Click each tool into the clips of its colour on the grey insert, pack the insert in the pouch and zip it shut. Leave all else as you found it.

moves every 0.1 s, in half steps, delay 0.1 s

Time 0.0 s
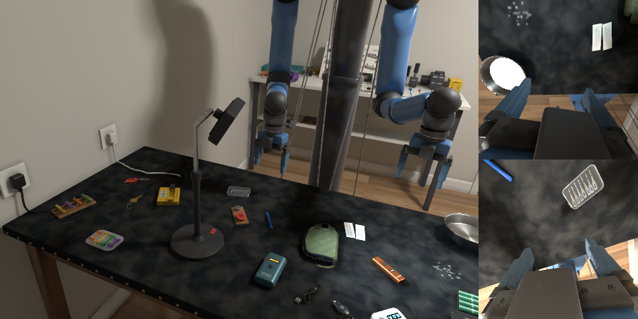C526 R532633510500600500419500558094e543577590 L634614459500600500419500558094e634579535

hold
R493490496
R484476488
R472460479
R459446472
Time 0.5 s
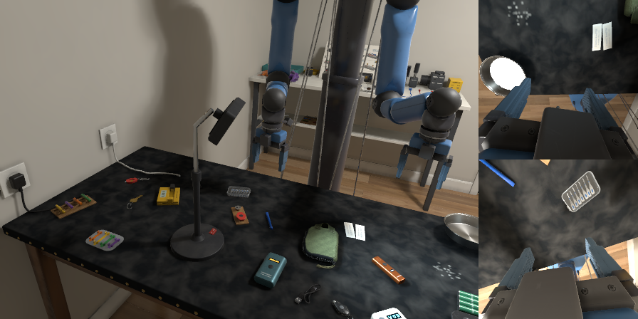C526 R529628508500600500419500558094e542576587 L634614459500600500419500558094e634579535

R454438469
R454438469
R462448475
R473462482500500500500
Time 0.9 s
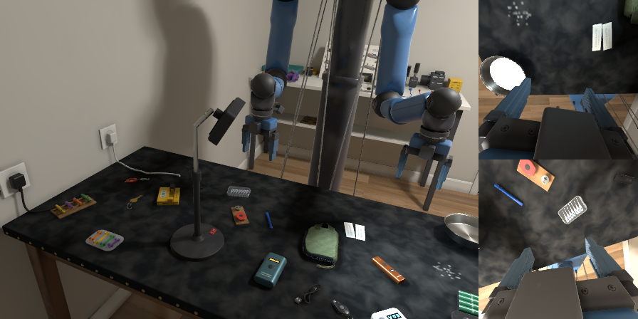C526 R519615501500600500419500558094e537572578 L634614459500600500419500558094e634579535

R484478490
hold
hold
R500500500
B500498503
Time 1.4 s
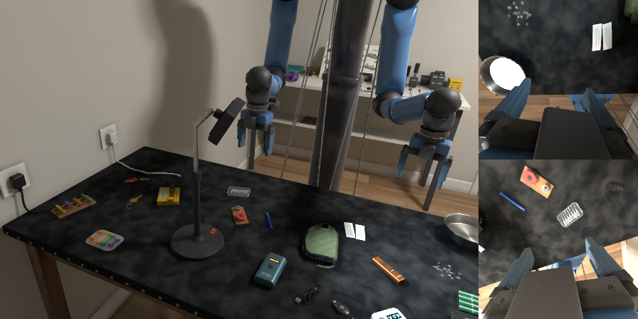C526 R517612500500600500419500558094e536571576 L634614459500600500419500558094e634579535

B500494509
B501489518
B501483527
B502477536
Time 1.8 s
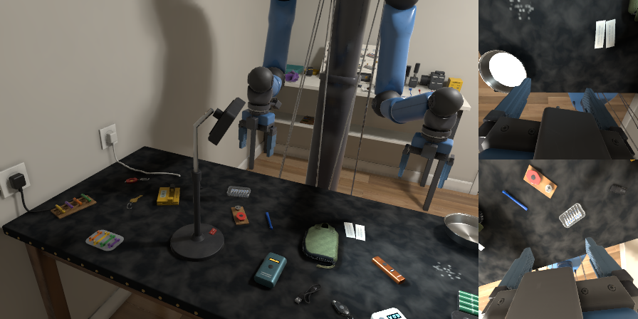C526 R519612498500600500416500555094e535571575 L637614462500600500416500555094e634579537

B502472544
B503468551
B503464557
R500500500 B504460563
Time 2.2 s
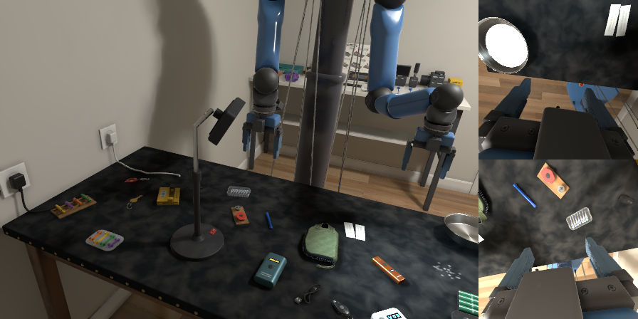C526 R524612493500600500408500540094e527571571 L646614477500600500408500540094e631579552

B505457569
B505454573
B505452575
B506451578
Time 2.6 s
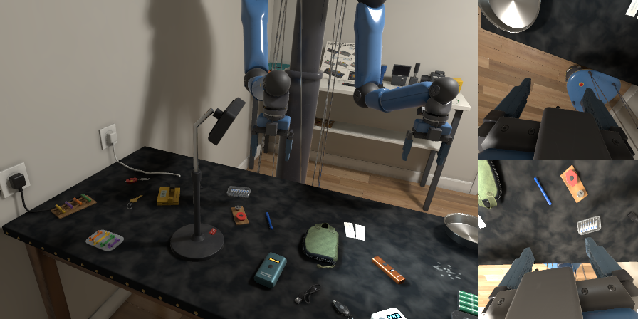C526 R532612488500600500402500519094e517571565 L654614499500600500402500519094e623579569

B506451579
B506451579
B506451578
B506452576
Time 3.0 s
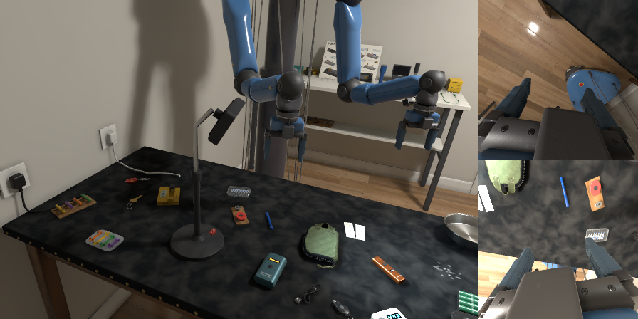C526 R542612484500600500400500494094e509571554 L658614525500600500400500494094e611579584

B505454573
B504457569
B504460565
L502500500 B504464558
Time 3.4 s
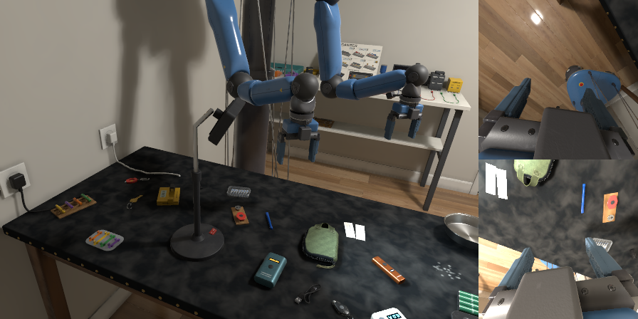C526 R550612482500600500403500475094e505571547 L656614545500600500403500475094e600579593

B503468551
B502473544
B502477537
B501482529
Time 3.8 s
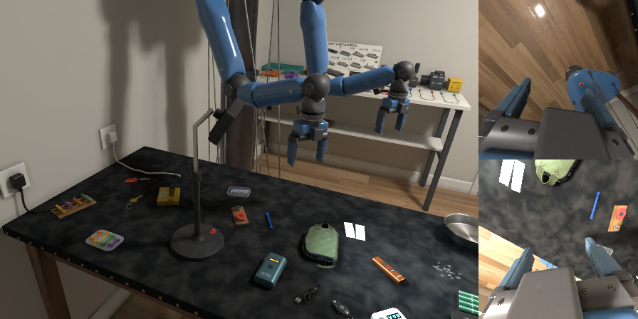C526 R557613482500600500409500459094e502571537 L652614562500600500409500459094e587579601

B500488520
B500494510
hold
hold
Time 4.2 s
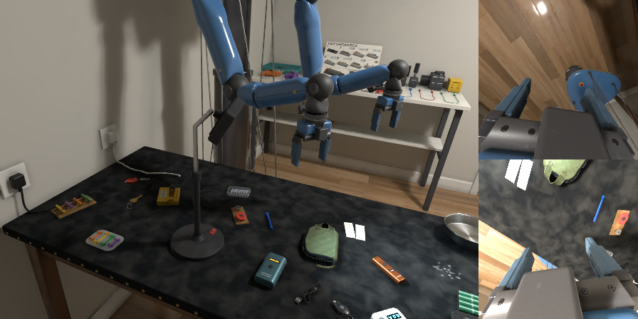C526 R559612482500600500410500456094e501571535 L650613566500600500410500456094e584579602

hold
hold
hold
hold
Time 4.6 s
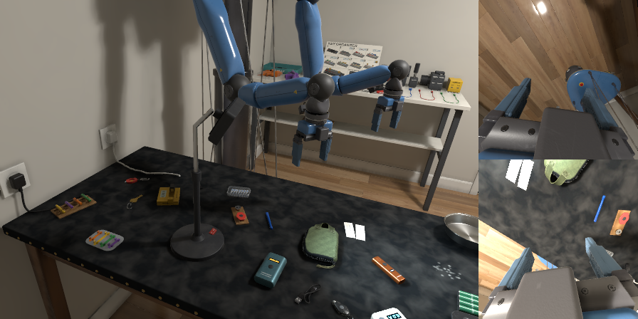C526 R560613482500600500410500456094e502571535 L651614566500600500410500456094e584579602

R500506500e500506500 L500506500e500506500
R500520500e500520500 L500520500e500520500
R500532500e500534500 L500534500e500534500
R500544500e500540500 L500544500e500540500
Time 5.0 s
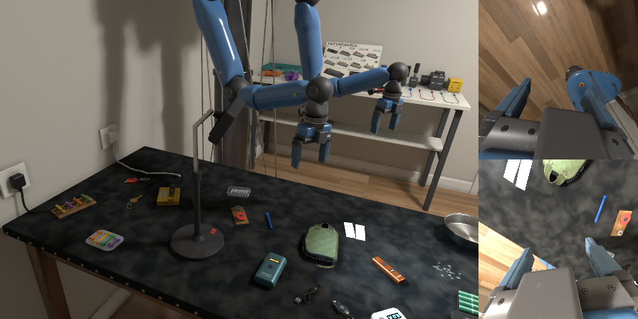C526 R559617482500600500410500456094e501575535 L650618566500600500410500456094e584583602

R500550500e500542502 L500550500e498542502
R500548500e500542502 L500546500e498542502
R500540500e500542500 L500540500e500540500
R500540502e500540500 L500540500e500540500
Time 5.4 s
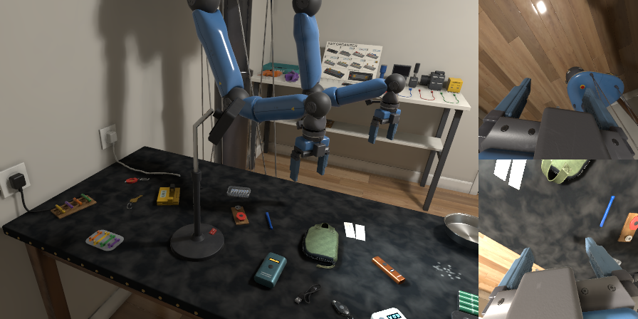C526 R559627482500600500410500456094e501582535 L650628566500600500410500456094e583590602

R500538502e500540500 L500538500e500540500
R500538500e500540500 L500538500e500540500
R500538500e500540500 L500538500e500540500
R500540500e500540500 L500538500e500540500
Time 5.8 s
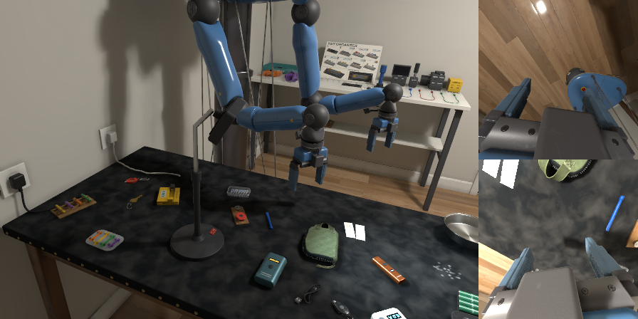C526 R559636482500600500410500456094e501593535 L651638566500600500410500456094e583602602

R500536500e500540500 L500536502e500540500
R500526500e502538498 L500526502e502540498
R500512500e502524498 L500512500e502524498
hold
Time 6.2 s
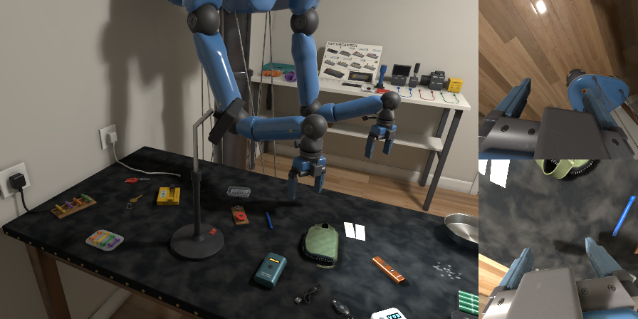C526 R559643482500600500410500456094e501600535 L650644566500600500410500456094e584608602

hold
hold
hold
R476502499495496497478
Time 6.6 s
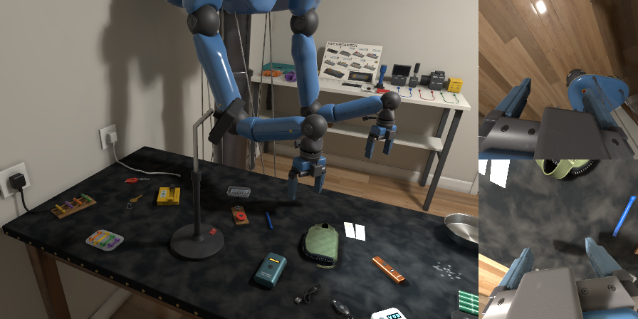C526 R559642482500600500410500456094e502601535 L651643566500600500410500456094e584609602

R448502496487492493500
R423500497480490489500
R405500495476488487500
R397500495480492487500
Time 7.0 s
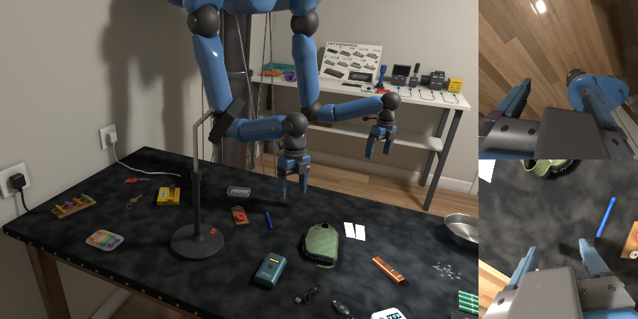C526 R546642482507599489413500450072e492606542 L651644566500600500410500456094e584609602

R397500495484500490500
R396502497489510495500
R396502499494518499500
R394502499498522500500
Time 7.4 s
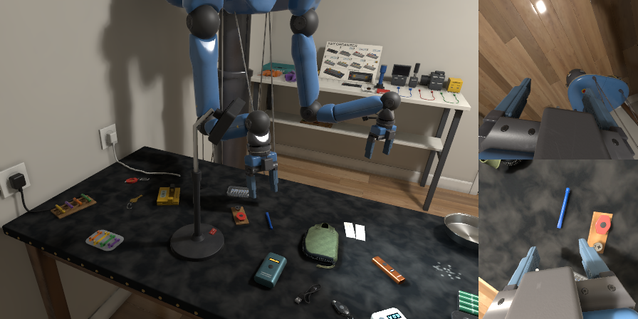C526 R523642481513597478412501452072e475611556 L650643566500600500410500456094e584609602

R392502498500526502500
R392502498502528502500
R393502501502526500500
R393502501500526500500
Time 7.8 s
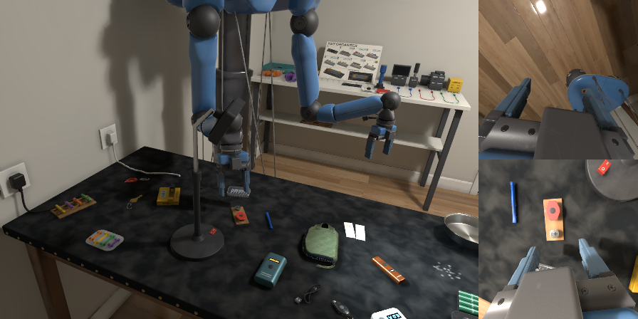C526 R499643481509597476405501470072e469611566 L650643566500600500410500456094e584609602

R392502498500528502500
R392502498502526502500
R392502498502526502500
R391502500502528502500
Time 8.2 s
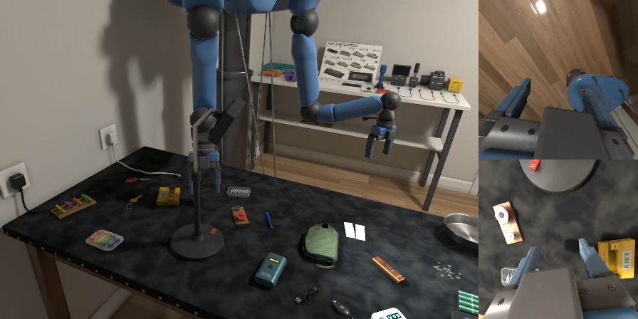C526 R475643481504597475401501489072e469611571 L651643566500600500410500456094e584609602

R391502500502528502500
R392502498502526500500
R392502498500526500500
R390502498500528502500
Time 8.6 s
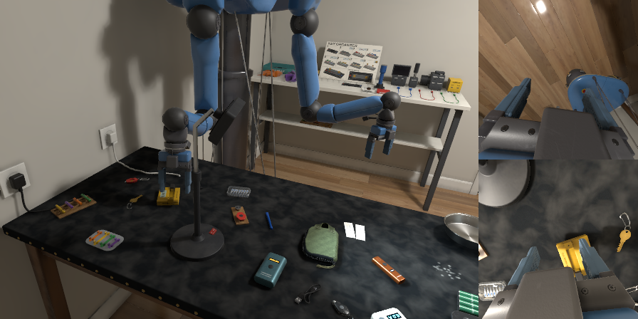C526 R448643481498597475401501512072e471611568 L651644566500600500410500456094e584609602

R392504498502528502500
R392502498502526502500
R391502500502526500500
R389500500502528500500
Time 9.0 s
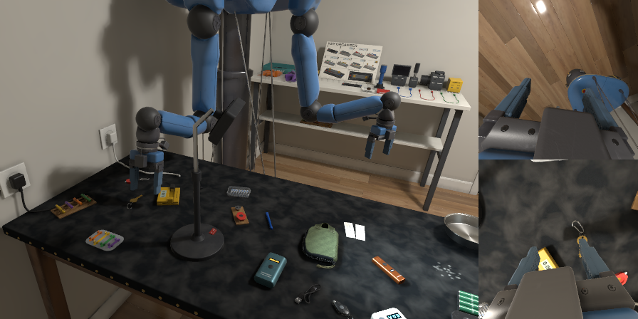C526 R424644481493597476405501532072e468611560 L651644566500600500410500456094e584609602

R390500498502528500500
R390502498500526500500
R392502498500526502500
R394500499502526502500
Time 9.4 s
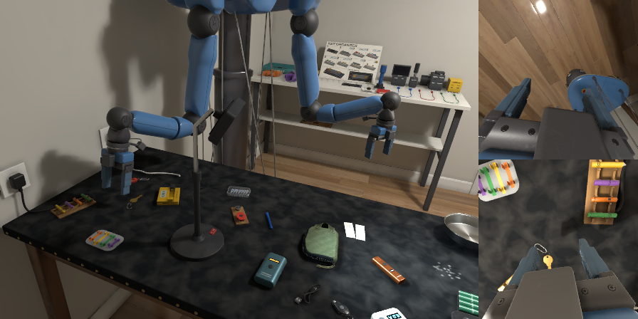C526 R400644481488597479414501550072e458610551 L650643566500600500410500456094e584609602

R400498500502524500500
R420500501500520500500
R443500500500514502500
R469498499500508502500
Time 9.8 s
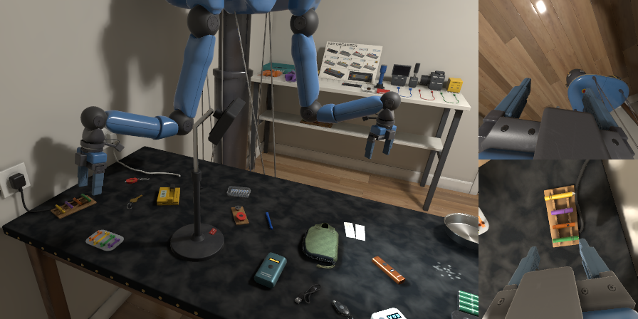C526 R382644481485597481422500563072e448607544 L650643566500600500410500456094e584609602

hold
hold
hold
hold
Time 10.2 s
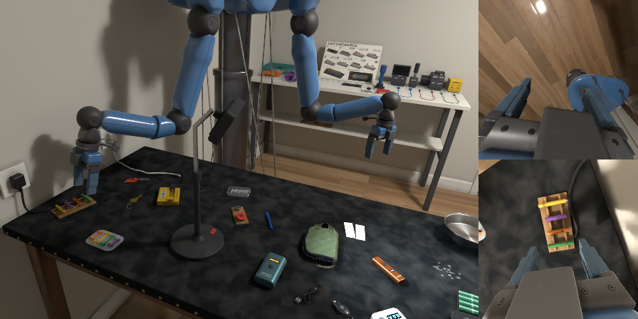C526 R381644481485597481423500564072e448606544 L651644566500600500410500456094e584609602

hold
R499520504
R498538508
R498538508
R499528504
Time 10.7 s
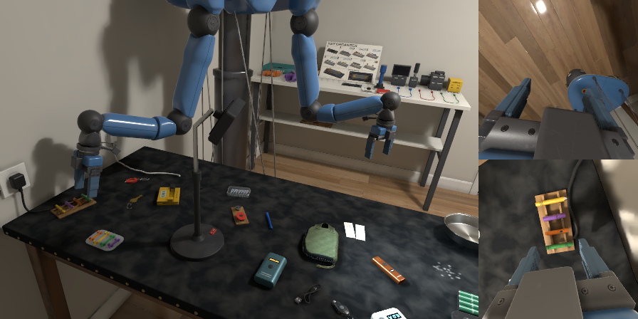C526 R380648482485597481423500564072e448607545 L650644566500600500410500456094e584609602

R500514500
hold
hold
R500500500502500500468
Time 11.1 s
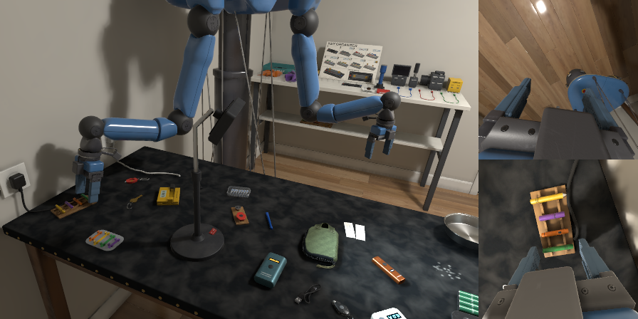C526 R380652482485597481423500564072e449607546 L650643566500600500410500456094e584609602

hold
hold
hold
hold
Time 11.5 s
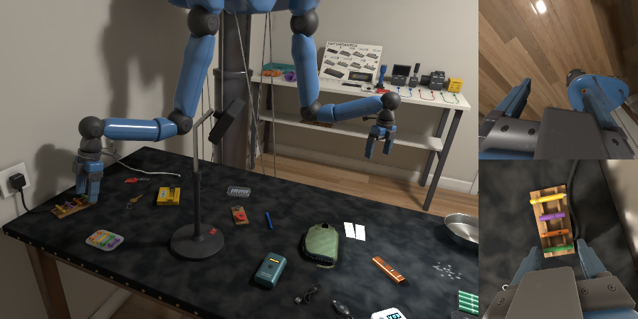C526 R380652482484597482423499564060e449607545 L650643566500600500410500456094e584609602

hold
hold
hold
R500474500
R502452498500504498500
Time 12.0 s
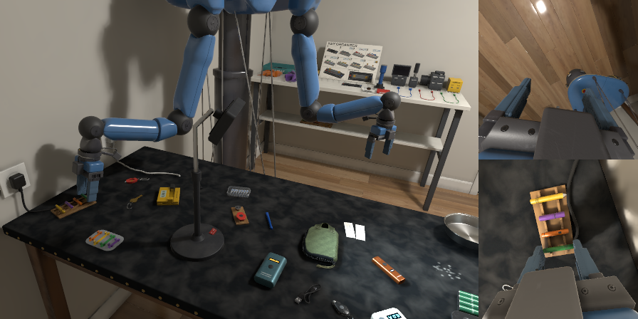C526 R380650482484597482423500564053e449607545 L650643566500600500410500456094e584609602

R515452481501516496500
R530464459501532494500
R543482436502548490500
R554498422503560486500
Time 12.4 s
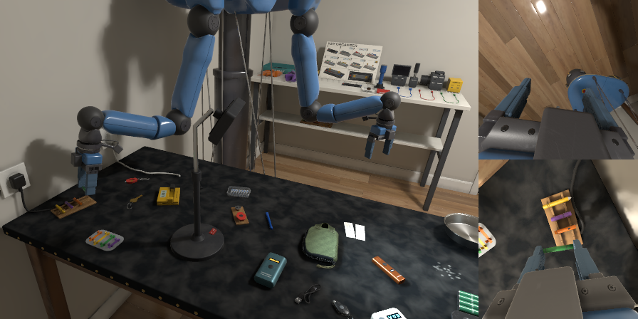C526 R385642476485598485436502577053e448606542 L650643566500600500410500456094e584609602

R558504415503564486500
R560504415503566486500
R560502415501566486500
R559502417501566488500
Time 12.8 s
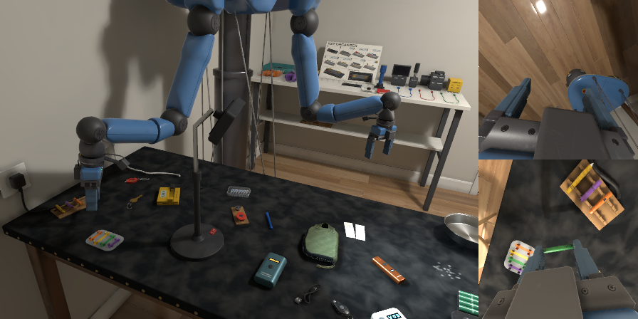C526 R400643455491599495486503599053e446599525 L650643566500600500410500456094e584609602

R559502417503566488500
R559502419503562486500
R548502433501550488500
R535500453500538492500
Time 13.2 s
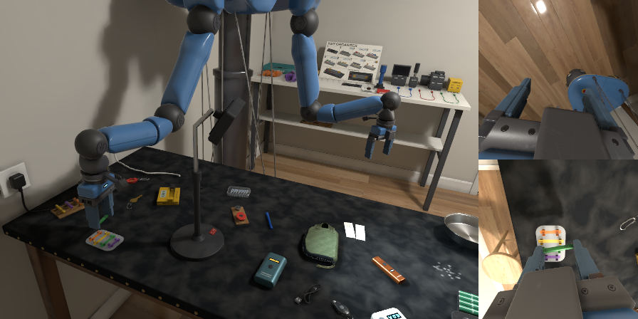C526 R412644438499600500532500595053e446590510 L651644566500600500410500456094e584609602

R517498477499520496500
R503498495498506500500
R500500502
hold
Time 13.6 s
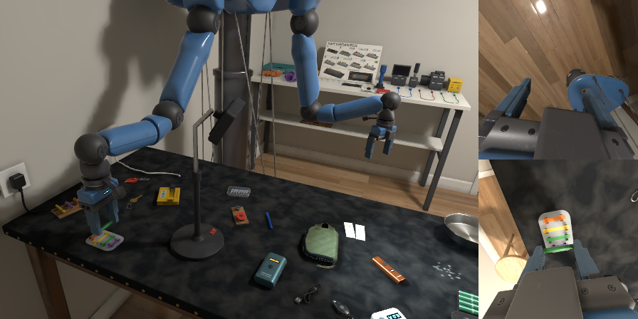C526 R414644435500600500540500592053e446588508 L650644566500600500410500456094e584609602

R500502500
R500518498
R501534496500498500500
R501538496
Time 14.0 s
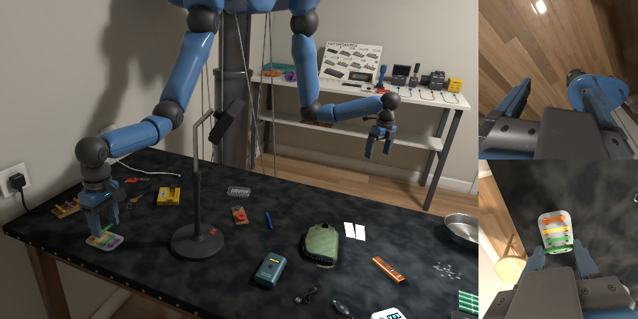C526 R415647434500600500540500592053e446588508 L651644566500600500410500456094e584609602

R500534498500498500500
R500526500
R500516500
R500512500
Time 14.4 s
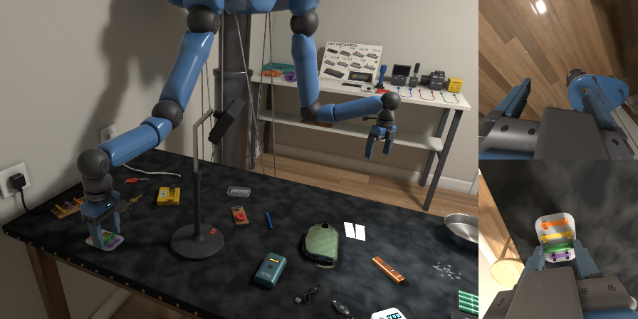C526 R415654434500600500539500592053e446587507 L650643566500600500410500456094e584609602

R500510500
R500514500
R500518500
R500520500
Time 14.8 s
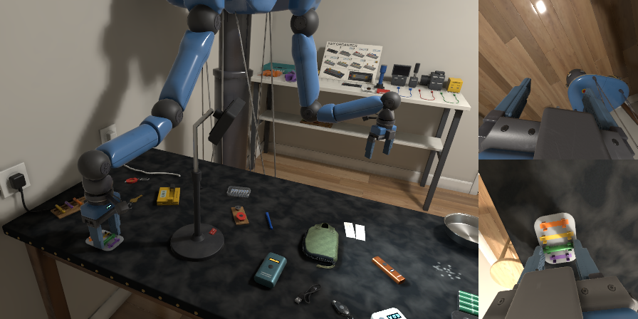C526 R415655434500600500539500592053e445586506 L651644566500600500410500456094e584609602

hold
hold
R500512500500500500513
R500504500
R500502500
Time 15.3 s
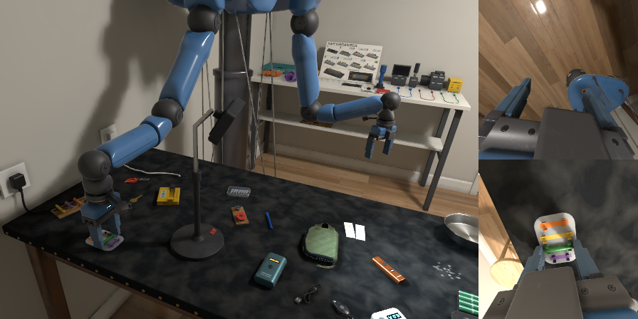C526 R415655434500600500539500592053e446587507 L651644566500600500410500456094e584609602

R500498500
R500482500
R498460502500498500507
R492444508500494502500
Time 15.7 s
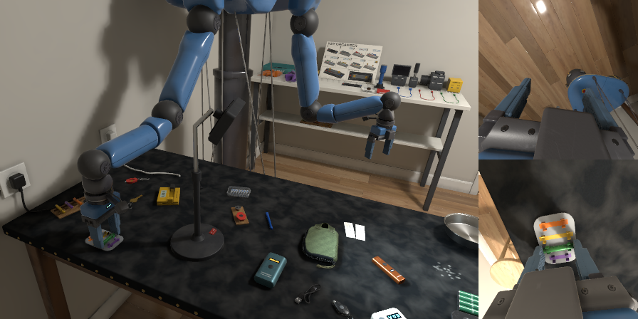C526 R415653434500600500539500592053e446587507 L650643566500600500410500456094e584609602

R482442516500486502500
R464462533499470506500
R444488549498454510500
R434500559498444510500
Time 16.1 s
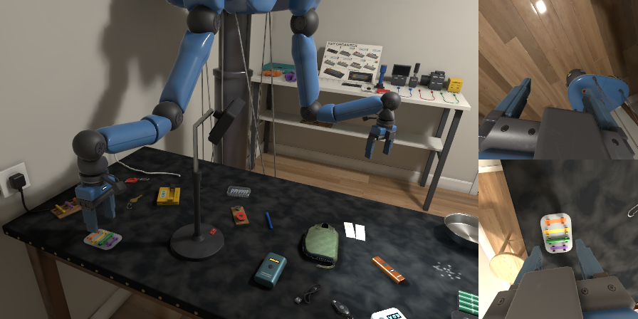C526 R410642438498600499527502596060e445590511 L651644566500600500410500456094e584609602

R431502560497442512500
R431502560497442512500
R431502560497442512500
R431502560497442514500
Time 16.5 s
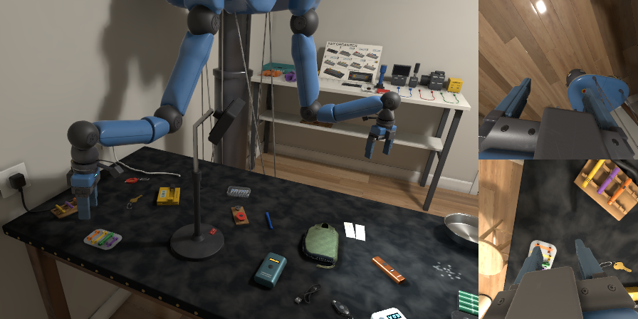C526 R395642451491599494483504598060e443596521 L650643566500600500410500456094e584609602

R433502561497442514500
R434502559497442512500
R436502555497444512500
R449502546498456510500
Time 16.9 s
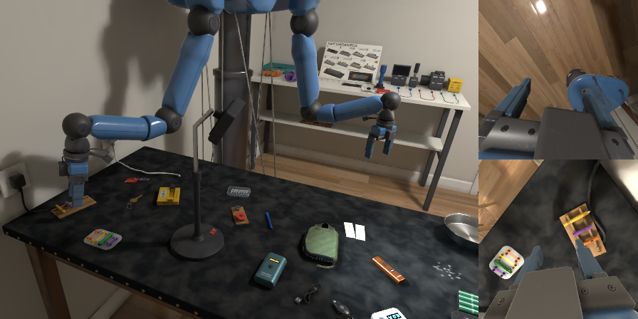C526 R378643466486598485437503578060e440601533 L650643566500600500410500456094e584609602

R464500531500468508500
R482500515501482504500
hold
hold
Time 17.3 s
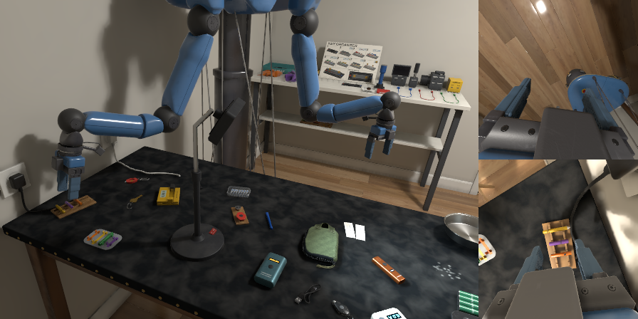C526 R371643472485597481423500563060e439601535 L650643566500600500410500456094e584609602

R502500500
hold
R500506500
R500520500
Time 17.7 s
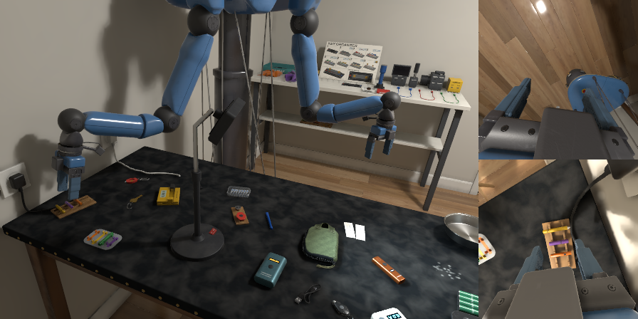C526 R372643472485597482423500564060e439601536 L650643566500600500410500456094e584609602

R500530500
R500532500500502500500
R500528500
R500520500
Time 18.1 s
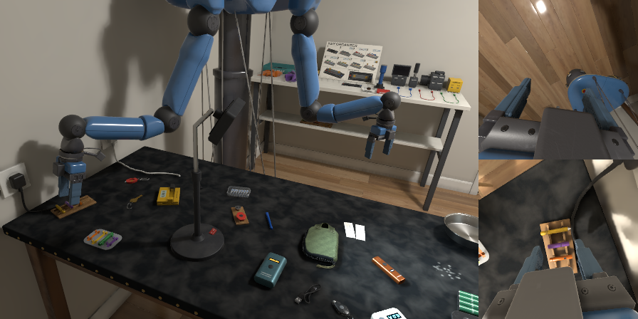C526 R372650472485597482423500564060e439601536 L650643566500600500410500456094e584609602

R500512500
hold
hold
R500498500500500500468
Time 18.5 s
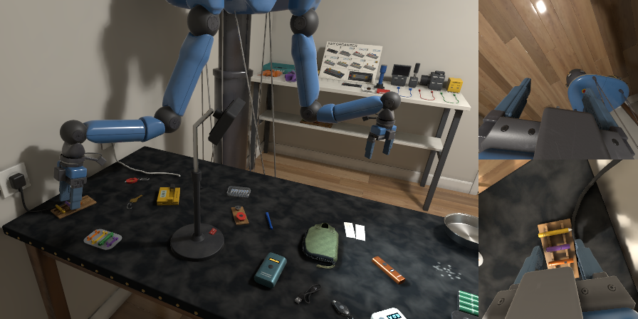C526 R372652472485597482423500564060e440602536 L650643566500600500410500456094e584609602

hold
hold
R500500500
hold
hold
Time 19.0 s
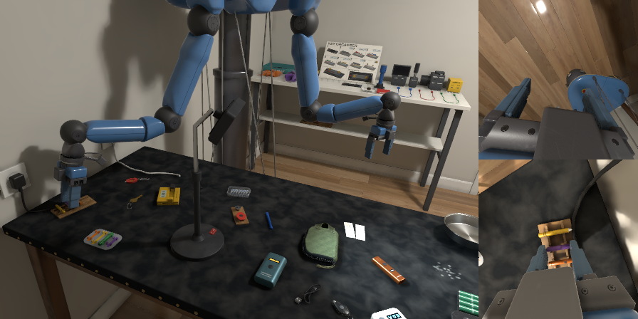C526 R372652472485597482423500564041e440602536 L650643566500600500410500456094e584609602

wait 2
R500476500
R505452497500502500500
R520452482501516496500
R543466464502534492500
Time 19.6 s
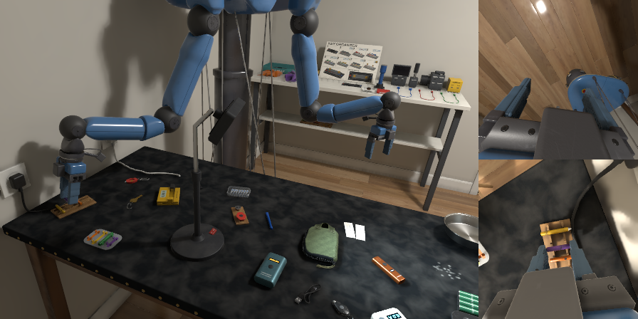C526 R372647471484597482424500565041e439601536 L650643566500600500410500456094e584609602

R565484447502548490500
R578498433503558488500
R583504430503564486500
R585504431503566486500
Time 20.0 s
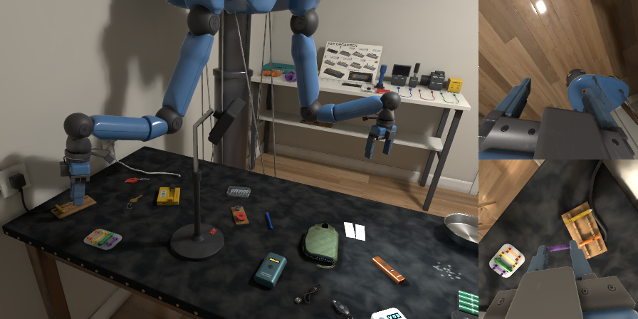C526 R385643460486598489451503587041e442600529 L650643566500600500410500456094e584609602

R583502430503566486500
R586502429503564486500
R585502431501564486500
R580502434501562486500
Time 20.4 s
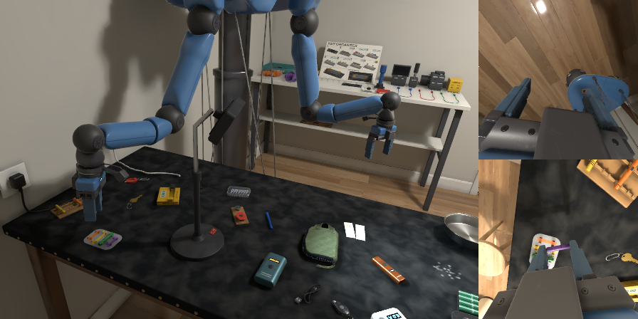C526 R404643445492600497499503600041e445594517 L650643566500600500410500456094e584609602

R565502447502550490500
R548500461501534494500
R523500480499518496500
R505500495
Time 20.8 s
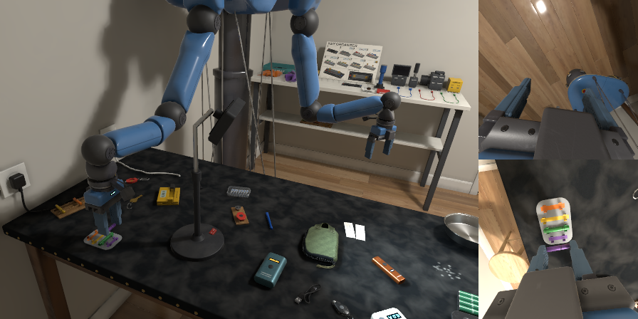C526 R420644432499600500538500593041e448588507 L651644566500600500410500456094e584609602

hold
hold
R495516503
R491532504500498500500
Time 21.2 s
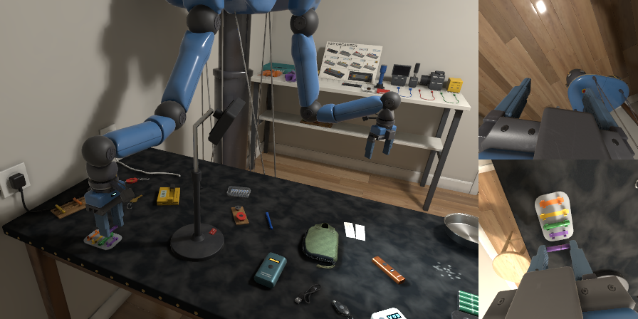C526 R420644432500600500539500592041e448588507 L650643566500600500410500456094e584609602

R491538504
R495534503
R498524502
R500516500
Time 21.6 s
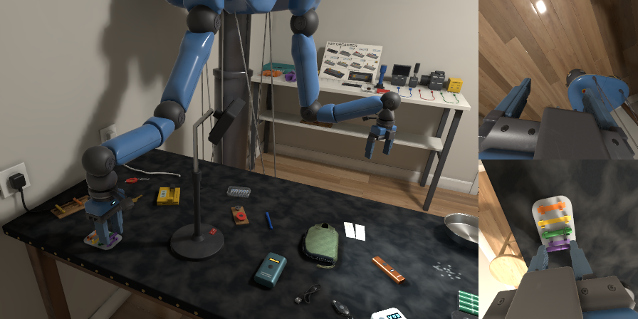C526 R418653433500600500538500593041e447588507 L650643566500600500410500456094e584609602

R500512500
R500512500
R500512500
R500518500
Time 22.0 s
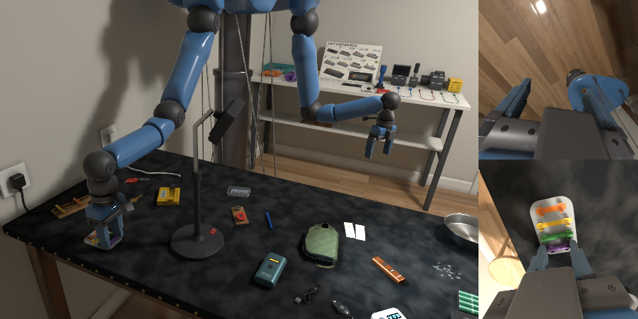C526 R418654433500600500538500593041e447587506 L651644566500600500410500456094e584609602

hold
hold
hold
R500522500
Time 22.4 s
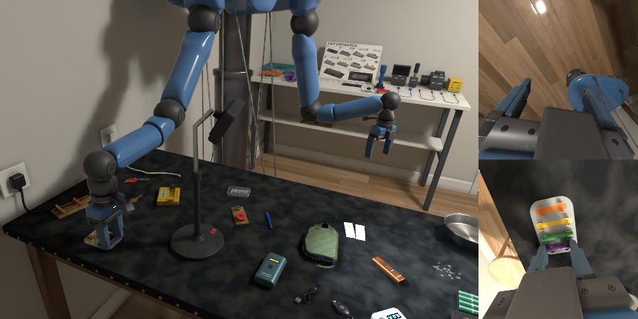C526 R418654433500600500538500593041e447587506 L651644566500600500410500456094e584609602

R500524500
hold
hold
R500512500500500500513
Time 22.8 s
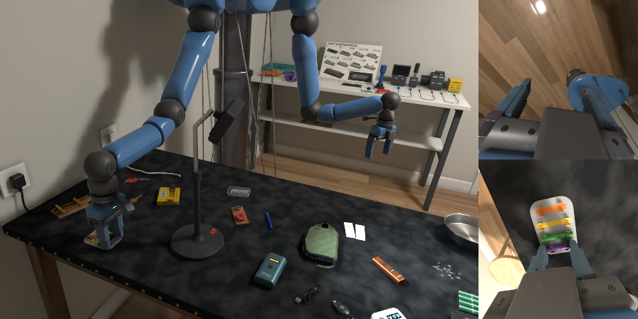C526 R418654433500600499538501593041e447587506 L651644566500600500410500456094e584609602

R500502500
R500500500
R500494500
R502484502
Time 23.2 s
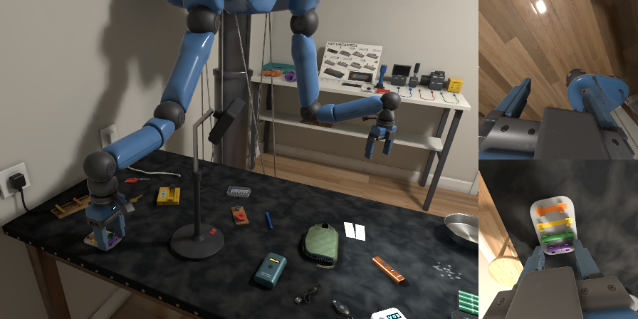C526 R418655432500600500538500593054e448588507 L650644565500600500410500456094e584609602

R502478502
R500484502
hold
R500502500502500498500
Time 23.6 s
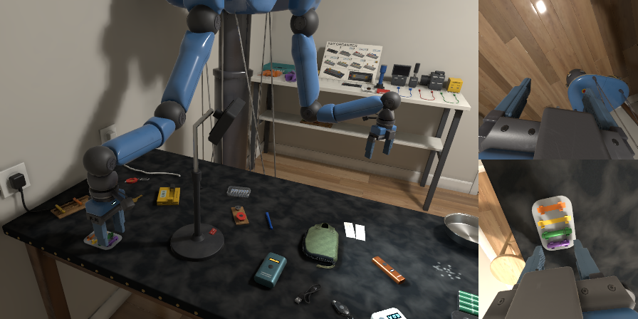C526 R418651433500600499538501593054e448588507 L651643566500600500410500456094e584609602

R500500500502500498460
R500498500500500500460
R500498500500500500460
R500500500500500500460
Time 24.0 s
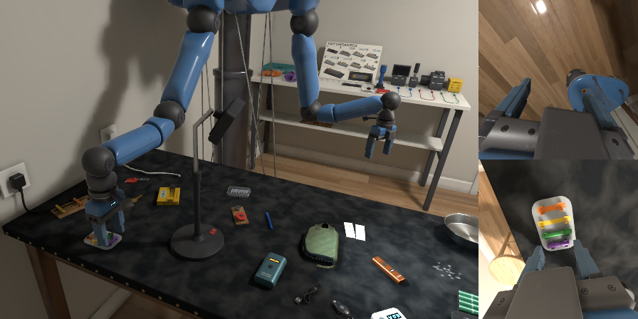C526 R418651433500600500538500593047e448588507 L650643566500600500410500456094e584609602

R500500500500500500467
hold
hold
hold
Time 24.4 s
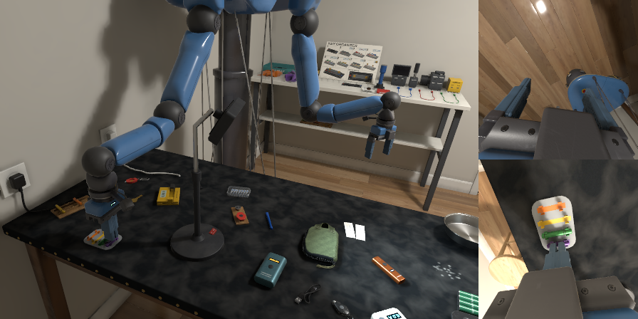C526 R418651433500600500538500593000e447588507 L650643566500600500410500456094e584609602

R500500500
R500506500
R500510500
R500512500
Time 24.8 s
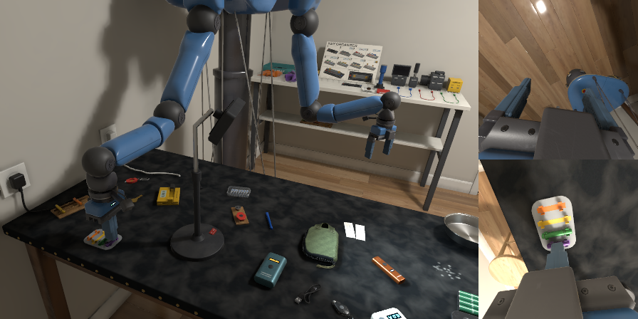C526 R418652433500600500538500593000e447587507 L650643566500600500410500456094e584609602

R500514500
R500514500
R500516500
R500522500500500500500
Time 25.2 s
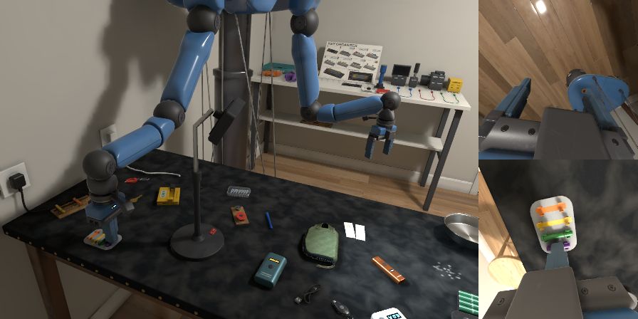C526 R418654433500600500538500593000e447587506 L651643566500600500410500456094e584609602

R500526500
R500528500
hold
hold
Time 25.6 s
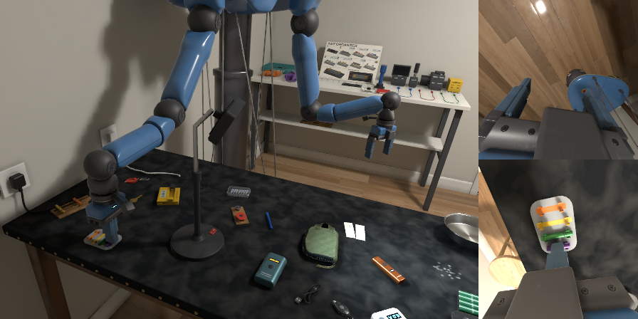C526 R418654433500600500538500593000e447587506 L651644566500600500410500456094e584609602

R500534500
R500540500 L497498495
hold
hold
hold
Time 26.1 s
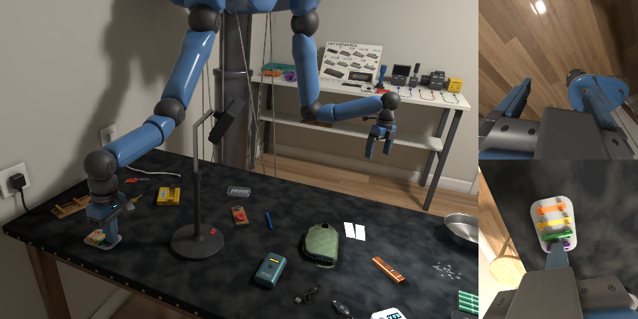C526 R418654433499600499538501593000e447586505 L651644567500600499410499456094e584609602

R500530500
R500520502
R500510500
R500504500
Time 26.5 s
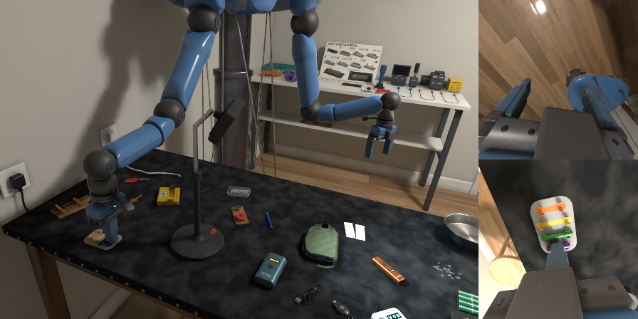C526 R418654433500600500538500593000e447587506 L651644566500600500410500456094e584609602

R500502500
R500498500
R500482500
R498462502500498500540
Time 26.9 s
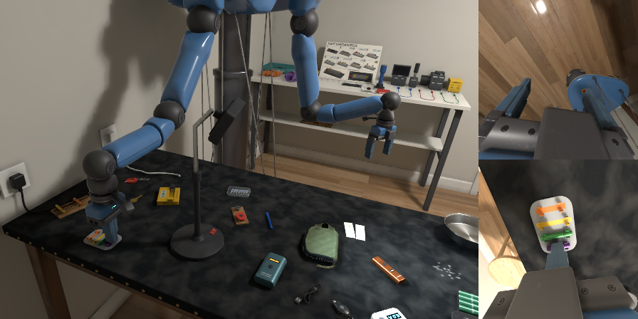C526 R418653433500600500538500593000e448588507 L650643566500600500410500456094e584609602

R490448510500492502540
R481446522499484504540
R462468543499468506540
R444490559498452510540
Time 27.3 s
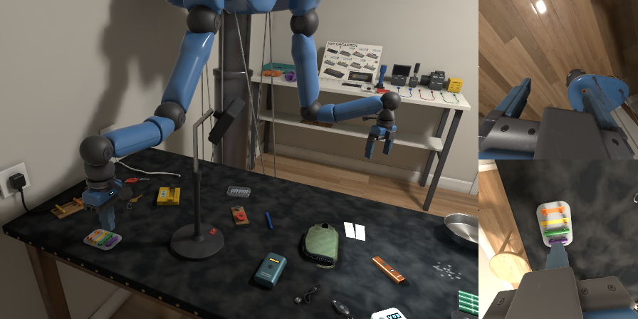C526 R416643435499600500532501595000e447589509 L650643566500600500410500456094e584609602

R434502567497444512540
R431504569497442512538
R433504571497442512500
R433502571497442512500
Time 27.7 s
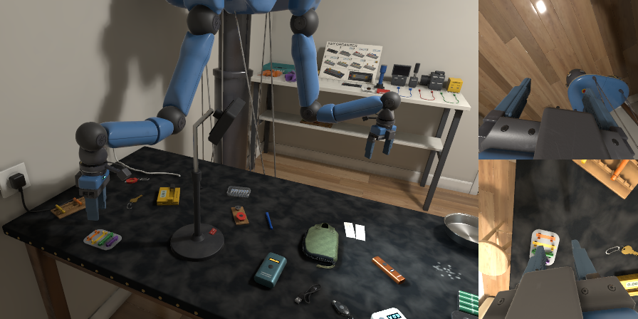C526 R402642449492600495492504600055e446597521 L650643566500600500410500456094e584609602

R433502571497442512500
R433502571497442512500
R436502568497444512500
R439502564497446512500
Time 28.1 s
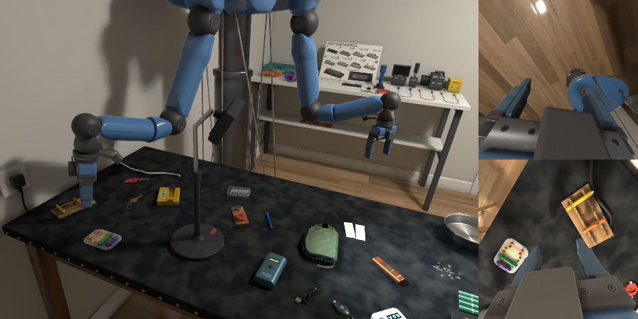C526 R386643467487598486444504583064e444603535 L650644566500600500410500456094e584609602

R452502551500458510500
R468500534500470508500
R484500517499484504500
hold
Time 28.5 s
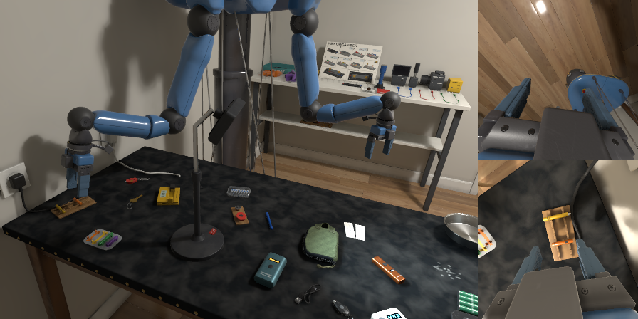C526 R376643477485597481423500564064e443604540 L650643566500600500410500456094e584609602

R500500500
hold
R500502500
R500514500
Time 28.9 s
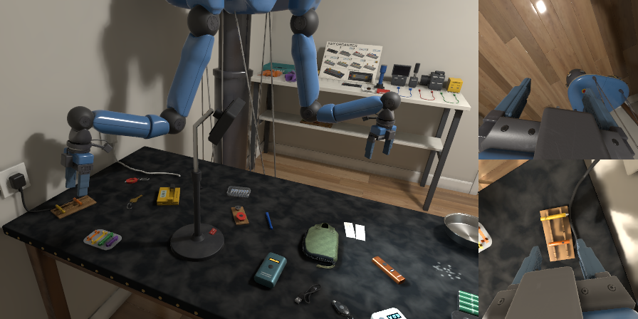C526 R376643477485597481422500563064e443604540 L650644566500600500410500456094e584609602

R500526500
R502532500500502500500
R502532500
R500526500
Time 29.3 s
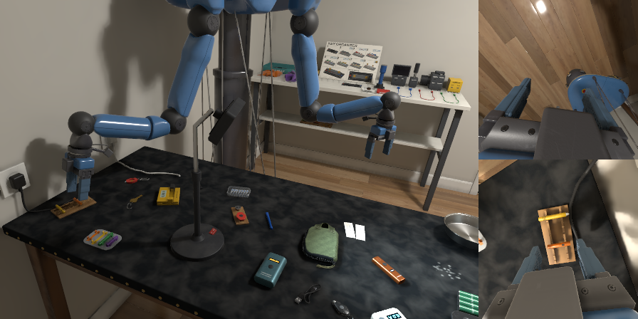C526 R376648477485597481423500564064e444604541 L650644566500600500410500456094e584609602

R500516502
R500508502
hold
hold
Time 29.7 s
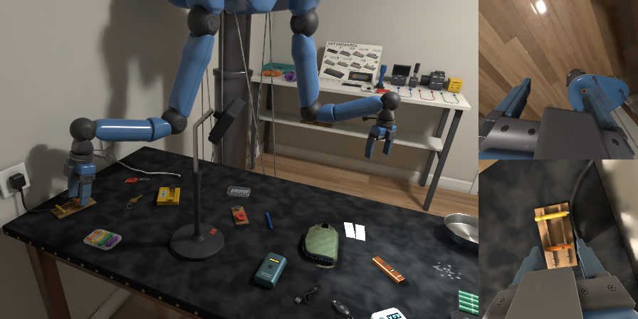C526 R376652477485597481423500564064e444605541 L650644566500600500410500456094e584609602

R500500500502500500468
hold
L500500500
hold
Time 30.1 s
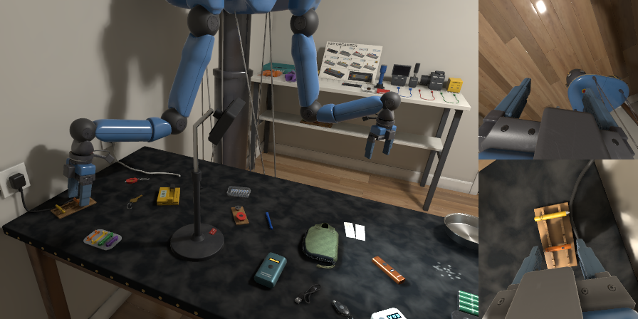C526 R376652477484597482423500564060e444605541 L650644566500600500410500456094e584609602

hold
hold
hold
hold
R500476500
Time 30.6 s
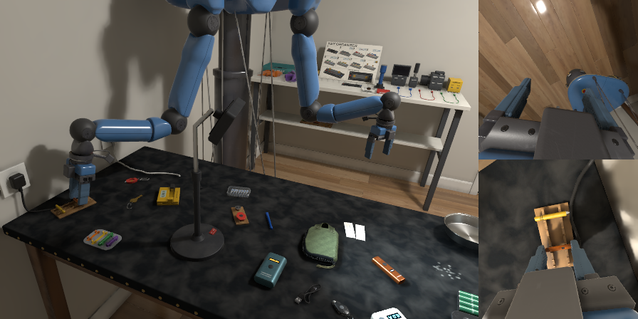C526 R376652477484597482423500564045e444605541 L650644566500600500410500456094e584609602

R502452498498502500500
R511452486501514496500
R521464470501530494500
R532482450502546490500
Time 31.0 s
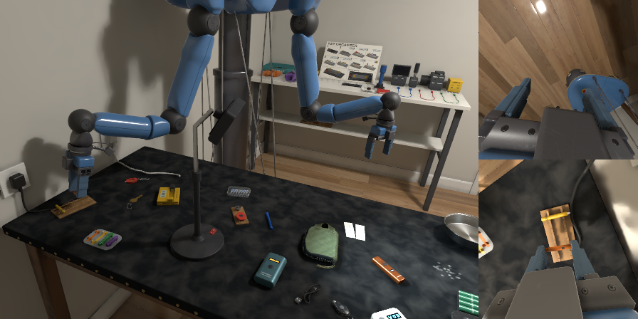C526 R379643474484597484431501573045e443603538 L650644566500600500410500456094e584609602

R543498438503558486500
R546504432503562486500
R548504433503564486500
R548502433503564486500
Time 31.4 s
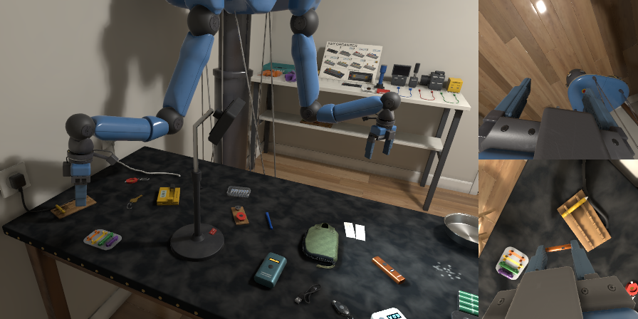C526 R389643459489599493472504596045e442599527 L650644566500600500410500456094e584609602

R548502433503564488500
R548502433503566488500
R545502434501564486500
R539502445501552488500
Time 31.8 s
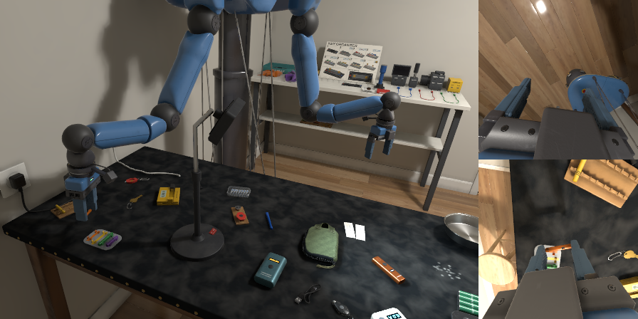C526 R399644444496600499521502598045e441591514 L650644566500600500410500456094e584609602

R530502459502536492500
R515500479501520496500
hold
hold
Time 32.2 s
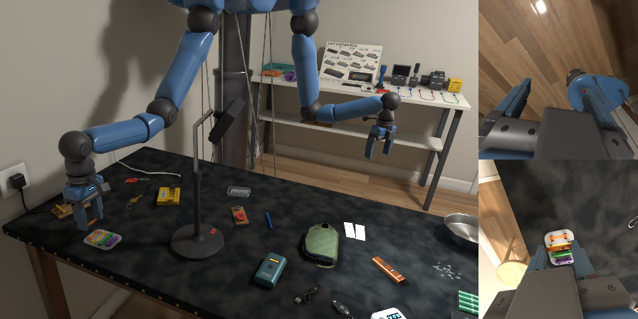C526 R403644438500600500538500592045e441587509 L650644566500600500410500456094e584609602

hold
hold
R500518500
R500534502
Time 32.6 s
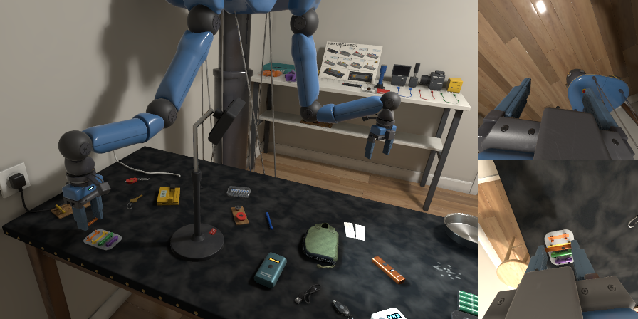C526 R403645439500600500538500593045e441587509 L650644566500600500410500456094e584609602

R498538502
R498534502
R500524500
R500516500
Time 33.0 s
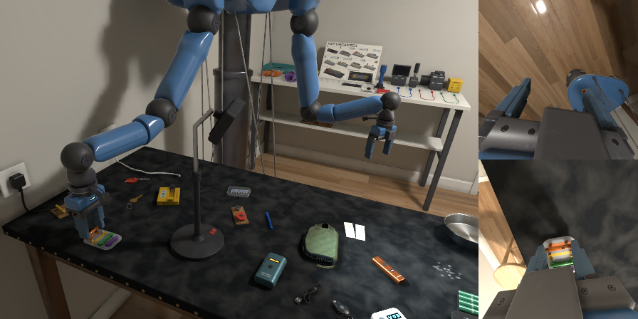C526 R403653439500600500538500593045e440587509 L650644566500600500410500456094e584609602

R500512500
R500512500
R500514500
R500518502
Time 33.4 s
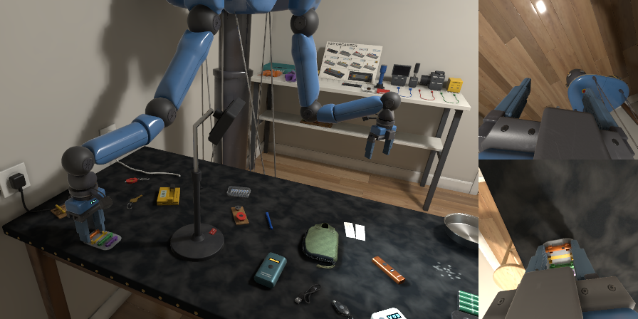C526 R403655439500600500538500593045e440586508 L651644566500600500410500456094e584609602

hold
R500518500
hold
hold
R500510500500500500513
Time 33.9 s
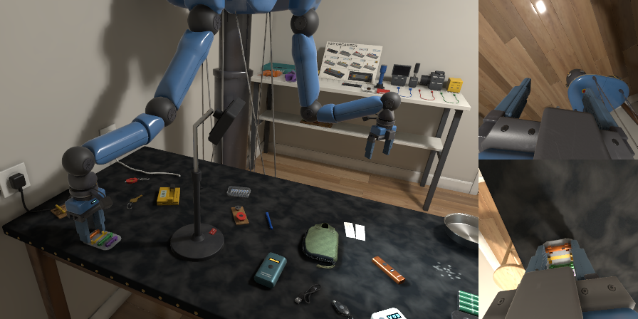C526 R403655439500600500538500593045e440586508 L651644566500600500410500456094e584609602

R500504500
R500502500
R500496500
R502476502
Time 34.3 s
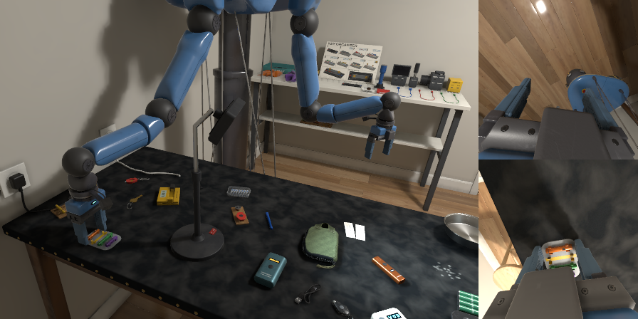C526 R403655439500600500538500593058e440586509 L650644566500600500410500456094e584609602

R502456502498498500500
R495444505500494502500
R485444511500486502518
R470464522499472506500
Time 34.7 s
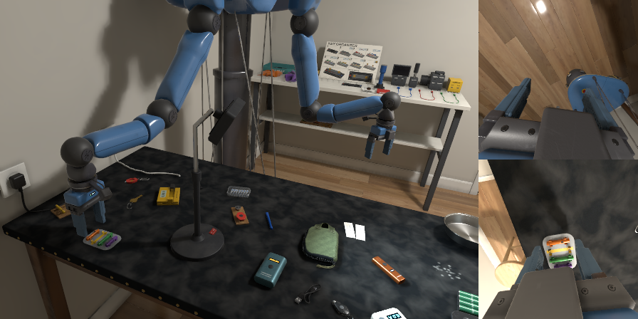C526 R402647439499600500536501593058e441588510 L651644566500600500410500456094e584609602

R456486533498458508500
R448498542498448510500
R443500545497442512500
R442502547497442514500
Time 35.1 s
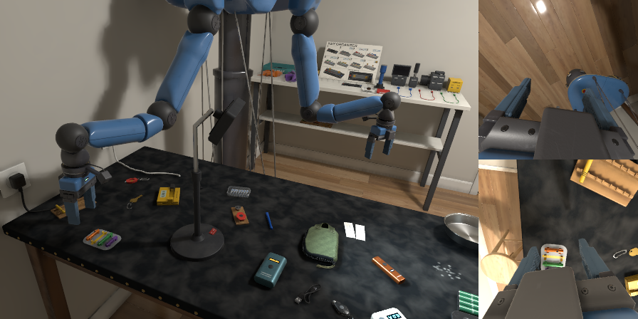C526 R392642447493600496501504600076e439592517 L650644566500600500410500456094e584609602

R441502544497442514500
R441502544497440512500
R443502545497440512500
R445504543497442514500
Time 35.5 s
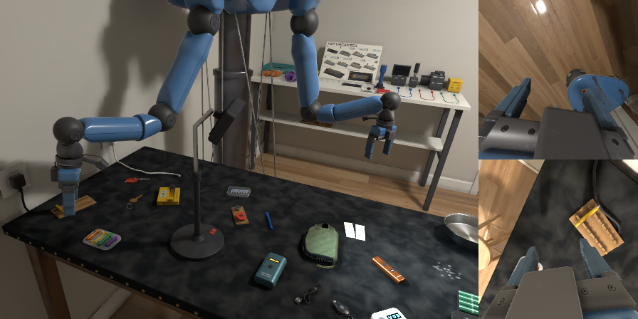C526 R379643457487599489456504590076e437596526 L650644566500600500410500456094e584609602

R448502542497446512500
R458500534498456510500
R468500524498468508500
R485502513501482504500
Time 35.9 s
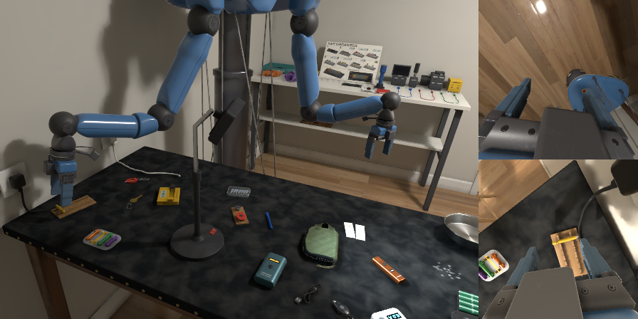C526 R368643466485597482426501567076e435598531 L650644566500600500410500456094e584609602

R495500503
hold
hold
R500514500
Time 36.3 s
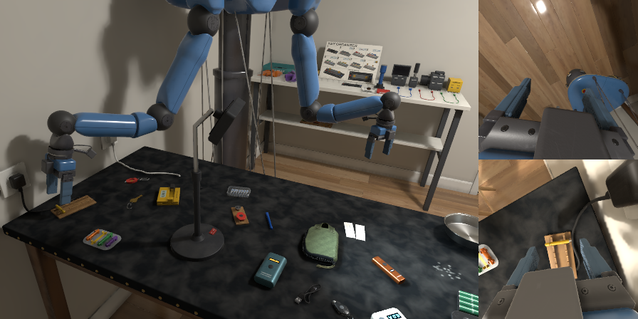C526 R367643466485597481423500563076e434597531 L650644566500600500410500456094e584609602

R500528500
R500532500
R500530500
R500524500
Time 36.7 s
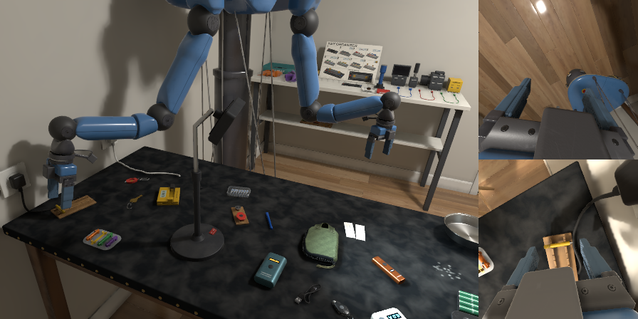C526 R367649466485597482423500564076e435598531 L650644566500600500410500456094e584609602

R500516500
R500508500
hold
hold
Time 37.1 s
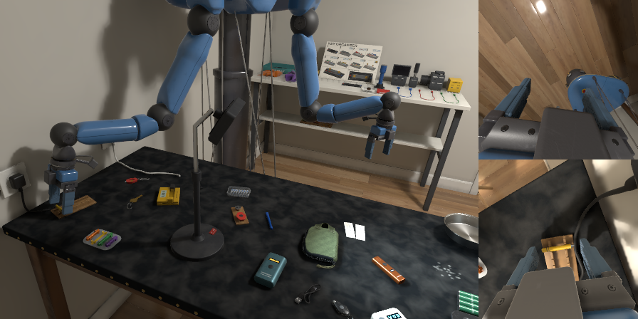C526 R367652466485597482423500564076e435598531 L650644566500600500410500456094e584609602

R500498500500500500468
hold
R500500500
hold
hold
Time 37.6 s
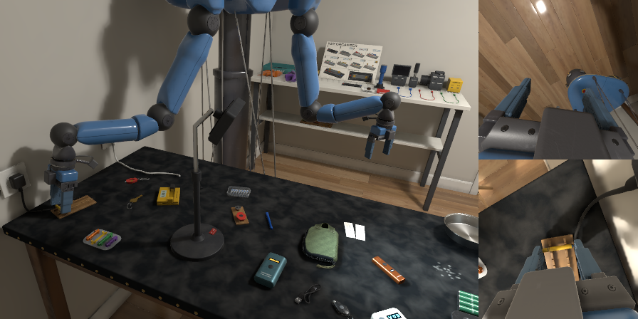C526 R367652466485597481423500564049e435598531 L650644566500600500410500456094e584609602

hold
hold
hold
hold
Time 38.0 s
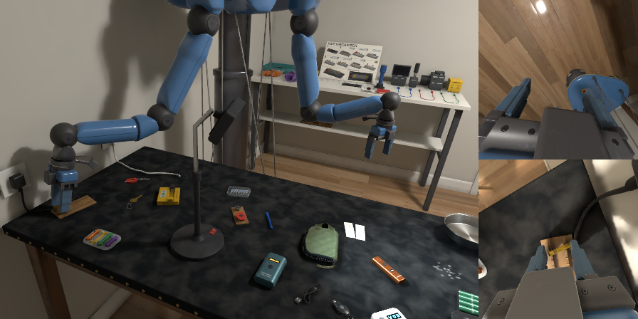C526 R367652466485597482423500564044e435598531 L650644566500600500410500456094e584609602

hold
hold
hold
R500494500
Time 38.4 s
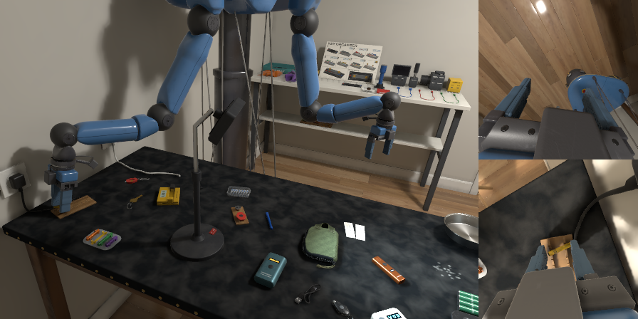C526 R367652466485597482423500564044e435598531 L650644566500600500410500456094e584609602

R500486500498500500534
R500482500
R500480500
R500478500
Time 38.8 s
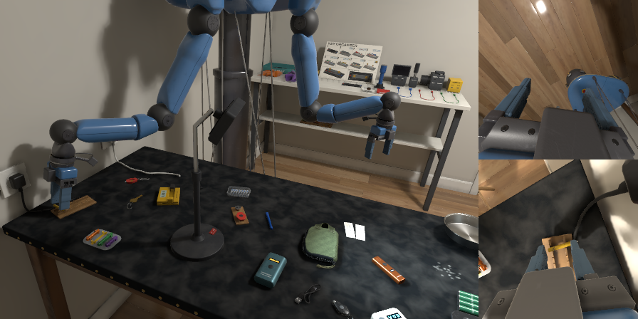C526 R367649466485597481423501564045e435598532 L650644566500600500410500456094e584609602

R500478500
R500486500
hold
hold
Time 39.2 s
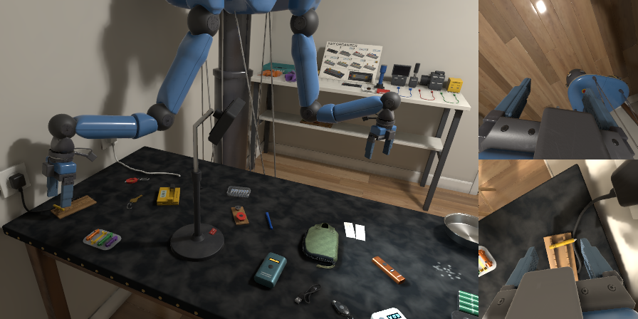C526 R367646466485597481423501564078e435598531 L650644566500600500410500456094e584609602

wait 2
R493510503502494500500
R487520505502490500500
R488522506500492500500
R493522505500494500500
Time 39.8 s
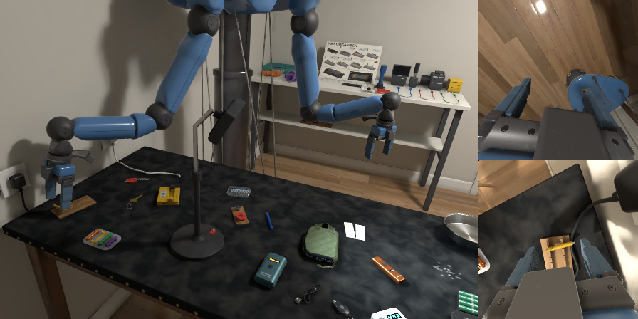C526 R365649467486597481420500559078e433597531 L650644566500600500410500456094e584609602

R497522503
R500516502
R500510500
hold
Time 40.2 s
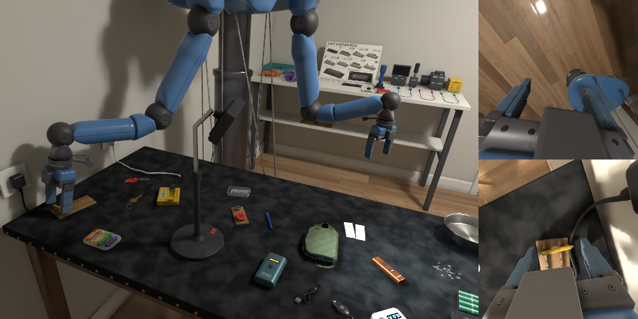C526 R365653467486597481419500558078e433597531 L650644566500600500410500456094e584609602

hold
R500498500500500500466
hold
hold
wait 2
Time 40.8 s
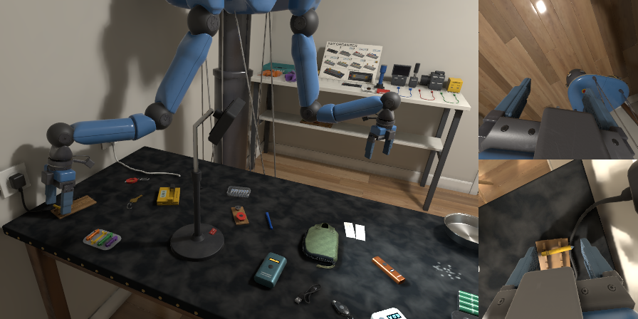C526 R365653467486597481419500558065e433597531 L650644566500600500410500456094e584609602

hold
hold
hold
R500480500
R502460500
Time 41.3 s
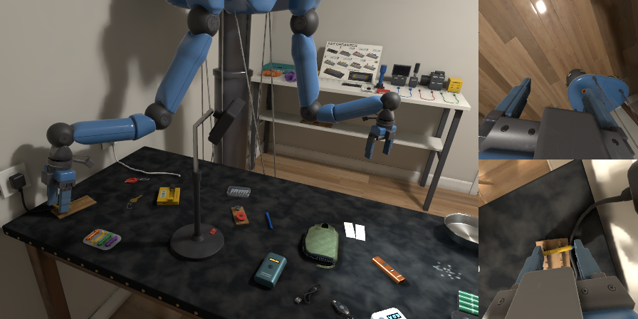C526 R365653467486597481419500558057e433597531 L650644566500600500410500456094e584609602

R512454492500508498500
R524460483501520496500
R539476470502538492500
R556494461502550490500
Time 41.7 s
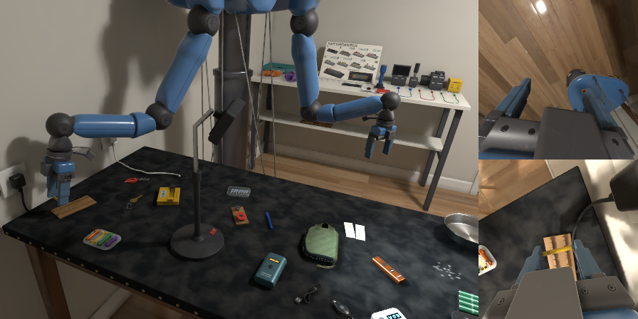C526 R368643465486597483426501567057e434596529 L650644566500600500410500456094e584609602

R563504455505556489500
R566504453503558488500
R565502455503558488500
R567504456503558488500
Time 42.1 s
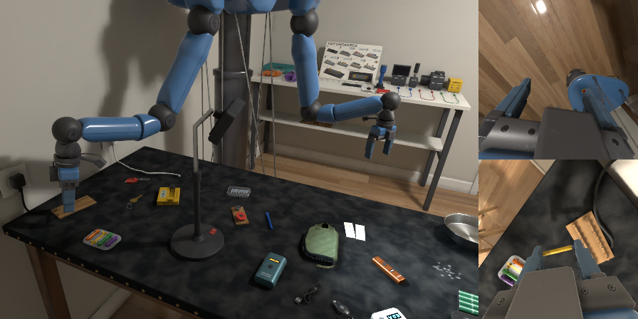C526 R382644455488599491461504592057e439595522 L650644566500600500410500456094e584609602

R568502454503558488500
R566502453503560488500
R565504455503558488500
R563502457503556488500
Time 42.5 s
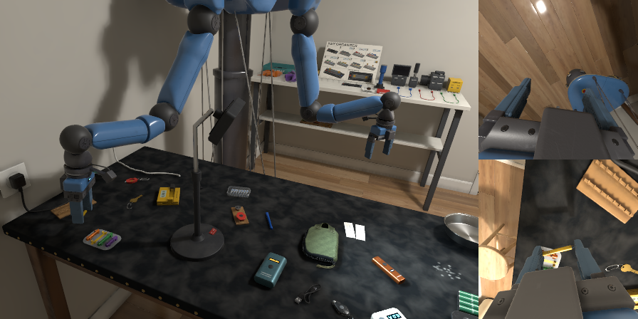C526 R396645446493600497501503600057e441592516 L650644566500600500410500456094e584609602

R551500464502546490500
R536500475501532494500
R519500488499516496500
hold
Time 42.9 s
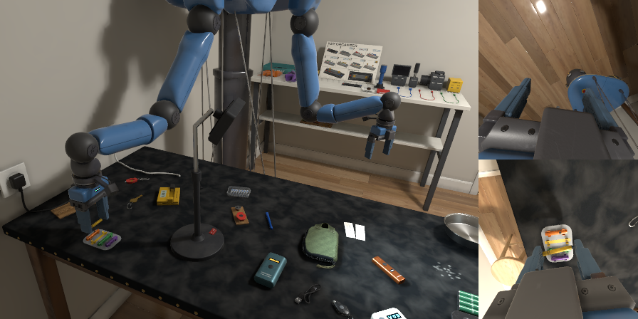C526 R408645437499600500536500593057e443588509 L650644566500600500410500456094e584609602

R500500500
R498500500500500500500
hold
R500502500
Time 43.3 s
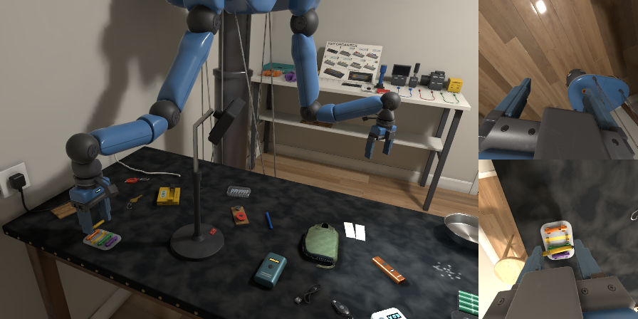C526 R408645437500600500537500593057e443588509 L650644566500600500410500456094e584609602

R498516500500502500500
R498532500
R498536500500502500500
R498534500
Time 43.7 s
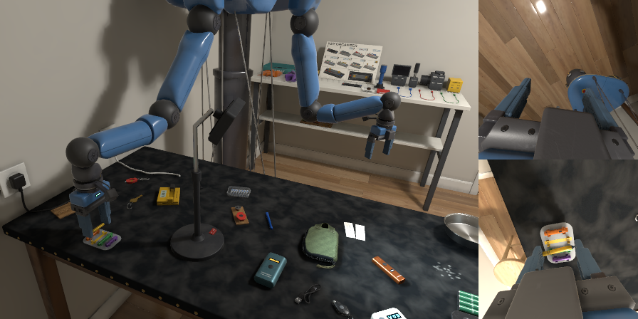C526 R408650437500600500538500593057e443587509 L650644566500600500410500456094e584609602

R498524500
R500514500
R500510500
R500512500
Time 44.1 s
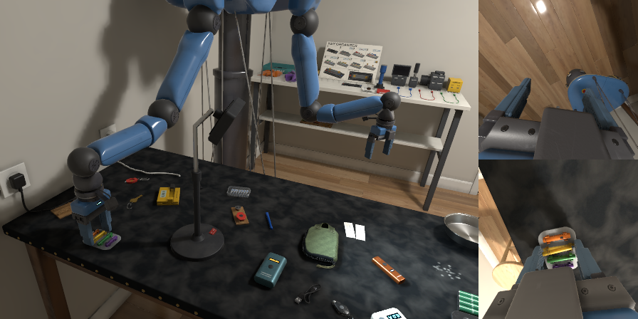C526 R407655437500600500538500592057e442587508 L650644566500600500410500456094e584609602

R500514500
R500520500
hold
hold
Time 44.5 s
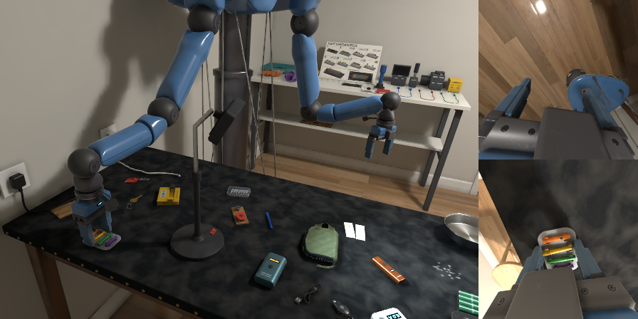C526 R407655437500600500538500592057e442586507 L651644566500600500410500456094e584609602

hold
R500516500500500500500
hold
hold
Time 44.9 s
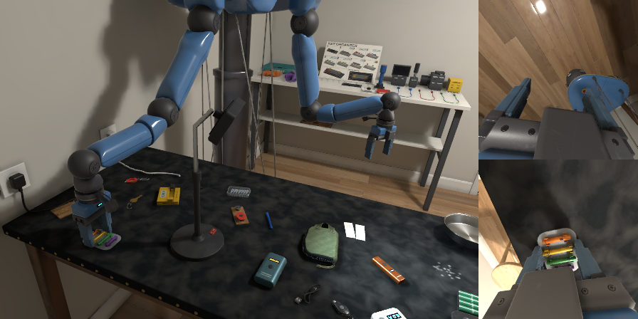C526 R407656437500600500538500592057e442586507 L651644566500600500410500456094e584609602

R500508500500500500513
R500502500
hold
R502498500
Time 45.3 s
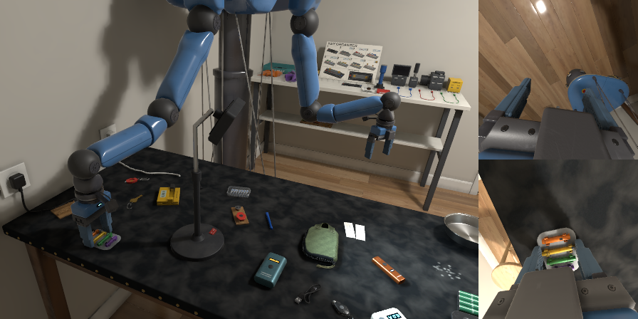C526 R407656437500600500538500592070e442586508 L650644566500600500410500456094e584609602

R502476502
R502454502500498500500
R500446500500490500500
R500450498500482500522
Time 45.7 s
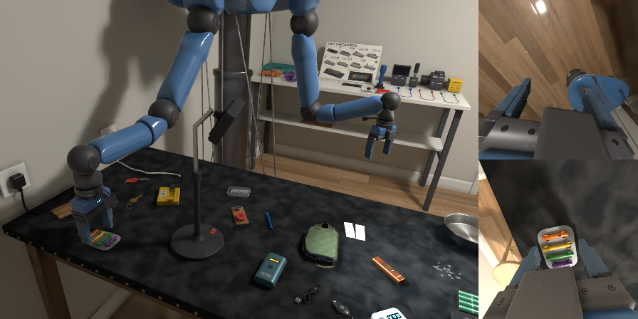C526 R407651437500600500538500593070e443587508 L650644566500600500410500456094e584609602

R501466496500474500500
R501482496500464500500
R501494494500452500500
R501498494500444500500
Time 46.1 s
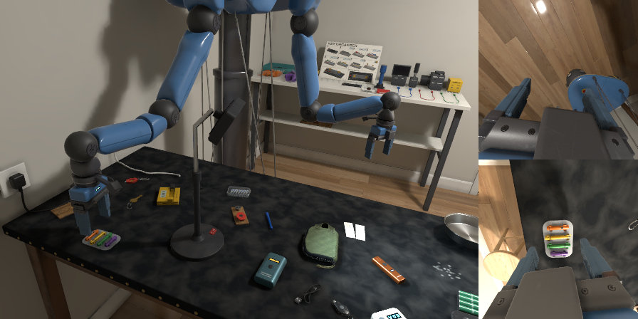C526 R408643436500600500518500598084e443587508 L650644566500600500410500456094e584609602

R501500494500438500500
R501502496500436500500
R501502496500438500500
R501502494500438500500
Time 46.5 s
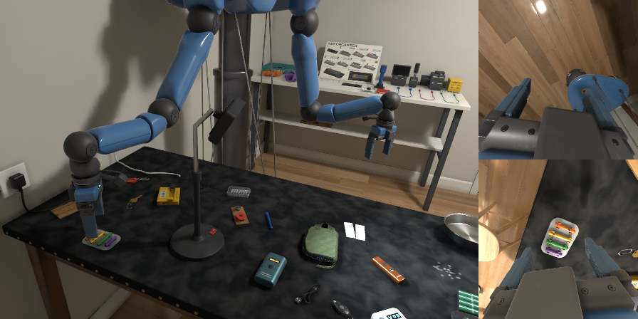C526 R408643435500600500472500596092e443586507 L650644566500600500410500456094e584609602

R503502495500436500500
R503502495500436500500
R501502494500438500500
R501502494500440500500
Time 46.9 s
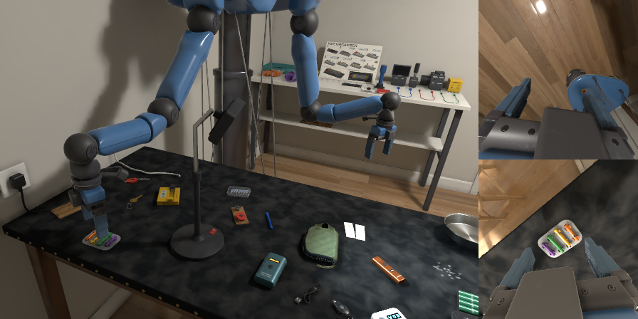C526 R408644434500600500426500567092e443585506 L650644566500600500410500456094e584609602

R501500496500450500500
R500500498500464500500
R500500500500482500500
R500500500
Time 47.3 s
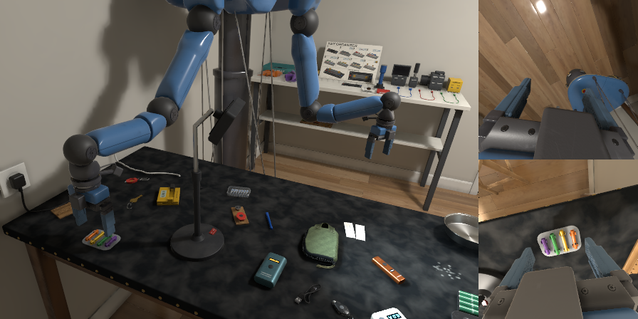C526 R409644433500600500408500539092e442584505 L650644566500600500410500456094e584609602

hold
R500500500500500500500
hold
R500502500
R500516500500498500500
R500532500
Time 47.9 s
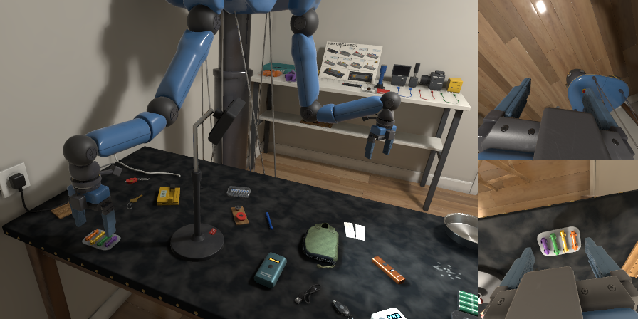C526 R409644433500600500408500538092e442584505 L650644566500600500410500456094e584609602

R500540502500498500500
R498540502498496500500
R498530500
R500518500
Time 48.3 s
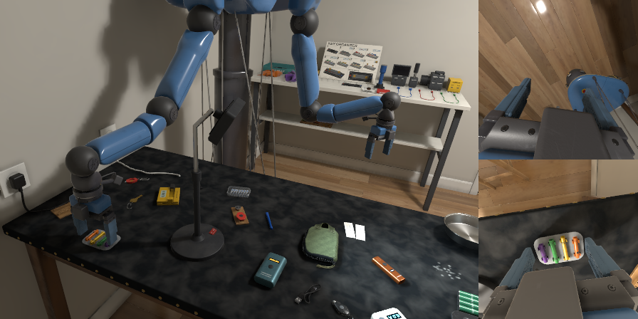C526 R408654433500600500407500536092e442583504 L650644566500600500410500456094e584609602

R500508500
hold
hold
R500500500500500502480
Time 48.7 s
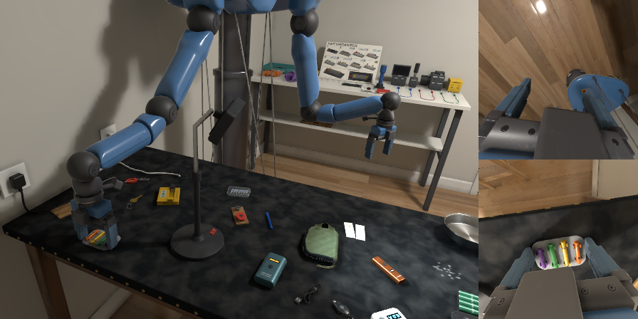C526 R408655433500600500407500536092e442583504 L650644566500600500410500456094e584609602

hold
hold
hold
hold
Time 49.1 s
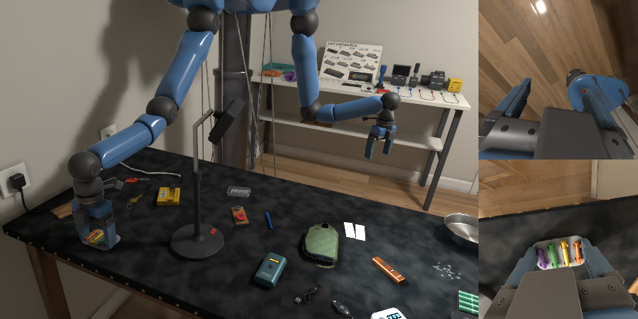C526 R408655433499600500407500536079e442584505 L650644566500600500410500456094e584609602

hold
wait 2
R500478500 L498494489489502495500
R502456500 L497486475476502488500
R507440504 L496480464465504484500
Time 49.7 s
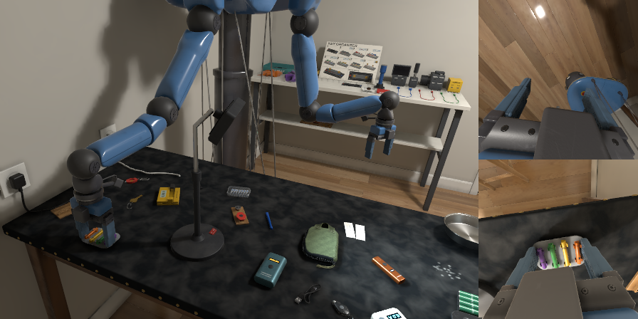C526 R408652432499600499407500536078e442584505 L650643564503600494410500457094e583609603

R519434506 L495474458455506480500
R551454511 L494470456451504479500
R580484516502500498500 L494470456453504479500
R594500519 L496476464463504483500
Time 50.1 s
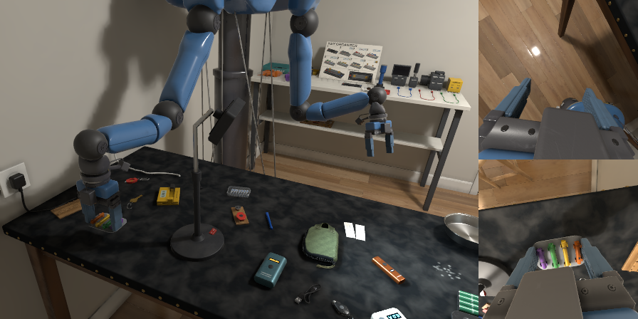C526 R416641435499600499407500536078e446588508 L649637554516591462409499460094e573611608

R597504517 L497484475474502488500
R594506519 L499492487487502493500
R588504520
R568502515
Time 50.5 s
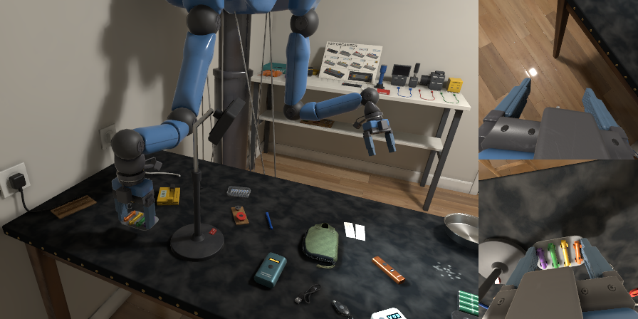C526 R440642439499600500407499536078e458597516 L648634550522582447408500462094e566611612

R547502508
R524502503
hold
hold
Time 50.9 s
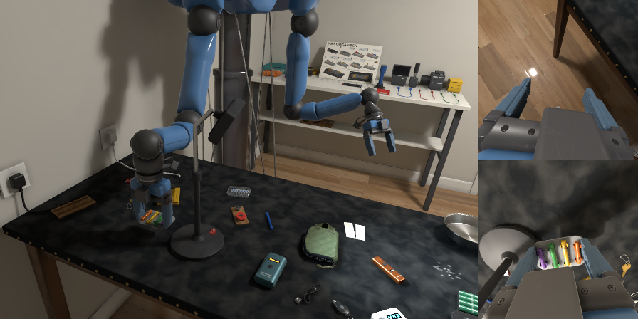C526 R446642440500600500407500536078e461598518 L648634550522582447408500462094e566611612

hold
B502504497
B504511491
B507520484
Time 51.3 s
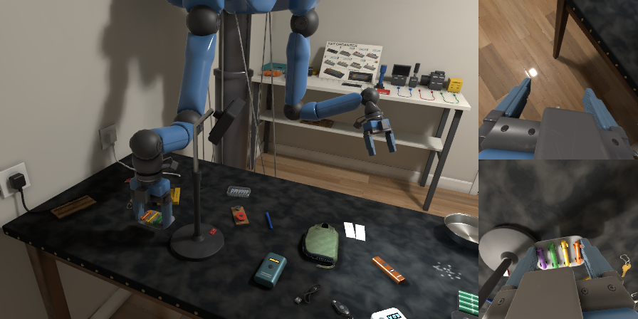C526 R446643441500600500407500537078e462598518 L649633548522582447407501463094e569611611

B511527477
B514534471
R504498501 B516540466
B519545462
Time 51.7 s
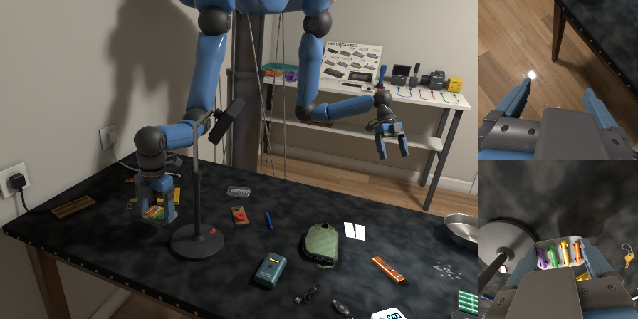C526 R448642448500600500411500545078e470598524 L660634537517582445404500471094e584611607

B521550457
B523554453
B525557450
B526560448
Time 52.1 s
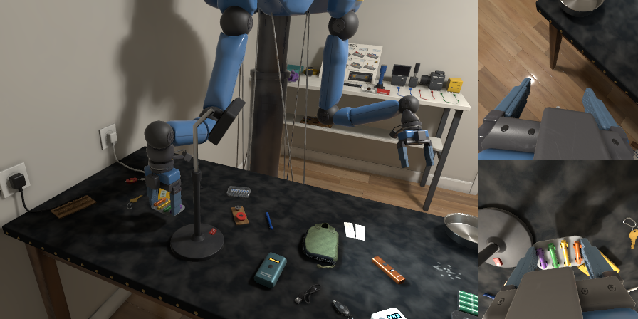C526 R451642458500600500417500556078e481598529 L672634520510582444401500483094e603611600

L500500498 B527562446
B527563445
B527562446
B527561447
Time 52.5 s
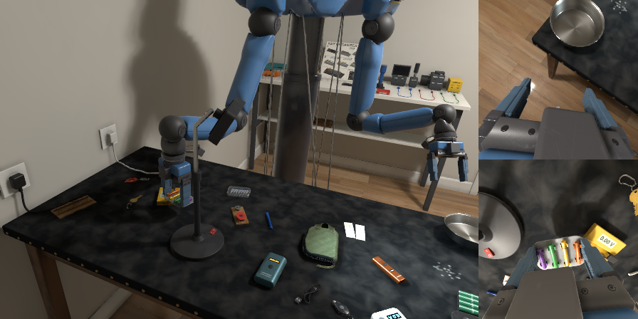C526 R458642471500600500427500569078e499598536 L686634494500582443400500500094e631611585

B526559449
B524556451
B522552454
B520548458
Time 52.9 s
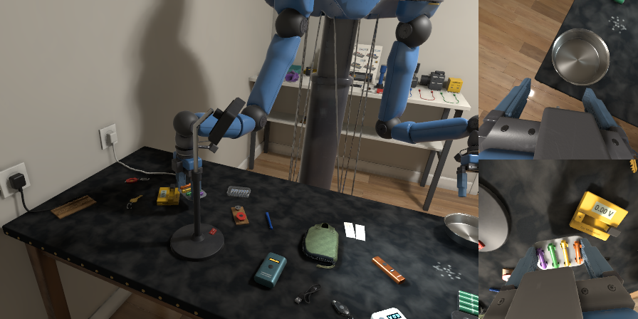C526 R467642482500600500440500580078e520598539 L696634465490582444401500517094e660611562

B518543463
B515537468
B512530474
B509523480
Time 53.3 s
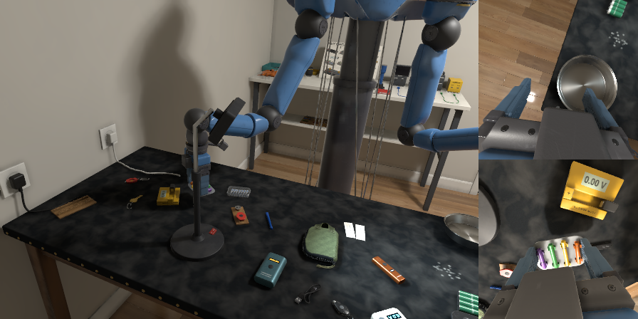C526 R472642487500600500448500586078e530598539 L699634449485582445404500526094e671611550

B506516486
B503508493
hold
hold
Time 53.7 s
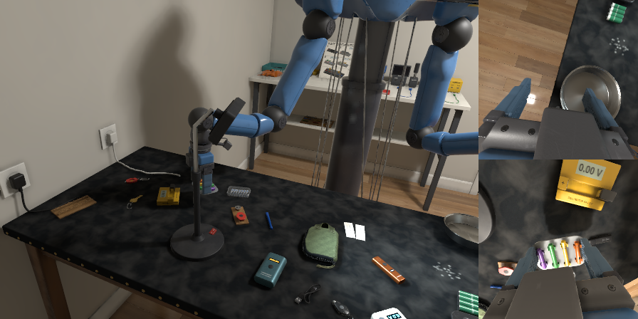C526 R474642489500600500451500587078e535598539 L699634443483582445405500530094e676611544

R516500485498492502500 L472500504500500500460
R538498467495484505500 L444502504500500500460
R560498450492476508500 L421506505500500500460
R571496438490470508500 L405508505
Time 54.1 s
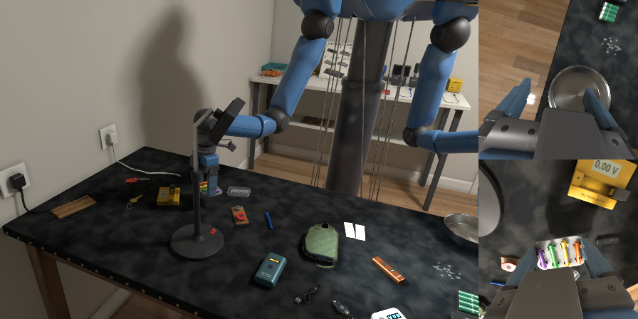C526 R481642483496600496442501581078e540600539 L688634444484582445404501529090e674611549

R576498433490468508500 L394506507500500502460
R578498433490468508500 L390504508500500502460
R578498433488468510500 L390506508500500500468
R578498433488468508500 L392506509
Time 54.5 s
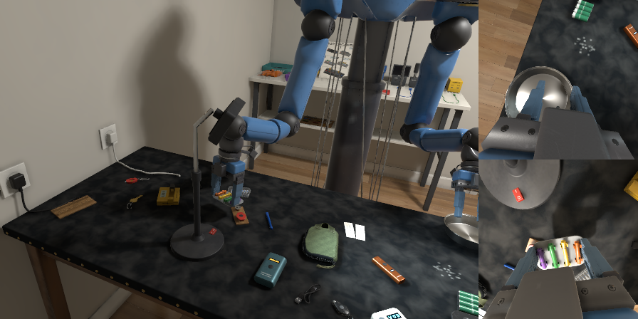C526 R499642468491599487423502564078e549603538 L664636446484582445404501529032e677611554

R578496433490478506500 L392506509
R578498435493494503500 L390506506
R570500442499522494500 L390508506
R562498452503546486500 L390506506
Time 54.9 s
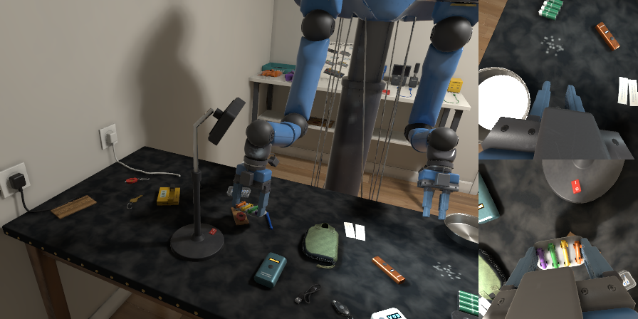C526 R516642454490598483422503562078e555603534 L640637448484582445404501529029e679611550

R549498462505556485500 L390506508
R539500472506558483500 L390506508
R533498479506560483500 L390506508
R531498480508560483500 L392506507
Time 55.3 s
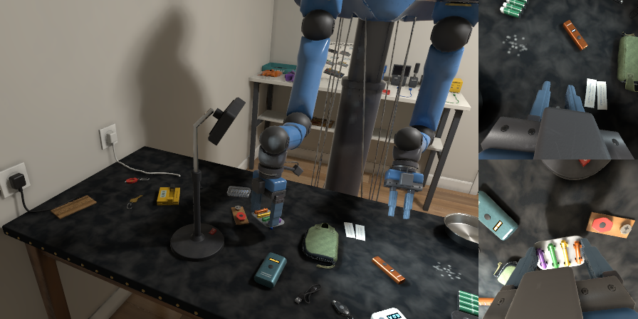C526 R525642447495599489452507587078e555600528 L618639449484582445404501529029e676611543

R531498480508560483500 L392506507500500502500
R529498480508560483500 L390506506
R529498480506558483500 L392504509
R529498480505556485500 L392504509
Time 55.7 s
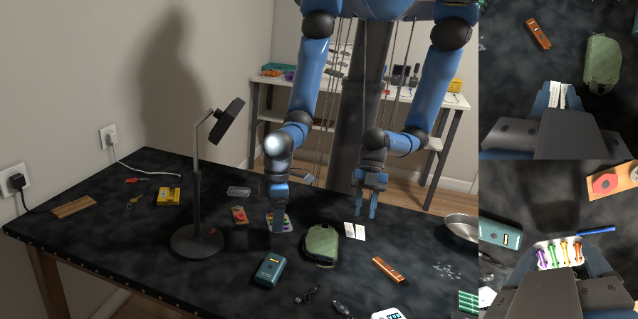C526 R531641442505600495497505600078e555596521 L594640450484582445404501528029e665610534

R524500485505546487500 L394506507
R517498489504534491500 L400504506
R509498496503518495500 L421502507
L443502506
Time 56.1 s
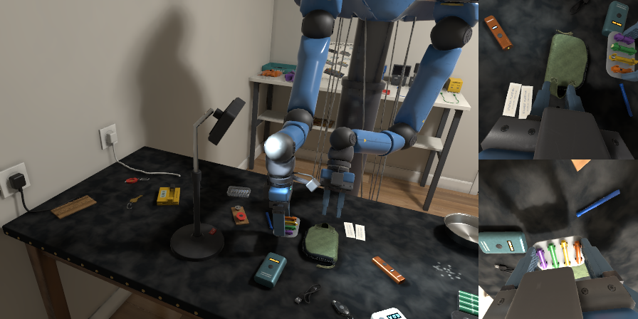C526 R536641439512599497528500596078e554593517 L571641452484582445404501528029e649606527

R500498500 L470500504
hold
hold
hold
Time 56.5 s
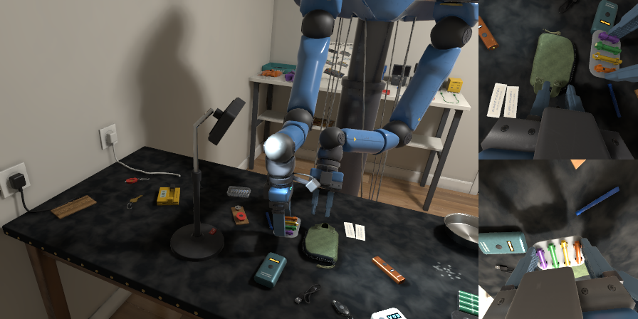C526 R536641439512599497529500596078e554593517 L565642452484582445404500529029e643603525

L500500500
hold
L500508500
L500522498
L500532498
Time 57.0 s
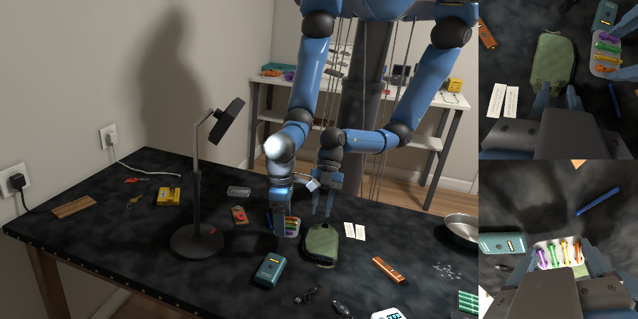C526 R536641439512599497529500596078e554593517 L565642452484582445404500529029e644603525

L500532498
L500528500
L500520500
L500512500
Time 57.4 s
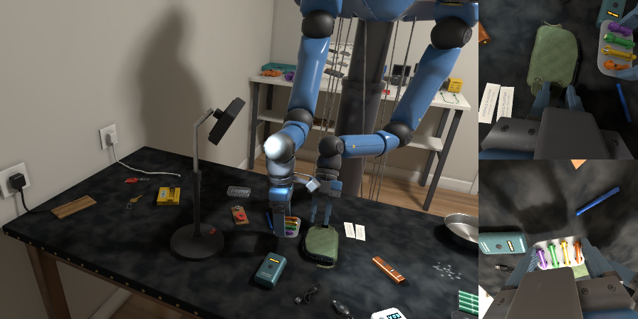C526 R536641439512599497529500596078e554593517 L565649452484582445404500529029e644603525

hold
hold
L502502500500500500471
hold
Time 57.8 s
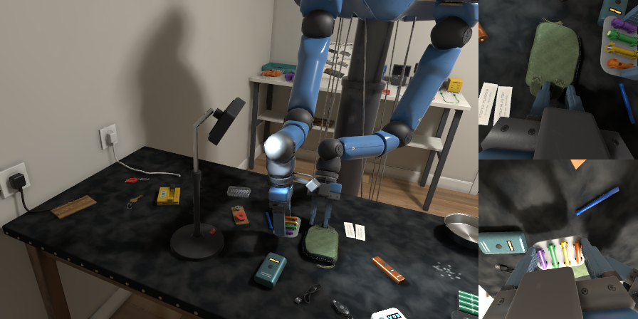C526 R536641439512599497529500596078e554593517 L565651452484582445404500529029e644603525

hold
hold
hold
hold
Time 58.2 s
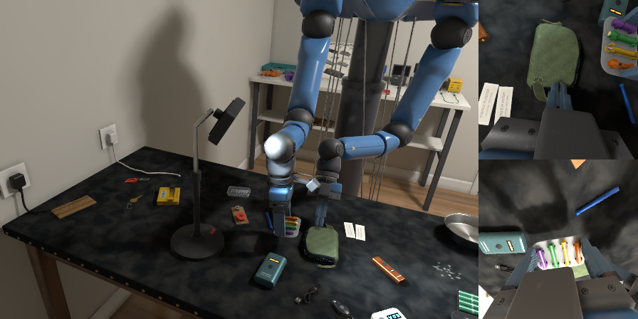C526 R536641439512599497529500596078e554593517 L566651452484582445404500529001e644603525

hold
hold
L502494500505500515500
L504484499510500531500
L507476497510500539500
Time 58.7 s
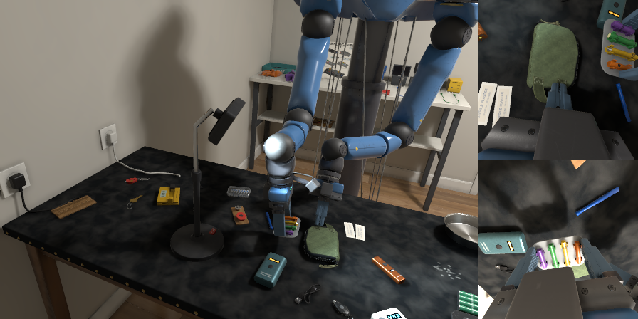C526 R536641439512599497529500596078e554593517 L566649452474581448405488528001e648605526

L509474498509500541500
L511478498509500543500
L513478499511500543500
L513480497511500543500
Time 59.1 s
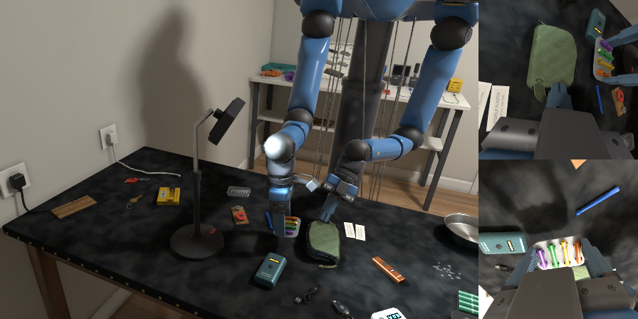C526 R536641439512599497529500596078e554593517 L568645451452574453412460526001e657608528

L515482495511500543500
L517486496511500543500
L517486496511500543500
L519486496509500543500
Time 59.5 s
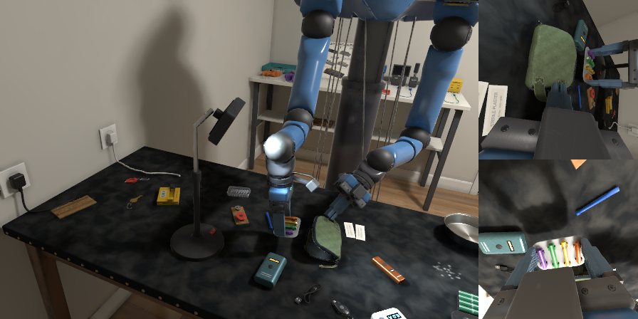C526 R536641439512599497529500596078e554593517 L572641450428556459433429521001e667610534

R504500501 L519488496509500543500
R525500499 L519492496511500543500
R549502499 L519492496511500543500
R572504498500498502500 L519494496510500539500
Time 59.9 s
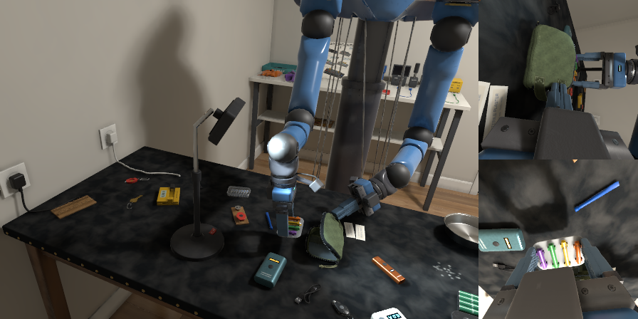C526 R542642439512599497529500596078e557594517 L576639449413532462460410515001e672611537

R582504498 L517494496507500532500
R572502500 L511496498504500519500
R551502499
R527502500
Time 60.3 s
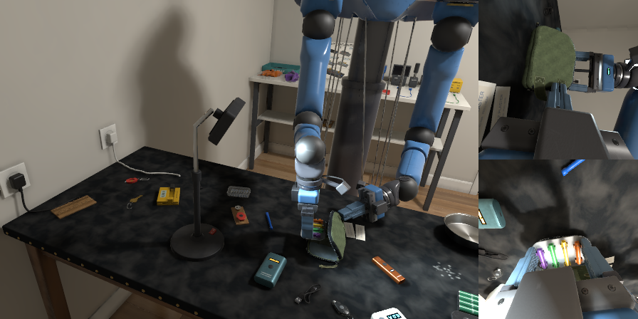C526 R556642439511599497528500596078e562596519 L579638448409520463474404511001e672611537

L498498502
R500498500
hold
hold
hold
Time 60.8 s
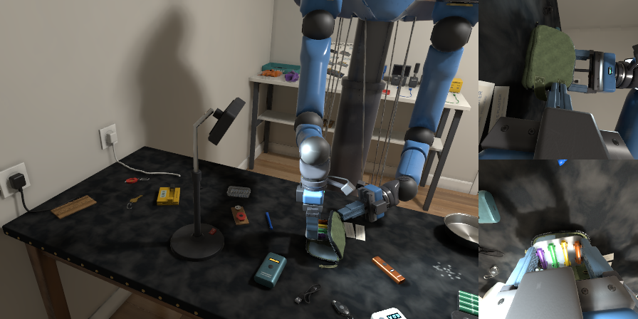C526 R558642439512599497528500596078e563596519 L579638448409520463474404511001e672611537

R511512498500504500500
R521526498500508500500
R525532499500508500500
R523530497500508500500
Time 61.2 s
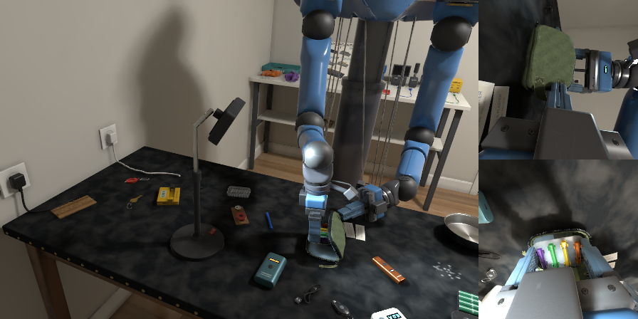C526 R561646438511599496531500595078e564596519 L579638448409520463474404511001e672611537

R515528499
R506524499
R502518500
R502512500
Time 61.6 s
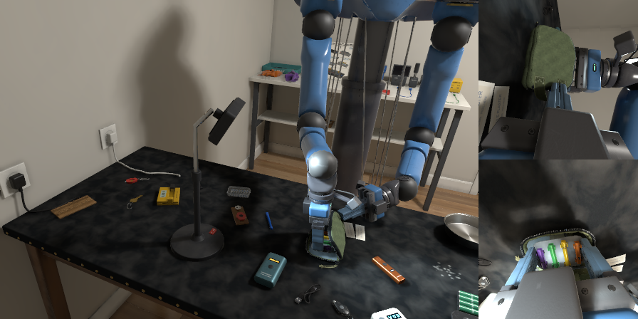C526 R564653438511599496534500594078e566597520 L579638448409520463474404511001e672611537

R502508500500500502500
hold
hold
hold
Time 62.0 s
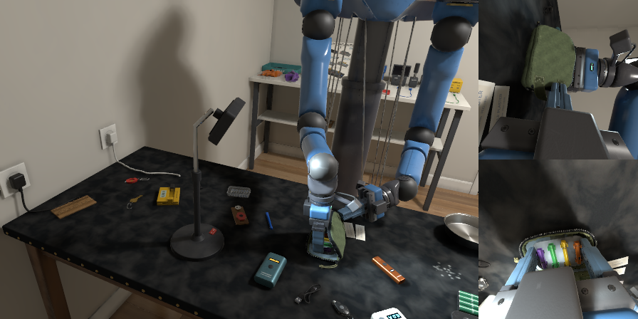C526 R564653438510599496534500594078e566597520 L579638449409520463474404511001e672611538

hold
hold
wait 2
R500500502500500500510
hold
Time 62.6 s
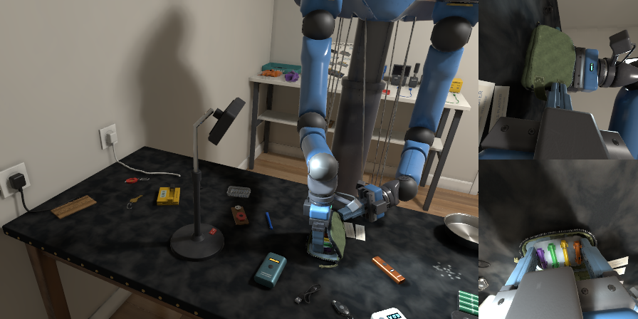C526 R564653438510599496534500594078e566597520 L579638448409520463474404511001e672611538

hold
hold
hold
R500500500
R498494500
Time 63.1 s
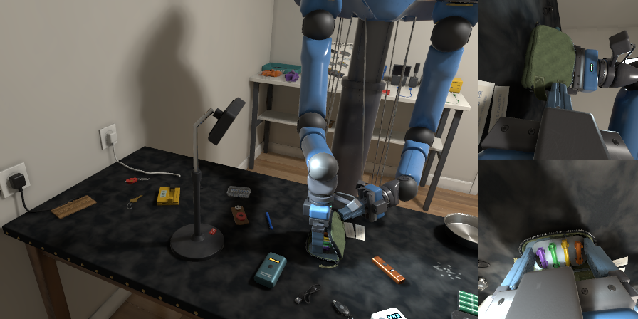C526 R564653438510599496534500594088e566597520 L579638448409520463474404511001e672611537

R498478502500500498500
R491460502
R480450506
R464452506498498500500
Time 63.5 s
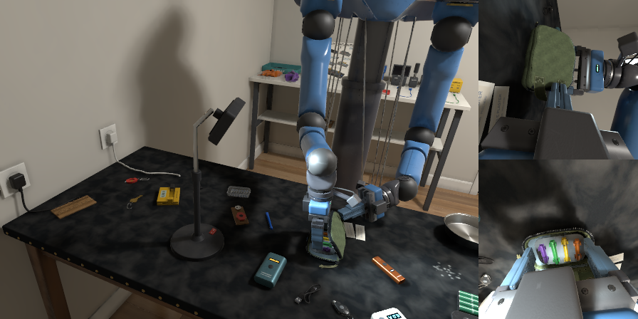C526 R562647438511599496534500594088e565597520 L579638448409520463474404511001e672611537

R438468503500494500500
R421482497500490500500 L496500501499500494500
R415494493500490500500 L487502503496500481500
R423498495500490500500 L480502506493500468500
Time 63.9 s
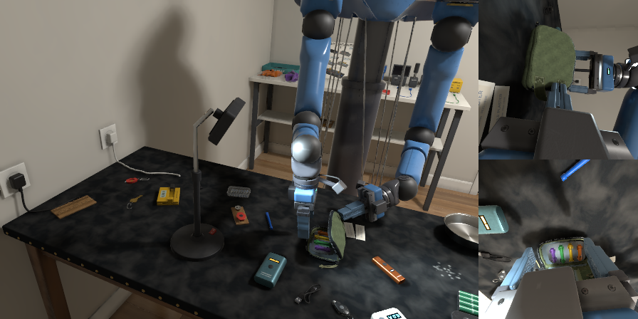C526 R548641438512599496529500596088e558594517 L578638449410524463470405512001e672611537

R443498498500492500500 L478504507489502457500
R466500498500494500500 L478506505488500452500
R484500498 L481508504488500452500
L481512504488500452500
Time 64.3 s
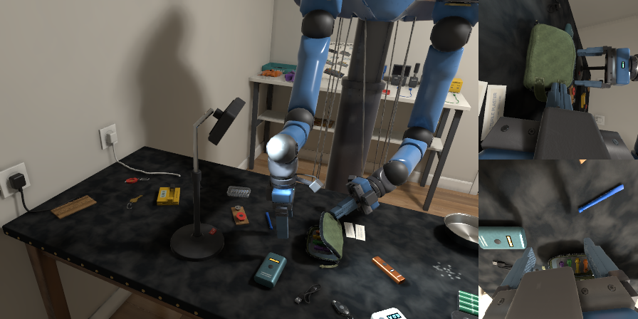C526 R537641438512599497524500597088e554592515 L574639450420545461445418518001e670611536

L481514504486500452500
L483516504488500452500
L485518503488498452500
L487518503487498456500
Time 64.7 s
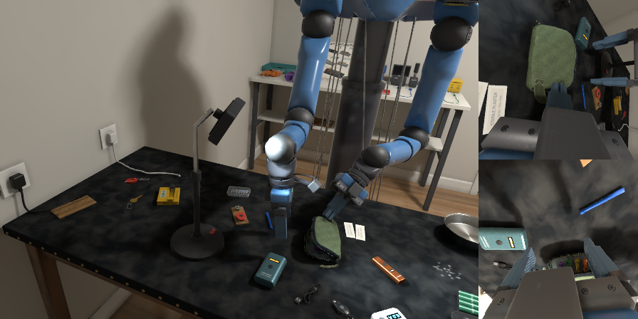C526 R537641438512599497524500597088e554592515 L569642451440567456420445525001e663609531

L489518504489500459500
R500498500 L491516502490500461500
L493514503493500468500
L496512501494500474500
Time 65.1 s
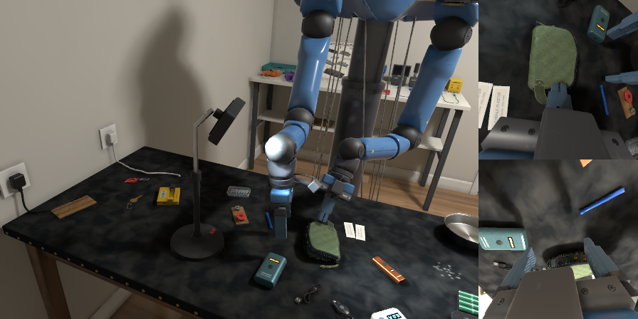C526 R537641438512599497524500597088e554592515 L567646452464578449407476528001e653607527

L498510502495500478500
L498508502498500483500
L498506502497500485500
L500504502496500489500
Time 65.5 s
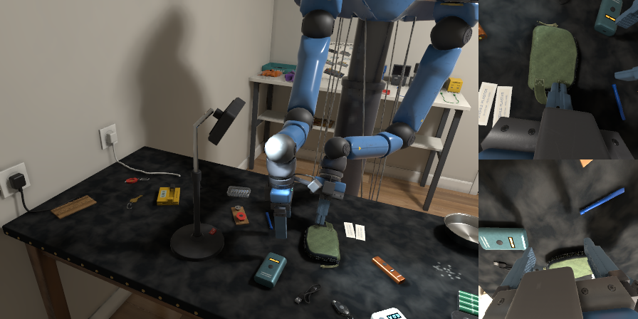C526 R537641438512599497524500597088e554592515 L566649452479582446404494528001e646604525

hold
L500500500500500498500
hold
hold
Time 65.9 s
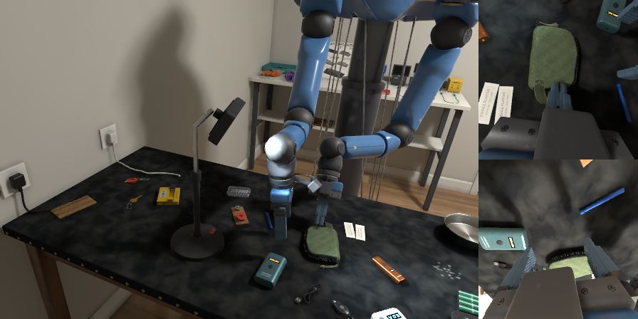C526 R537641438512599497524500597088e554592515 L565649452482582445404498528001e645604525

R500500500 L500500500500500500523
hold
hold
hold
hold
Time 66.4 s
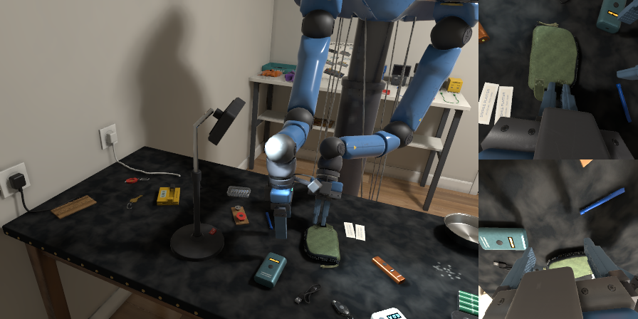C526 R537641438512599497524500597088e554592515 L565650452482582445404498528024e645604525

hold
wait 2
R505500497500494502460 L502492500500502500500
R518502485499478506460 L502470500500504500500
R530504474496462509460 L507460495498510502526
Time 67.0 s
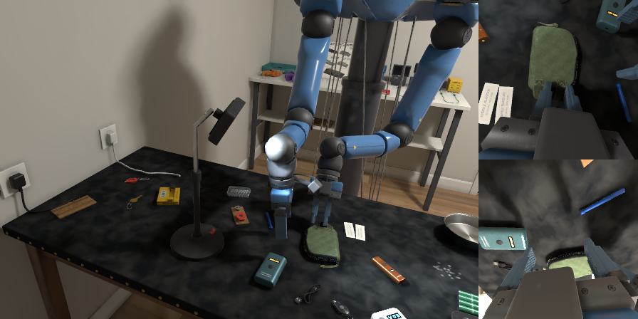C526 R537641437511599497520501598088e555591514 L566648452482582445404498530024e645604525

R540506466495448511500 L516468485497526503500
R546506459495440513460 L524484477497544505500
R548506458493436515460 L531494472494556507500
R549506456493436515469 L536500469492562508500
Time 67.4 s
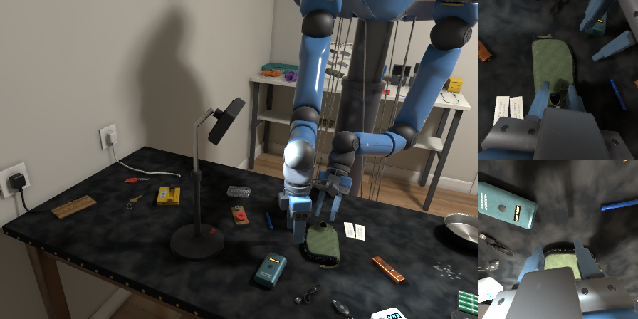C526 R545643430504600497484504599049e559589510 L569642449469580449412497548040e651606525

R548506458495436513500 L538502469492564508500
R546506457493436513500 L537500471494564509500
R546508457493438513500 L537500473494564509500
R544506459495442513500 L537500473492564508500
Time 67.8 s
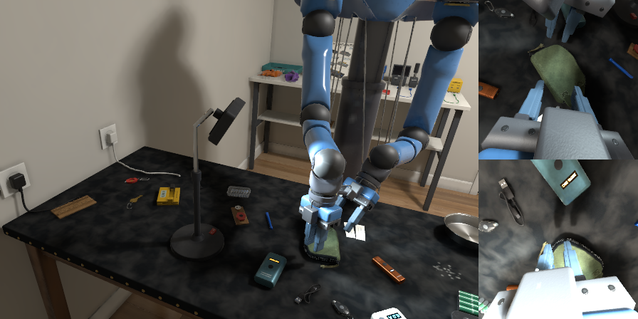C526 R557645419496600491434503575018e567583503 L578643441441574469450495586050e661607522

R536504467495454511500 L539500474492566508500
R525502479496468507500 L536498477492560508500
R512500490 L529498482494548507500
R502498498498496500500 L519500488495532503500
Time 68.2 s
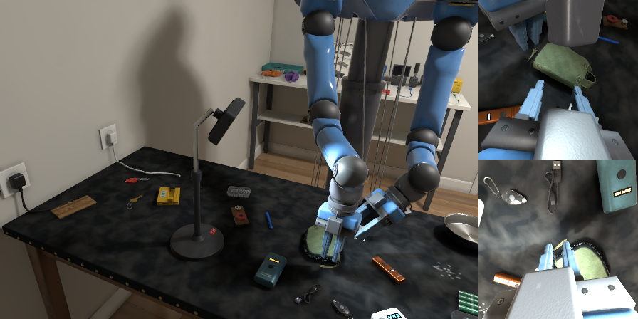C526 R564646413492599487414499551018e570580500 L586643436428569496494499600050e661603509

L509498496498516502500
hold
hold
hold
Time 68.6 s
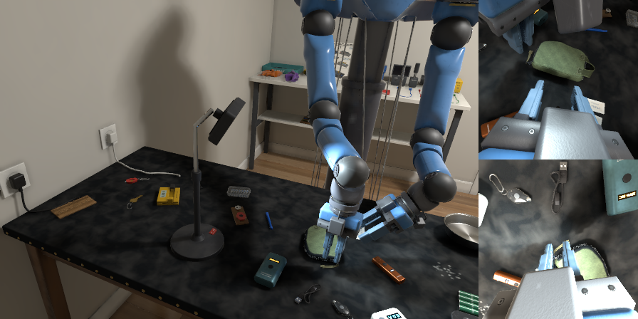C526 R564646413492599486414500550018e570581501 L588642435427568504505500600050e661602507

R496506501500488500506
R491512504500474500500
R487518505500464500500
R485520505500458500500
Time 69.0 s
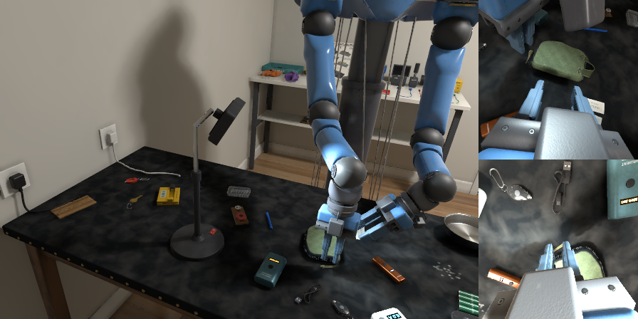C526 R563647413494599485408500538018e569582502 L588642435427568503505500600050e661602507

R488528506500468500500
R495532503500484500500
R498526502500494500500
R500518500500498500476
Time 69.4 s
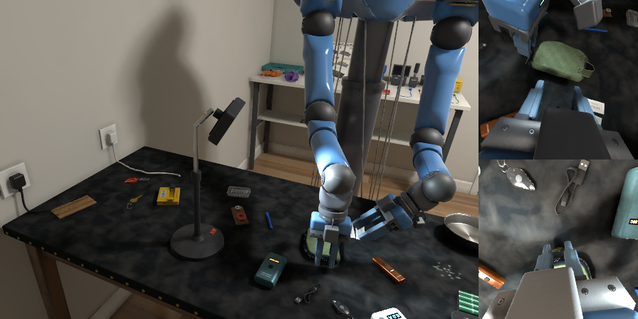C526 R561654414497599485402500519024e567582502 L588642435427568503505500600050e661602507

R500510500
hold
hold
hold
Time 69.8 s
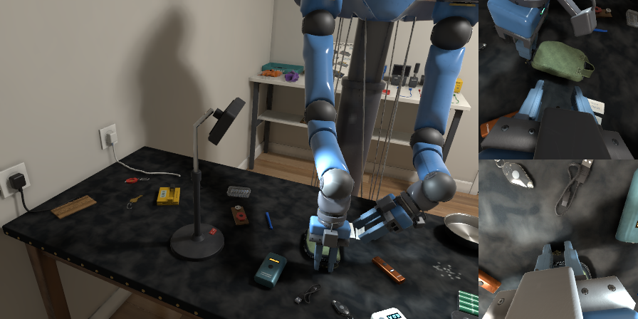C526 R561655414497599485402500519022e567581501 L588642435427568503505500600050e661602507

hold
L500500500
hold
hold
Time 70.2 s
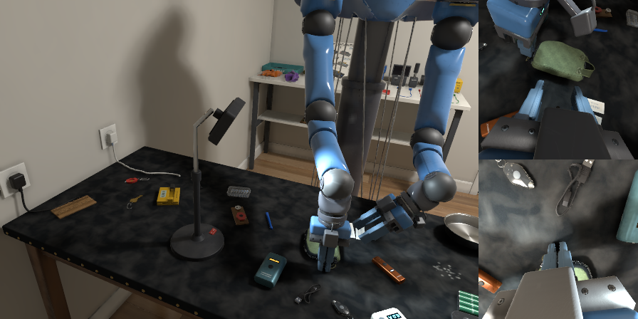C526 R561655414497599485402500519007e567581501 L588642435427568503505500600050e661602507

hold
R502494498492502488500 L479502502
R505488495482504471500 L455506500
R508488492476504462500 L440508501
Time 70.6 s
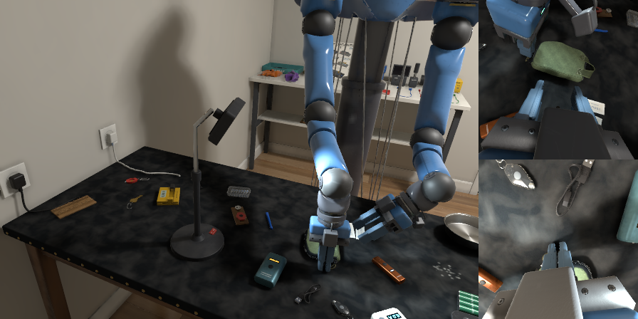C526 R561655414501598482402504519007e567583503 L586643435427568504505500600050e660602507

R508488490475504457500 L434508502
R508490492476504462500 L436510502
R506492493480502471500 L445512500
R505494497489500483500 L467516501
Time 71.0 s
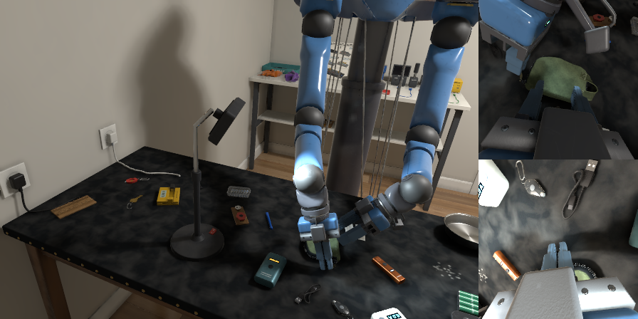C526 R563653412530588463410539518007e560590512 L571646435427568504505500600050e652598502

R498496500497500495500 L487520501
R482496506501500513500 L498520500
R464496513503502523500 L500516500
R454496512505502526500 L500510500498500498500
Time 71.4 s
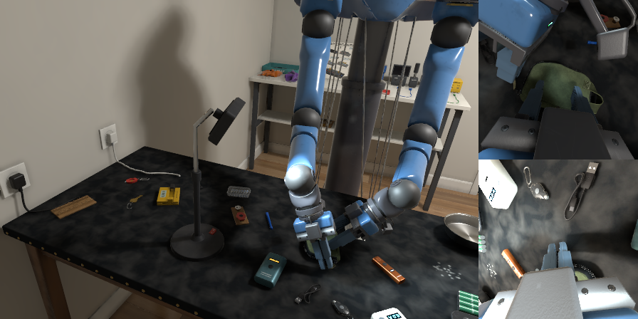C526 R561651412529587461409538517007e560592514 L568649435426568504505500600050e651597501

R450500513505500524500 L500510500498500498497
R449502515503500521500 L500510500500500498496
R454502521502500517500 L500510500500500498509
R463500529503500515500
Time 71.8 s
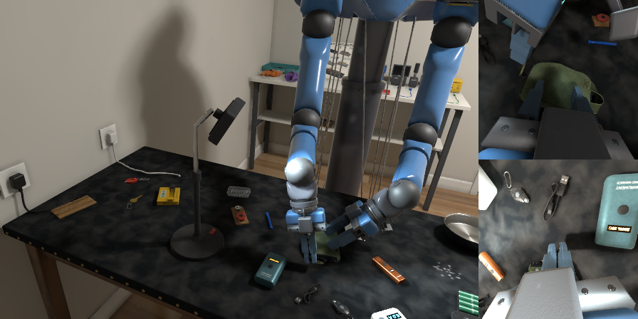C526 R550651416513592463404521518007e559594516 L568649435427568503504500600047e651597501

R473500537503500513500
R487500542
R498502545502500502500
R504502546
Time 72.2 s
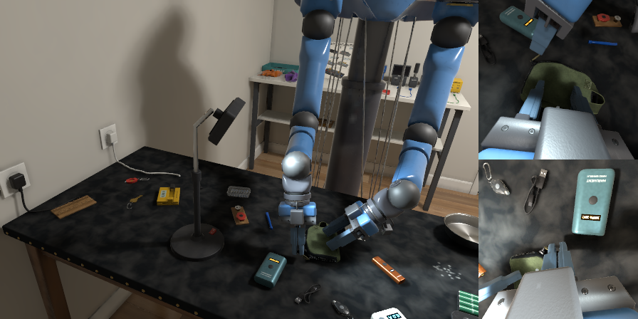C526 R545651423507593464403514519007e560598522 L568649435427568503504501600049e651596501

R506502544500500500500
R508502545
R510502545
R510502545
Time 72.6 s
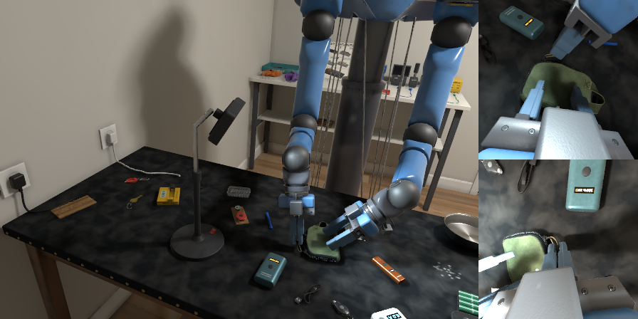C526 R547651435506593464403514519007e563604535 L568649435427568503505501600049e651596501

R509502543
R509502543
R510502545
R512502546
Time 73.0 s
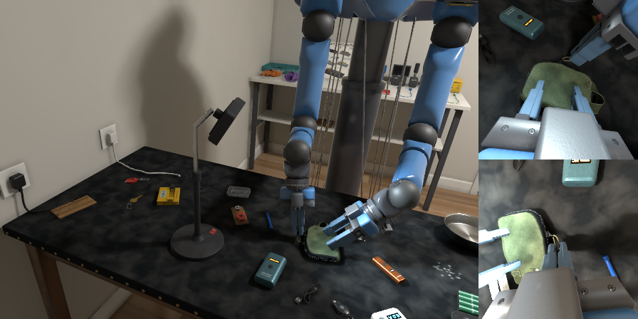C526 R549651445506593464403514519007e565608545 L568649435427568503505501600049e651596501

R513504544500500500500
R518506541498500500500
R522506538497500497500
R529506533497500497500
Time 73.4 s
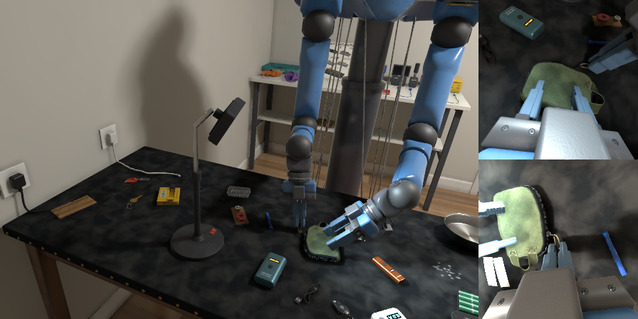C526 R553652455506593463403514519007e568610555 L568649435427568503505501600049e651597501

R535506526494502499500
R539504519493502496500
R543500510493500496500
R545494500493500496500
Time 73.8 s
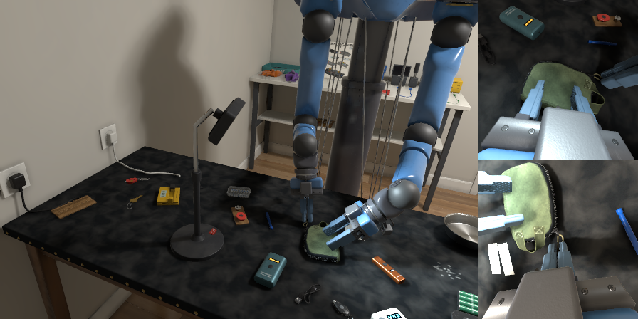C526 R560653460507591459403516519007e570611562 L568649435427568503505501600049e651596501

R546492496491502496500
R545490492491502496500
R545488492493500496500
R545488490493500496500
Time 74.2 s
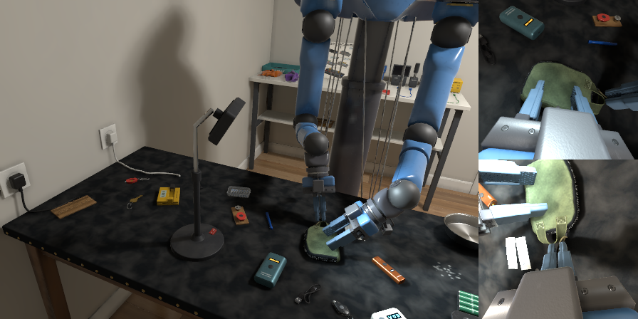C526 R570651460509588453404520519007e571611566 L568649435427568503505501600049e651597501

R543490489493502496500
R538490486493502496500
R532490485495500497500
R526492485496500499500
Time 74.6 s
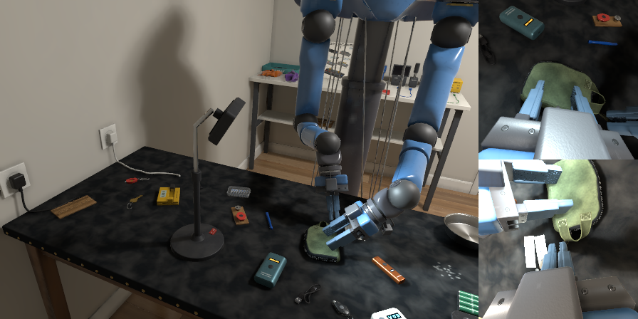C526 R580649457510585448404523519007e571611567 L568649435427568503505501600049e651597501

R522494484496500499500
R520496484495500497500
R520498484495500497500
R518498482494502499500
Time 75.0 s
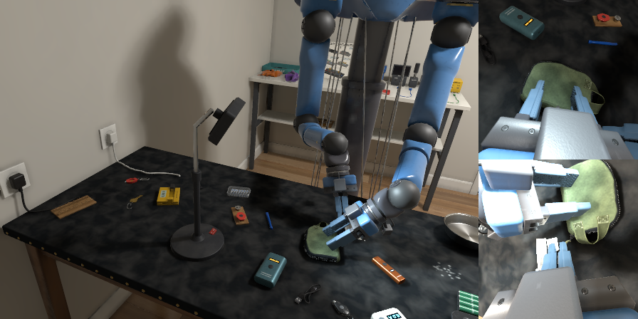C526 R586647454511582444405525518007e572611565 L568649435427568503505501600049e651597501

R518496482494500499500
R513496489
R505498497498500500500
hold
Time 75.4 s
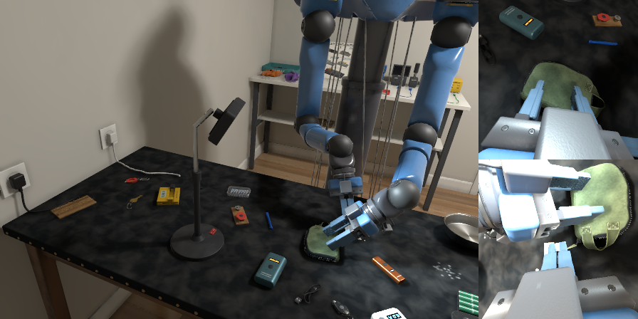C526 R588647451511581442405526518007e572611563 L568649435427568503505501600049e651597501

hold
hold
hold
R496500501500500500517
R491502502
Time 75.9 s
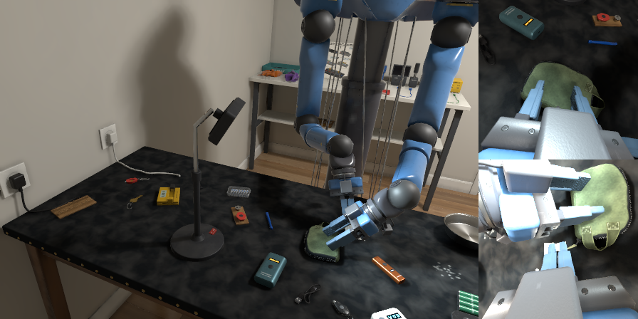C526 R588647451510580441405525518007e572611564 L568649435427568503505501600049e651596501

hold
R497496503 L502506502
R495482513 L508488502
R492466527502500500536 L516468500500500500511
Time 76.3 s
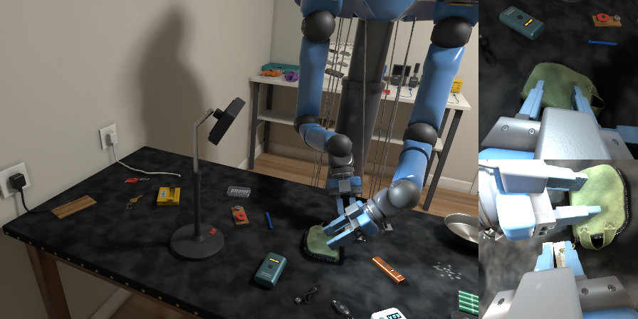C526 R587646452511580441405526518024e572611564 L568649435427568503505501600049e651597501

R483454537 L532450493
R474448545 L550444489
R462442553 L565442484
R452440557 L574440480
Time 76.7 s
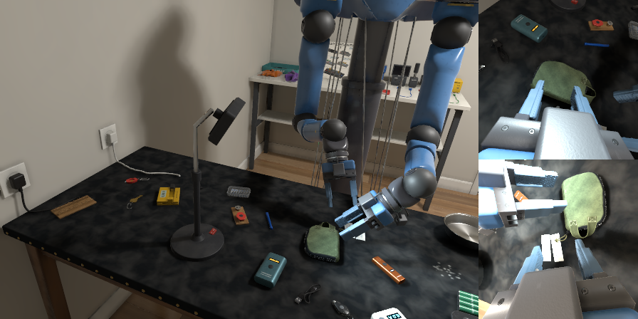C526 R582636461511581442405525518060e571611570 L577638433427568503505501600049e655599503

R457452546 L566448482
R468468532 L548464486
R484484517 L524482493
R495496505
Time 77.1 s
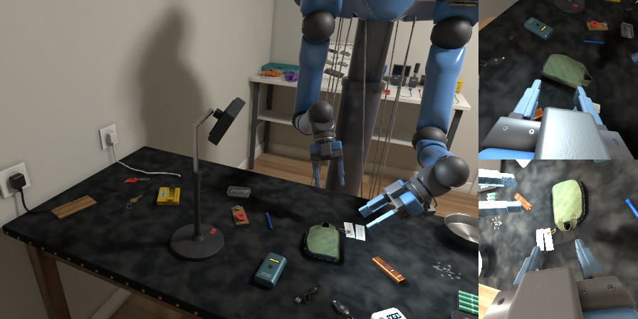C526 R574626470511581442405525518060e572611577 L589628429427568503505501600060e660600502

hold
hold
L500500500
hold
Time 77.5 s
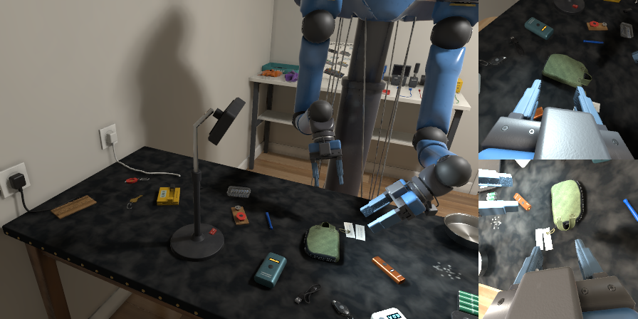C526 R574626470511581442405525518060e572611577 L589628429427568503505501600060e660600502

hold
hold
hold
hold
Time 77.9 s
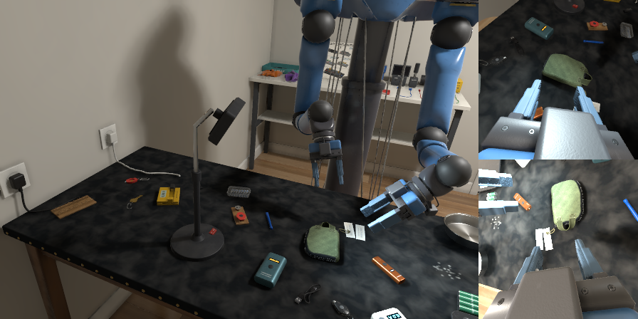C526 R574626470510581442405525518060e572611577 L589628429427568503505501600060e660600502

hold
hold
hold
hold
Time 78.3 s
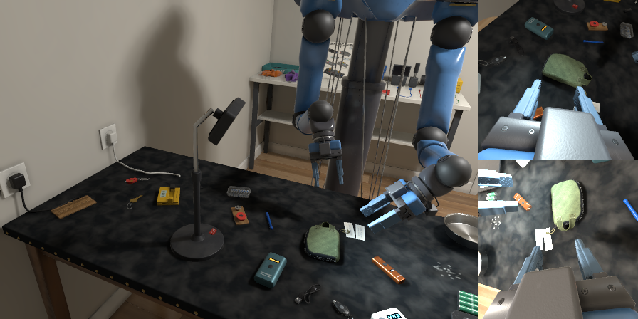C526 R574626470510581442405525518060e572611577 L589628429427568503505501600060e660600502

done
